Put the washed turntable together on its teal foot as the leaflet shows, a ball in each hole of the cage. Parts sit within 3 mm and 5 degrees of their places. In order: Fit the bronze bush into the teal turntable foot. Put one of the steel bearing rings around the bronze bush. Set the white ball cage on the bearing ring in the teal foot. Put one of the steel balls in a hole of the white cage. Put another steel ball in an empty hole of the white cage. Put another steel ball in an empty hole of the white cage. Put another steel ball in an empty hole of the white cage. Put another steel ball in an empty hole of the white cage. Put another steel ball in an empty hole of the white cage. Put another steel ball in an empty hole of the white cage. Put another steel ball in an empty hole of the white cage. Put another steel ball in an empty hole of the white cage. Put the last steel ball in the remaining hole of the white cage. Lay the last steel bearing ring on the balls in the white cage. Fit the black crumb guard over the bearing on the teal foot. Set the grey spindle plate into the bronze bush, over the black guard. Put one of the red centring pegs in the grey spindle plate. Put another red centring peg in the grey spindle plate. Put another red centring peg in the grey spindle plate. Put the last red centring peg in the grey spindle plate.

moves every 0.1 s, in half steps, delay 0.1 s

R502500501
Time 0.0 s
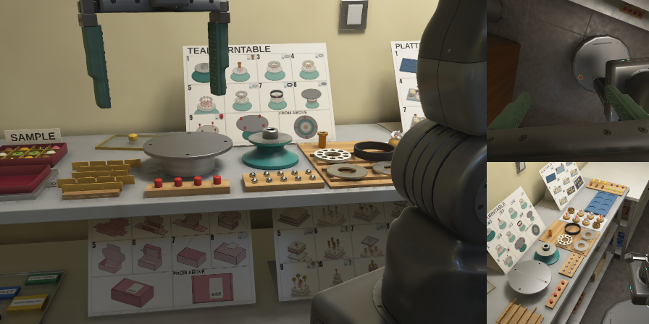C520 R482521354500600500588500548110e570436360

R506502513
R515506533
R529512563
R541518592
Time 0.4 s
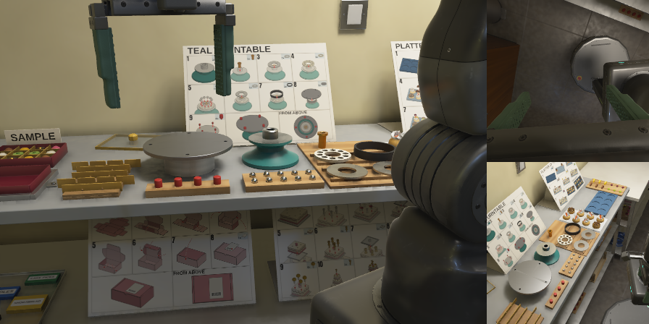C520 R485522361500600500588500548110e573436360

R551522610
R554524617500500500460
R555526619502500501460
R555526622503500499460
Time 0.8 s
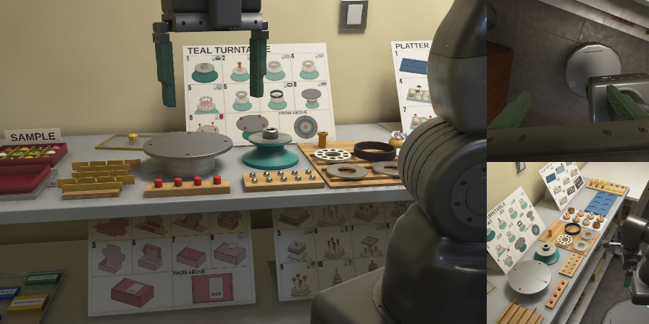C520 R496527385499600499588501548110e577437356

R555526622
R553524623503498499460
R555524622503498499469
R555526622
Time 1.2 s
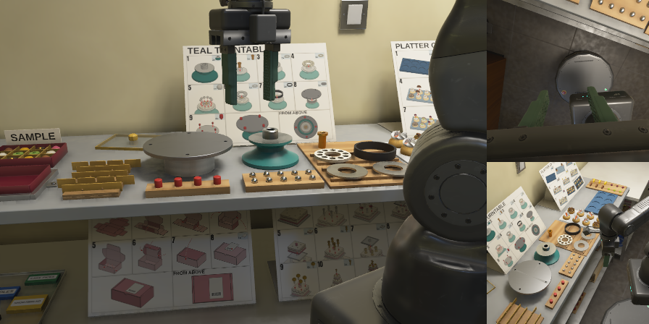C520 R507533411499600499587501549043e570436355

R555526622
R554526624
R555524622
R555524622
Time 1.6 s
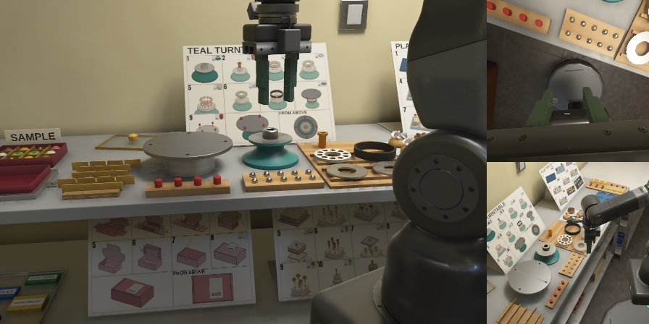C520 R519538437499600499587501549043e558436366

R555526622
R555526622
R554526621
R554526621501498498500
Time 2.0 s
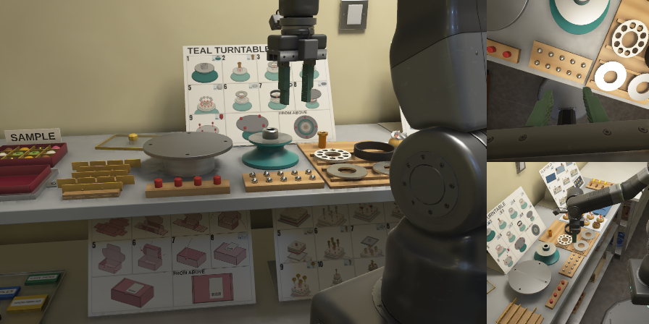C520 R530544463499600499587501549043e551440385

R554524621
R557524621
R555526619
R555530619
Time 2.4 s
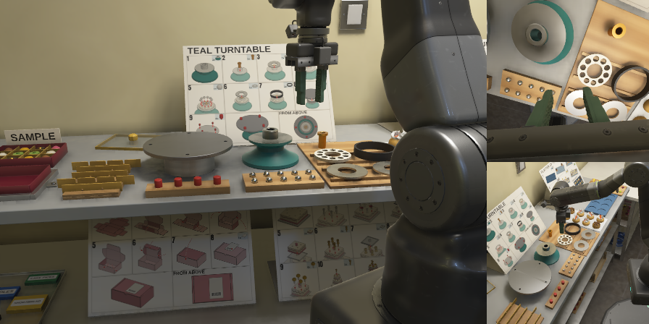C520 R542549489500600499587501550043e549449407

R550538612503500499500
R545552601
R532556572
R516552538
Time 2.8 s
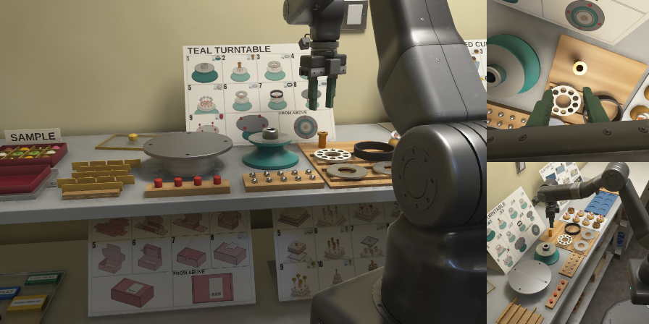C520 R552560510500600499587501550043e551461427

R504532512
R499514502
hold
hold
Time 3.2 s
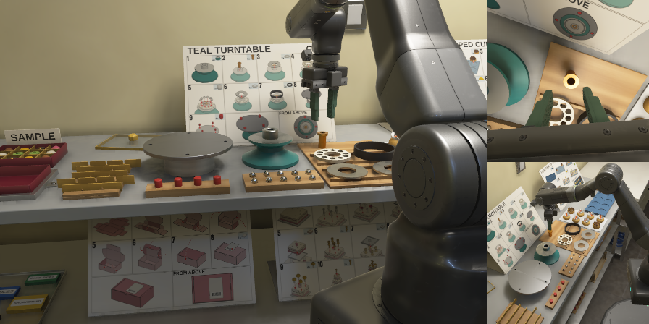C520 R552565512500600500587500550043e551463429

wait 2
R499496497
hold
R499496494
hold
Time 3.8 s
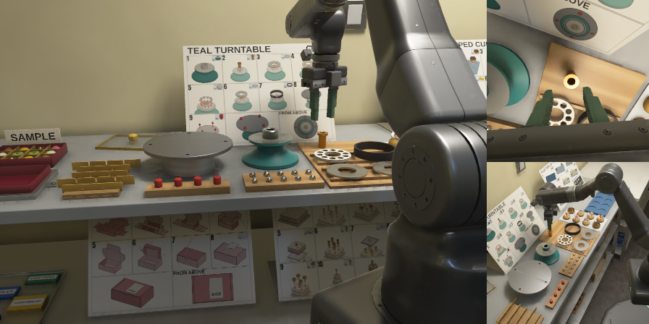C520 R552564512500600500587500550043e551463429

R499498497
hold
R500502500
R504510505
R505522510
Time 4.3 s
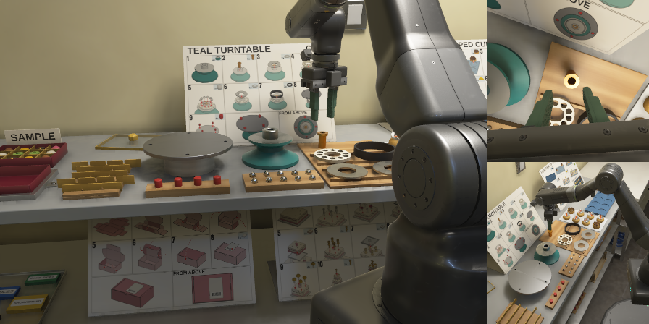C520 R552565512500600500587500550043e551464430

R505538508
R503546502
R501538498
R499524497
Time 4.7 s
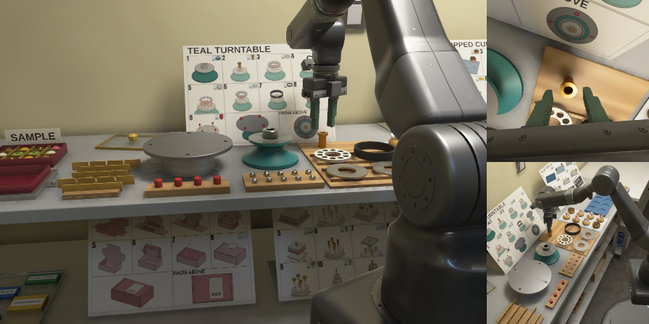C520 R553573514500600500587500550043e550468434

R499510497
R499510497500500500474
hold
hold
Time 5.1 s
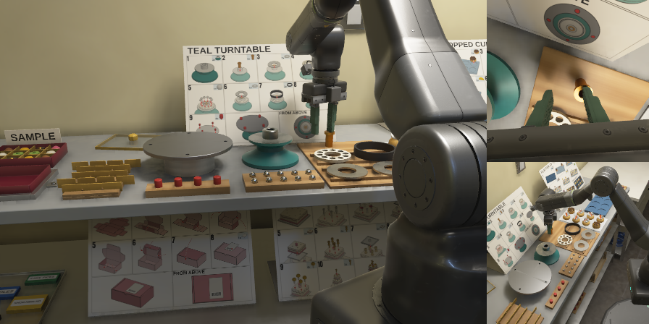C520 R553574514501600500587499550043e550468434

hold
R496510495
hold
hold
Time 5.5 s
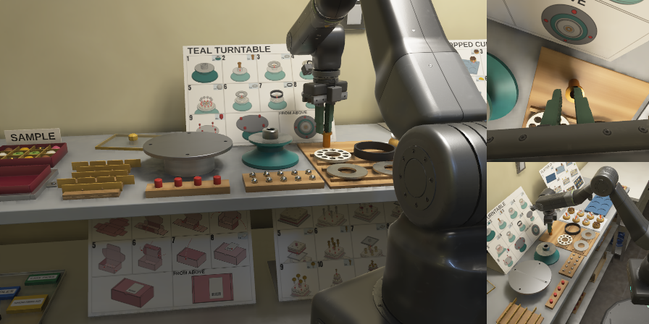C520 R554574514501600501587499550017e550468434

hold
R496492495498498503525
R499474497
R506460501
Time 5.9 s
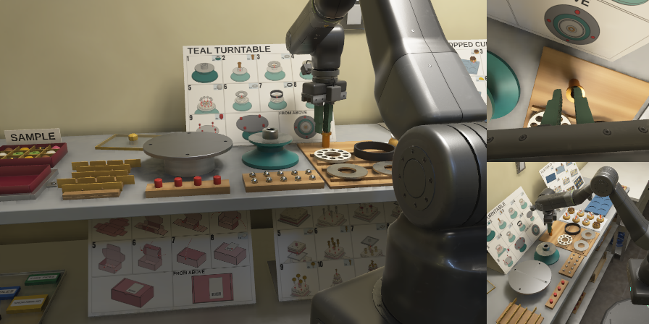C520 R553572514500600500586500551016e551467433

R512462503499498502500
R510486504
R504510500
R500512500
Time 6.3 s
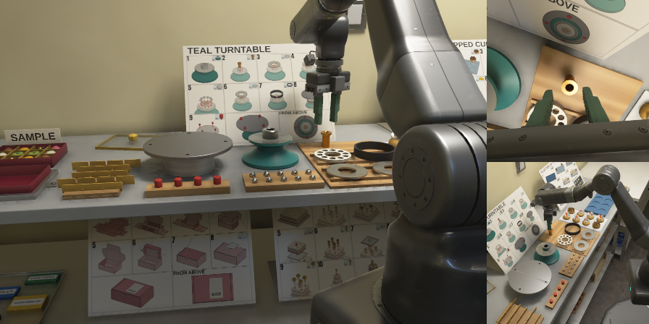C520 R555569515499600499586501551042e552467433

hold
R499498497
hold
R499502497
R502512497
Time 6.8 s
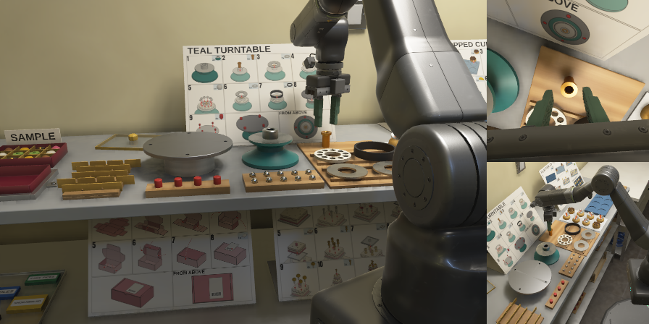C520 R555570515499600499586501551042e552467434

R503524495
R502526497
R499520497
R499510497
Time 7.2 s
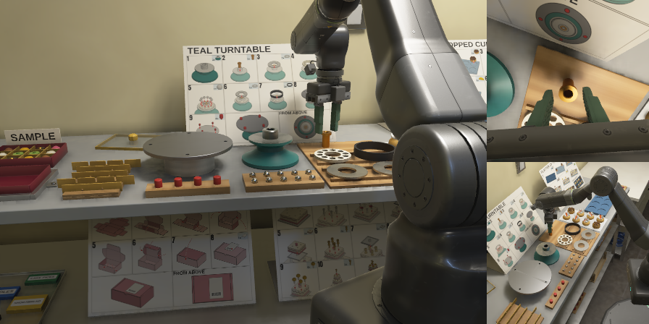C520 R556575515500600499586501551042e552469435

hold
hold
R499498497500500500474
hold
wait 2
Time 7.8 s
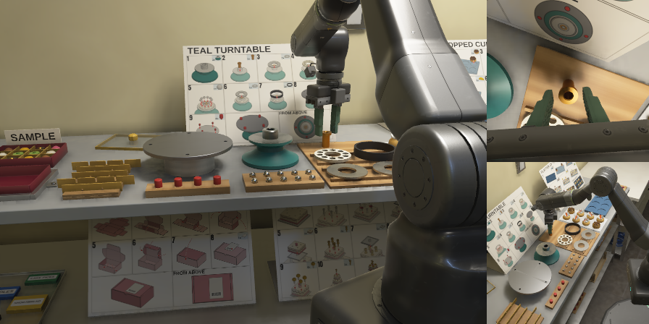C520 R556576515499600499586501551032e552469436

hold
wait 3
R496480495
R486460491
R462444478
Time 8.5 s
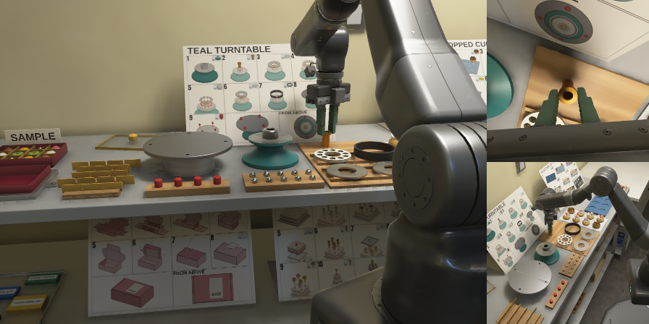C520 R555573514499600499586501551027e551467434

R437442465
R422442456
R415448451
R412452452
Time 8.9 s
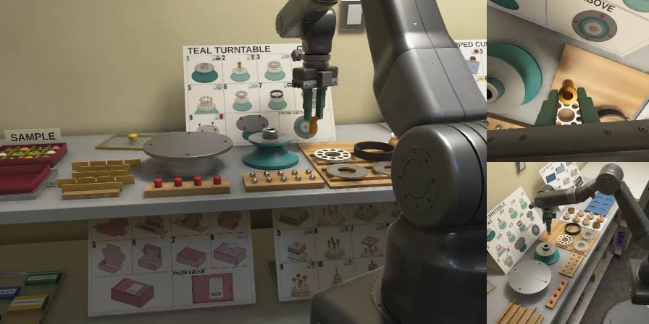C520 R541561507500600499586500551027e545459423

R414454453
R417464455
R427476459
R452498472
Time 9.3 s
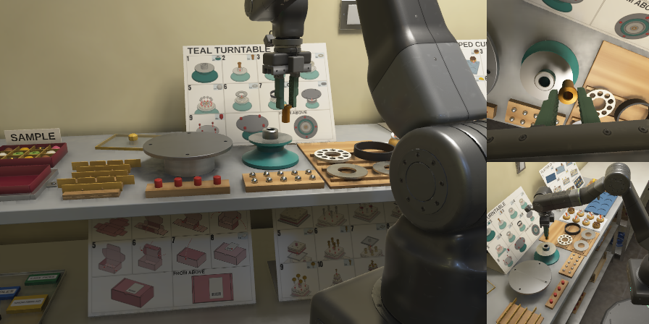C520 R523553497500600499586500551027e539455415

R476514485
R493516496
hold
hold
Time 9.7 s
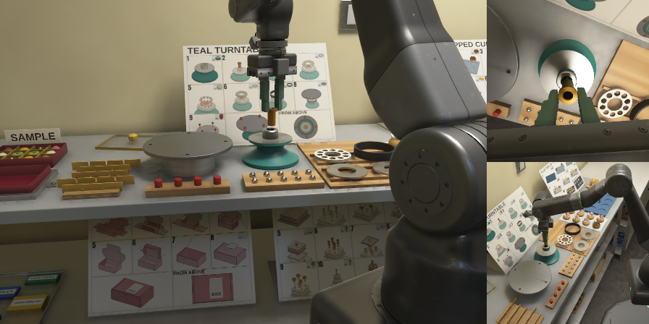C520 R518555495500600499586501551027e538455414

hold
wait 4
R499506497
R498516496
R498520496
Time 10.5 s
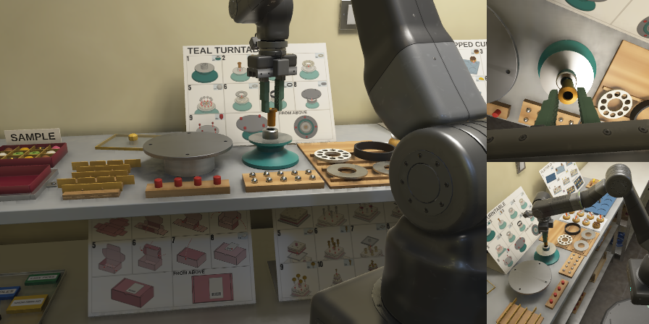C520 R518556495500600499586501551027e537455415

R499520497
R501528498
R501534498
R501532498
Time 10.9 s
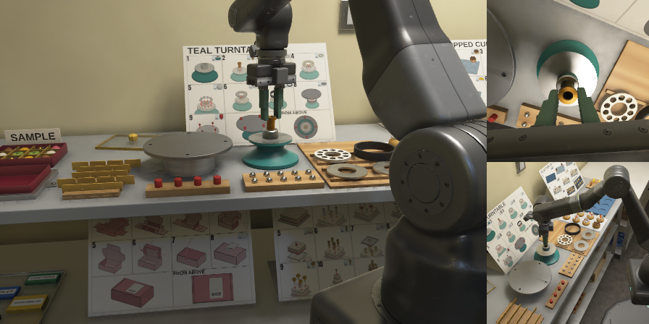C520 R518562495499600499586501551027e536457417

R501522498
R501512498
hold
hold
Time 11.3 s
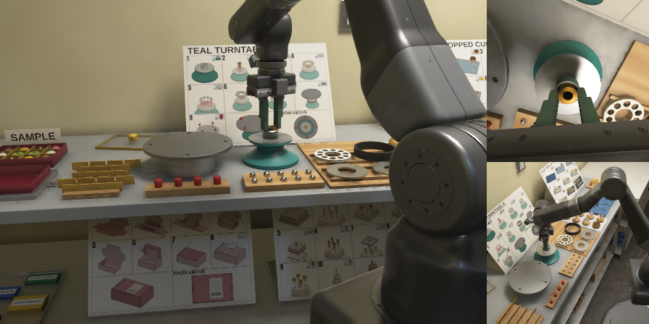C520 R518566495500600499586501551027e536458418

R501502498500500500510
R501502498500500500508
hold
hold
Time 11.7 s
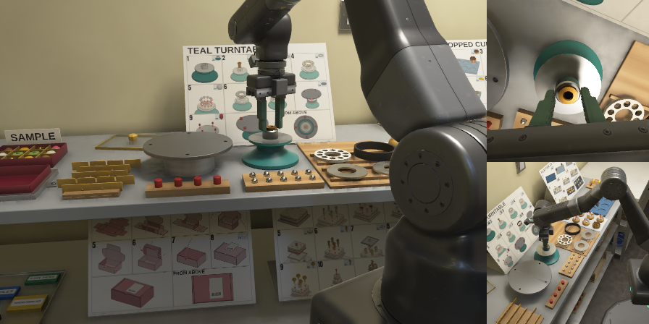C520 R518566495500600499586501551037e536458418

hold
hold
R501500498
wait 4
R503484495
R510468492500500500540
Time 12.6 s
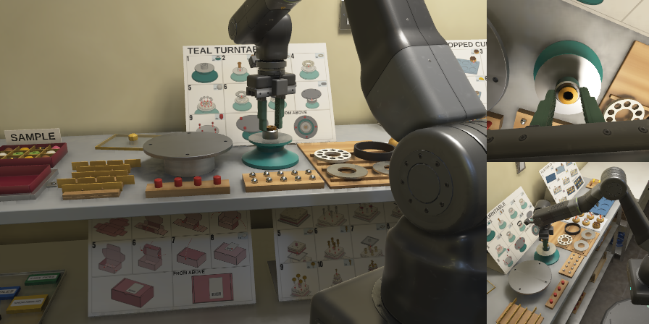C520 R518566494499600499586501551035e536458418

R529464476502500501540
R550474458503500499540
R566490444501500498540
R574508438500500500540
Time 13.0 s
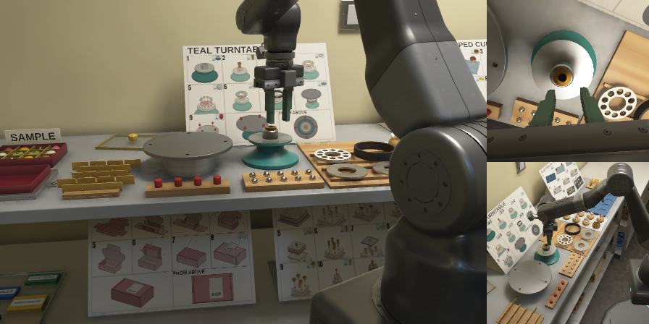C520 R525560488500600500586500551043e542451410

R576520435500500500540
R576522435500500500522
R575526436
R574530438
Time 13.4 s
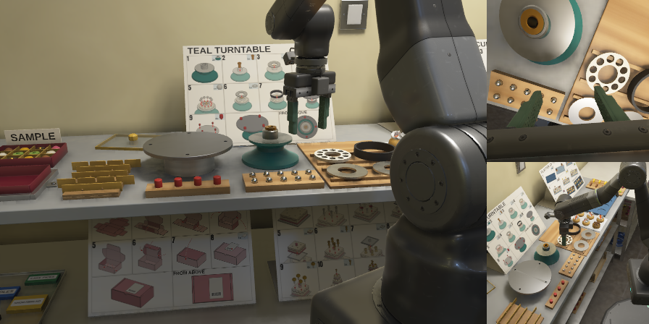C520 R542564475499600500586501551092e550446403

R569536442
R561542448
R540542466499498497500
R521536482
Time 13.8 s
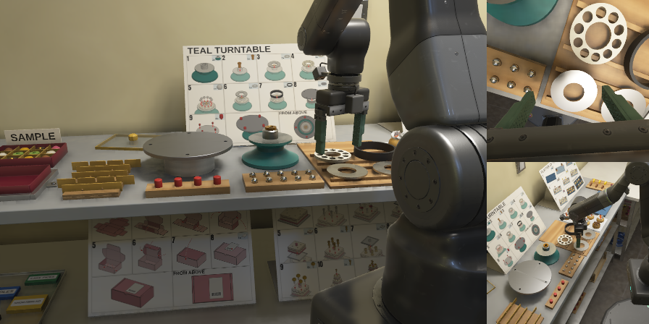C520 R556573463499600500586501552097e554446402

R507520493
R500506496
hold
hold
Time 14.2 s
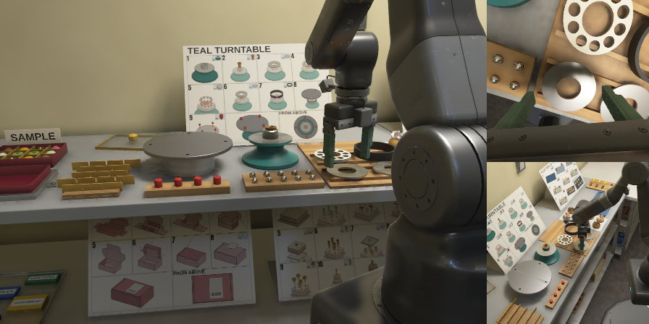C520 R557577462500600500585500552097e553446404

R502512501
R503526502
R502528501
R501520498
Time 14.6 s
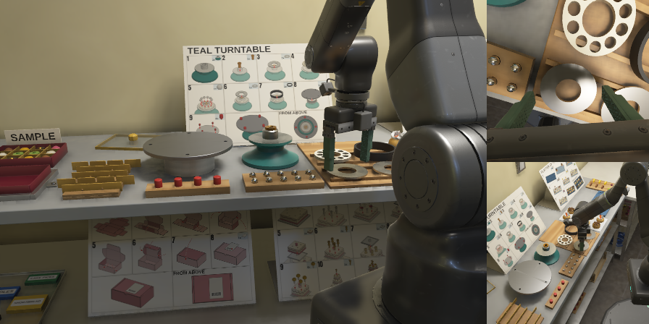C520 R558580463500600500585500552097e553448408

R499510497
hold
hold
R499498497500500500479
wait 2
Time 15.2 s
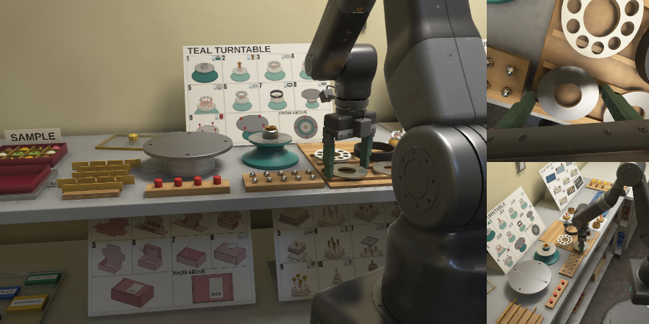C520 R558582463500600500585500552097e553449409

hold
R500500500
hold
hold
hold
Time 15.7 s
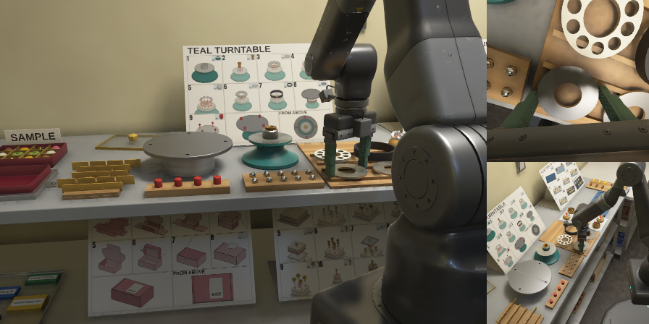C520 R558582463500600500585500552087e553449409

R497482501
R491462506
R472446522
R449440539
R434444553
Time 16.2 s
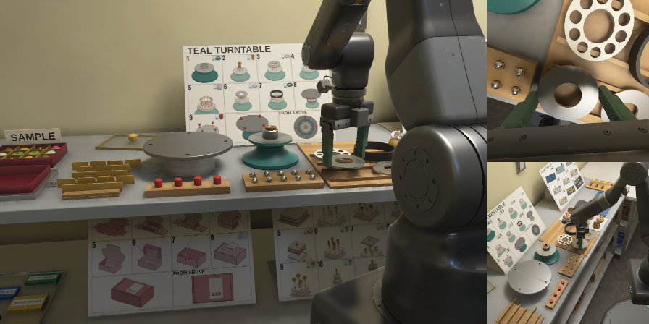C520 R553574466500600500585500552087e551447404

R428450559
R427458560
R426460562
R424462561
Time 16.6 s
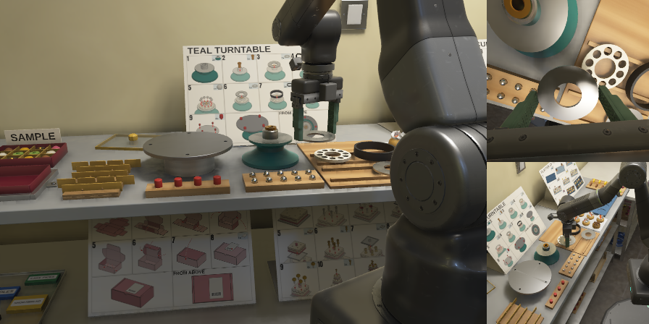C520 R538564479500600499585500552087e545449407

R425468559
R429482557
R439496549
R461514532
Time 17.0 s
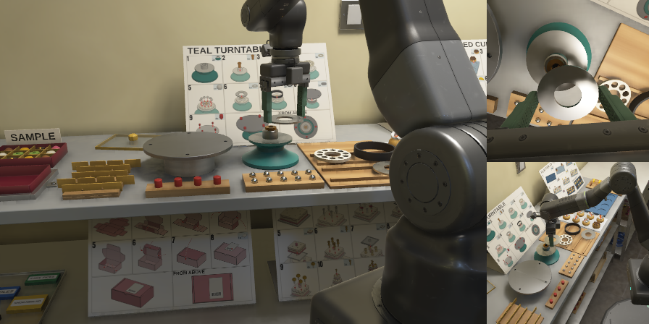C520 R522559492500600499585500552087e538455415

R484524514
R496518502
hold
hold
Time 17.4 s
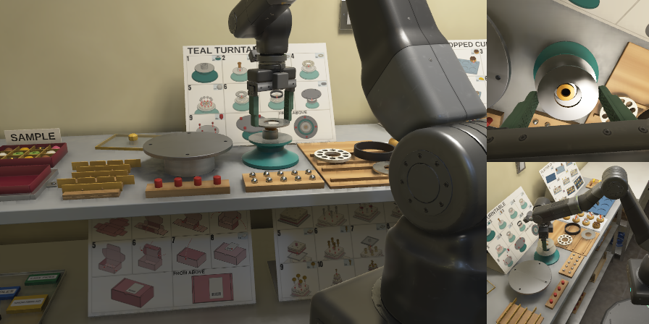C520 R518563495500600500585500552087e536457417

hold
R498504496
R496510495
R496514495
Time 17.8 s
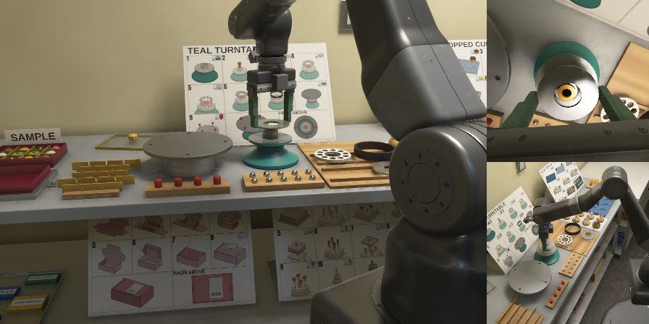C520 R518564495500600500585500552087e536458418

R499516497
R501522498
R501524498
R499522497
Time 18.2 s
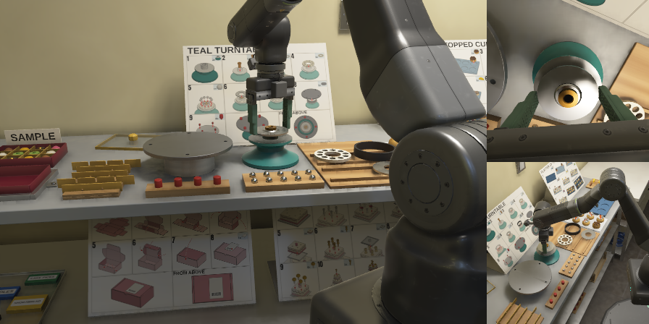C520 R517569495500600500585500552087e535459419

R499516497
hold
R501500498
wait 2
R501500498500500500510
R501500498500500500507
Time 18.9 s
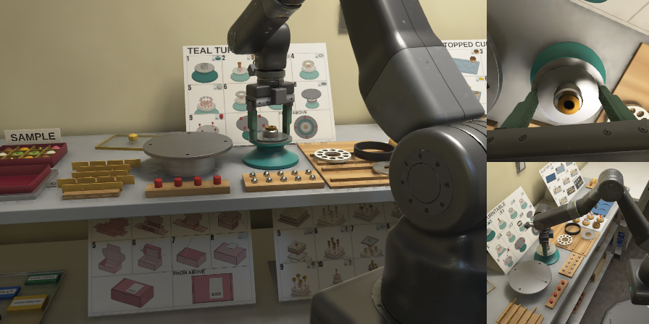C520 R517571495500600500585500552087e534460420

hold
hold
hold
hold
hold
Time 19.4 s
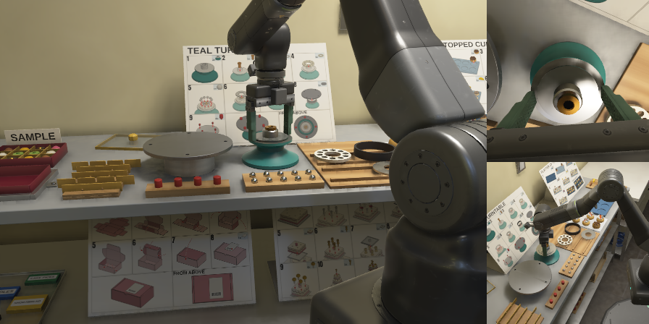C520 R517571495500600500585500552094e534460420

hold
R502480497
R508460495500498500503
R530448493502496501500
R556450490502494501500
R581468484500492500500
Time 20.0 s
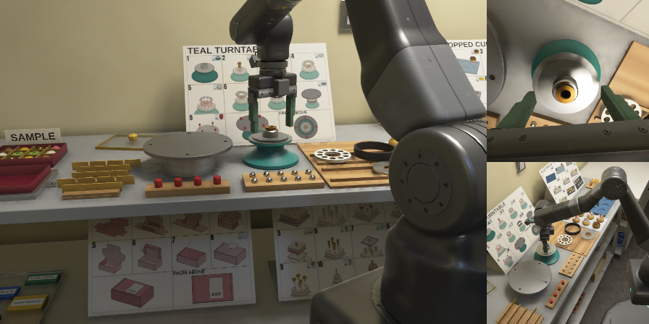C520 R522564494500600500584500554097e539455416

R596492482500490500500
R603512482500490500500
R599522482500492500500
R586542483500492500500
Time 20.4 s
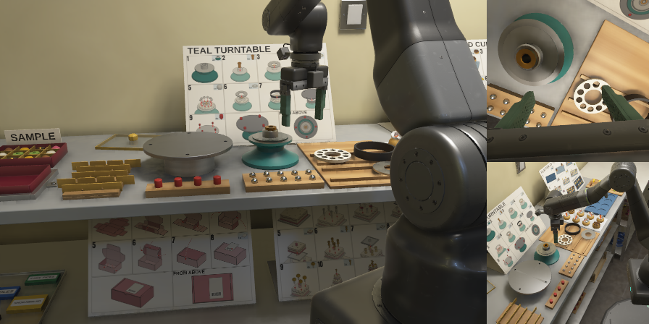C520 R542563491499600500580501560097e549452414

R568558486499492497500
R540556489499494497500
R515542495
R504522498
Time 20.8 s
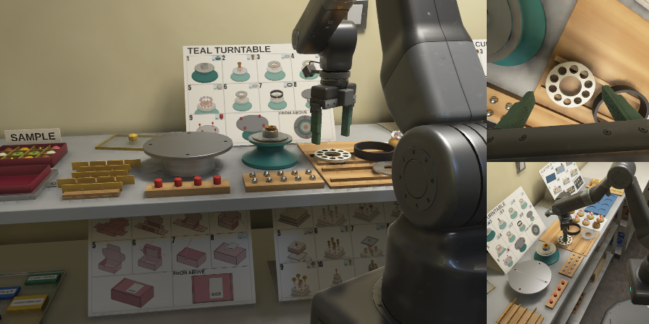C520 R554574489500600500577500564097e552455419

hold
hold
R499498497
R499502497
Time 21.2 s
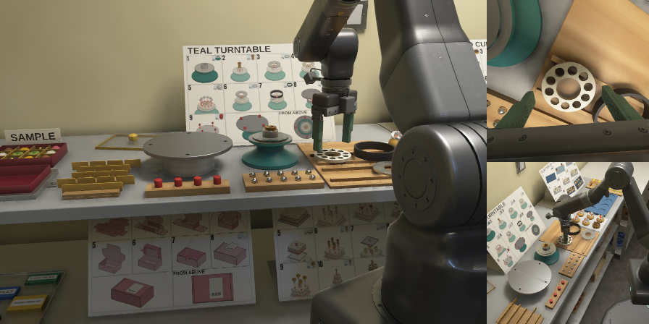C520 R554576489500600500577500564097e552455420

R500514496
R502526497
R503528499
R501522498
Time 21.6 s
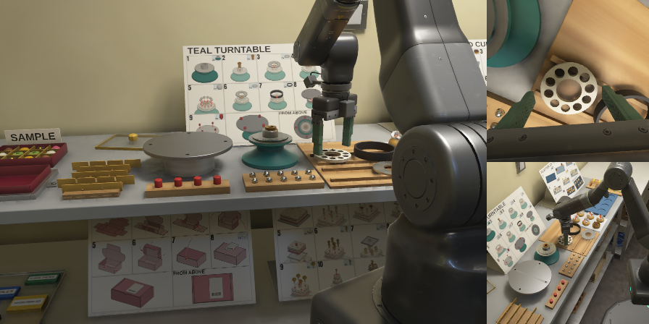C520 R555580488500600500577500564097e551457422

R499510497
R499502497
hold
R499498497500498500479
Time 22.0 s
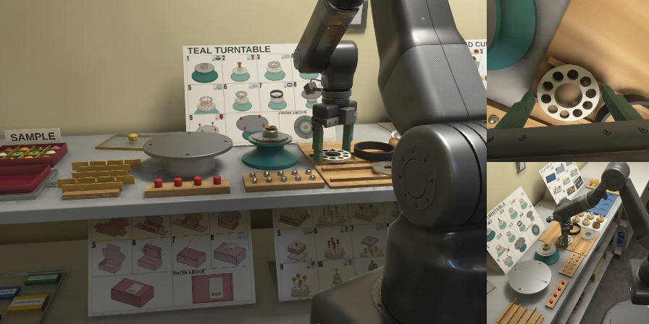C520 R555582488500600500577500564097e551458423

hold
hold
hold
hold
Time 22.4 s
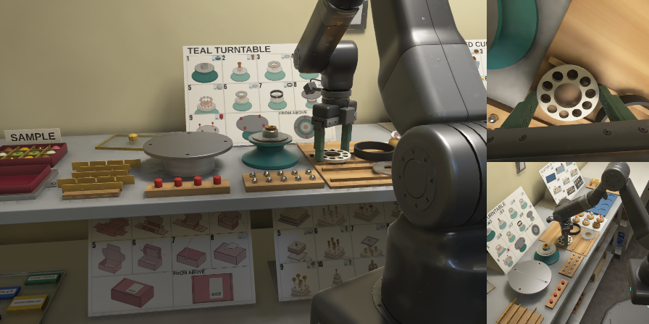C520 R555582488500600500577500564087e551458423

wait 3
R498478499
R493456500
R472434504
R446426506
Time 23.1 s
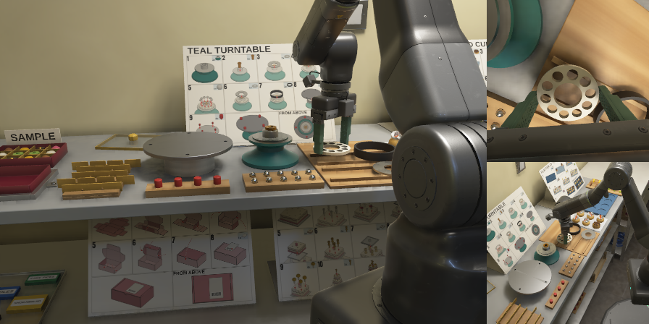C520 R552574489500600500577500564087e551455419

R424428511
R412440513
R405448516
R405456516
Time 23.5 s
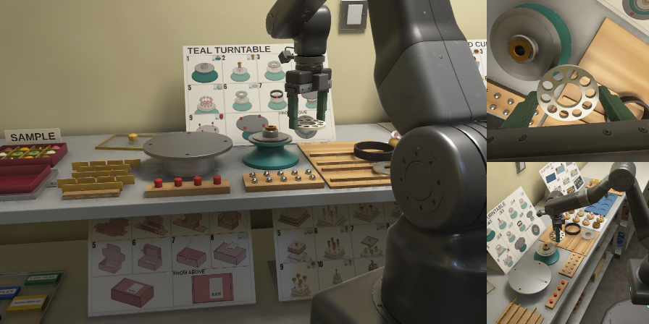C520 R534561492500600500577500564087e544453414

R413476514
R427498511
R456520506
R482532503
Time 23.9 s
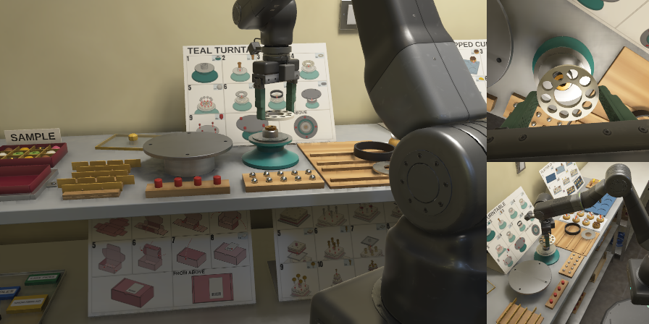C520 R519559495500600500577500564087e537456416

R496524500
hold
hold
hold
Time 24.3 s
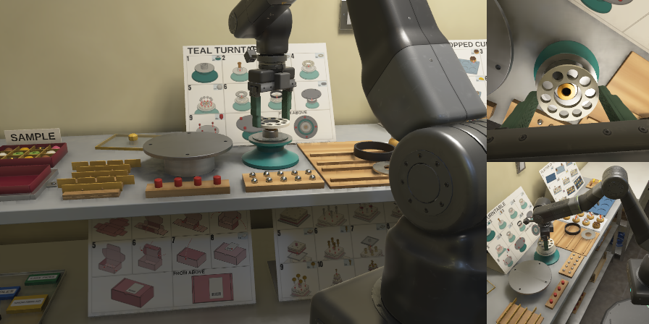C520 R518563495500600500577500564087e536457417

R499506497
R496514495
R496522495
R499524497
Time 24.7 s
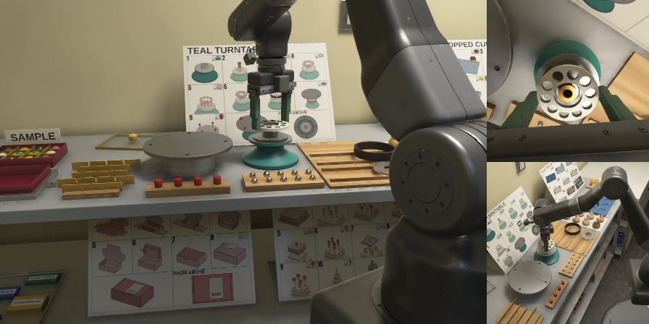C520 R517566495500600500577500564087e536458418

R501524498
R501522498
R501512498
hold
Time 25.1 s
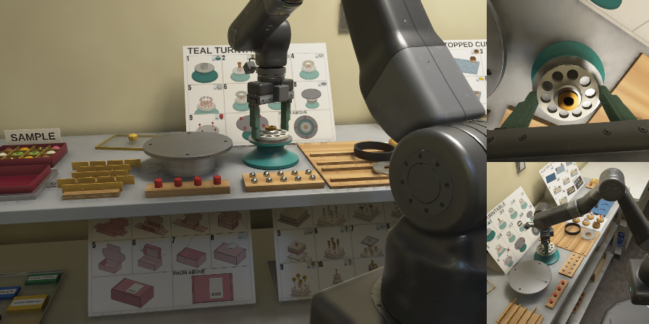C520 R517570495500600500577500564087e535460420

hold
R501500498500500500510
R501500498502500501508
hold
R501500498500500500500
hold
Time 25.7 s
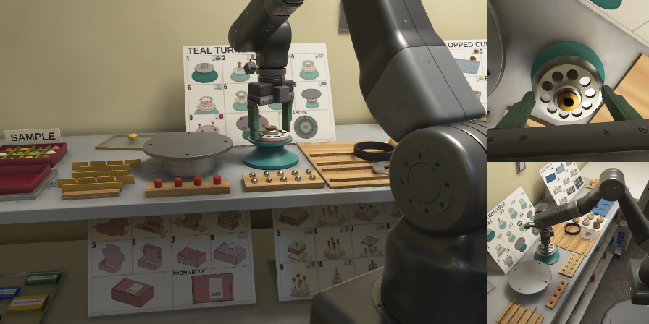C520 R518570495500600500577500564095e535460420

hold
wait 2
R499480497
R498460492500498500460
R490450470500494500460
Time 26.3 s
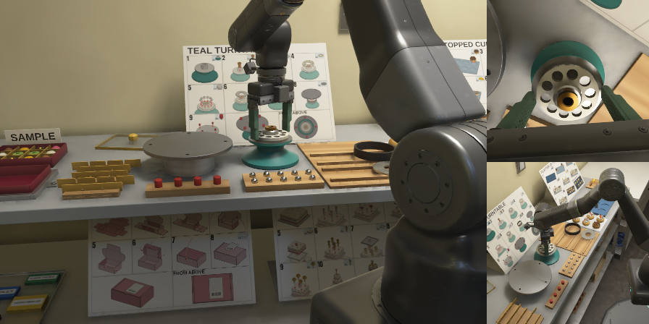C520 R517568494500600500577500564095e536458418

R482456446500490500460
R474474425500486500500
R469498410500484500460
R466514403500482500465
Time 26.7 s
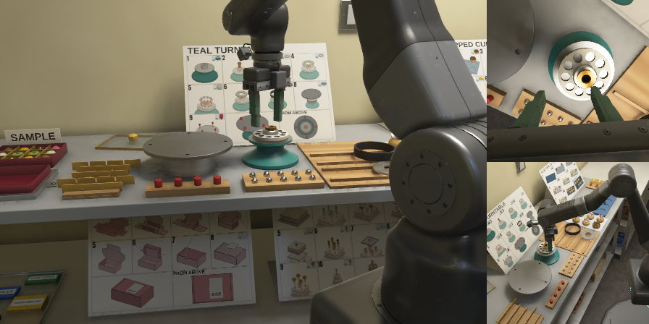C520 R513561482500600500571500571055e536451406

R467524406500482500500
R471540418500484500500
R478556434500486500500
R488554459499490502500
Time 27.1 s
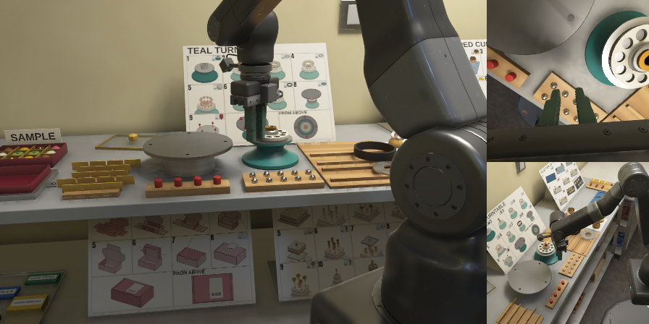C520 R506568463500600501561499579020e533448399

R496540483
R500522496
hold
hold
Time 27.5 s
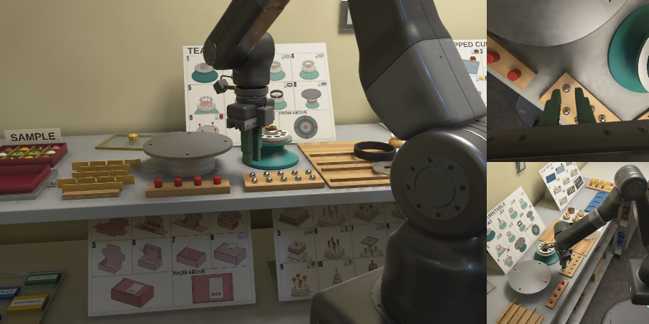C520 R505576460499600500559500581020e531450401

hold
R499516497
R496532495
R498534496
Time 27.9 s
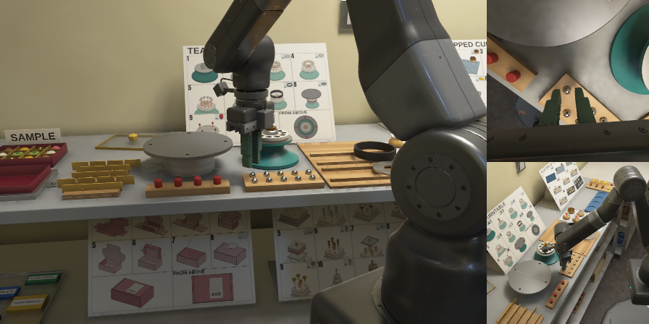C520 R505579460499600500559500581020e529451402

R499526497
hold
R502504497
hold
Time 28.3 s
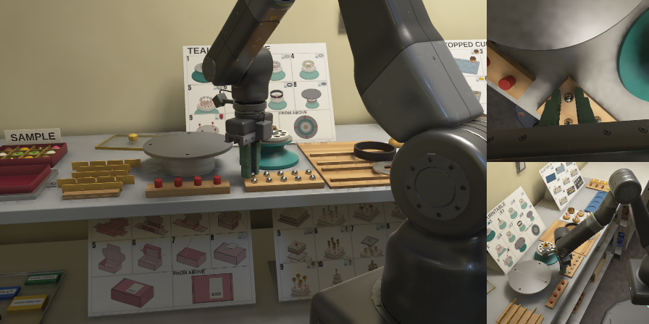C520 R504583459499600500559500581020e528453404

R503498499500498500480
hold
hold
hold
hold
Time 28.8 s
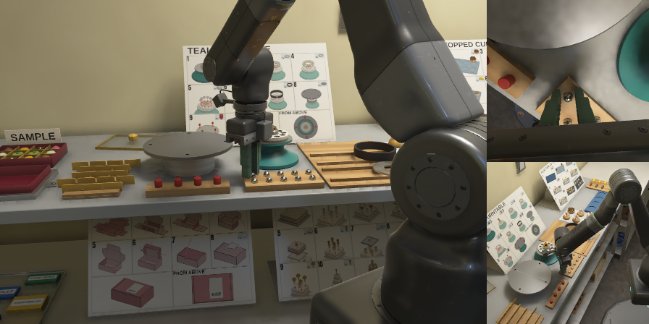C520 R505583459499600500558500581020e528453404

hold
hold
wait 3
R501480503
R501458513500498500500
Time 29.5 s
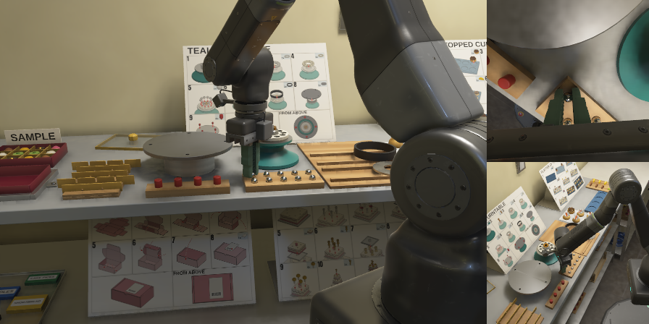C520 R505582459500600500558500581012e528452404

R506442539500492500500
R509436569500486500500
R511440587500484500500
R513448593501482498500
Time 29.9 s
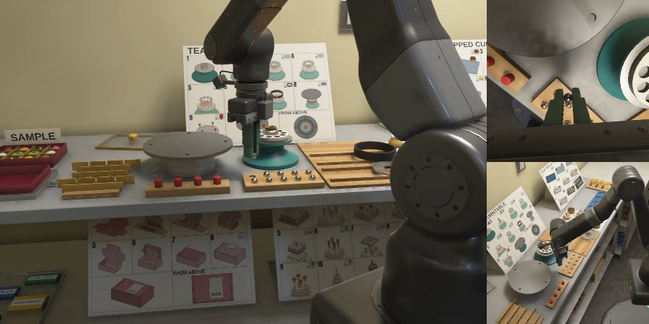C520 R506570470499600500552500585012e532452405

R513456596501482498500
R511470592500484500500
R509498569500488500500
R507524542
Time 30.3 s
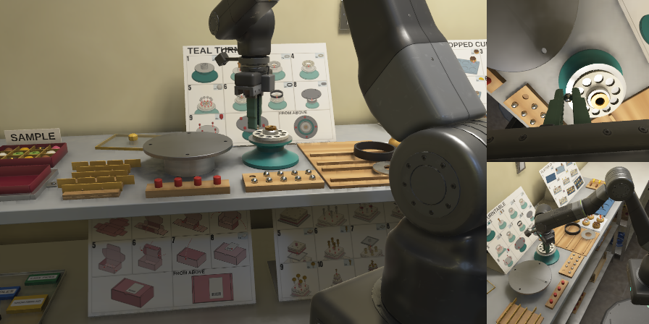C520 R508562490500600499541501591012e532458415

R504530519503496499500
R502524504
R499512497
hold
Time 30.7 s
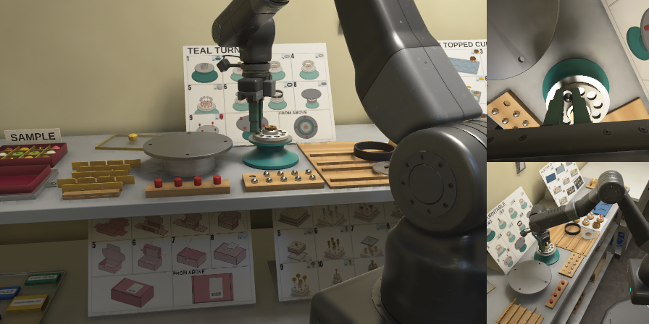C520 R509568494500600500539500592012e531460419

hold
hold
R501498498500500500510
R501498498500500500506
hold
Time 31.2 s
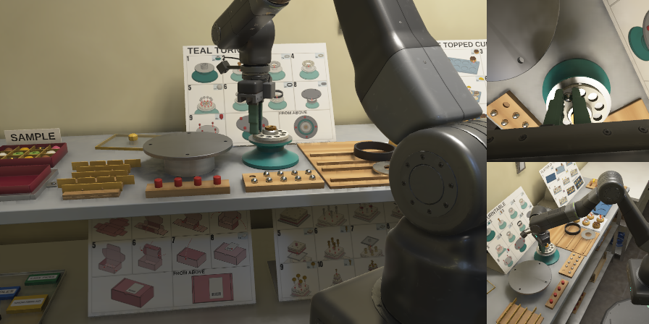C520 R508568494500600500539500592018e531460419

hold
hold
hold
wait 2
R500480496500502500500
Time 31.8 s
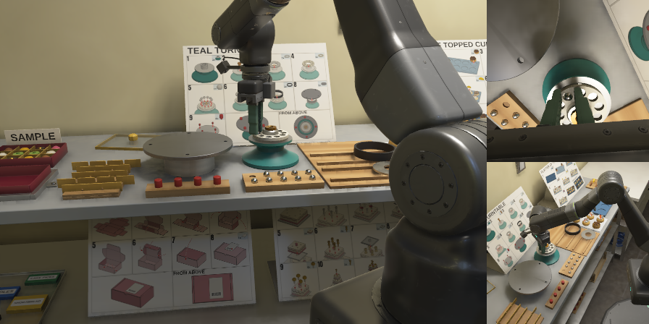C520 R508568494500600500539500592018e531460419

R500464488500504500503
R499464464500508500500
R497478437500512500500
R495498414500516500500
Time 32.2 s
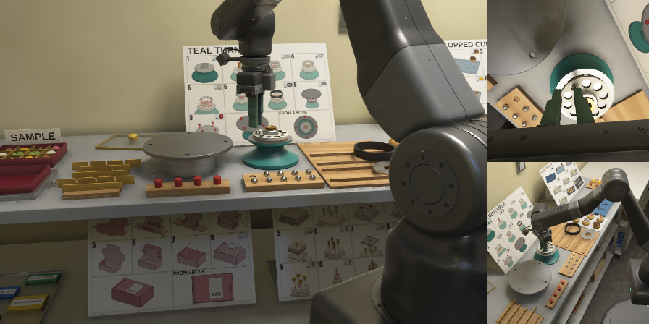C520 R508562487500600500544500590019e533455412

R495514402500520500500
R494524397500524500500
R494528397499524502500
R496532401499522502500
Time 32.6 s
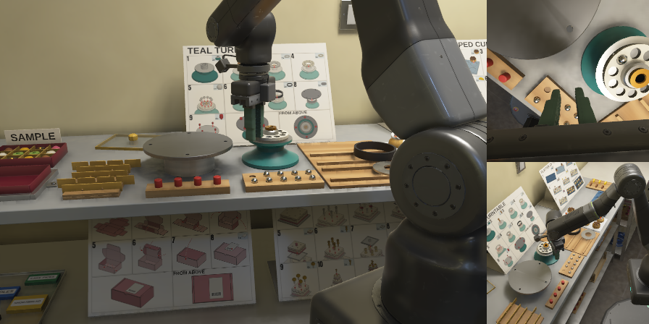C520 R507567466500600500558500581021e534449400

R497536411500520500500
R497536437500514500500
R499532464497508501500
R500518486
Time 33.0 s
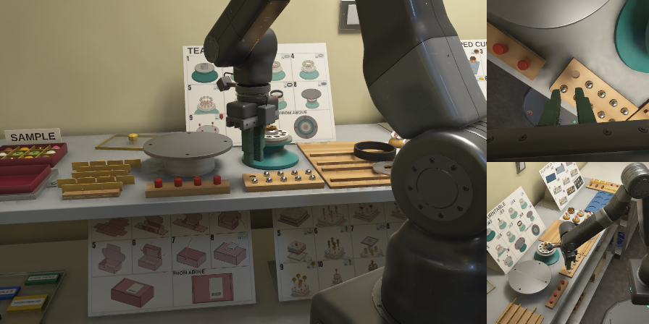C520 R506575452500600500567500574021e532447396

R500506496500500500500
hold
hold
R499516497
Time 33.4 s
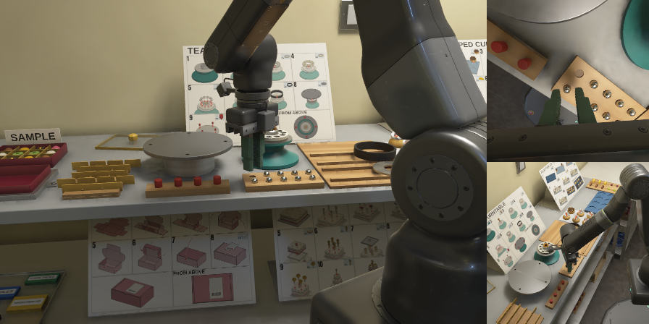C520 R506576451500600500567500574021e532447396

R498532496
R499534497
R501524498
R501512498
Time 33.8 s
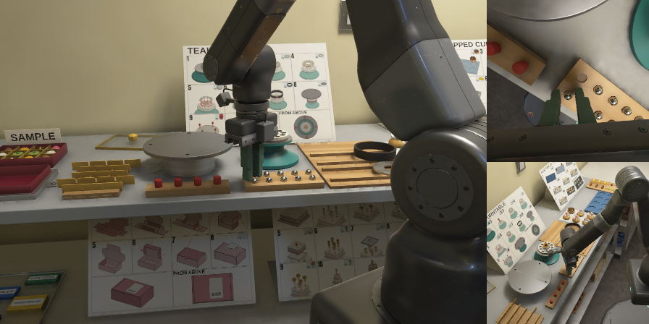C520 R506582451500600500567500574021e529450399

R501504498
hold
R501498498500500500479
R501498498
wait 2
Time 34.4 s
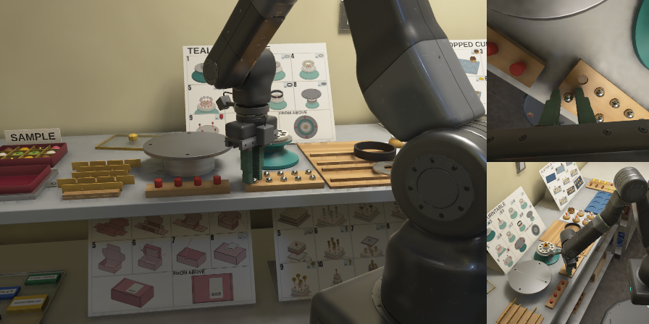C520 R505583451500600500567500574021e528450400

hold
hold
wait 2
R503480507500502500500
R503458518500504500500
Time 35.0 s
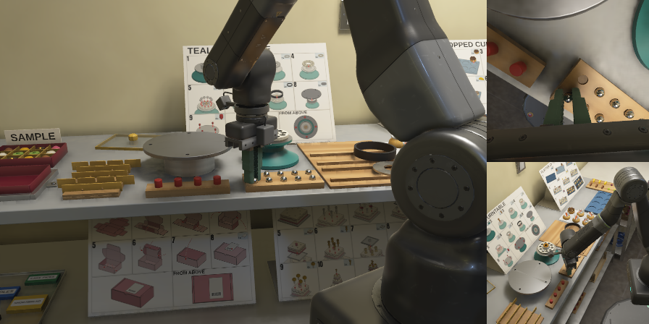C520 R506581452500600500567500574012e529450399

R506444546500508500500
R510440575500514500500
R510446594500516500500
R511452599500518500500
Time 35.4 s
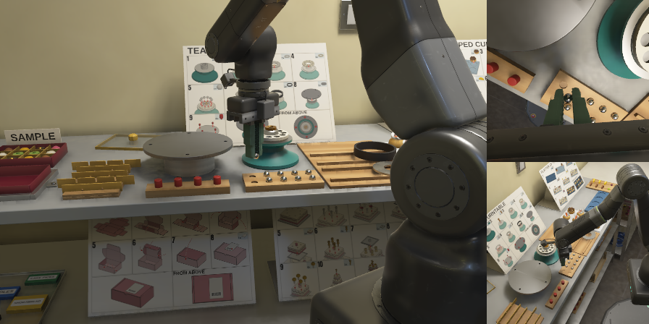C520 R507569466500600500574500568012e533450402

R510454601500518500500
R510458601502518501500
R512468602503518499500
R512484597501516498500
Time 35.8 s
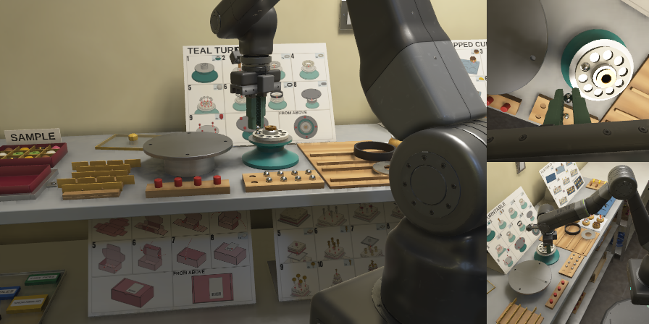C520 R509561488500600500582500557012e533455412

R506514573500512500500
R504540543502508501500
R504540517
R501526503
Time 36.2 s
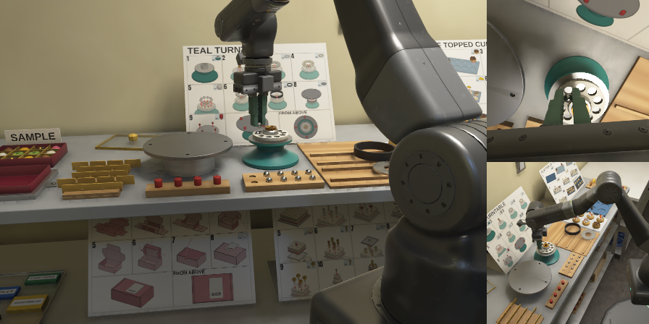C520 R510567500500600500586500552012e532462422

R499512497500500500500
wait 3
R501498498500500500510
R501498498500500500506
hold
hold
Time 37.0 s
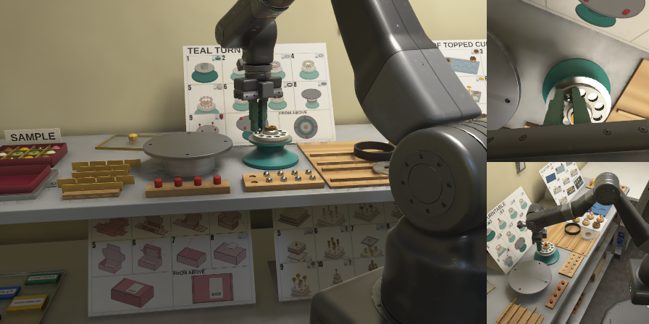C520 R510568500500600500586500551012e531463423

hold
hold
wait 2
R499480497
R501464491500502500503
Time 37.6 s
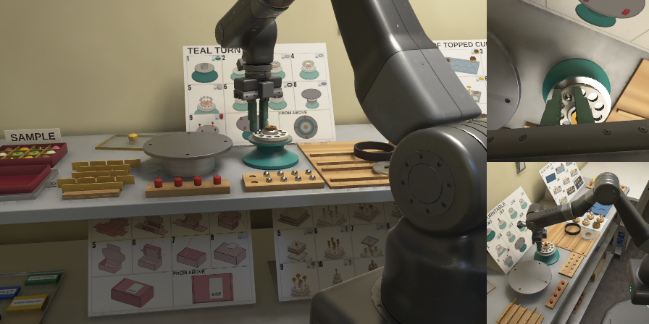C520 R510568500500600499586500551018e531463422

R505458470500508500500
R506468445500512500500
R507488422500518500500
R509510407500522500500
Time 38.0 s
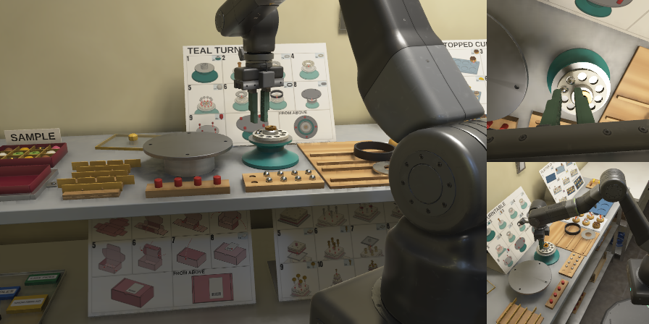C520 R511561492500600500589500546021e534455413

R509524399500522500500
R509530399500522500500
R509538407500522500500
R509544418500520500500
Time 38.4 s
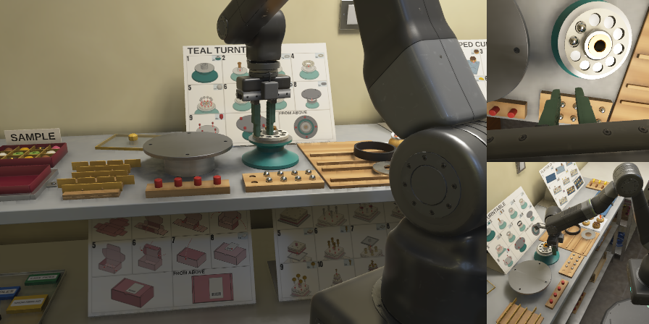C520 R513567471500600500595500530021e536449402

R505544447500512500500
R503536473500506500500
R501520491
R502506497
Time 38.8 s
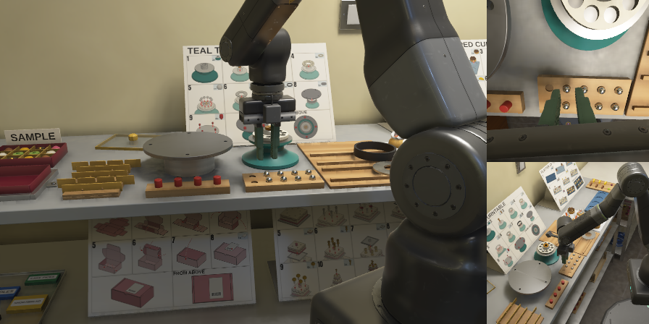C520 R514575461500600500598500522021e534449401

hold
hold
R498516499
R497532498
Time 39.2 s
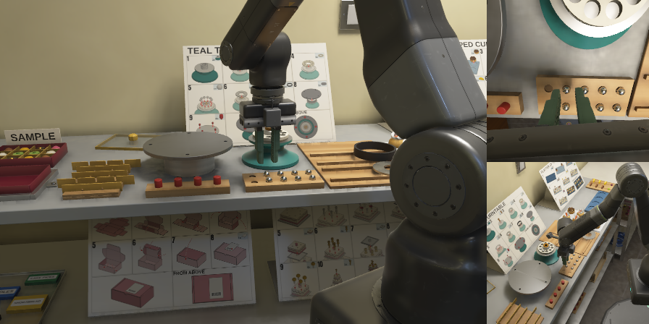C520 R514576461500600500598500522021e534450402

R497534498
R499524497
R502514497
hold
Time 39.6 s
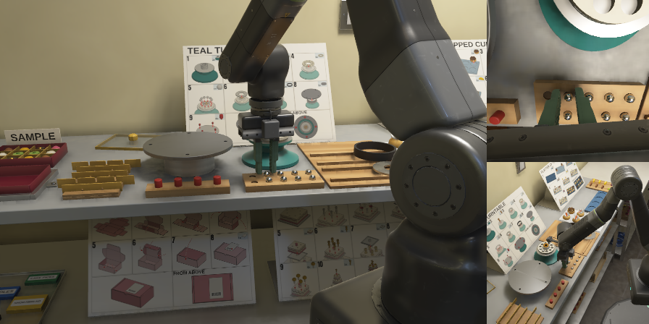C520 R513583461500600500598500522021e531452405

hold
R500498500500500500479
hold
hold
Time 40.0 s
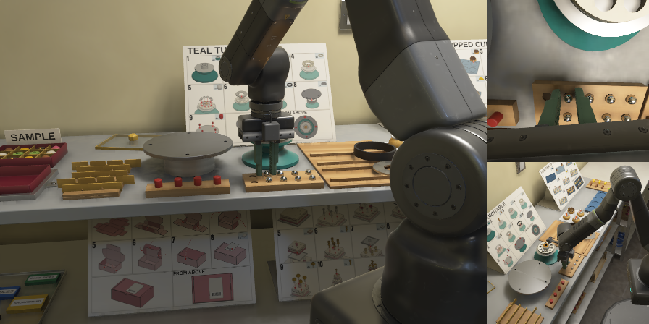C520 R513583461500600500598500522021e531452406

hold
hold
hold
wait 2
R502478501500502500500
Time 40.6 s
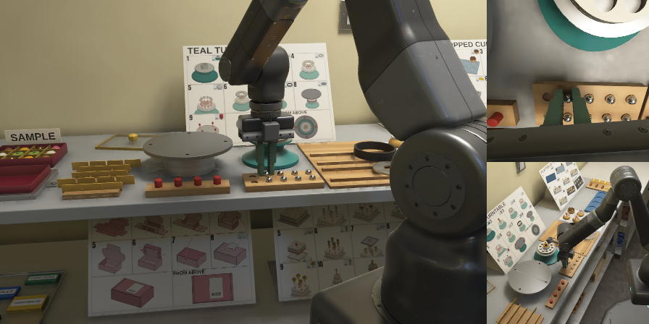C520 R513583461500600500598500522012e531452406

R502454508500506500500
R502434530499510502500
R503426556499514502500
R505430579500516500500
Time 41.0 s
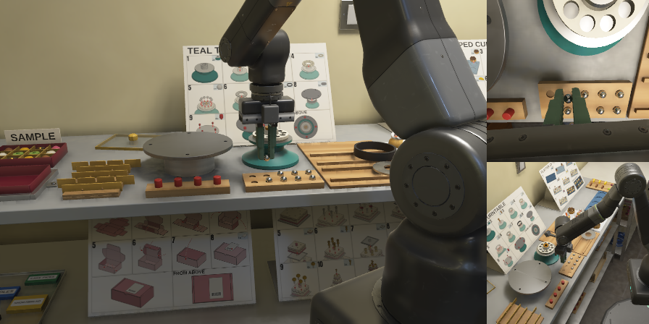C520 R513570468499600500599501515012e536449403

R505442590501518498500
R505452598500518500500
R504460599500518500500
R505476598500518500500
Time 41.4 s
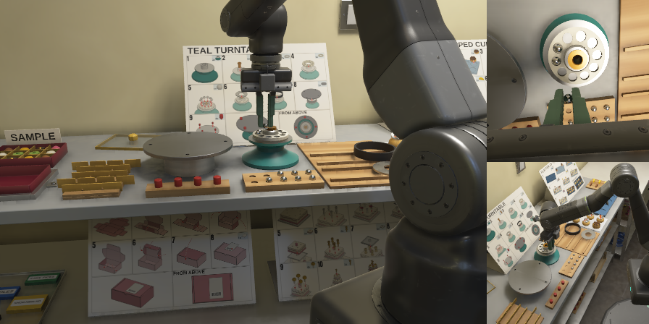C520 R514559488500600499600500502012e536454412

R505498590500516500500
R503530563502512501500
R502552534503510499500
R500546512
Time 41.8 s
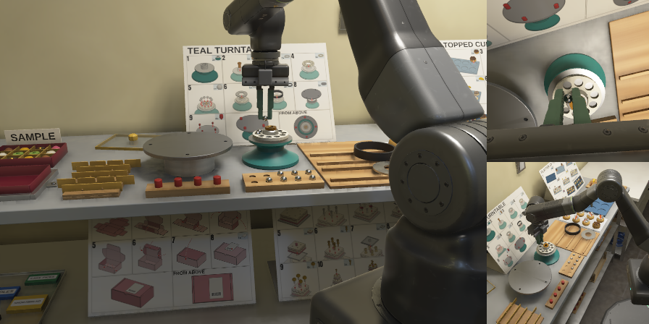C520 R515565503500600499600500492012e534463423

R500528500
hold
R499502497
hold
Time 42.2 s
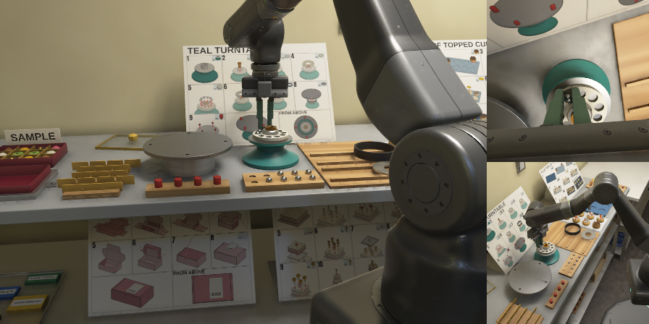C520 R514569503500600500600500491012e533464425

R501500498
R501498498500500500510
R501498498500500500506
hold
hold
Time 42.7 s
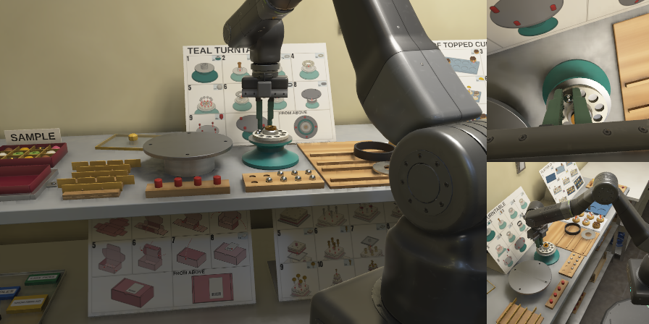C520 R514569504500600500600500491022e533464425

hold
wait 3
R500480496
R501464491500500500503
R501458468
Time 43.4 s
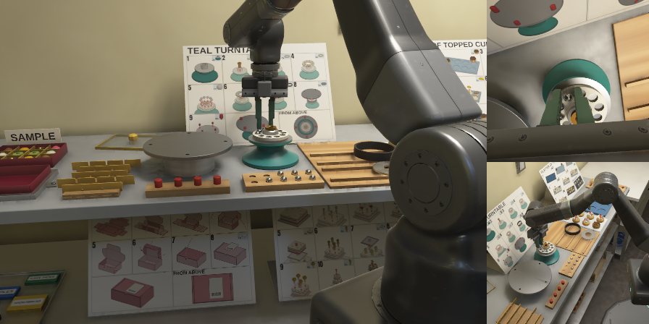C520 R514566503500600500600500491018e534463423

R501466442500502500500
R500482417
R501502404500502500500
R500514398500504500500
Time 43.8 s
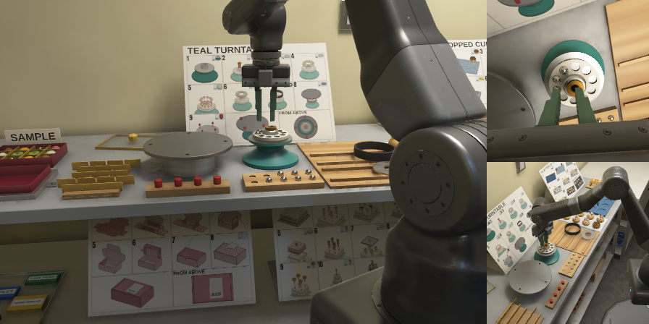C520 R515561490500600500600500490021e536454411

R500518398
R502522400499502502500
R503526401497502501500
R503532405498504499500
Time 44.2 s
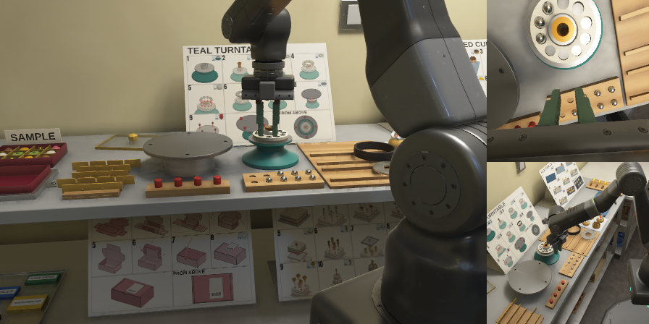C520 R515566468499600500599501488021e538447399

R501538416
R500538443
R501534472
R501522491
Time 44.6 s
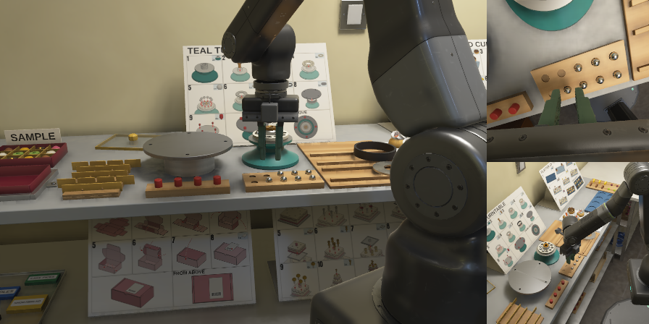C520 R515574453500600500599500486021e536446396

hold
R501498498
hold
R501500498
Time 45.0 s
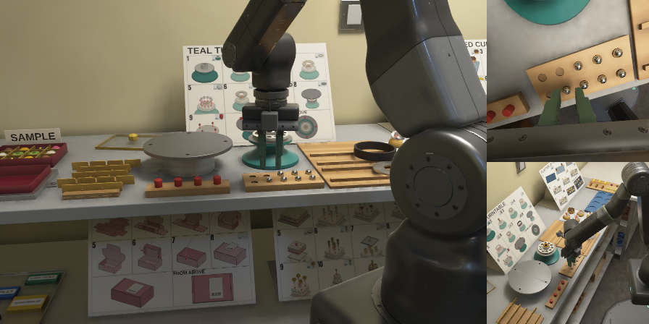C520 R515575453500600499599500486021e536446396

R498516499
R497530498
R497534498
R499526497
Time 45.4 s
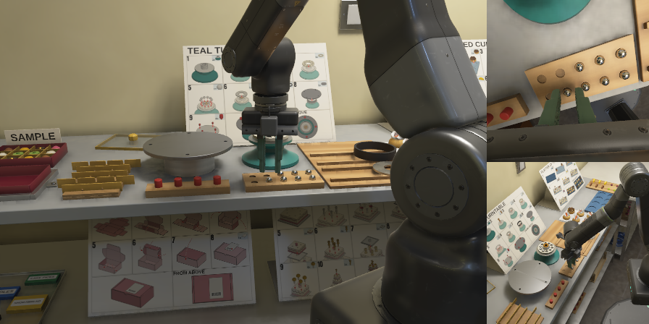C520 R514580453500600499599500487021e533449400

R502514497
hold
hold
R501498498502500501479
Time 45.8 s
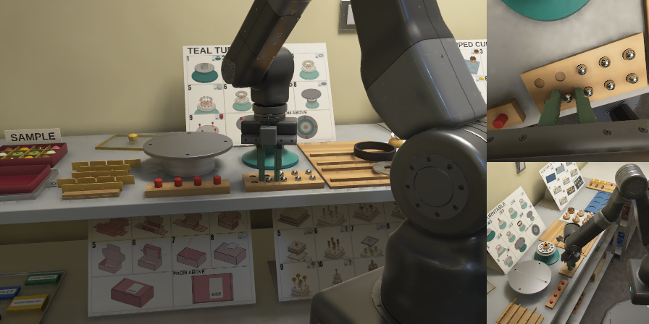C520 R514583452500600499599500487021e532449401

hold
hold
hold
hold
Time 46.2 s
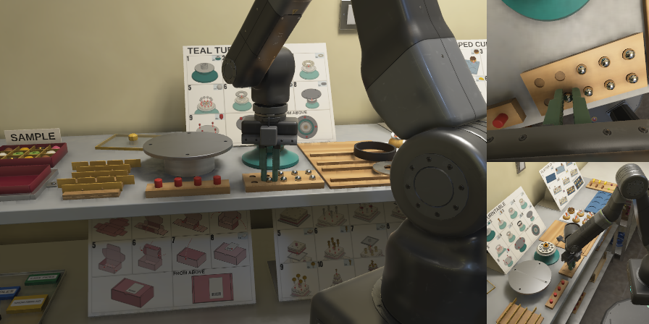C520 R514583452500600500599500487012e533449401

hold
R501480503500504500500
R501460510500506500500
R506444532500514500500
R508436555500520500500
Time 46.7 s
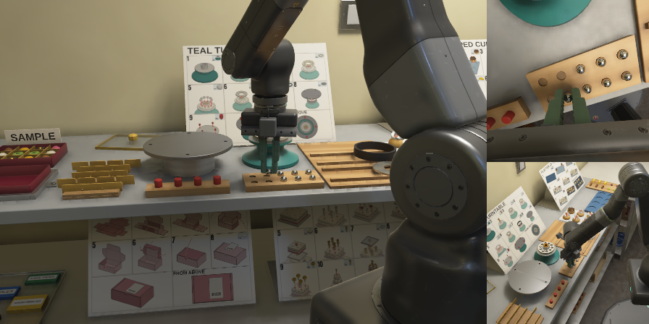C520 R515575456500600500598500481012e536447398

R510440575498526499500
R511450587500528500500
R511458595500530500500
R513462596500530500500
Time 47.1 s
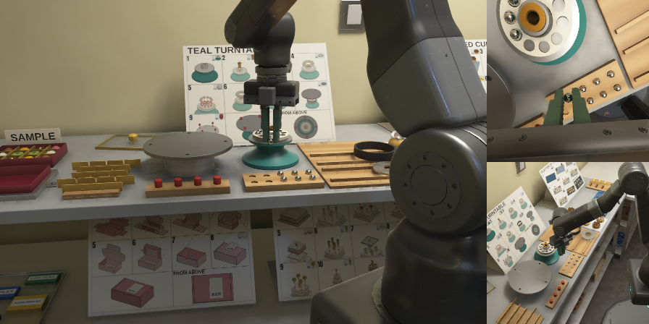C520 R517564474500600499592500461012e538449404

R513466596500530500500
R511472595503530499500
R511488592503526499500
R511506585500522500500
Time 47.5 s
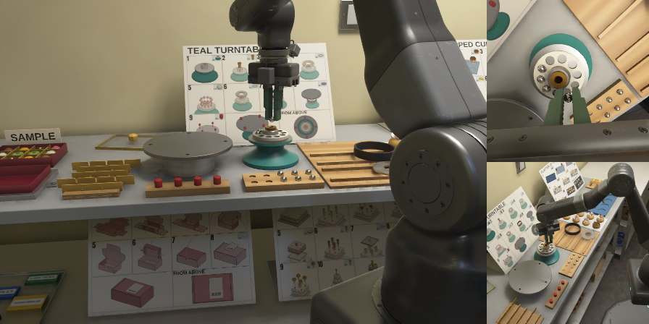C520 R519559495500600500582500442012e538456416

R506532558500518500500
R504548528502514501500
R502540508
R502524501
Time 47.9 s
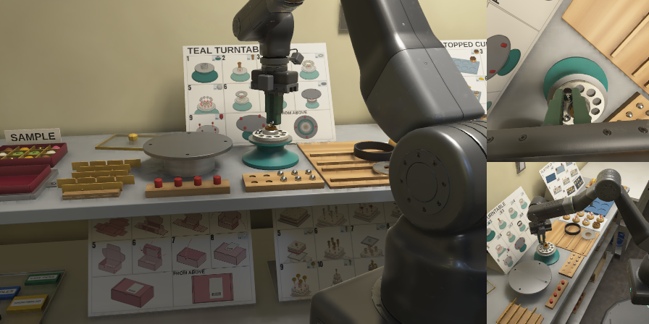C520 R520567503499600499575500434012e536463424

R499510497
R499502497
hold
hold
R501498498500500500510
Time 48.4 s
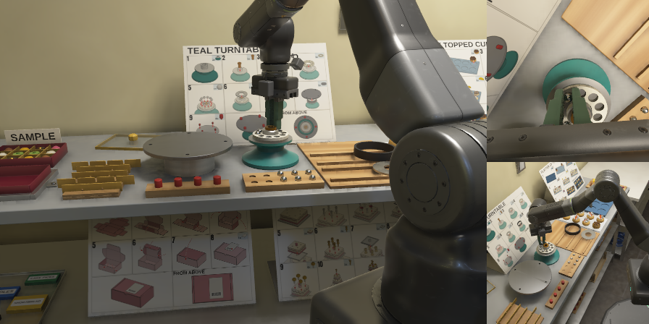C520 R520568503499600500576500434012e536463425

R501498498500500500506
hold
hold
hold
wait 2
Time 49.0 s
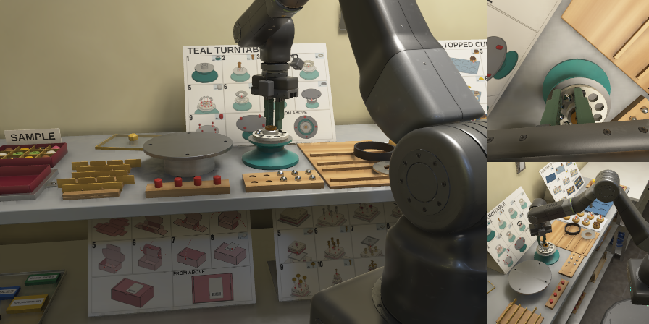C520 R520568503499600500576500434018e536463425

hold
R499480497501502498500
R501460491501504498503
R502456463500508500500
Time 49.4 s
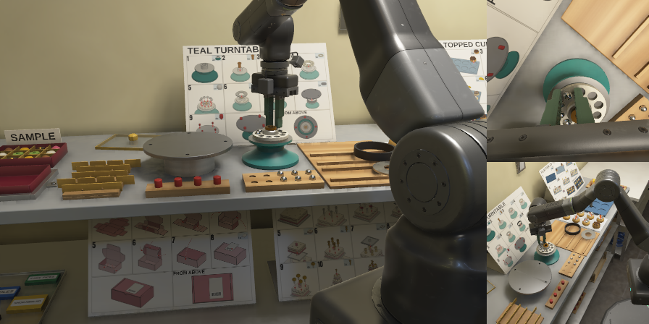C520 R520564503500600500575500433018e536461423

R503466436500512500500
R504486411500516500500
R507508398500520500500
R508522394500522500500
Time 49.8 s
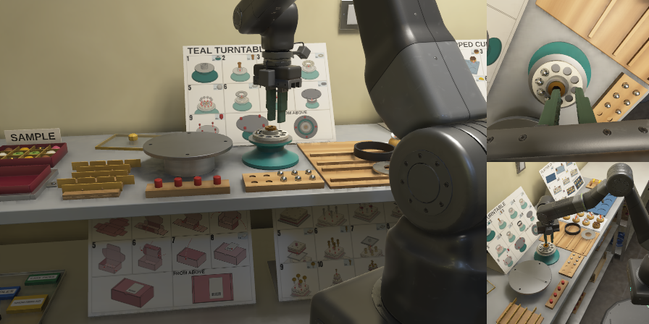C520 R521561486500600500566500425021e539452410

R506528393498522499500
R506538400498522499500
R506548412500520500500
R505548444499512502500
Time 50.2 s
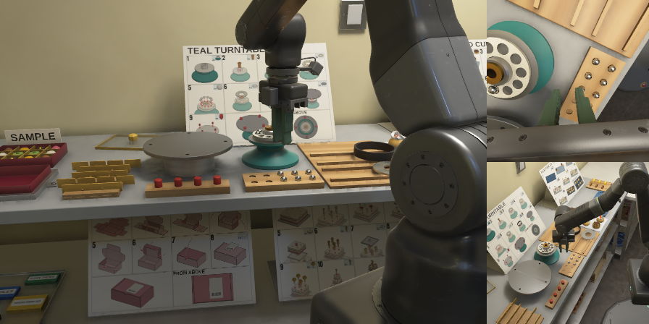C520 R522570465500600500553500415021e540447400

R503540473499506502500
R501524491
hold
hold
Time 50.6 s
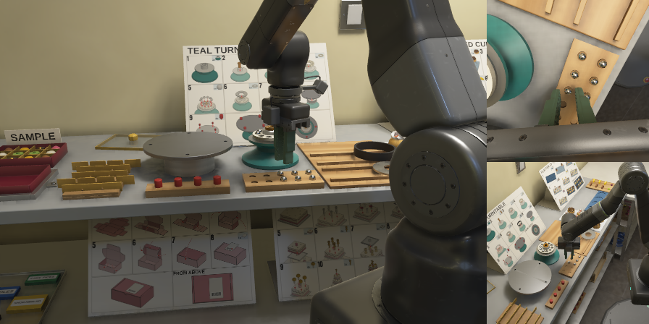C520 R523576461500600500551500414021e539448402

hold
R499516497
R498532496
R498534496
R499526497
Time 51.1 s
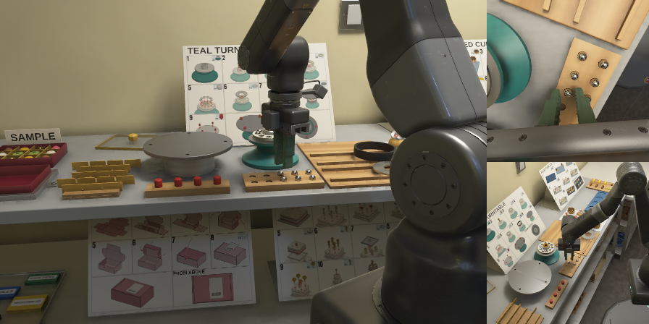C520 R522580461500600500551500414021e537450405

R501512498
hold
hold
R501500498500500500479
hold
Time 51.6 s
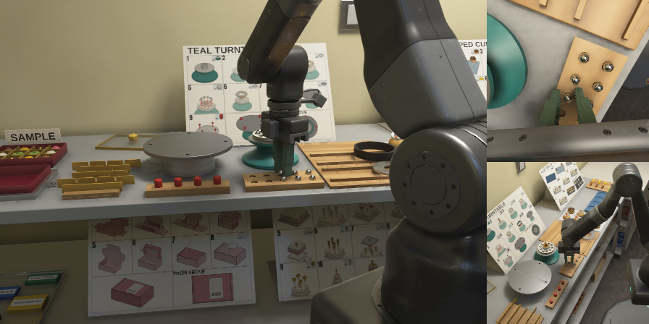C520 R522583461500600500551500414021e536451406

hold
hold
hold
hold
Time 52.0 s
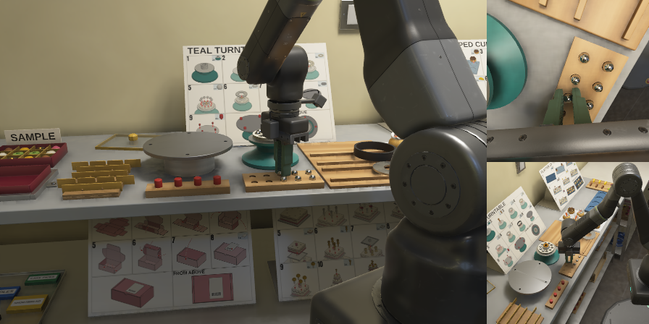C520 R522583461500600500551500414012e536451406

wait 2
R502478501500502500500
R500458507500504500500
R502440530500510500500
R505432553500514500500
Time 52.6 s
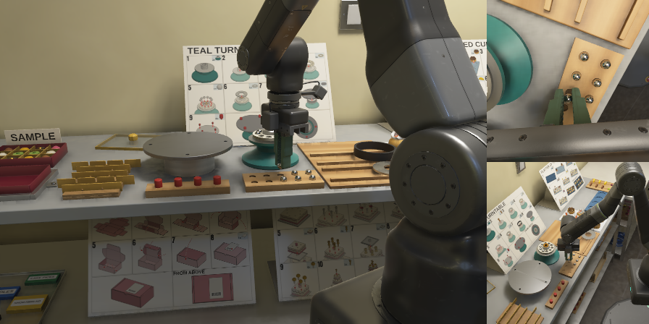C520 R522575464500600500548500412012e538449403

R507436575500518500500
R507444587501520498500
R506452591501520498500
R506460591500518500500
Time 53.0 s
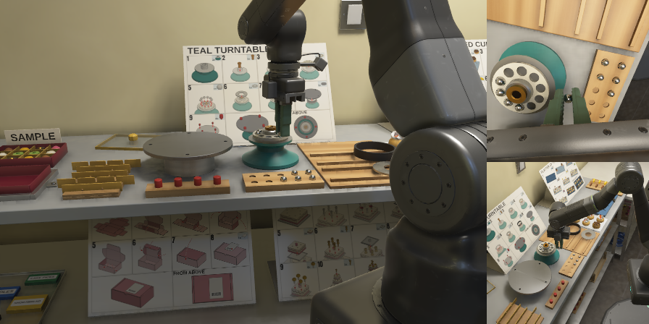C520 R523563482500600500535499406012e540451408

R507476590500518500500
R507496582502516501500
R505524555503512499500
R504544528503508499500
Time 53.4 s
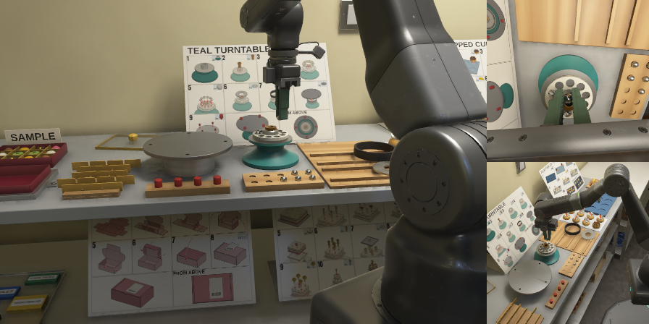C520 R525562499500600499524499403012e539458419

R501540510
R500526500
R499510497500500500500
R499502497
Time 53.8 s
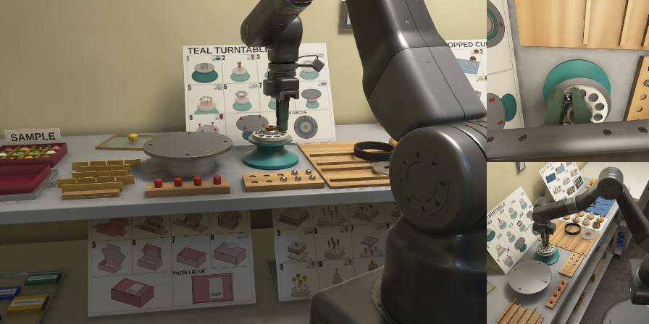C520 R525568500500600500522500403012e538461423

hold
hold
R499498497500500500510
R501500498500500500506
hold
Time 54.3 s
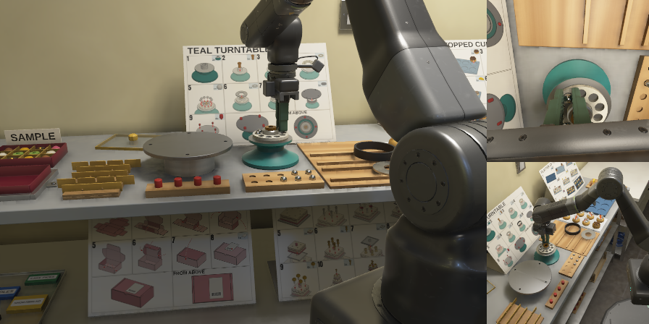C520 R525569500500600500522500403021e538461423

R501498498
hold
hold
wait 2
R499482497
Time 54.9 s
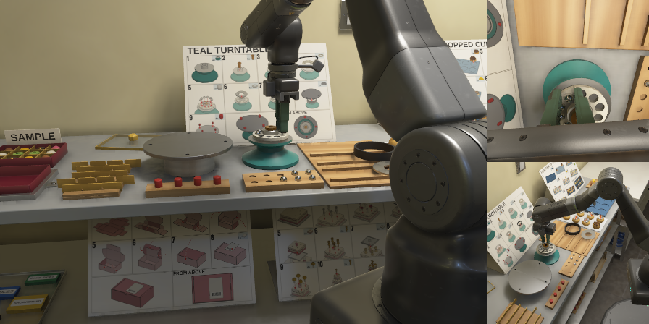C520 R525568500500600500522500403018e538461423

R500466493500498500503
R498462470500492500500
R496470446500484500500
R495486421500478500500
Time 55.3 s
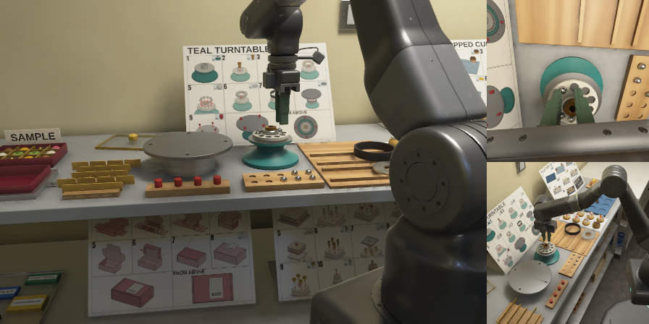C520 R524562495500600500528500404021e539456416

R495502407500474500500
R493514401500472500500
R493520401500470500500
R493524401500470500500
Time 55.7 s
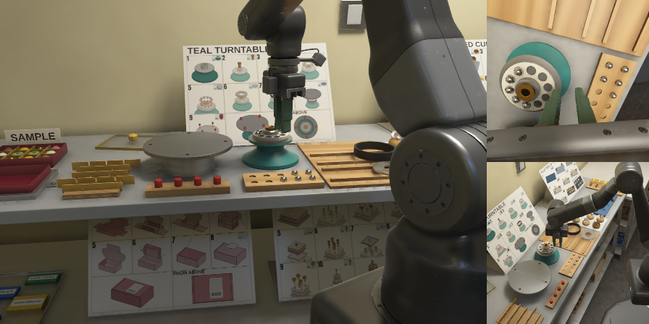C520 R523564474500600500548500412021e541448403

R495524402499472502500
R495530407499474502500
R494536419500478500500
R496536446498484499500
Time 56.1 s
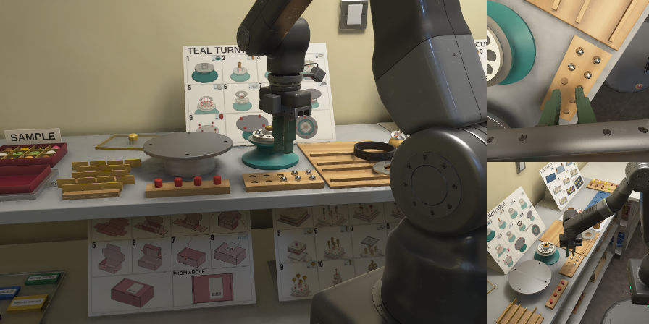C520 R522571455500600501564501423021e541445395

R499530471498492499500
R502518489
hold
hold
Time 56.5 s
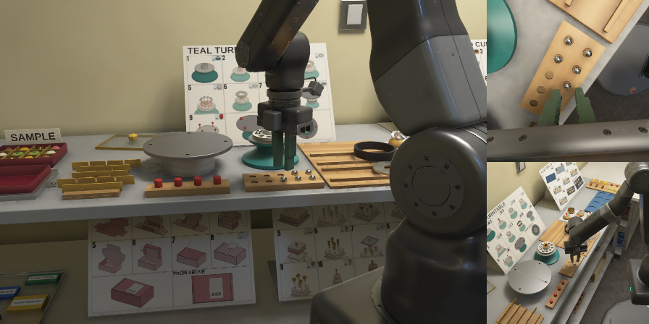C520 R522575451500600500567500425021e539445395

hold
R497516498
R494534499
R496536500500498500500
R500526500
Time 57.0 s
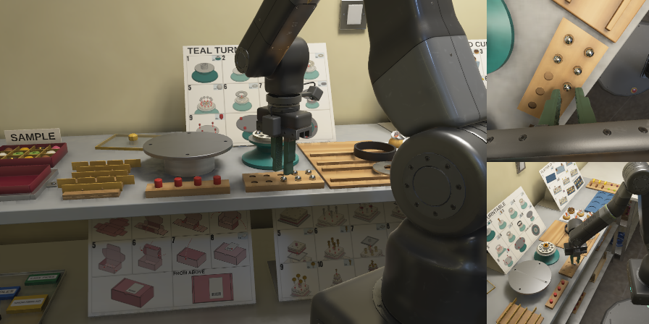C520 R521580451501600500567499425021e536447399

R502514497
hold
hold
R501498498500500500479
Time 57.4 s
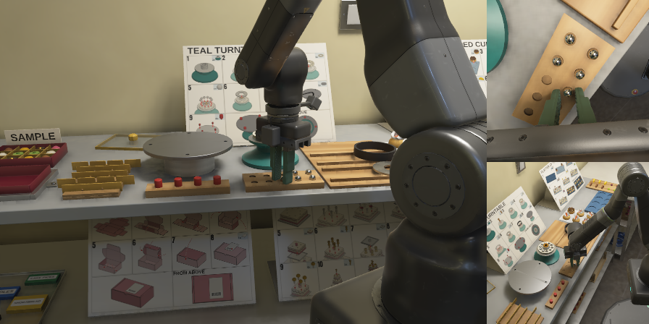C520 R521583451500600500567500426021e535448400

hold
R500498500
hold
hold
hold
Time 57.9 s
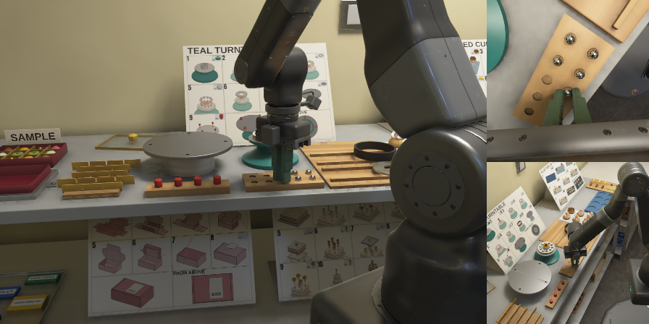C520 R521583451500600500567499426012e535448400

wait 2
R500480504502498501500
R497458517502492501500
R488444545500480500500
R481442571498470499500
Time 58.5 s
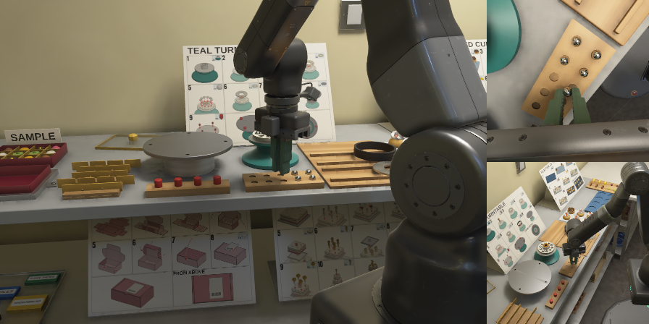C520 R520575456500600500572500431012e538447398

R477446589500464500500
R475452596500462500500
R476460598500462500500
R476468594502464501500
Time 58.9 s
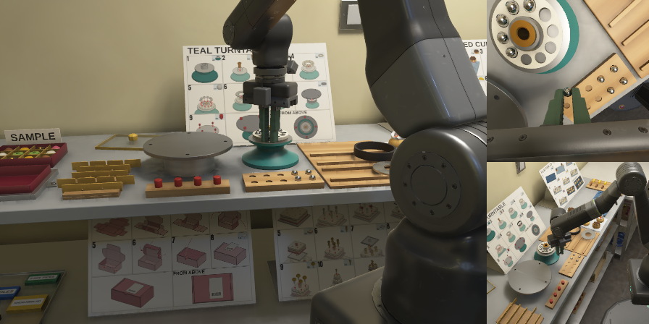C520 R514565476500600499589500454012e536451406

R480494573502472501500
R487518546500482500500
R495526523
R500522504502498501500
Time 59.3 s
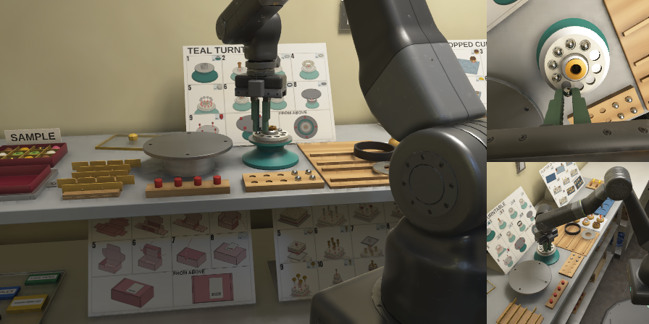C520 R511567488500600499594500467012e533457414

hold
hold
hold
R501500498
hold
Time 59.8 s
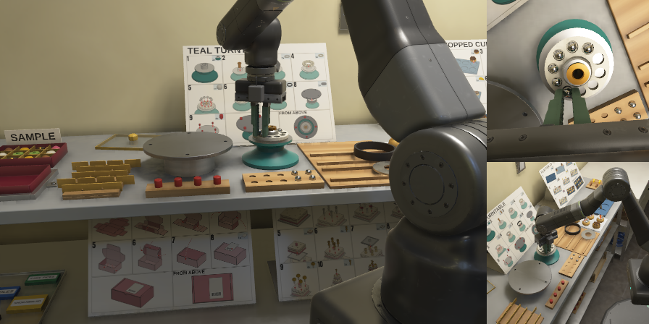C520 R511568488500600500594500467012e533457415

hold
R501498498500500500510
R500498500500500500506
hold
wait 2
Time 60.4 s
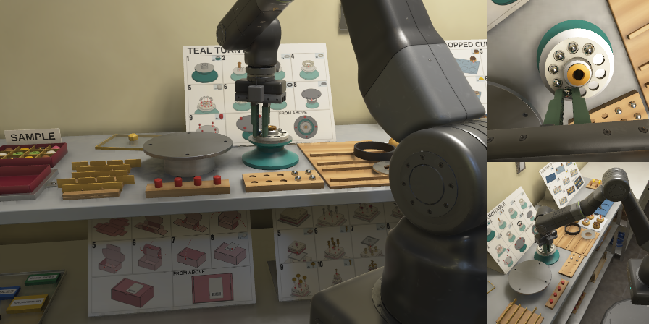C520 R511569488500600500594500467020e533457415

hold
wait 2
R502482497
R506468490500498500503
R519472467500490500500
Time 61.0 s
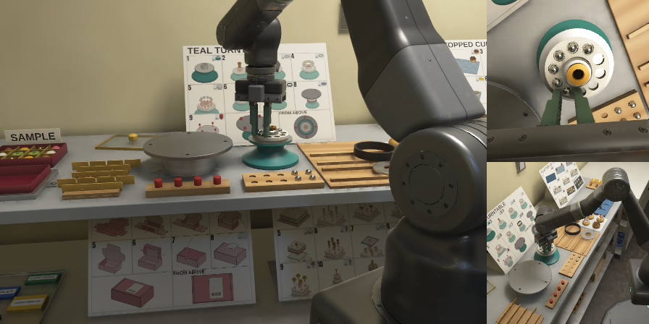C520 R511566488500600500595500467018e534455413

R533490443500484500500
R545508424500478500500
R551524414500472500500
R551534411500472500500
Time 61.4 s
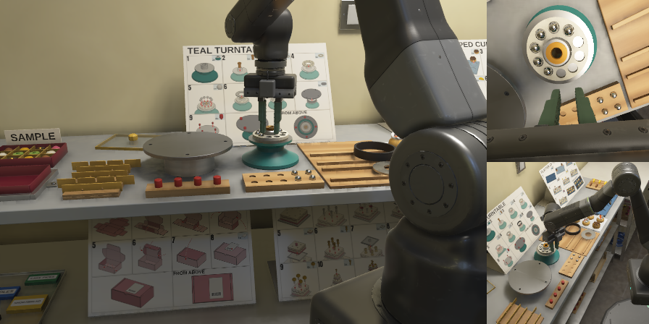C520 R519566475500600500598500481021e539449404

R547538418500474500500
R534538441500482500500
R520534468500490500500
R509520486
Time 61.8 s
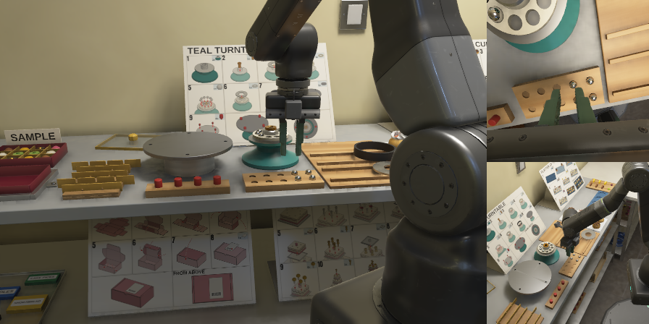C520 R528574460499600500600501497021e542447400

hold
hold
hold
R503516499
R504532500
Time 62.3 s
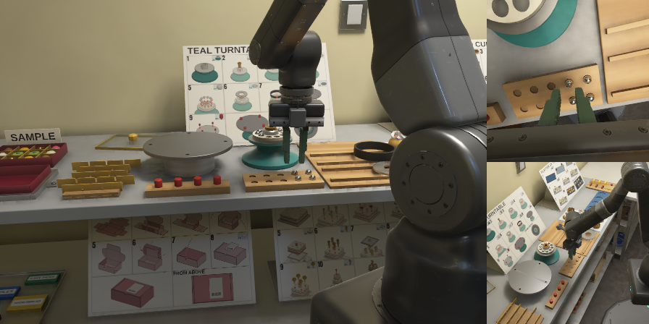C520 R528576460499600500600501498021e541447401

R504534500
R502524501
R501514498
hold
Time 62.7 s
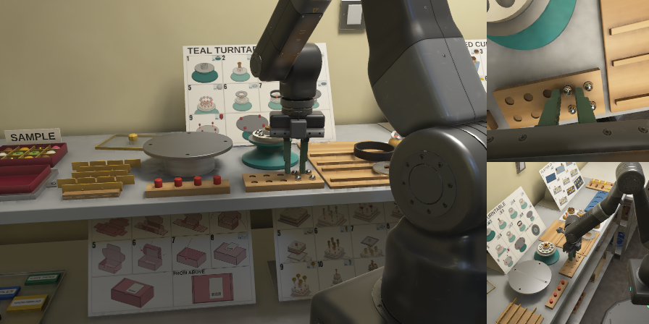C520 R529583460499600500600501498021e539450406

hold
R501498498500500500479
hold
hold
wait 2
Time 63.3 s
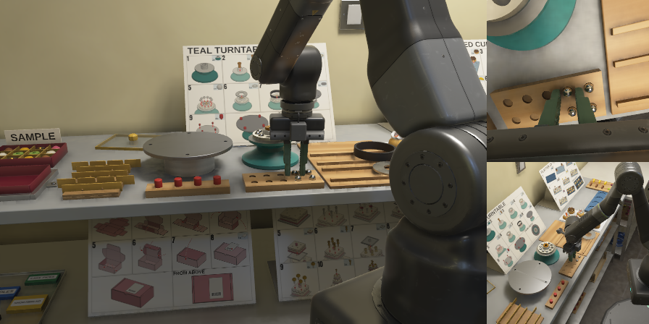C520 R529583460499600500600501498013e539450406

hold
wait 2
R499480502500498500500
R495462508500494500500
R485448528500488500500
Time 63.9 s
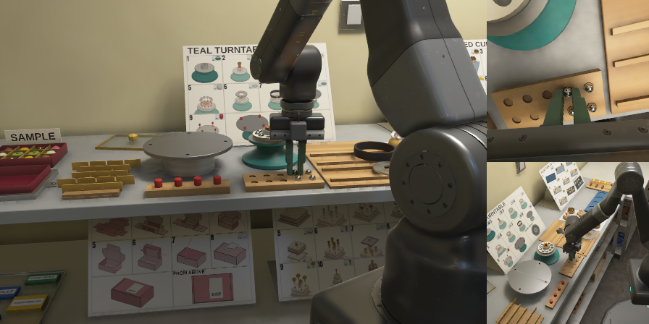C520 R528580461499600500600501499012e540448404

R475442551501480498500
R467440567501474498500
R465446575500472500500
R465458575500476500500
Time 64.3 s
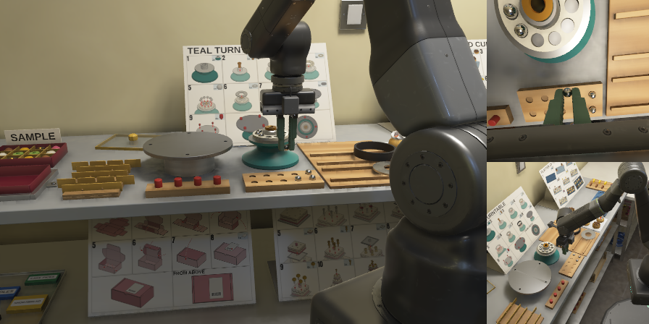C520 R523568472500600500599500515012e539449405

R467472567500480500500
R476498546500484500500
R488520526502490501500
R496526510502496501500
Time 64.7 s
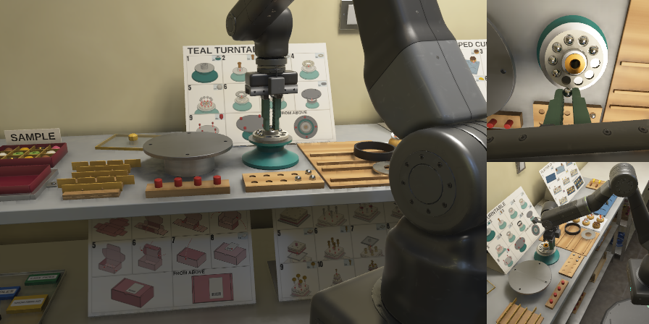C520 R516565485500600499596500528012e536454412

R499520502
hold
R501502498
hold
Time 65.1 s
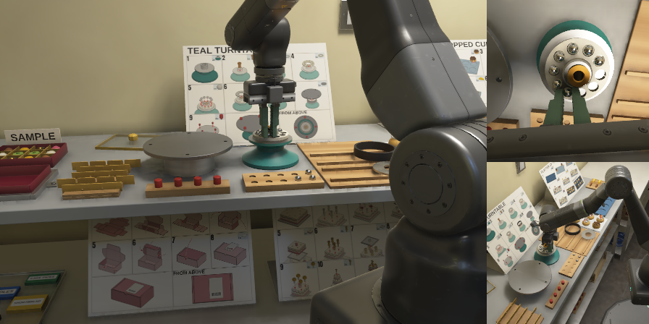C520 R516569486500600500596500529012e535455413

hold
R499498497500500500510
R499498497500500500506
hold
hold
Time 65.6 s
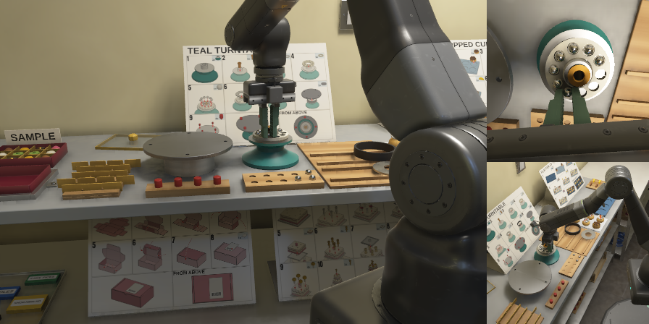C520 R516569486500600500596500529018e535455413

hold
hold
R501486498
R504472493
R510472476500500500503
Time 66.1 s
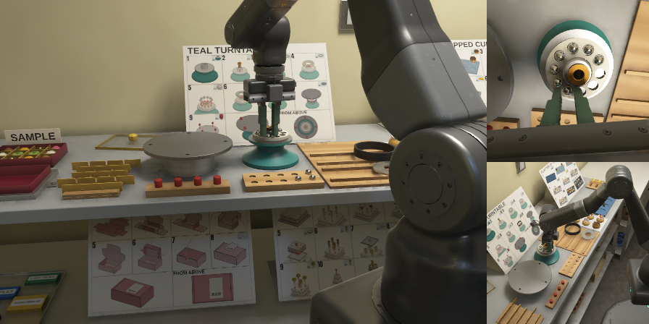C520 R516566485500600500596500529018e536454412

R518484452500498500500
R525500431
R530514418500496500500
R534522413500496500500
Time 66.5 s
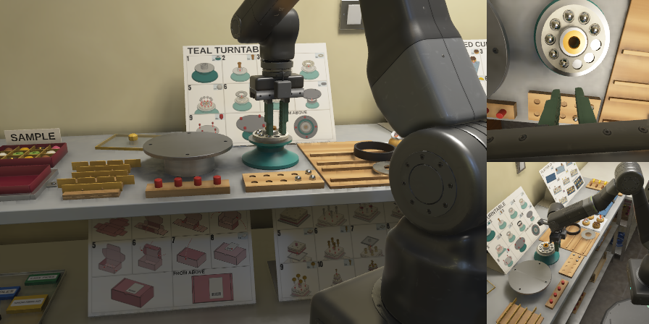C520 R521566472500600500595500531021e540448403

R534524413500496500500
R532528416500496500500
R528530425
R519530448
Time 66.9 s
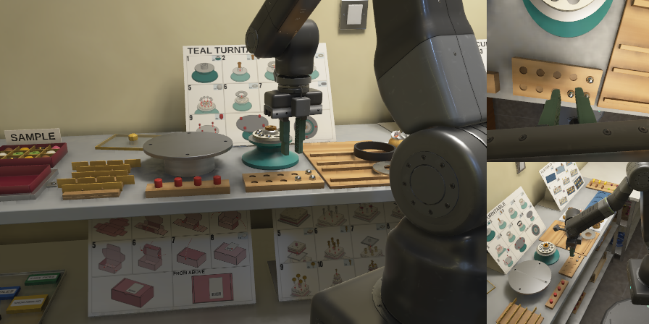C520 R528572455500600501594500533021e543444395

R511526471498498499500
R504516490
R502506497
R501500498
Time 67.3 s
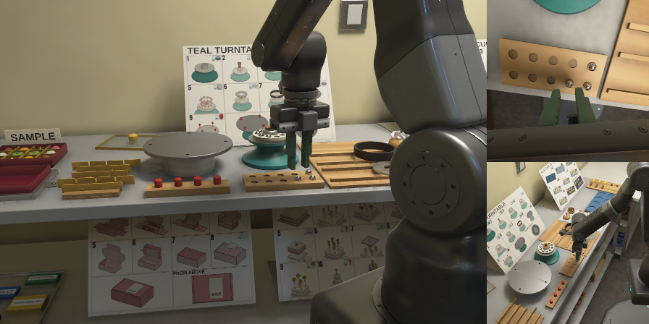C520 R529576451500600500594500534021e543444395

hold
R500502500
R502516501
R505530503
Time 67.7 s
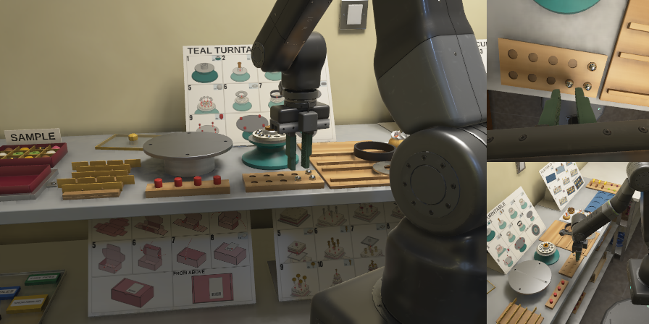C520 R529577451500600500594500534021e542445397

R504532500
R503526499
R501514498
hold
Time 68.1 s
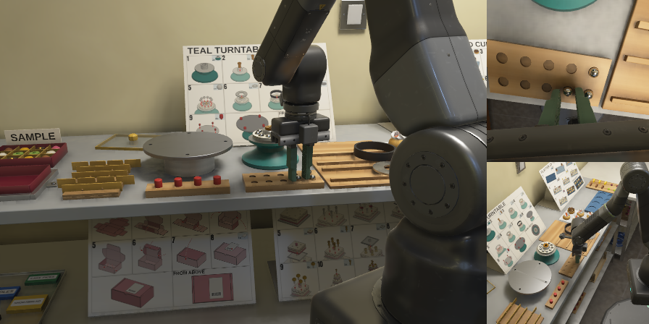C520 R530583452500600500594500534021e540447401

hold
R501498498500500500479
hold
hold
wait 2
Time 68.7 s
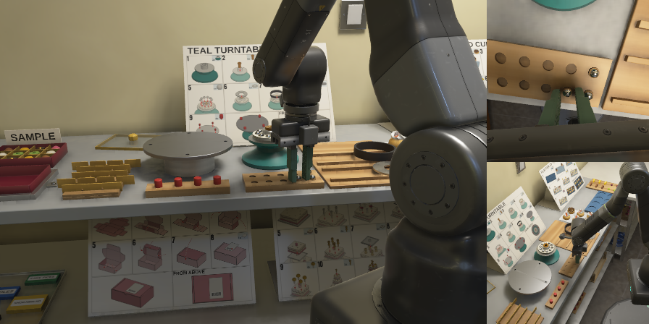C520 R530583452500600500594500534012e540447401

hold
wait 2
R500482504502496501500
R497462517502490501500
R490448543500478500500
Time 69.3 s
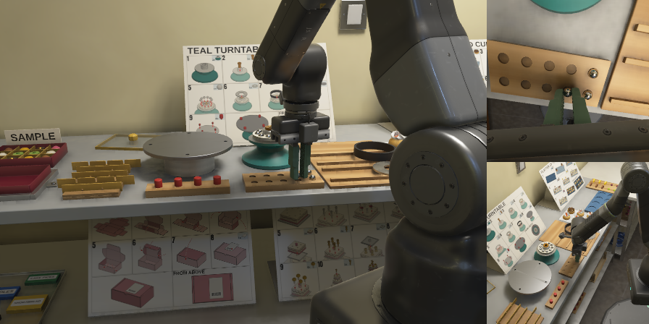C520 R530579453500600500593500537012e541446399

R482444569500466500500
R479448586500458500500
R480452592500454500500
R479458593500456500500
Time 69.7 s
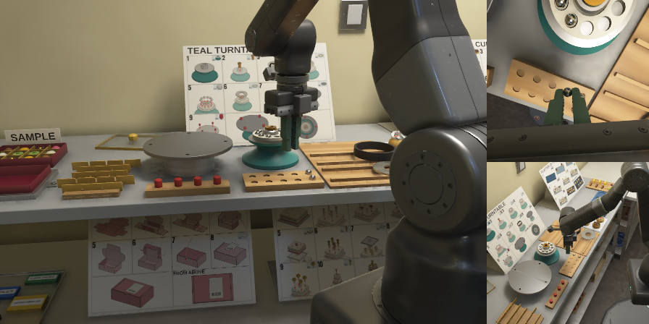C520 R525568471500600500578500563012e541448403

R480468589500460500500
R484492568502470501500
R490514543502482501500
R496522518502492501500
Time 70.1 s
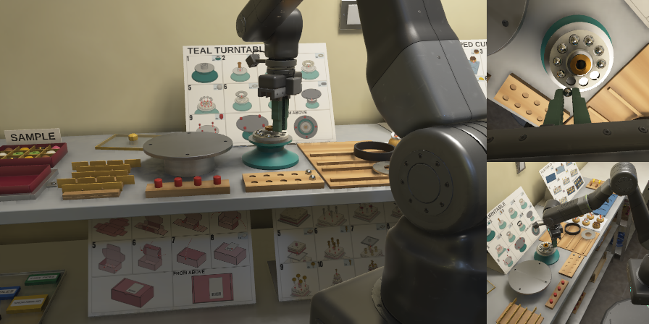C520 R522566486500600499561501579012e539453412

R500520504
R502512497
hold
hold
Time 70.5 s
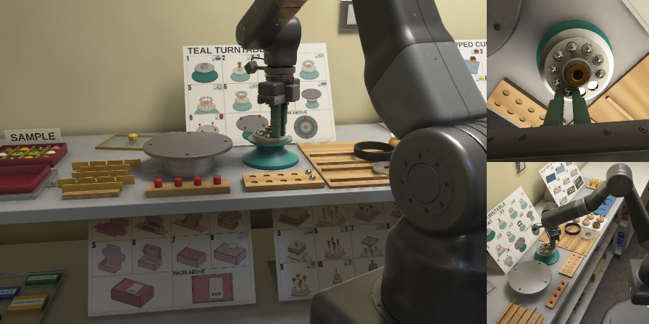C520 R522569487499600500561500580012e538455414

hold
R498498499500500500510
R498498499500498500506
hold
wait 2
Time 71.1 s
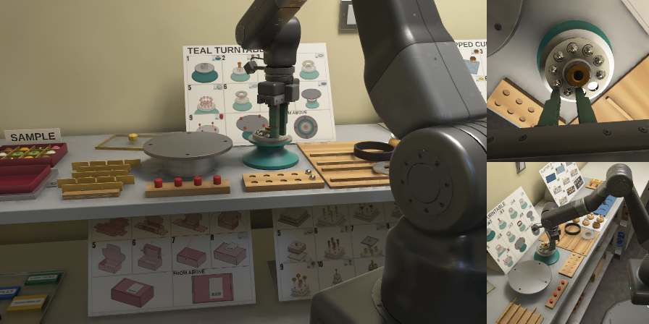C520 R522568487499600500560500580019e538455414

hold
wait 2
R502482497
R505468492501498498503
R517474473501492498500
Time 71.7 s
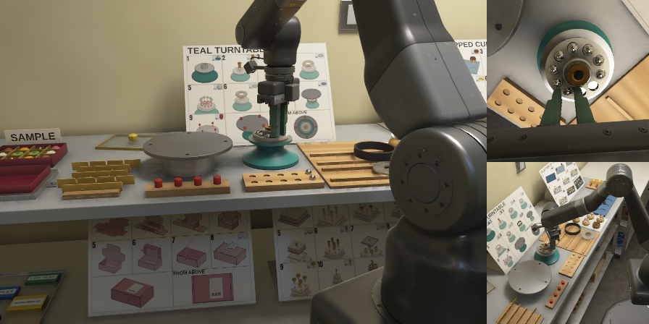C520 R522566487499600500560500580018e539453412

R528490452500486500500
R541508431500478500500
R547524418500472500500
R547534418500472500500
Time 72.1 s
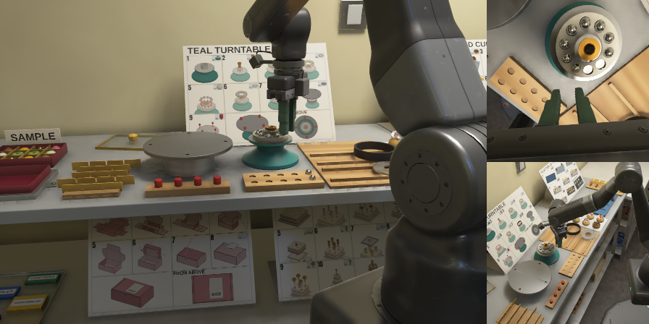C520 R529566475500600500549500587021e543448403

R544538426500474500500
R532538449498482499500
R517532473498490499500
R505520489
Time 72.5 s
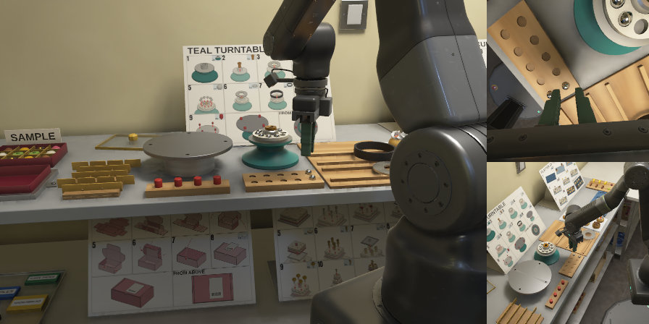C520 R537574462500600500534500594021e545446401

hold
hold
hold
R504516500
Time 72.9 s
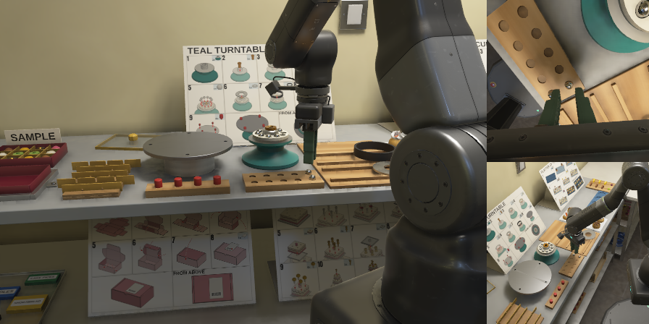C520 R537576461500600500533500594021e545447402

R506532501
R504534500
R501526498
hold
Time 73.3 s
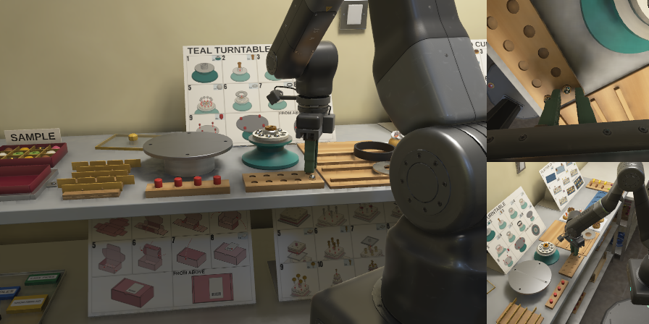C520 R538582462500600500533500594021e543449407

R501504498
hold
R501498498500500500479
hold
hold
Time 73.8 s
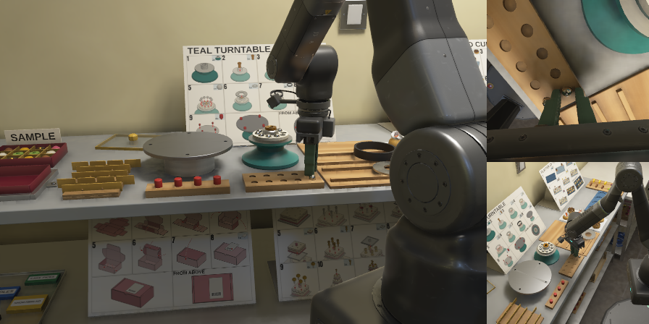C520 R538583462500600500533500594021e543450407

hold
hold
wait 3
R498482503502498501500
R495462511502494501500
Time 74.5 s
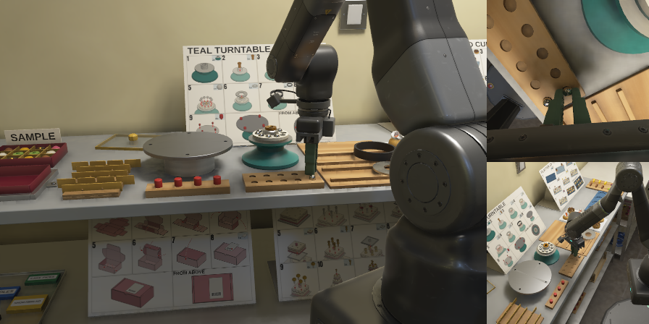C520 R538582462500600500533500594012e543449406

R486444534500486500500
R475438558500480500500
R469440572500476500500
R467446579500474500500
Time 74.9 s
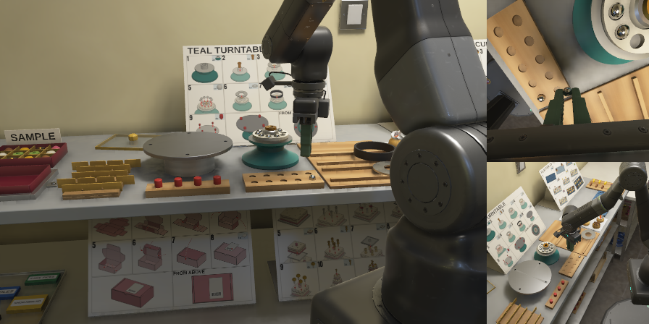C520 R534571471500600500522500598012e544448405

R466454580500476500500
R469468575500478500500
R478498554502484501500
R487524532502490501500
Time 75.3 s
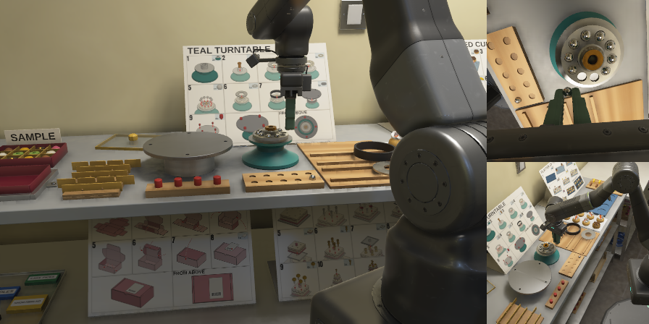C520 R527562488500600499504501600012e541453413

R494530513
R499522502
R500510496
hold
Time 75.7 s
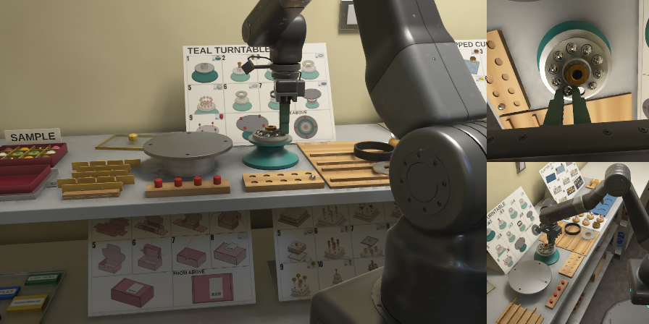C520 R525568491500600500502500600012e539456416

hold
hold
R501498498500500500510
R501498498500500500506
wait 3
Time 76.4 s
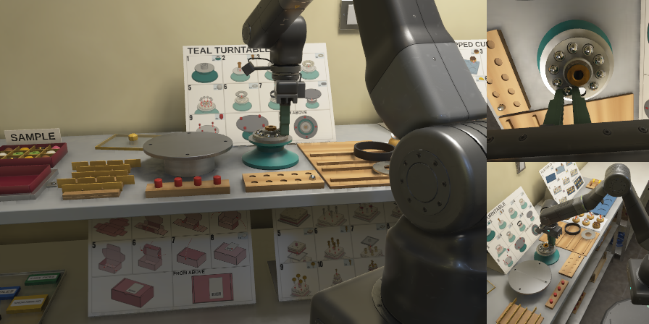C520 R526568491500600500502500600018e539456416

hold
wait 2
R501484498
R503472492500500500503
R508474472
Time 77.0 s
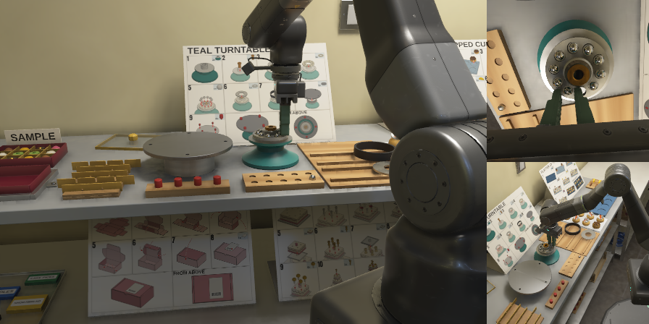C520 R526566491500600500502500600018e540455415

R517486447500498500500
R525500426
R529514412500496500500
R530522408500496500500
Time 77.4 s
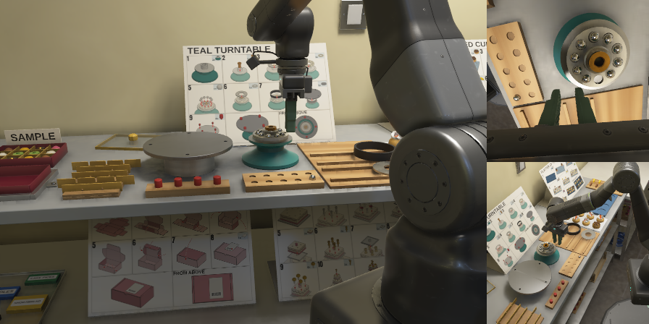C520 R530565478500600500501500600021e544448405

R530524408500496500500
R529528412
R527532420500498500500
R519530443
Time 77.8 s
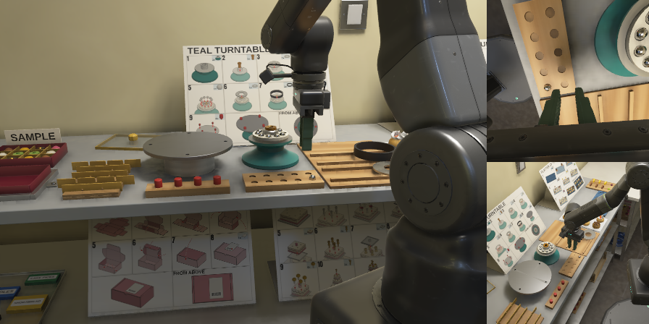C520 R536571459500600500498500600021e547444396

R510526469
R503516488
hold
R501500498
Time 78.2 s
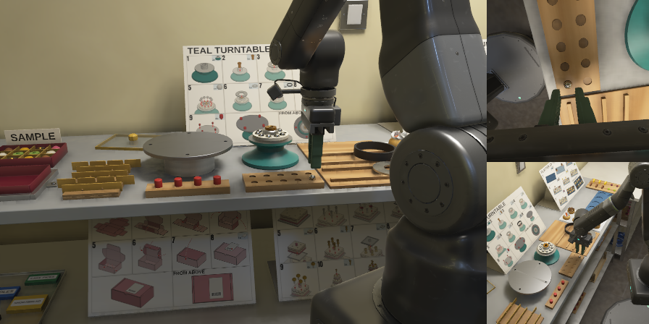C520 R538575453500600500498500600021e546444396

hold
R501502498
R503516499
R506532501
R504534500
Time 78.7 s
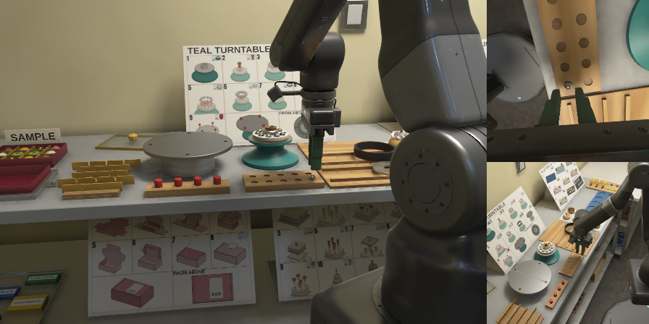C520 R538578453500600500498500600021e545446399

R503526499
R501514498
hold
hold
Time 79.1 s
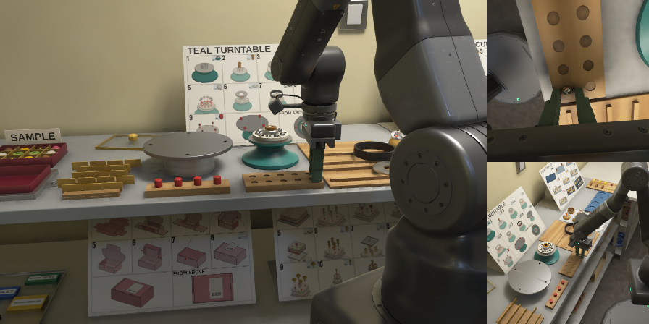C520 R539583454500600500498500600021e544447403

R501498498500498500479
hold
hold
hold
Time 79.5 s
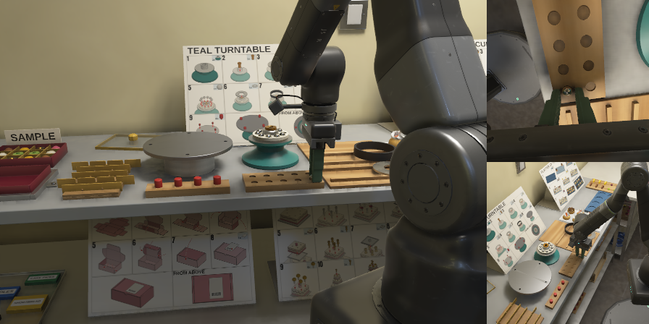C520 R539583454500600500497500600012e544447402

hold
hold
R498482503
R496464514
R490452539500498500500
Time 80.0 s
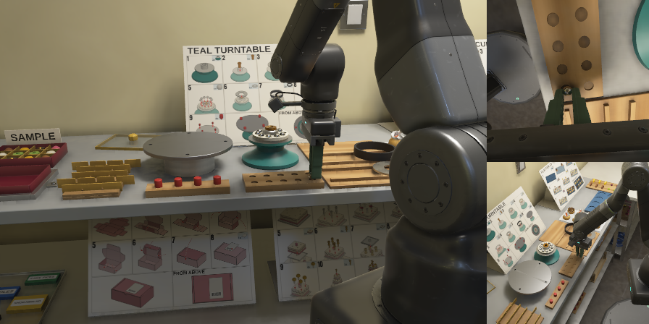C520 R538579455500600500497500600012e545446400

R484448563
R479450579498496499500
R476454587500494500500
R476458591
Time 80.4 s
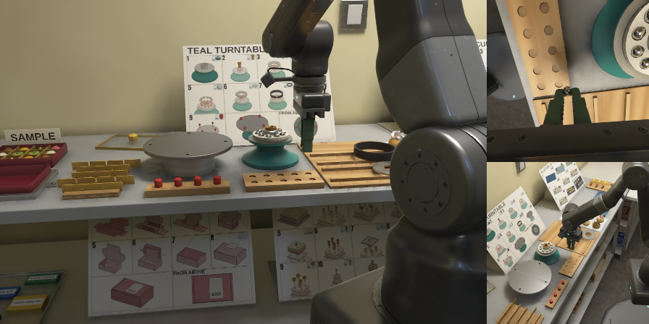C520 R534569471500600499493501600012e545448404

R477460589501496498500
R477468589501494498500
R478480583
R485504561502498501500
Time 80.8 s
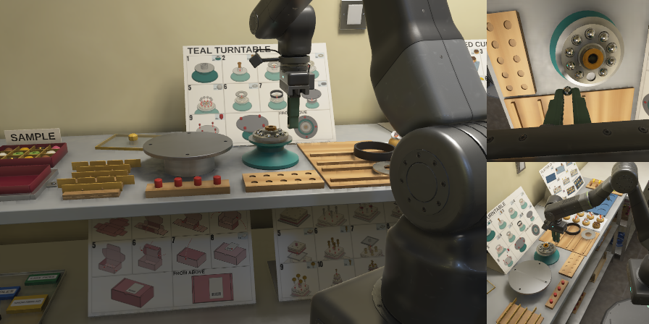C520 R529562491501600499491501600012e542454414

R491524537502498501500
R496528514
R499522502
R499510497
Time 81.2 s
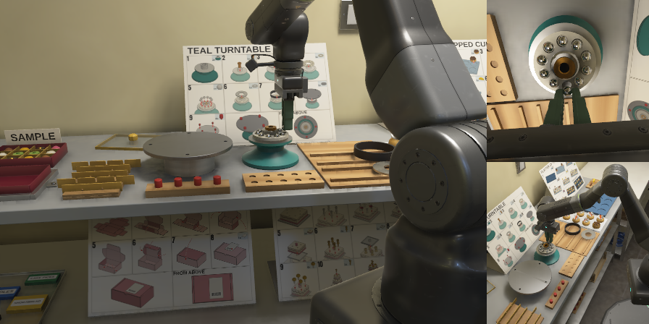C520 R528567496500600500490500599012e540458419

hold
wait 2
R501498498500500500510
R501498498500500500506
hold
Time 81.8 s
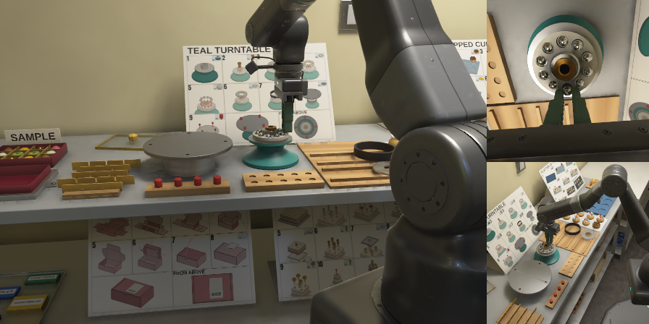C520 R528568496500600500490500599012e540458419

hold
hold
hold
hold
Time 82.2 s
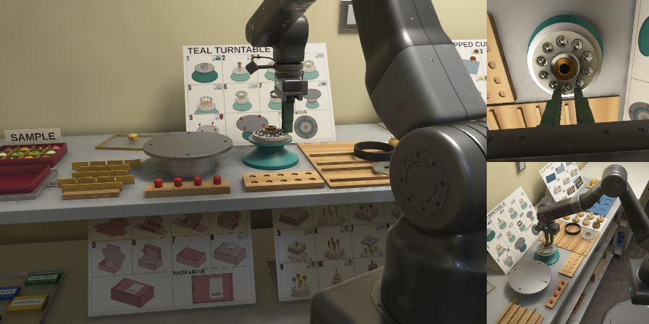C520 R528568496500600500490500599018e540458419

hold
R502482497
R506468494500502500540
R528466482500508500540
R552476469500514500540
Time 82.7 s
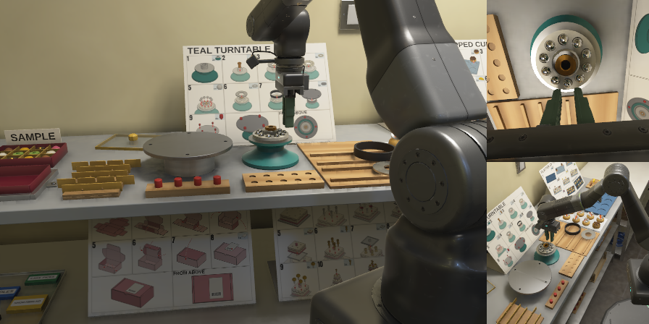C520 R530563494500600500492500600018e542455416

R573490459500522500540
R585504452500526500540
R589514449500528500540
R589518449500528500529
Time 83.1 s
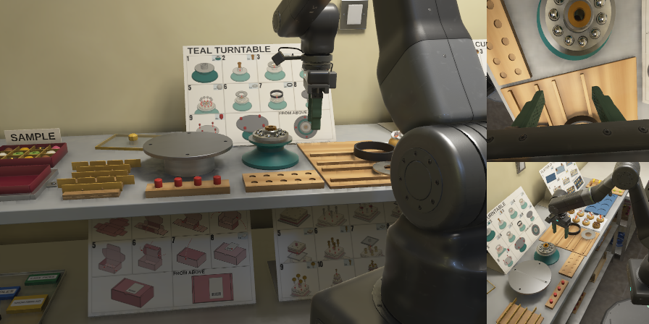C520 R547563485500600500510500599089e550450410

R587520451498530499500
R587520451498530499500
R587520451500528500500
R587520448501528498500
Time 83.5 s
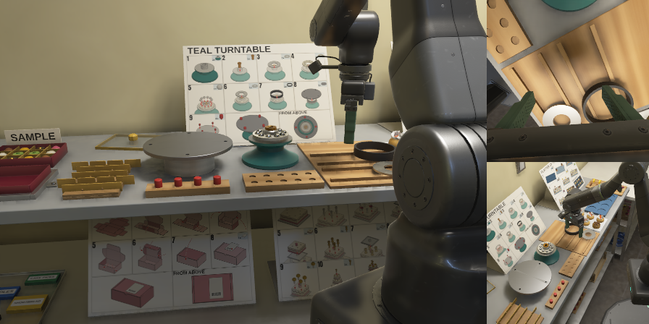C520 R566568475499600500532500595097e558447407

R583526451499526497500
R575530455498522499500
R552530469500516500500
R530526483501508498500
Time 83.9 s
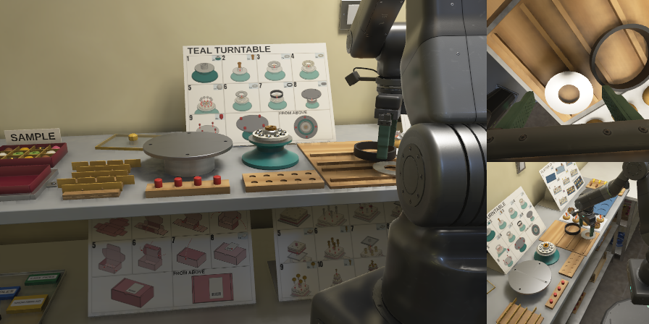C520 R582574466499600500547501588097e565447406

R510516492
hold
R498500499500500500500
hold
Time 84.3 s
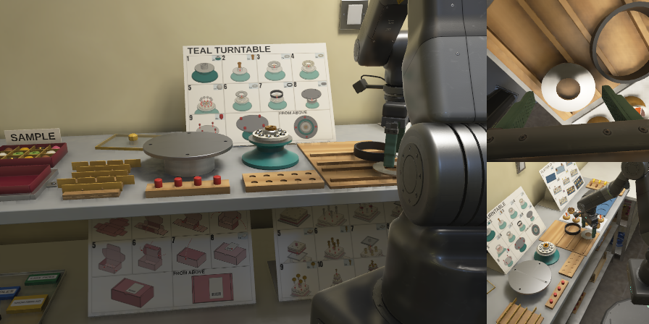C520 R583577465500600500548500588097e565448408

R501500498
R501512498
R502526497
R501528498
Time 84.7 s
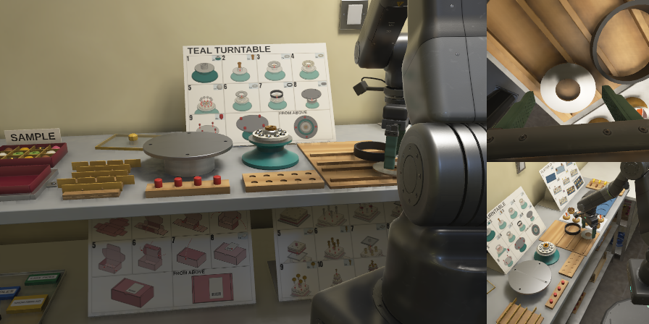C520 R584579465500600500548500588097e566449410

R501522498
hold
R499502497
R499500497500500500479
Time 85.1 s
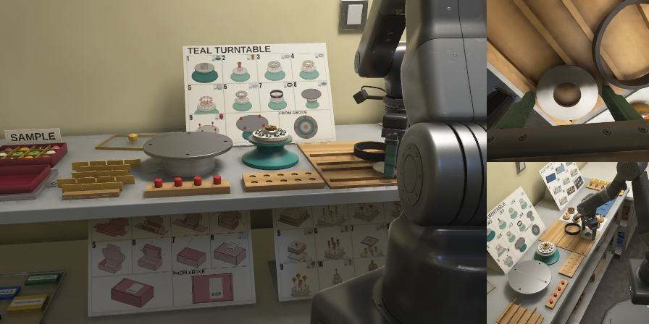C520 R584582465500600500548500588097e566450412

hold
hold
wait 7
R497500498
hold
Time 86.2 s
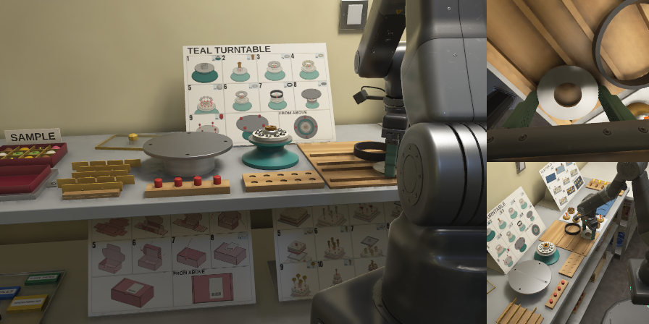C520 R584582465500600500548500588086e566450412

hold
hold
R497482501500502500500
R489464503500504500500
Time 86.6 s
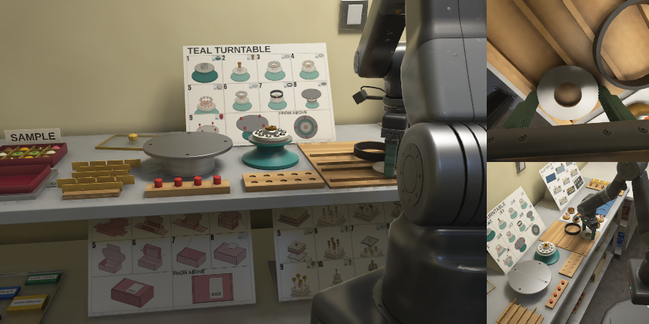C520 R584581466500600500549500587086e565450412

R463448514500508500500
R433444528500512500500
R409450540500516500500
R397460544500520500500
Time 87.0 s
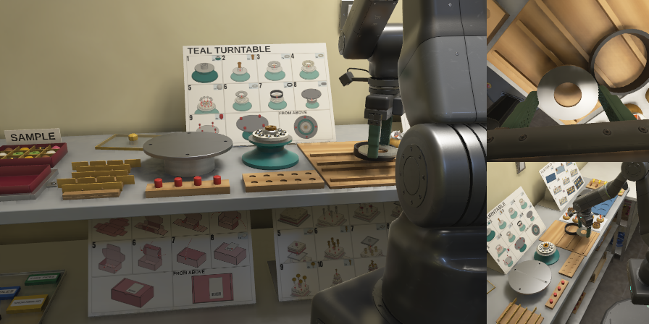C520 R571571471501600499556500583086e560447406

R392468548502522501500
R392472548502522501500
R392474548499522502500
R392474548499522502500
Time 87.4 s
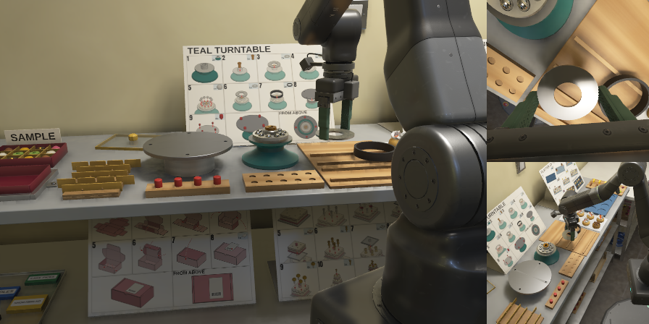C520 R548565482501600499569500572086e550449409

R392476548502520501500
R395476547502520501500
R405484542502516501500
R421494535502512501500
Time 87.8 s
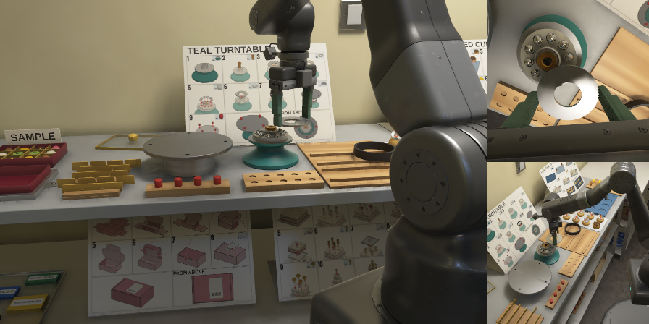C520 R525560492501600500579500562086e540454414

R449508520502508501500
R476516508
R494512501499502502500
R500502500
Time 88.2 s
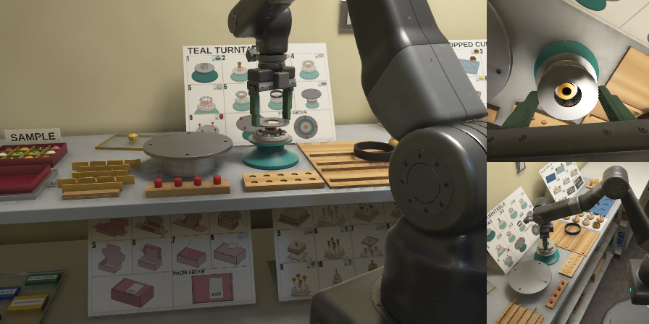C520 R518563495500600500581500559086e536457417

hold
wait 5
R499506497
R498514496
R498518496
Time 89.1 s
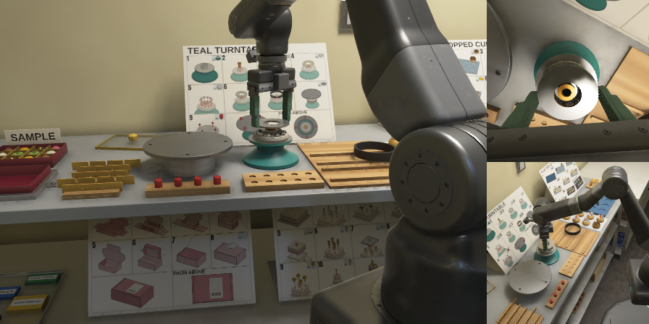C520 R518564495500600499581500558086e536458418

R500516496
R500508496
hold
hold
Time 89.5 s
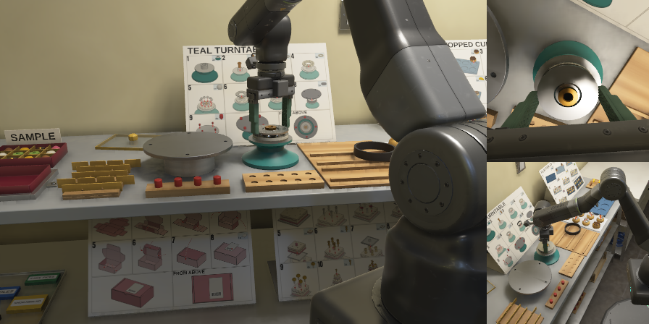C520 R518567495500600499581500558086e535459419

R501500498500500500510
R501500498500500500508
hold
hold
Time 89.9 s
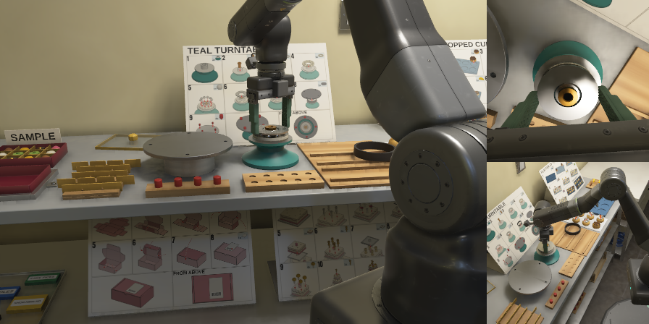C520 R518567495500600499581500558086e535459419

hold
hold
hold
hold
R506480499500502500500
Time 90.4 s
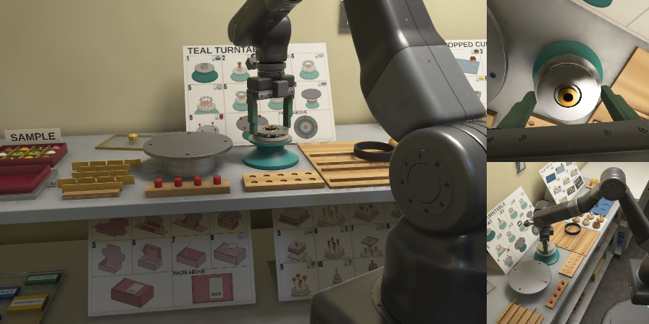C520 R518567495500600499581500558094e535459419

R518464497500506500516
R553466495502514501500
R587480493500522500500
R607494494500528500500
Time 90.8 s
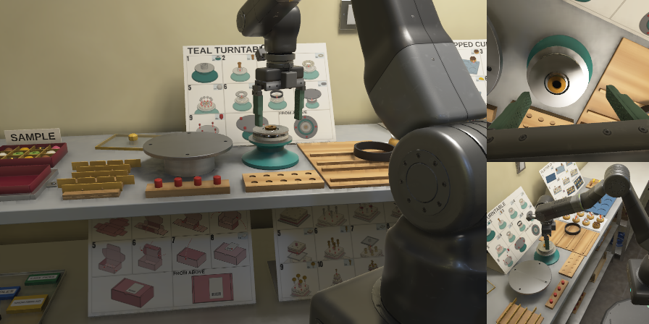C520 R528561494500600500587500550110e541455416

R613504493500530500500
R611510492501532498500
R611512492501534498500
R611512492500534500500
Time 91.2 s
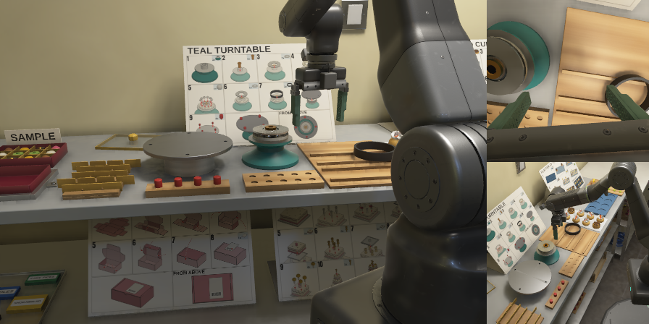C520 R552563493500600500596500528110e552453416

R611514492500532500500
R609522493499530497500
R600528492499526497500
R570532494501520498500
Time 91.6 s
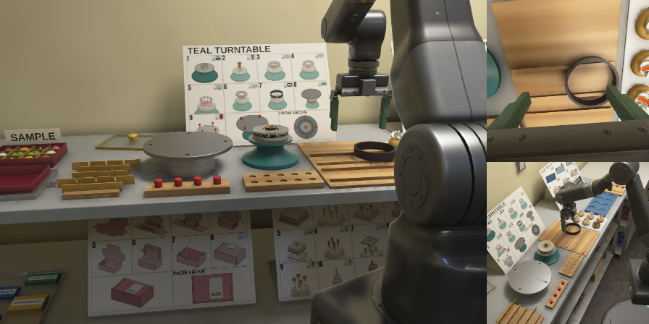C520 R575568492500600500600500506110e562454419

R538530496500512500500
R515518498
R504504498501500498500
hold
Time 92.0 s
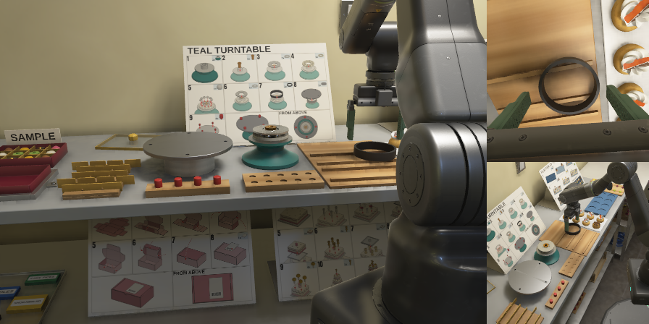C520 R581573492500600500600500501110e564456422

R498498496
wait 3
R498498496
hold
hold
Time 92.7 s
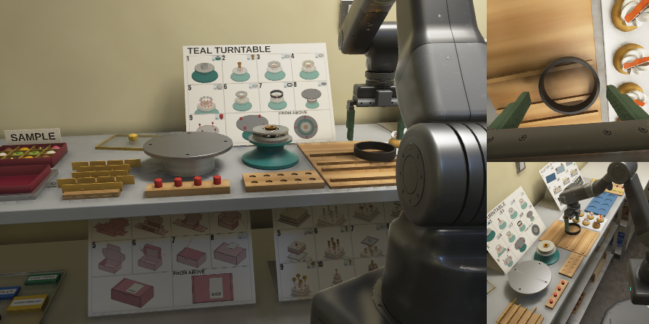C520 R581573492500600500600500501110e564456421

hold
R502518497
R505536496
R502538497
R501526498
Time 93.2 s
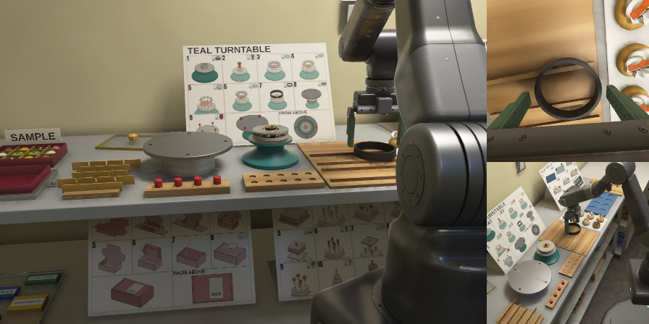C520 R581579492500600500600500501110e564458424

R499514497
hold
hold
R499496497500500500478
R499498497
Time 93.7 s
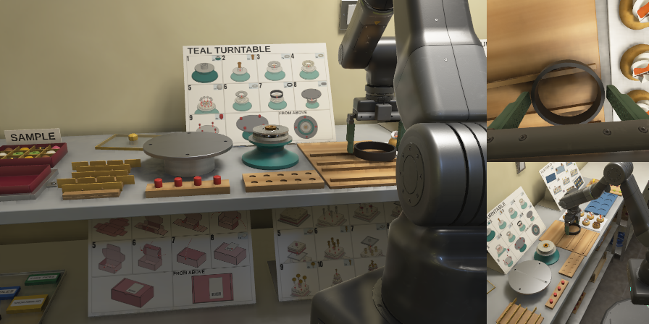C520 R581581491500600500600500501110e564459425

hold
hold
hold
hold
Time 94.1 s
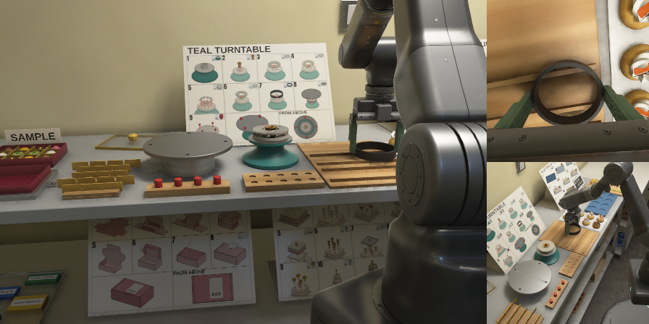C520 R581581491500600500600500501098e564459426

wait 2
R497478498502502501500
R487460499502504501500
R461446499500510500500
R432446502498516499500
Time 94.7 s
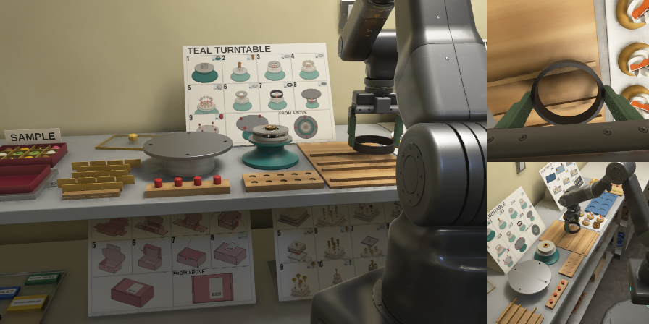C520 R578574492500600500600500497098e562456421

R412450504500520500500
R404458503500522500500
R402464502500522500500
R401468504499522502500
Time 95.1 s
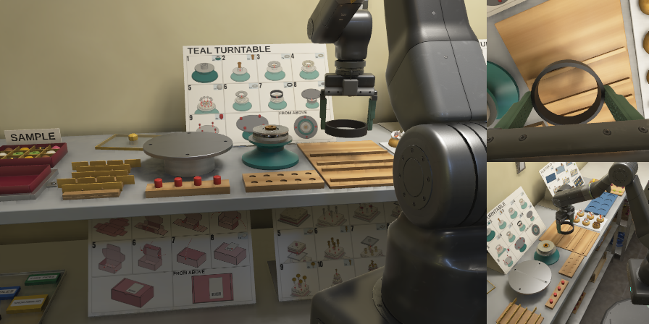C520 R558565493501600500598499481098e554453417

R399468503501524503500
R398470504502524501500
R399472503500522500500
R401476504499522502500
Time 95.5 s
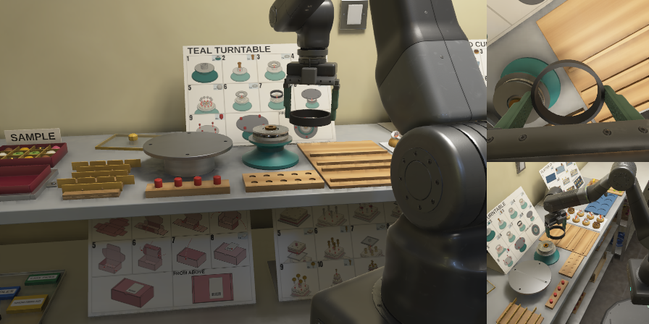C520 R536558494501600500593499464098e545453414

R407488505499520502500
R418502503500516500500
R447518502502510501500
R477526500502504501500
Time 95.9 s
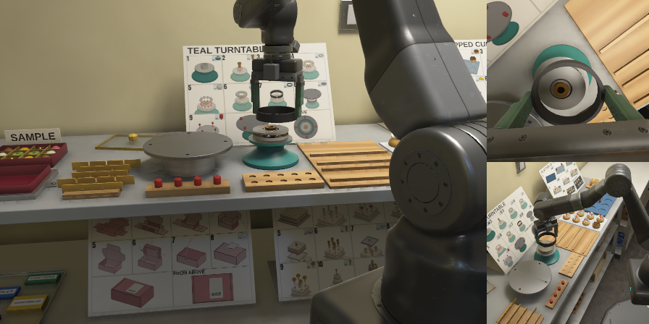C520 R519559495500600500588499453098e537456416

R495518497
R499506497
hold
hold
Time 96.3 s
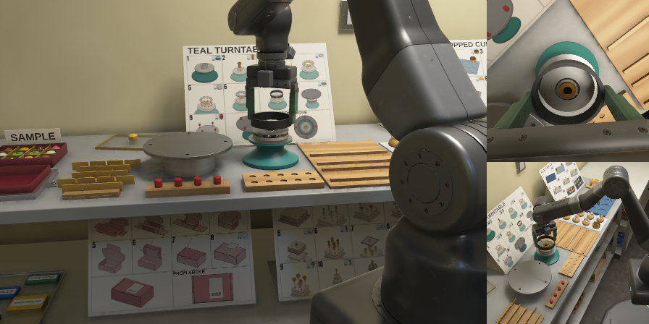C520 R518561495500600500588500453098e537457416

hold
hold
R503498499
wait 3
R497504498
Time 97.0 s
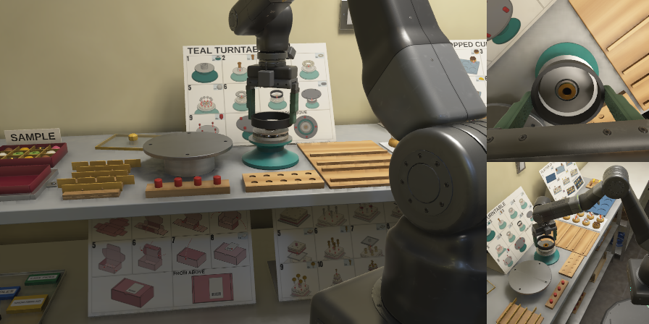C520 R518561495500600500588500453098e537457417

R493510496
R496514495
R499516497
R501522498
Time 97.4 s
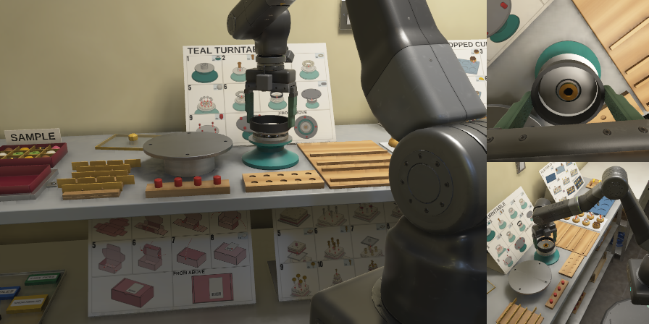C520 R517564495500600500588500453098e536458417

R501526498
R501524498
R501516498
R501508498
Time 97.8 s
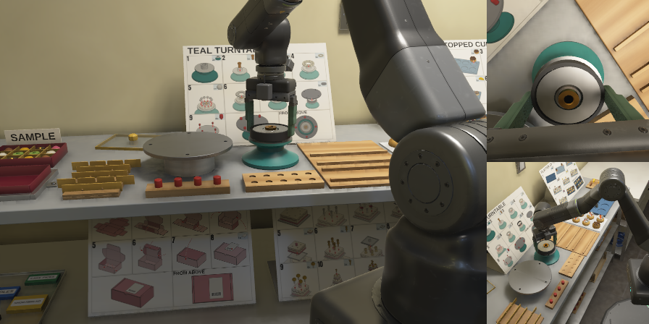C520 R517569495500600500588500453098e535459420

hold
hold
R499500497500502500510
hold
hold
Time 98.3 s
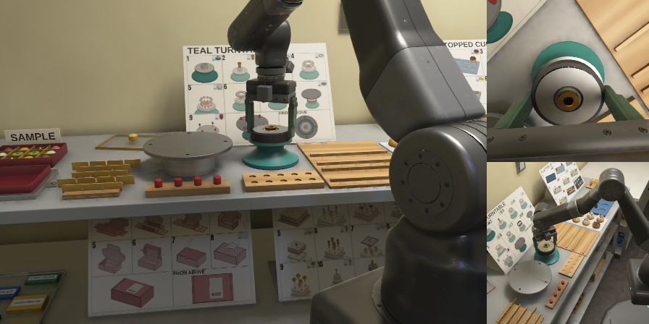C520 R517570495500600500588500452098e535460420

hold
hold
hold
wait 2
R501476498
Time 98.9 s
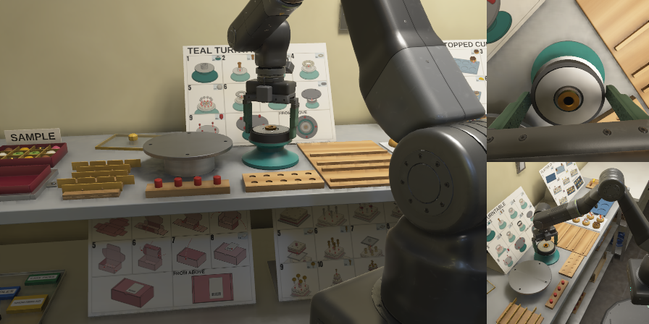C520 R517570495500600500588500452108e535460420

R499456497502500504500
R493442493509500515500
R483442485517500530460
R474454474524500541460
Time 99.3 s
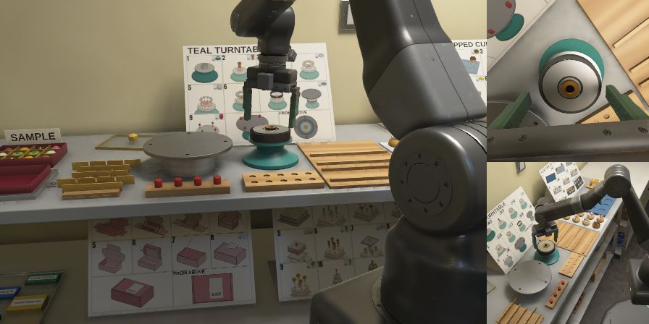C520 R515559493489599506587513452108e539453412

R468474464527500548460
R463488460526498549500
R463494460526498549460
R465496462526500549468
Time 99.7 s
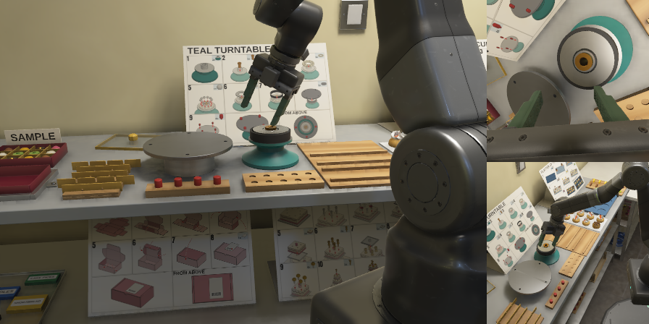C520 R508556486455586524576551459068e547446400

R470498462526500552500
R470498462526500549500
R471500463526500549500
R470502462526498549500
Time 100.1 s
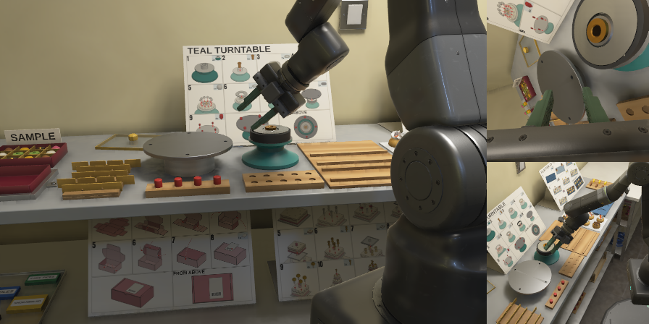C520 R501556477429558539551581472042e553445400

R472506466527498550500
R474512467527498550500
R478522472527500550500
R487534480527500548500
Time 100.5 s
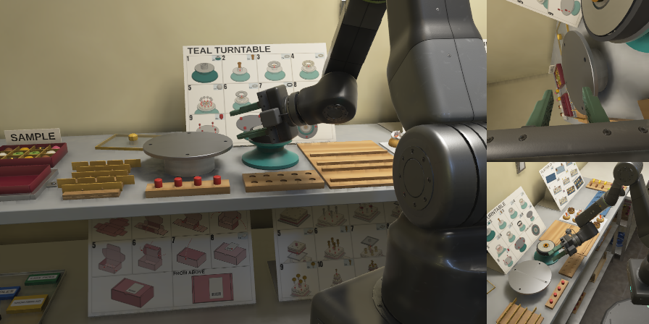C520 R495559470414522546519598489042e556455420

R494546487522500540500
R497544493513500525500
R499534494
R500518496502498504500
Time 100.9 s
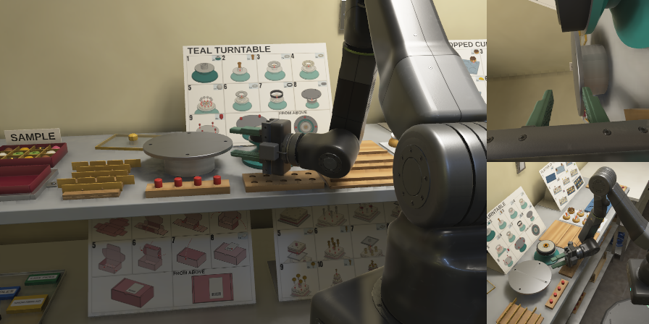C520 R495568469412501548501600500042e555473440

hold
hold
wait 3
R498498496
hold
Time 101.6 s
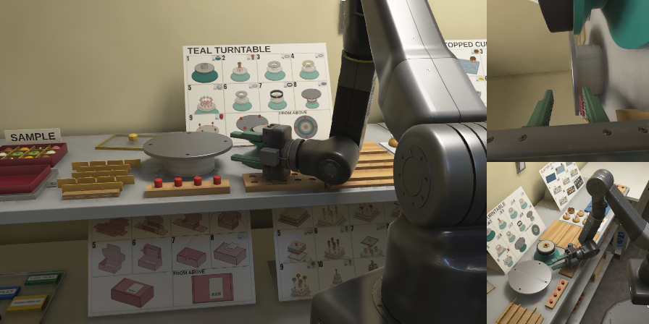C520 R495568469412500548500600500042e555475441

hold
hold
R484500507
R469500516
R456500522
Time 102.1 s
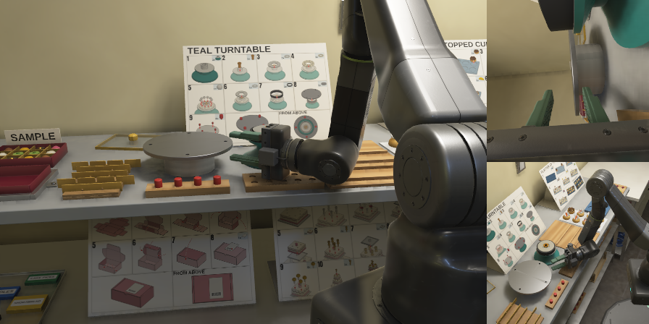C520 R492569470412500548500600500042e552475441

R452498524
R459498519
R474498512
R487498506
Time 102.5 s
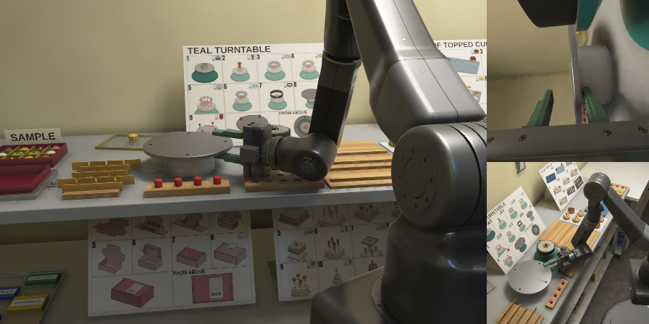C520 R483569475412500547500600500042e546475440

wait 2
R502498497500500500460
R501498498500500500460
R499498497500500500460
R499500497
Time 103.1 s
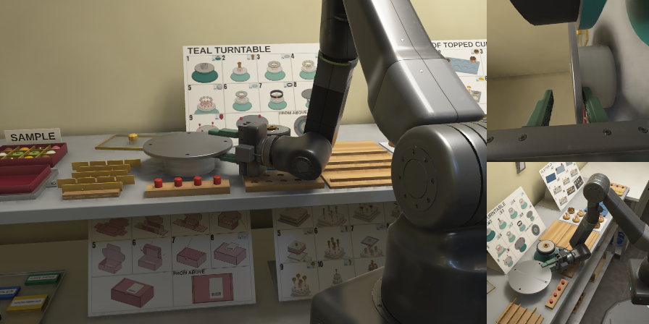C520 R482569476412500548500600500042e546475440

R499500497500500500464
hold
R502496497
hold
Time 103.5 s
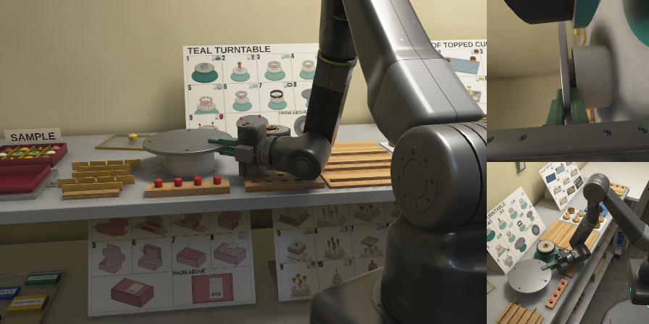C520 R482569476412502548501600499008e546475440

hold
hold
hold
hold
R500478500
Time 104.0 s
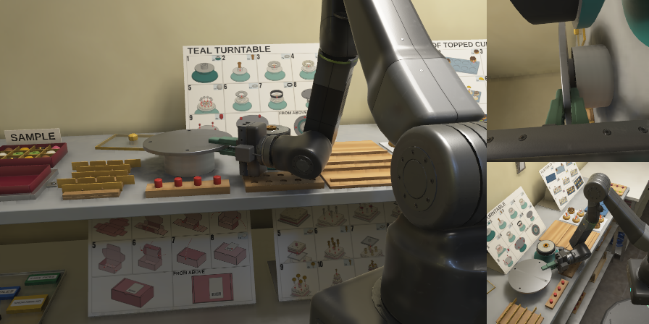C520 R482569476412502548502600499008e546475440

R501458498
R504434498
R512416500505500508500
R529416506
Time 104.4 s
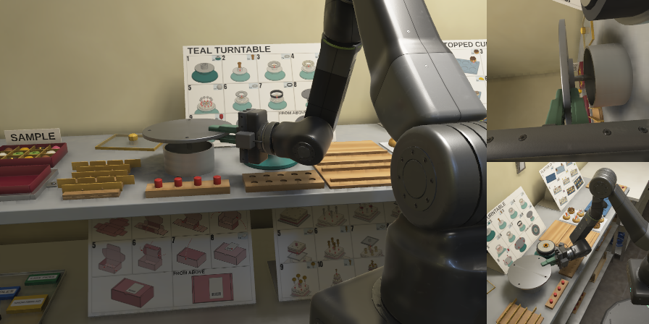C520 R483557476412502548501600499008e549465430

R550432510
R575460516
R589482520
R597492523
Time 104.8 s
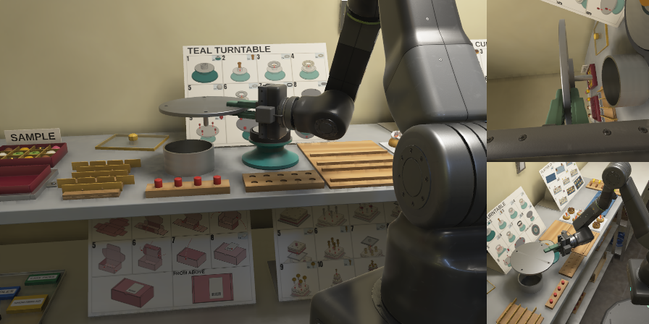C520 R498549479412501547501600499008e559458424

R597494523504502505500
R598496521
R596498520
R589498520
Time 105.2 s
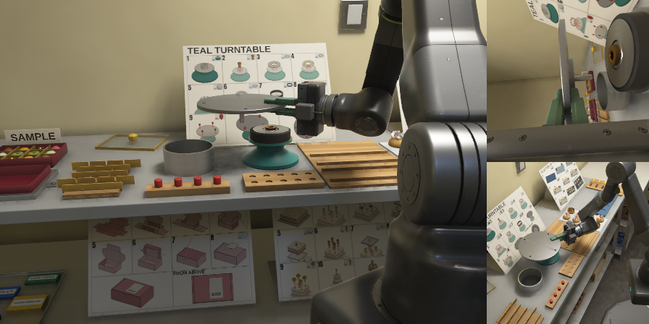C520 R519549484412501547501600500008e572459425

R576500517
R552504511
R527508505
R509506501
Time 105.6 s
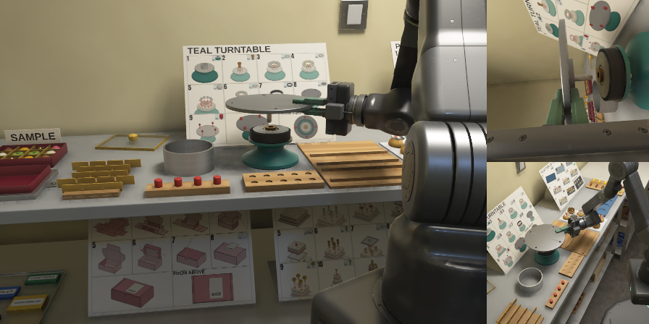C520 R531550487412501548501600500008e579461426

R501498498
hold
hold
hold
hold
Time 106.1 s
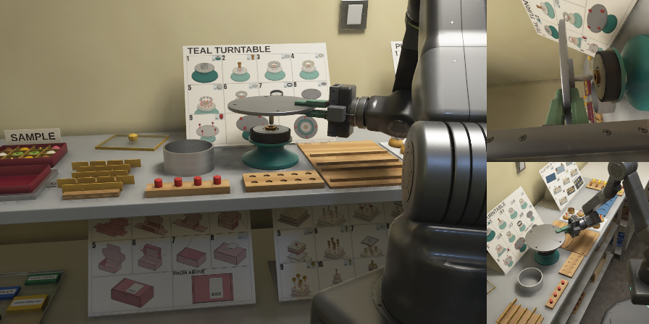C520 R532551487412501548501600500008e579461427

R499494497503500507500
hold
R498494499
hold
hold
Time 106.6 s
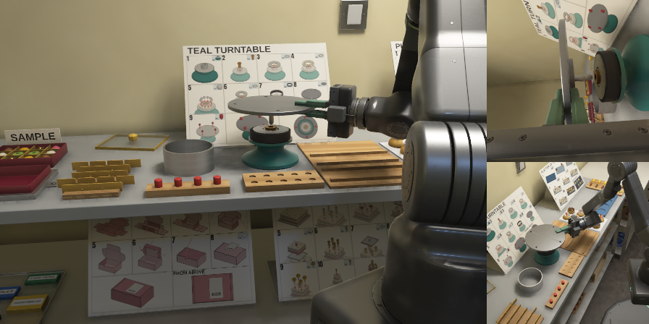C520 R531551487412500548500600500008e579462427

hold
R499500494
R499506494505500503500
R498512496
R499512497
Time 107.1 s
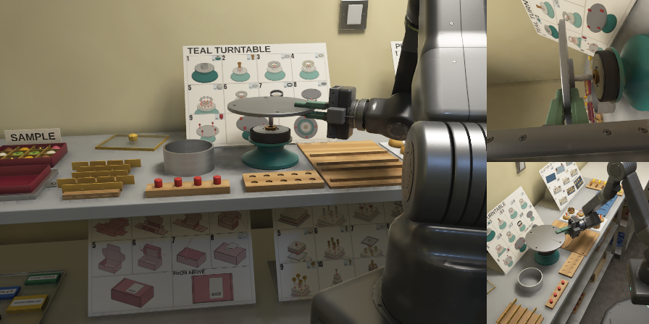C520 R531552487412500548500600501008e580463429

R499516497
R499518497
R499524497
R499526497
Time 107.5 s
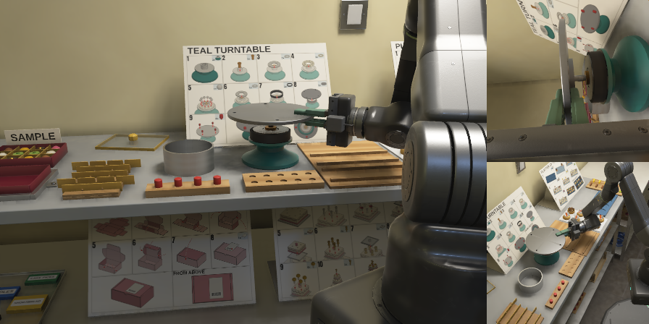C520 R531557487412500548500600501008e581467433

R499524497
R499514497
R498504496
hold
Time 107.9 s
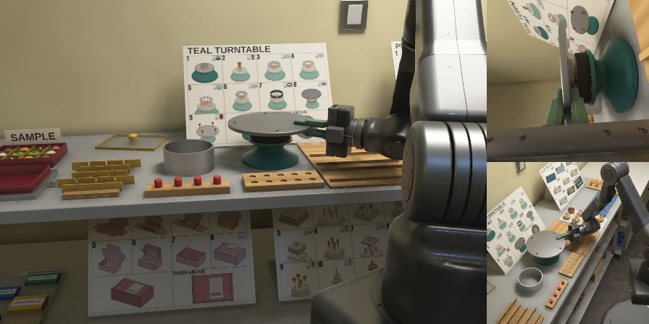C520 R531563487412500548500600501008e582471436

R499496497
hold
R499496497500500500512
hold
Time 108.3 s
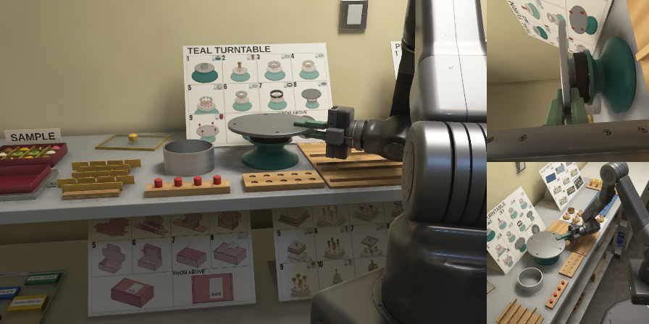C520 R531563487412500548500600501008e582471436

hold
hold
hold
R499500497
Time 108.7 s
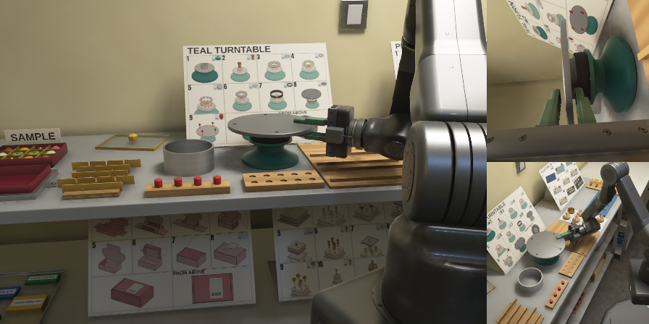C520 R531563487412500548500600500020e582471436

hold
hold
hold
R517498487500500500507
R537498476
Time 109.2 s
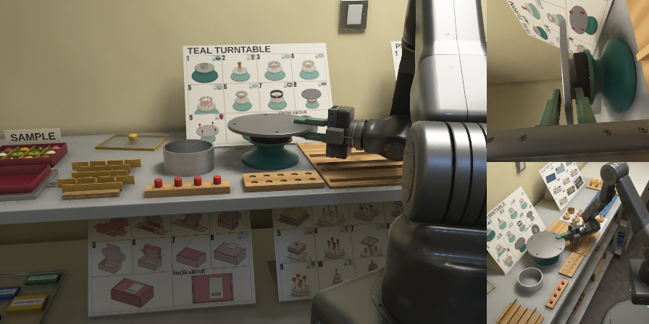C520 R532563487412500548500600501020e583471436

R561498463499498494500
R569502454497496486500
R551500449494496480500
R513500449493496474500
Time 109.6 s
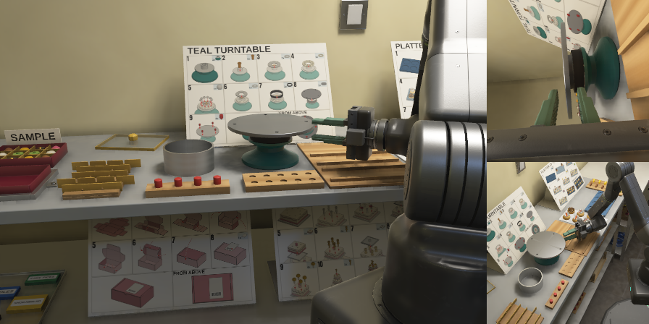C520 R545563479412506547506600499027e590466429

R465498454489492465500
R429500458485490455500
R413500462484490450500
R415500463483490449500
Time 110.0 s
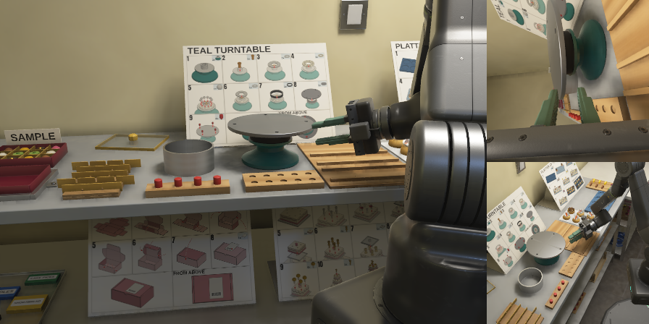C520 R536563470415534540534594491027e575452414

R421498464483488449500
R422498465484488447500
R424498467485488448500
R424496467485490448500
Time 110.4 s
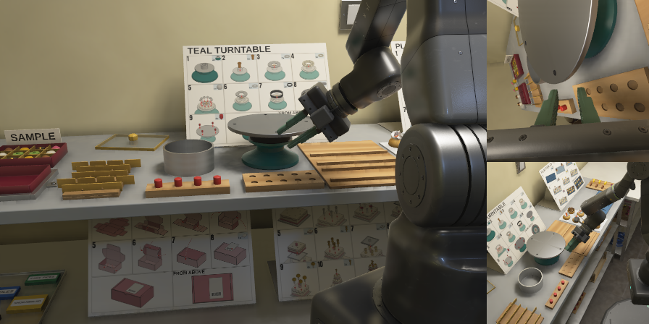C520 R518564462432569526568572486027e557442395

R426494468485490448500
R424494467485490448500
R422498465484490447500
R422504465485490448500
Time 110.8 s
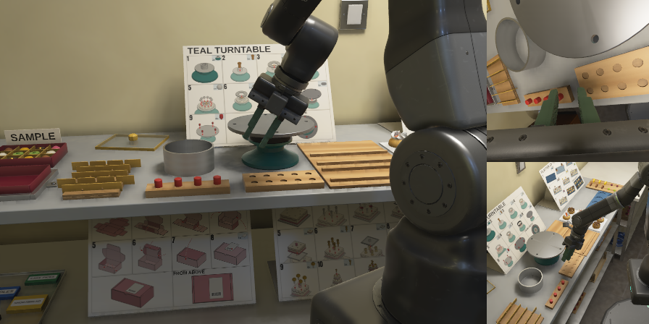C520 R502562455462591513591540486027e544441387

R429522470486492451500
R443542474487494457500
R467550484490494470500
R491542492495496482500
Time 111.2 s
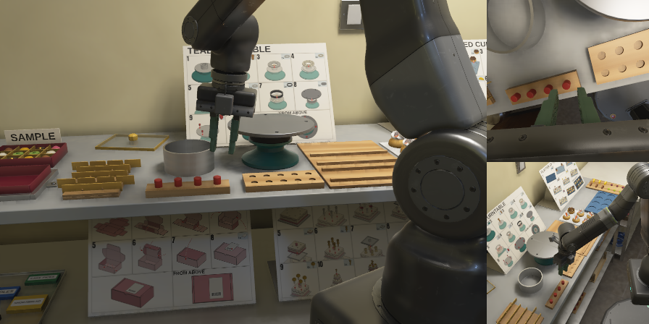C520 R488569449495600502599505490027e527448392

R504524498
hold
R504498498500500500500
R501498498
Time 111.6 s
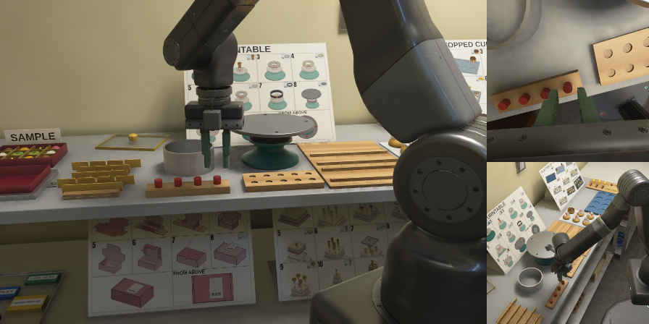C520 R487573448500600500600500491027e524449394

hold
hold
hold
R504498498
R506500499
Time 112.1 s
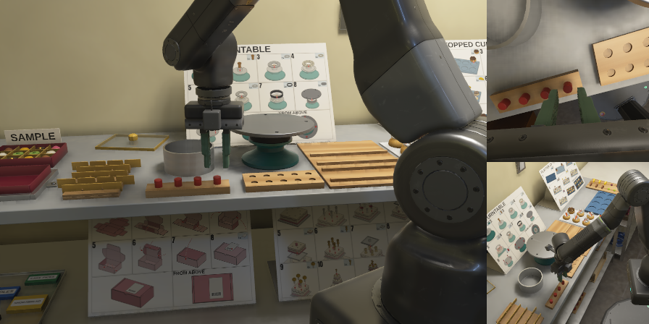C520 R487573448500600500600500491027e524450394

hold
hold
hold
R499516497
R498534496
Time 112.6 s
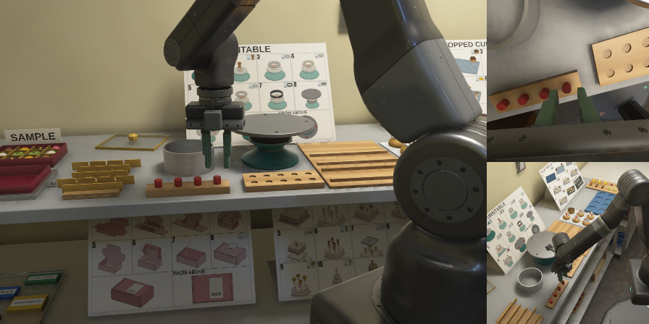C520 R488574448500600500600500491027e524450394

R498536496
R501528498
R501514498
hold
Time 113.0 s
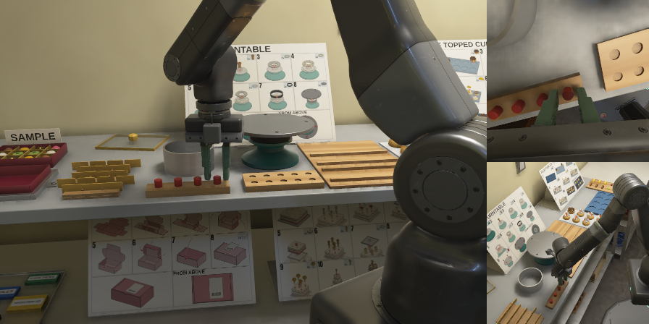C520 R487581448500600500600500491027e520453397

hold
R502498501500500500480
hold
hold
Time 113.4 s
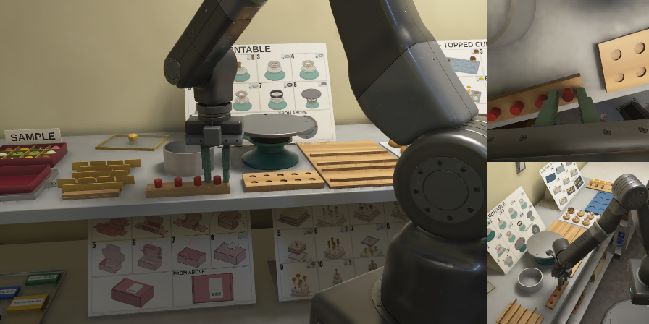C520 R487581448500600500600500491026e520453397

hold
hold
hold
R501480498
R502458501
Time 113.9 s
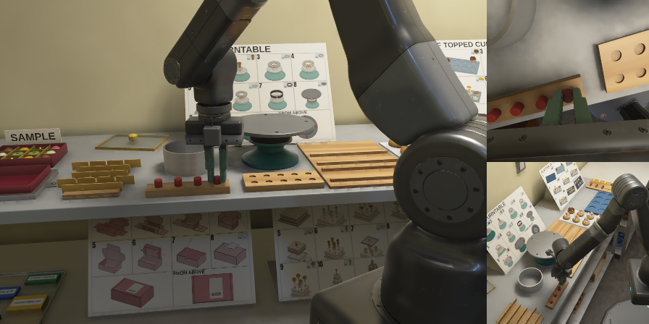C520 R487580448500600500600500491014e521452396

R509432513
R516414531
R526414556
R535428579
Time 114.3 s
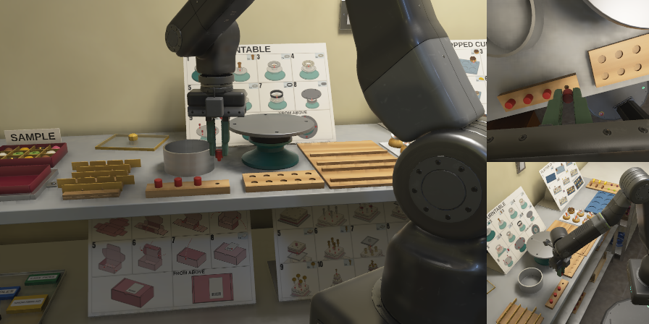C520 R490563455500600500600500491014e529448393

R542446595
R544462603500500500500
R544470606
R546472607
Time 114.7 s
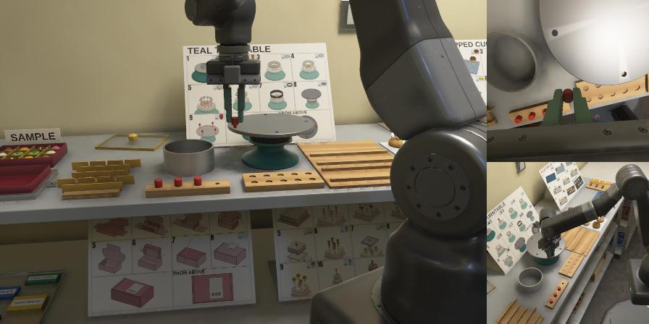C520 R499554477500600499600500491014e532451403

R546472607
R546472607
R546478607
R546486604
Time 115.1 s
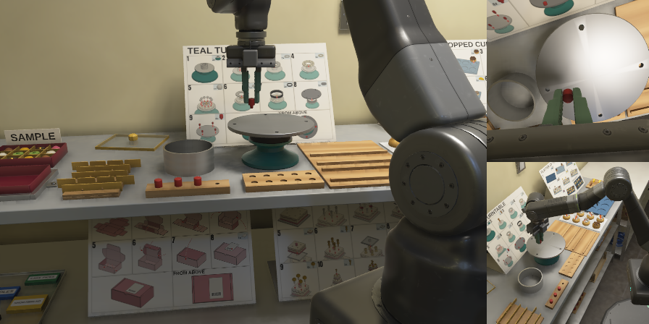C520 R509549501500600500600500491014e533458417

R538508590
R529526570
R518536539
R508534514
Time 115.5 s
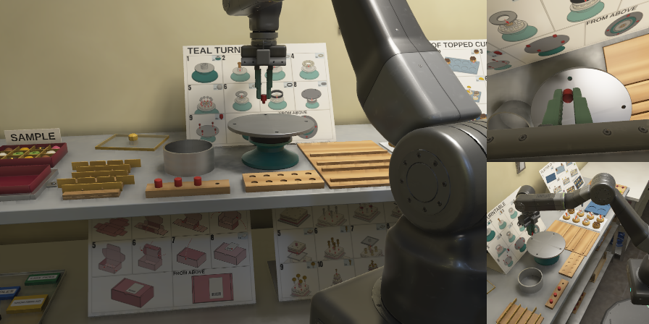C520 R515553516500600499600500491014e534468429

R500520500
R499506497
hold
hold
hold
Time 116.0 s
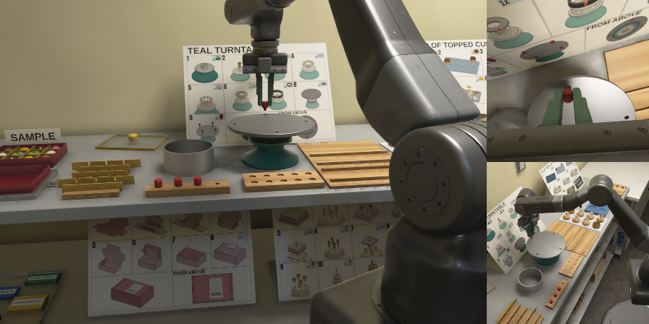C520 R515556517500600500600500491014e534469430

hold
R499498497
hold
R499498497
R499498497
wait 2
R502504497
R504510498
R503514499
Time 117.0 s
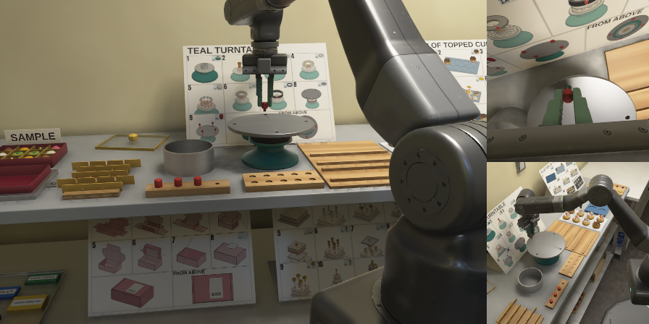C520 R515557517500600500600500491014e534469430

R503516499
R501514498
R501512498
hold
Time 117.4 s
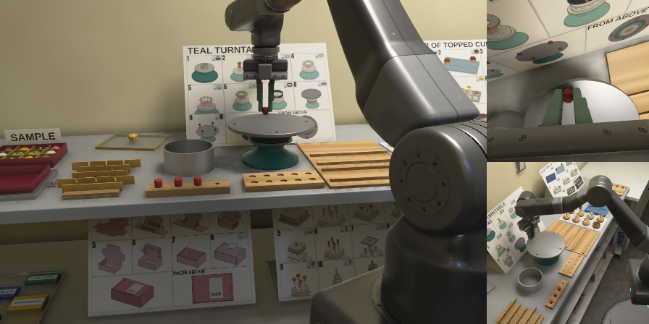C520 R515560517500600500600500491014e533470431

hold
R500498496
hold
R499498497500500500510
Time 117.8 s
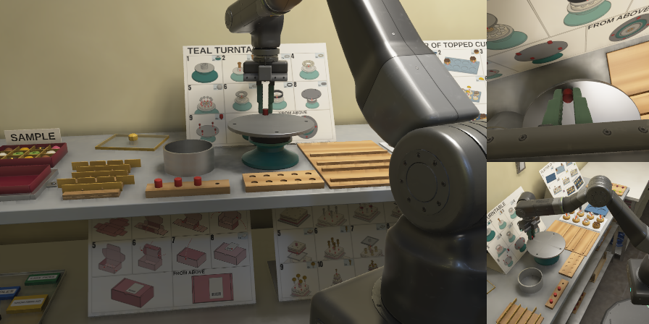C520 R515561517500600500600500491014e533470431

R501498498500500500508
hold
hold
hold
hold
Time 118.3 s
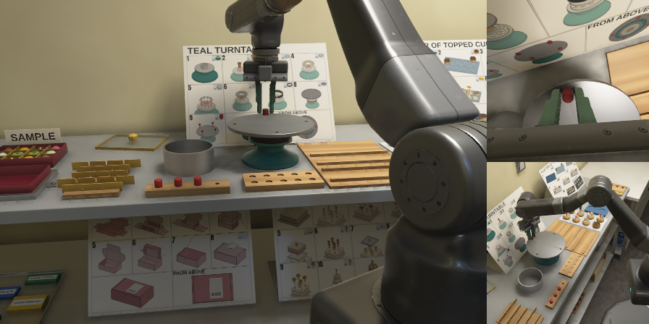C520 R515561517500600500600500491023e533470431

hold
hold
R499480497
R495462490500500500505
R480458464
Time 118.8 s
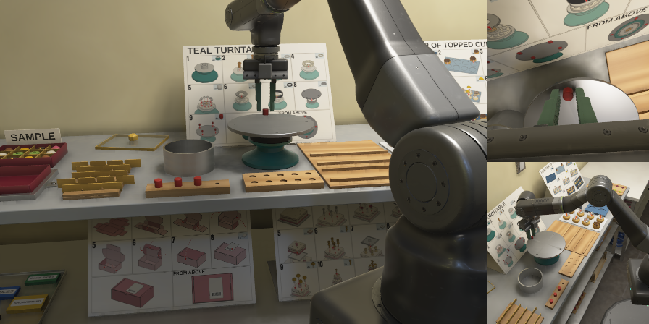C520 R515557516500600500600500491022e534468430

R464470433
R450488407
R442504390
R436514384
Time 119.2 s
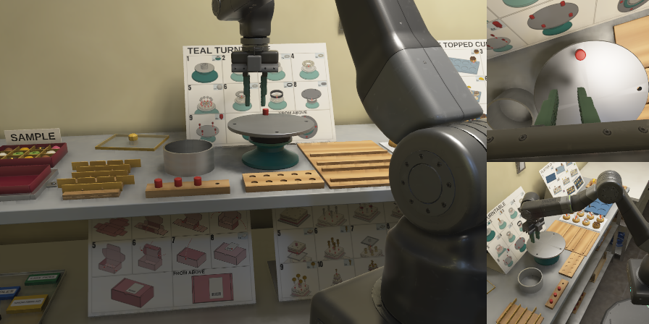C520 R505554498500600500600500491027e531459417

R436518384
R438520385
R439522383
R439524383
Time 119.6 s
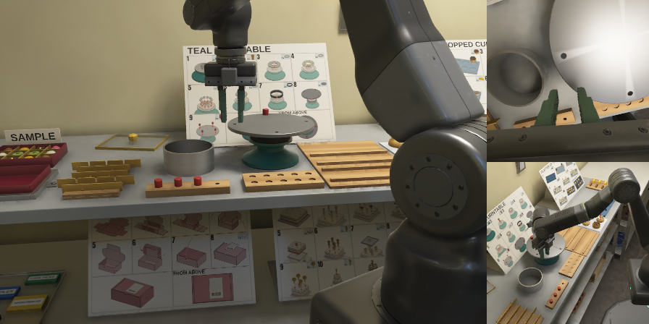C520 R491559473500600500600500491027e528452402

R439526386
R444538397
R454552412
R472552442
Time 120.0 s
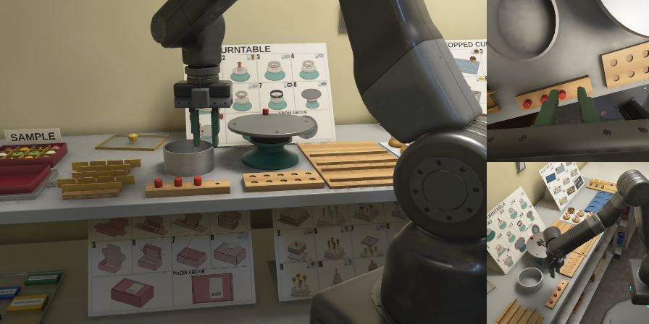C520 R479567451500600500600500491027e522450393

R488542474
R498524492
hold
hold
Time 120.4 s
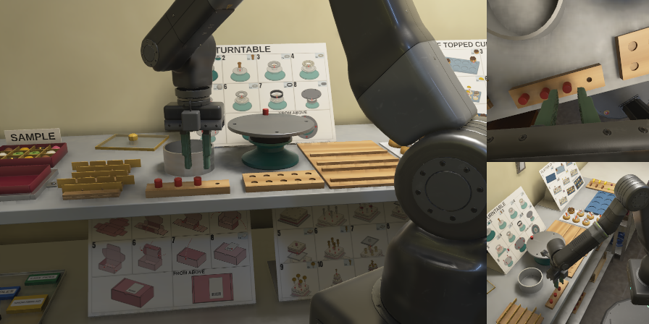C520 R478573447500600500600500491027e519452394

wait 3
R503500499
hold
hold
R503498499
hold
R503500499
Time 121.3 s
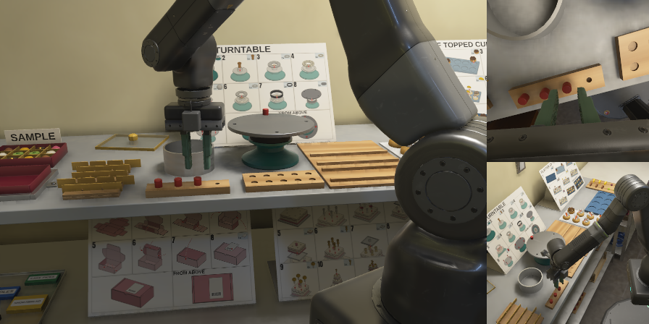C520 R478574447500600500600500491027e519452394

R499516497
R498534496
R499536497
R501528498
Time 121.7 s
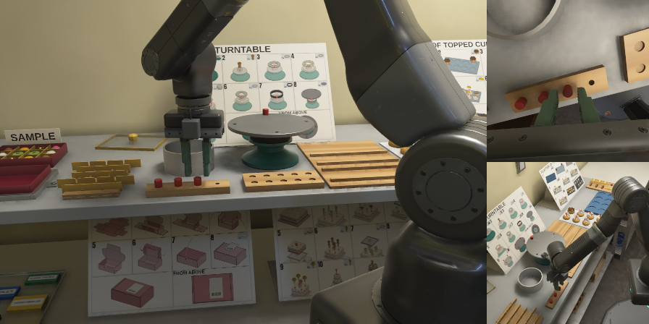C520 R477579447500600500600500491027e516454396

R504514498
hold
hold
R501498498500502500480
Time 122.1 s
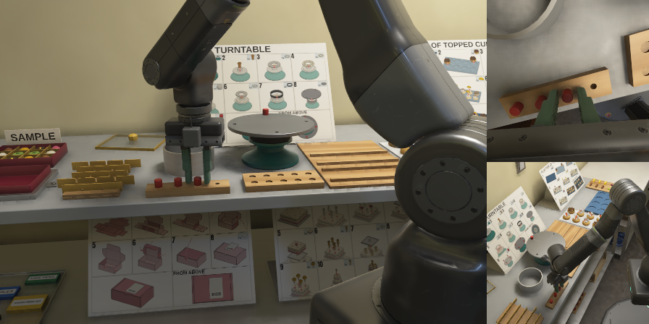C520 R477581447500600500600500491027e515455396

hold
hold
hold
hold
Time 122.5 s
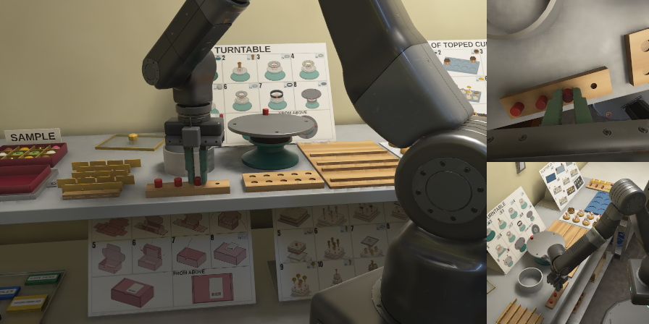C520 R477581447500600500599500490014e515455396

hold
R503480499
R505456503
R520428513
R538414526
R559418544
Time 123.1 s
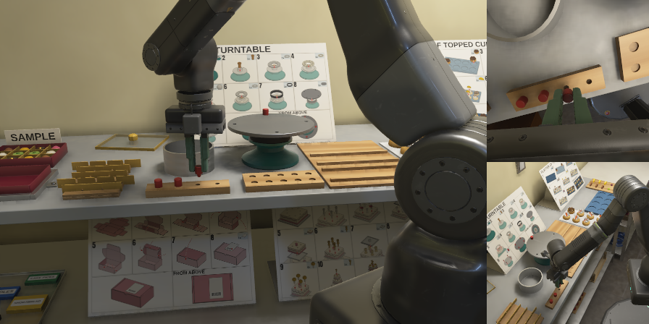C520 R480570449500600500600500490014e523450393

R578434561
R590452571
R595462574
R595468574
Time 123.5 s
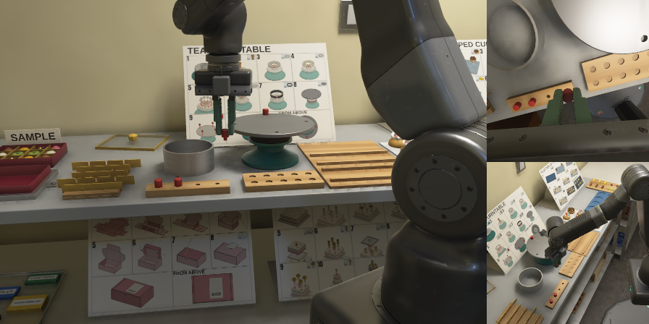C520 R497557463500600499600500490014e534447396

R595470574
R595470574
R595472574
R595476574
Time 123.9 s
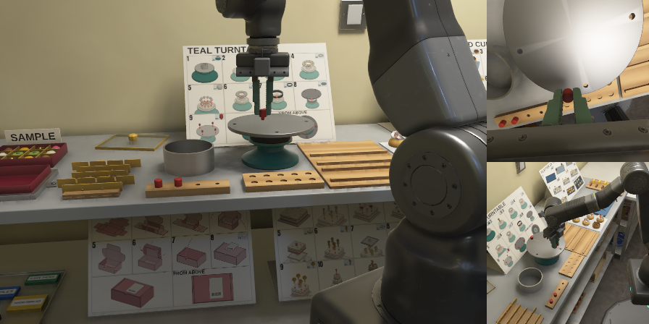C520 R517551479500600500600500490014e541448403

R595484571
R584504562
R566526549
R536538530
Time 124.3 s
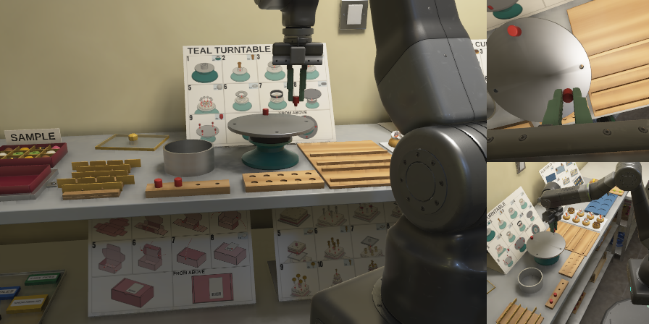C520 R536550494500600499600500490014e547452412

R514536509
R503522499
hold
hold
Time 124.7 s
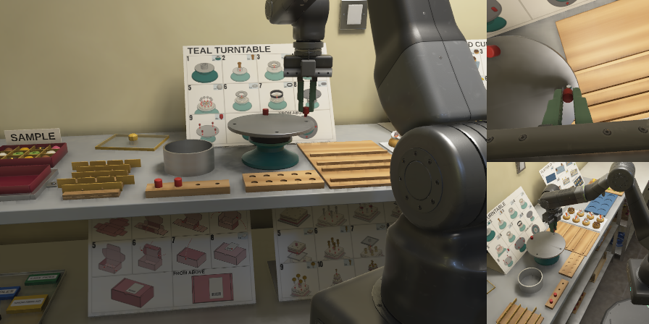C520 R539556497500600500600500490014e547454415

hold
hold
hold
R498500496
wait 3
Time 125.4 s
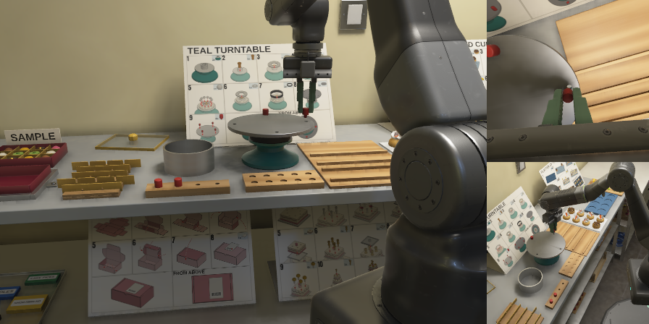C520 R539556497500600500600500490014e546454415

R503504499
R506510499
R504514498
R501514498
R499512497
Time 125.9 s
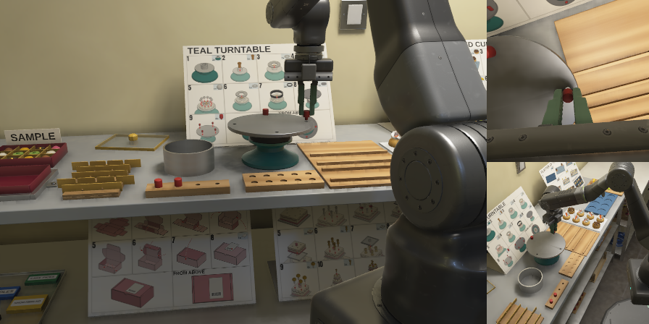C520 R539559497500600500599500490014e546454417

R499510497
hold
R501500498
hold
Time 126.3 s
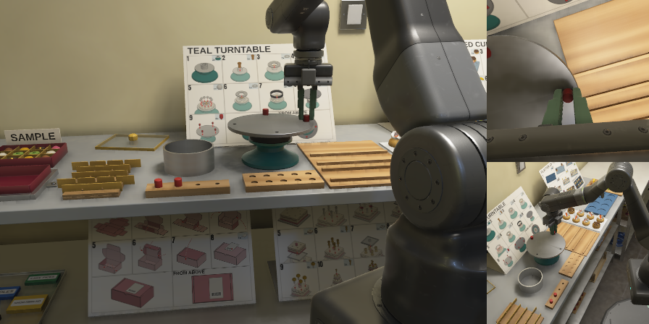C520 R539561497500600500600500490014e546455417

hold
R499498497500500500510
R499498497500500500508
hold
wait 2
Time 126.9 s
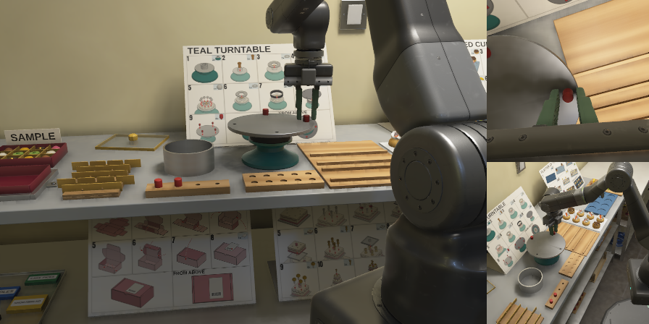C520 R539561497500600500599500490024e546455417

hold
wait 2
R499480497
R494464494500500500505
R473460479
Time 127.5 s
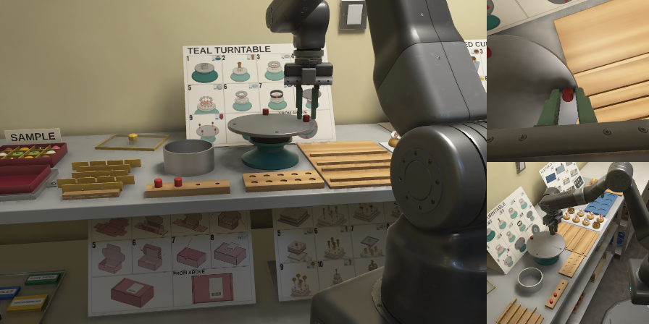C520 R539558497500600500599500490022e546454415

R446470462
R420484443
R406502432
R398512429
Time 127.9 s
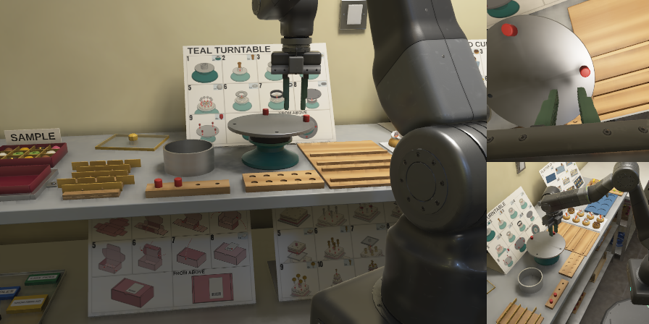C520 R526553487500600500600500490027e541450407

R396518428
R398520426
R399520427
R399518427
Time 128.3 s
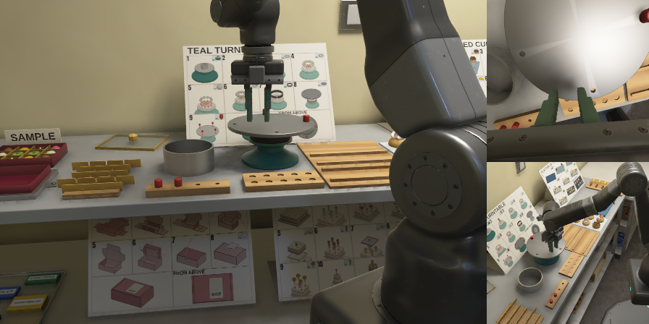C520 R504558472501600500599499490027e533449399

R399518427
R399522427501500503500
R403526429
R411536435
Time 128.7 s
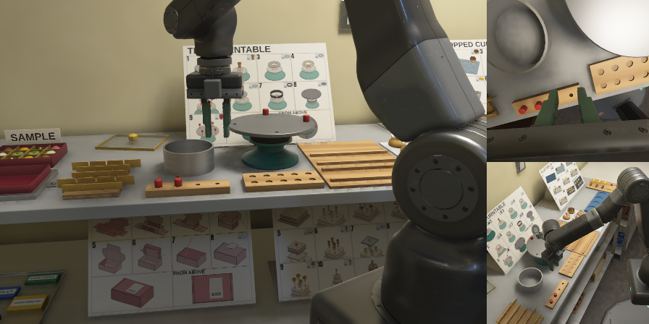C520 R482562456500600500599500490027e524450394

R424544445
R451546465
R477538483
R496522495
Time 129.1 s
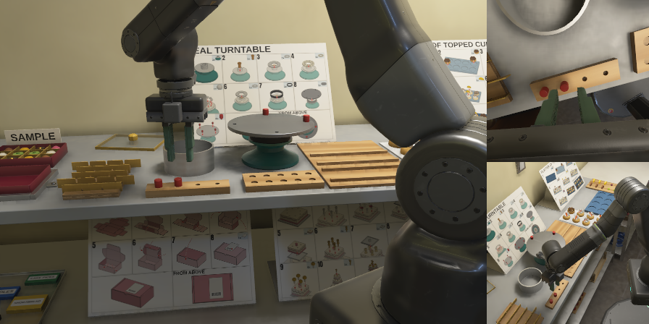C520 R468572446500600500599500490027e515454393

hold
hold
hold
hold
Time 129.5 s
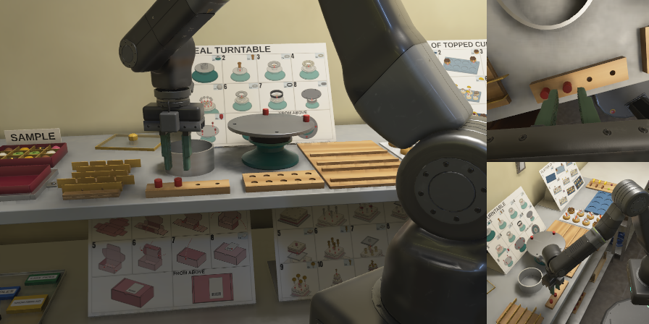C520 R468573446500600500599500490027e514454393

hold
hold
R504498500
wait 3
R499518497
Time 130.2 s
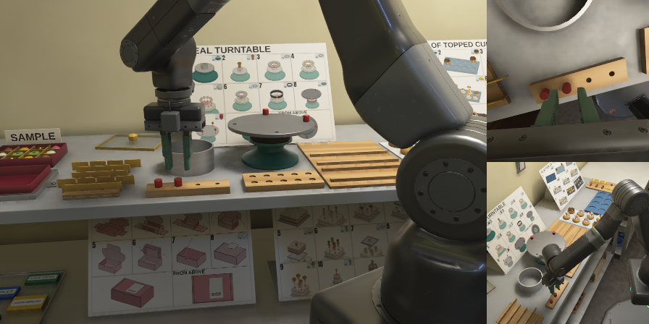C520 R468573447500600500599500490027e514454394

R498534496
R498538496
R499528497
R502514497
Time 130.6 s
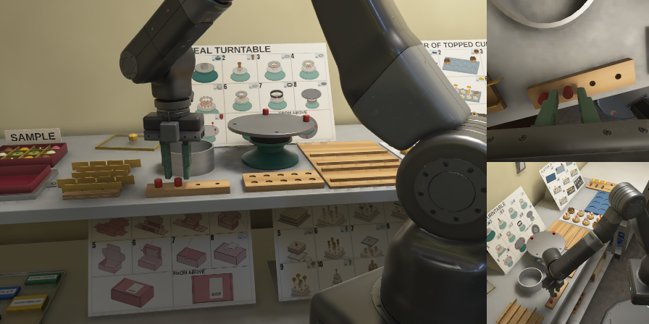C520 R467580446500600500599500490027e511457396

hold
R503498499
R503498499500500500480
hold
hold
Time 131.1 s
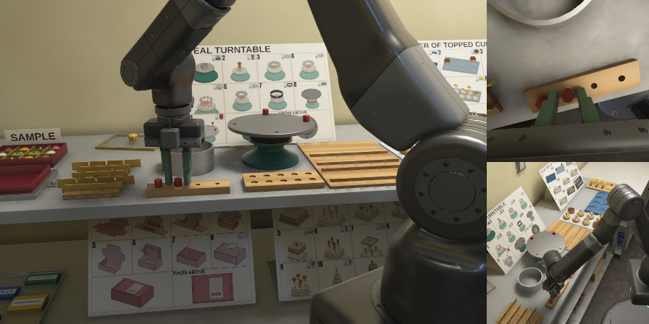C520 R467581446500600500599500490027e511457396

hold
hold
hold
hold
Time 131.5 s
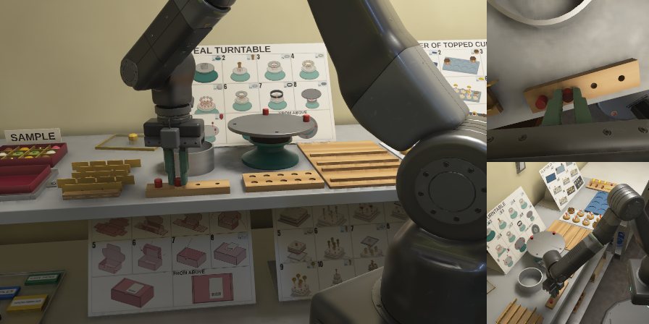C520 R467581446500600500599500490014e511457396

hold
R503482502
R510464504
R531450515
R555446525
R573446534
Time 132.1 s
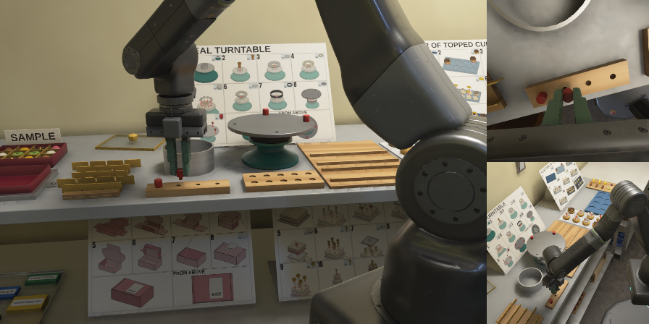C520 R471574448500600500599500490014e518453394

R580450538
R583456540
R586458540
R586458540
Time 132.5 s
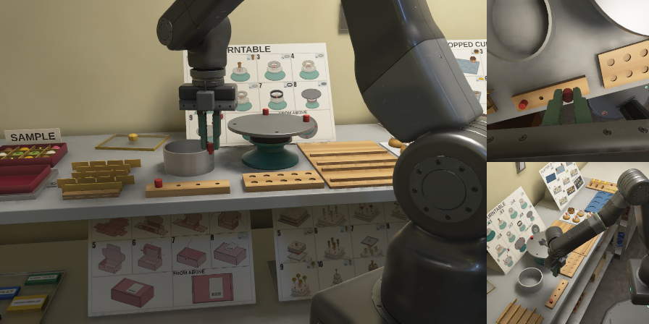C520 R488563457499600500599501490014e529448394

R585458542
R585462542
R585464542
R581478537
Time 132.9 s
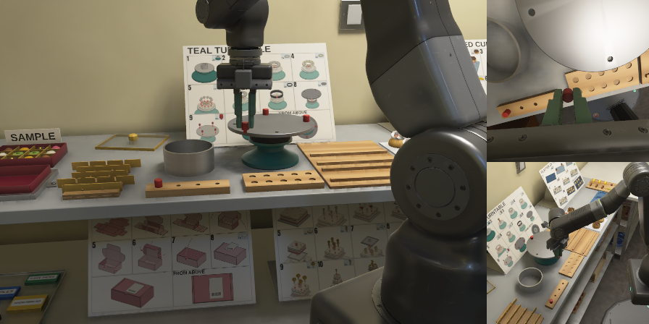C520 R507555466499600500599501490014e539445395

R570492532
R544510520
R519522507
R504516500
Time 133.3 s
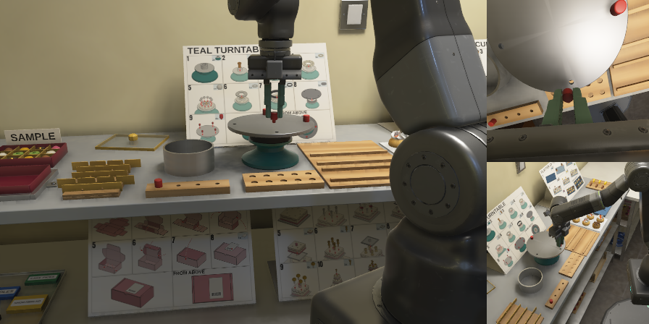C520 R519555472499600500599501490014e542446398

hold
R501500498
hold
hold
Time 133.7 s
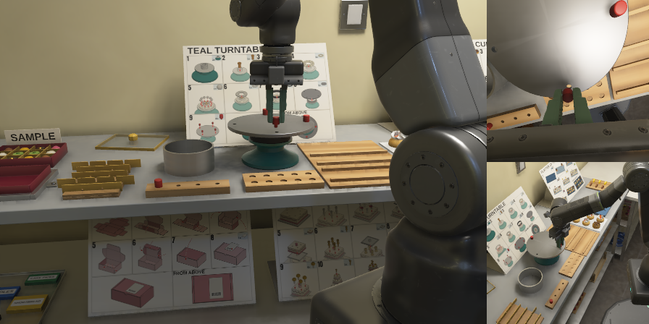C520 R519556472500600500599500490014e541446399

hold
R499498497
hold
R499498497
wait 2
R504504498
R506510499
R506514499
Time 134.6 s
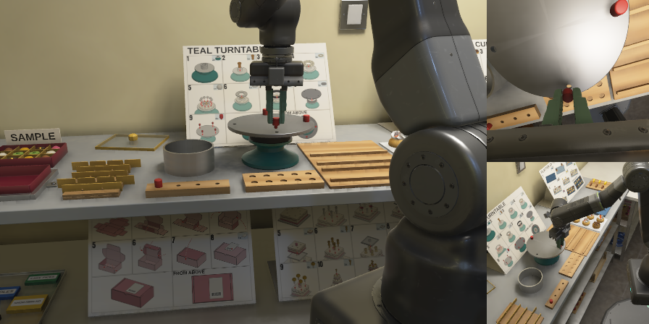C520 R519557472500600500599500490014e541446399

R503516499
R501514498
R501512498
hold
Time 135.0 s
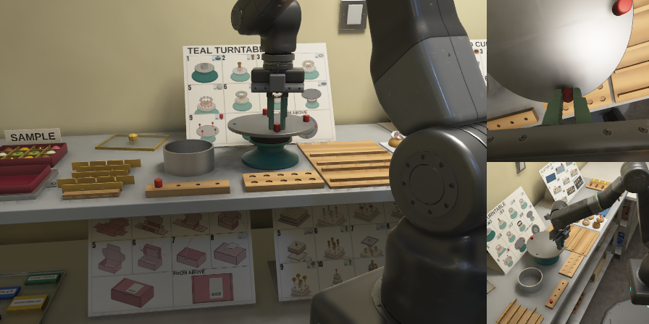C520 R520561472500600500599500490014e541447401

hold
hold
R499500497500500500510
R499500497500500500508
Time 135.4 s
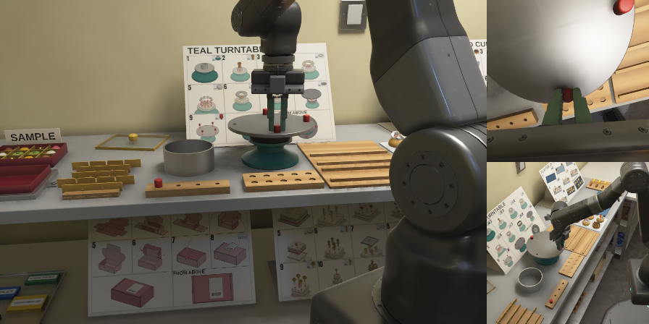C520 R520561472500600500599500490014e540447401

R501500498
hold
hold
hold
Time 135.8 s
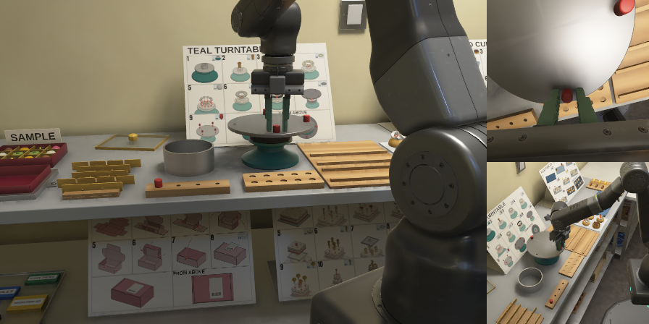C520 R520561472500600500599500490022e540447401

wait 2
R499480497
R493464496500500500505
R469466485
R443482474
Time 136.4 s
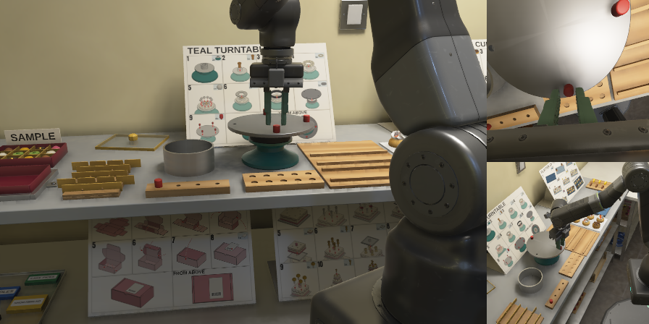C520 R517556471500600500599500490026e541446398

R421500464
R408512459
R403520455
R403524455
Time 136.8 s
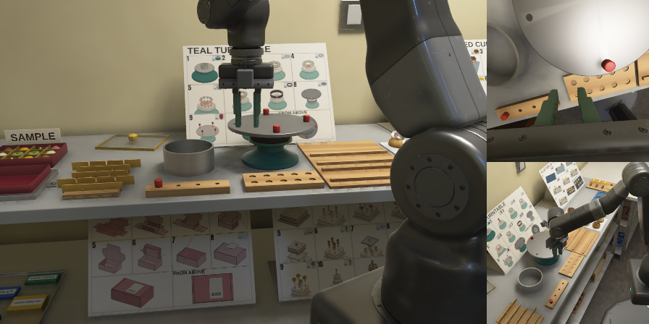C520 R498558463500600500599500490027e533447395

R404526457
R404526457
R404526457499498502500
R406528458
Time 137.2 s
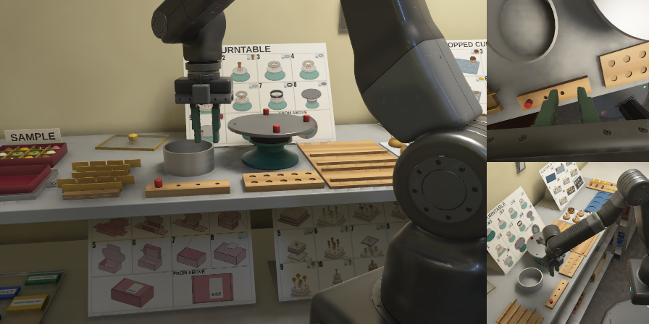C520 R477564454500600500600500490027e522451394

R408530459
R416532461
R442532473
R469530485
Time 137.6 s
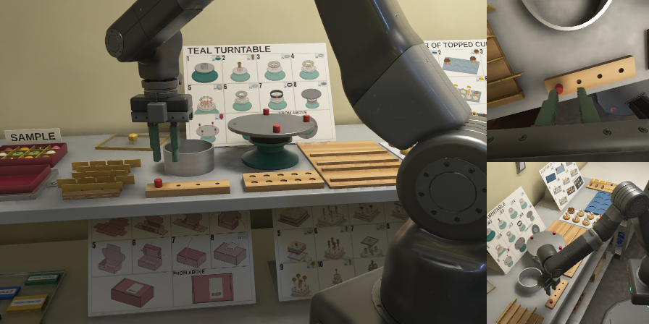C520 R459571446500600500600499491027e511456393

R490518494
hold
hold
hold
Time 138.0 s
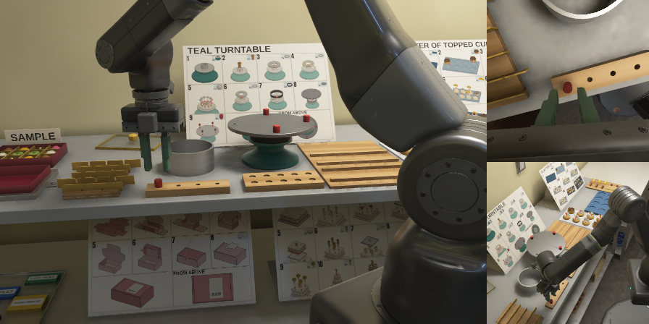C520 R458574445500600500600500491027e509458394

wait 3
R504498500
hold
R503498499
hold
hold
R499516497
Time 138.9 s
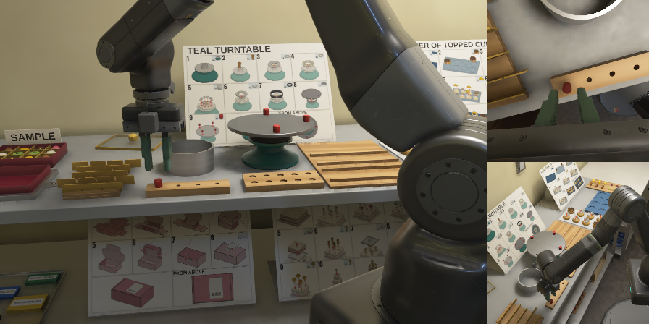C520 R458574445500600499600500491027e509457394

R499534494
R500538496
R501526498
R501512498
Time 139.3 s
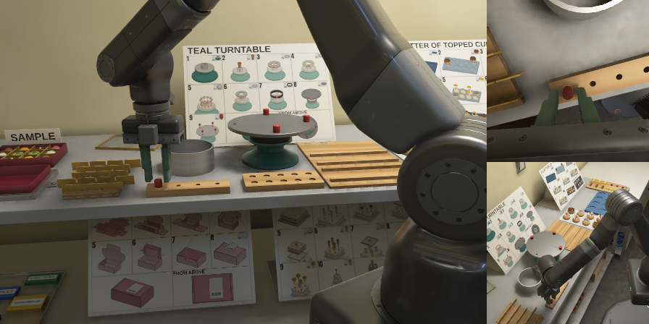C520 R457581445500600499600500491027e506460395

R503504499
hold
R503498499500500500480
hold
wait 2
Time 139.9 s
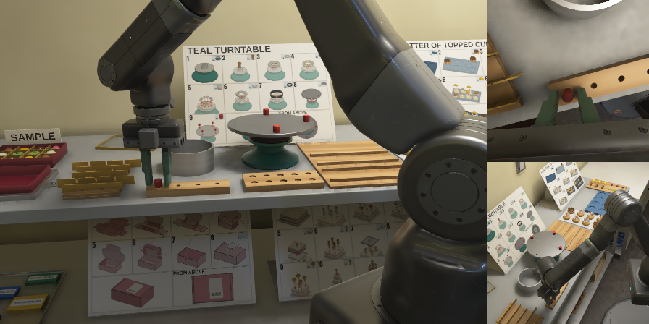C520 R457581445500600499600500491027e505461395

hold
hold
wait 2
R503484502
R507466507
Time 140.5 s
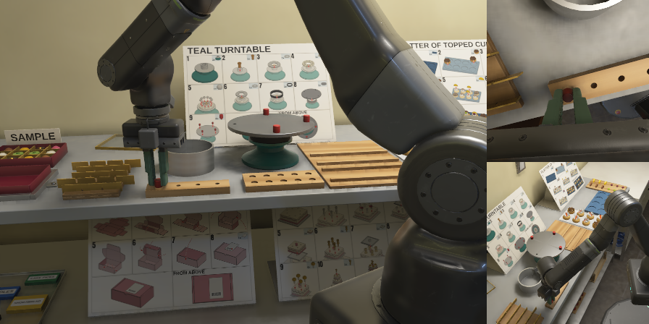C520 R457581445500600499600500491014e506460395

R523454527
R541452547
R555452563
R560454571
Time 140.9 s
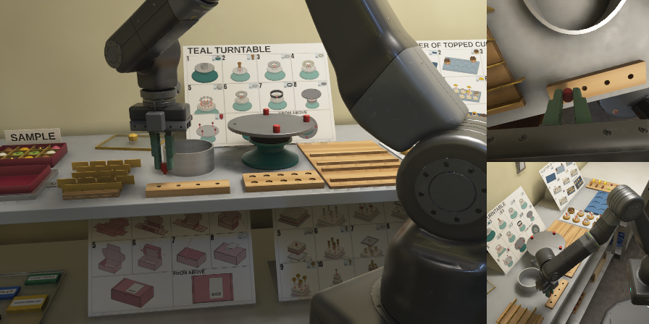C520 R463572452500600499600500491014e513457397

R562456574
R562460574
R562460574
R562460574
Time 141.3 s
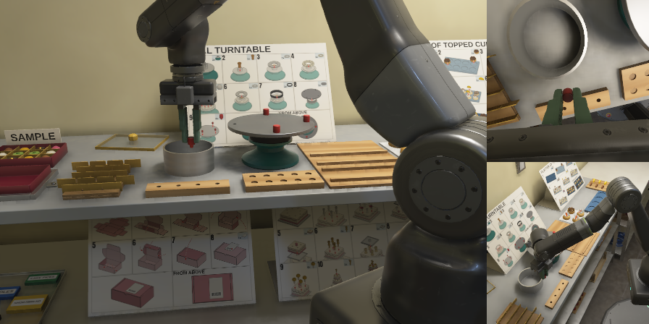C520 R476563468500600499600500491014e520456403

R562462574
R562466574
R560474571
R552484561
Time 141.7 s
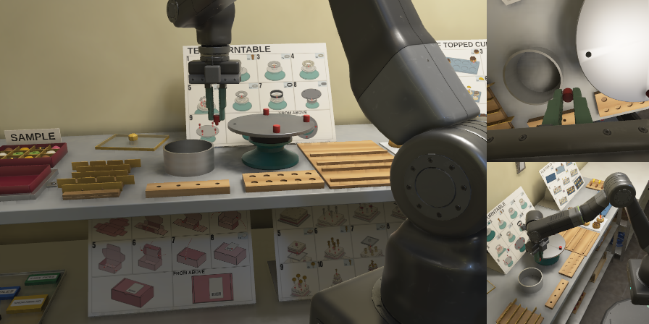C520 R489555485500600499600500491014e526457411

R535500538
R517514518
hold
R501504498
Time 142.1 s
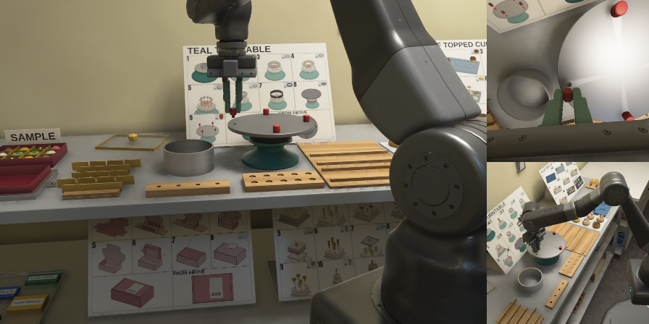C520 R495556493500600499600500491014e527459415

hold
R501498498
hold
hold
hold
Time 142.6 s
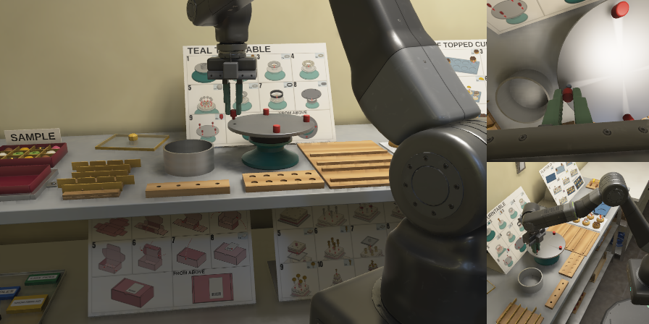C520 R495556492500600499600500491014e527459414

R499498497
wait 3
R504506500
R506512501
R504514500
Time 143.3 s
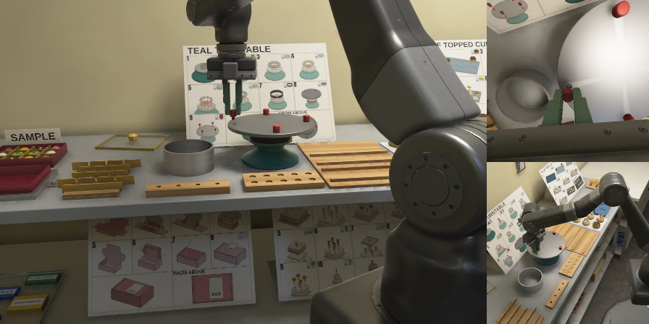C520 R495557493500600499600500491014e527459415

R503514499
R501514498
R502512497
R501506494
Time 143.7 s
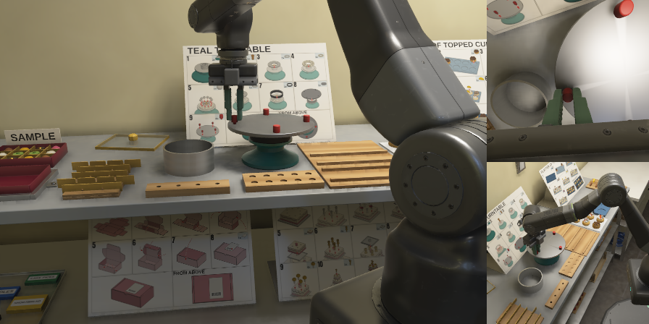C520 R496560493500600499600500491014e526460416

R501502494
hold
hold
hold
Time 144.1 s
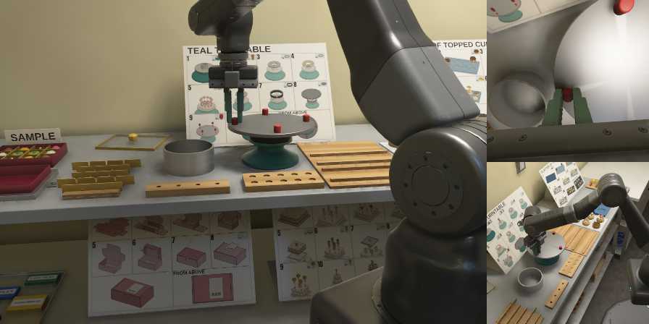C520 R496561492500600499600500491014e526460416

R501498498500500500510
R501498498502500501508
hold
R501498498500500500500
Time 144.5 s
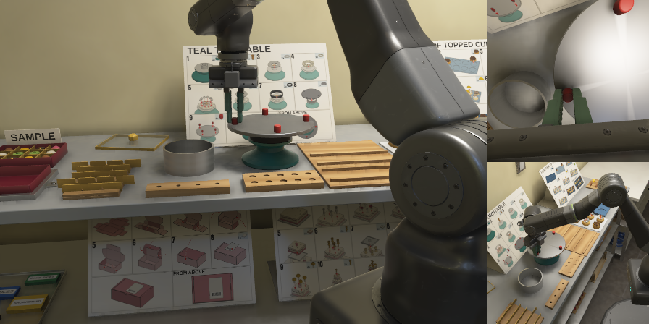C520 R496561492500600500600500491015e527460415

hold
hold
hold
hold
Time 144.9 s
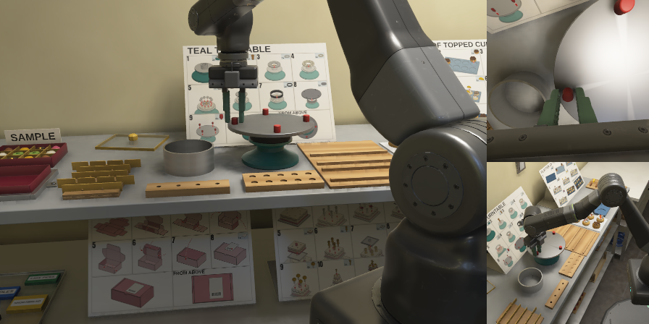C520 R496561492500600500600500491022e526460415

R501482498
R502462497
R505436489
R511420479
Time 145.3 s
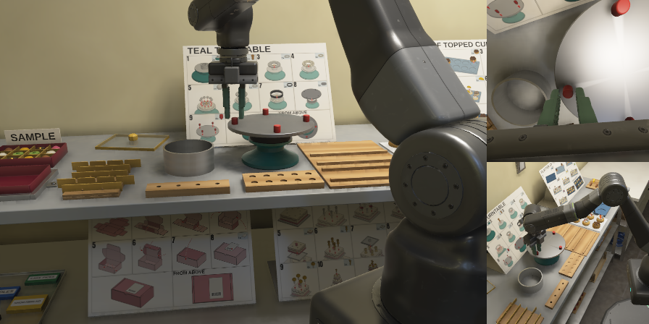C520 R496556492500600500600500491022e528457413

R519420462
R525432449
R523450456
R517468468
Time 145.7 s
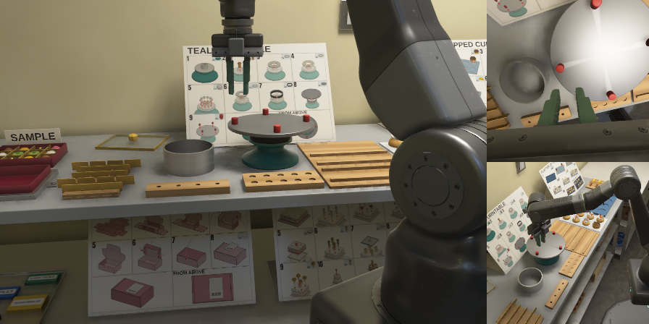C520 R500540484500600500600500491022e535449402

R508486484
hold
hold
hold
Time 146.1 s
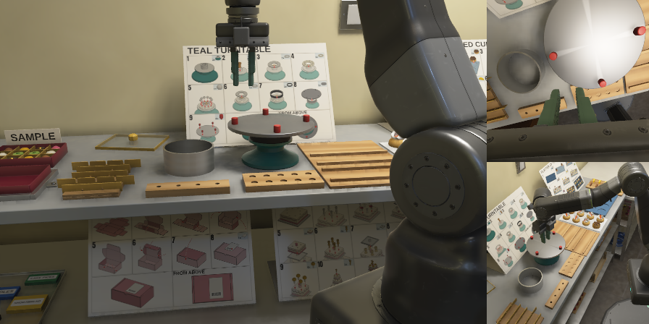C520 R501537481500600500600500491022e536448400

hold
hold
hold
hold
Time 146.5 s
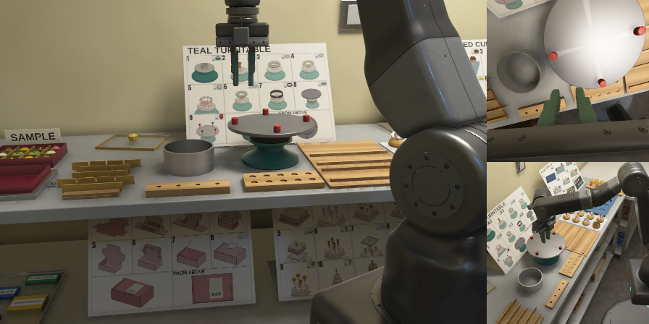C520 R501537481500600500600500491022e536448400

hold
hold
hold
hold
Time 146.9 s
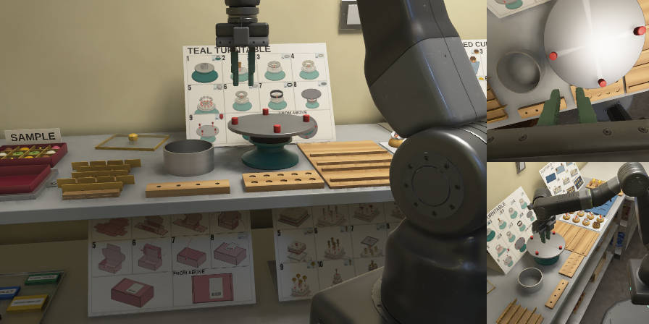C520 R501537481500600500600500491022e536448400

done
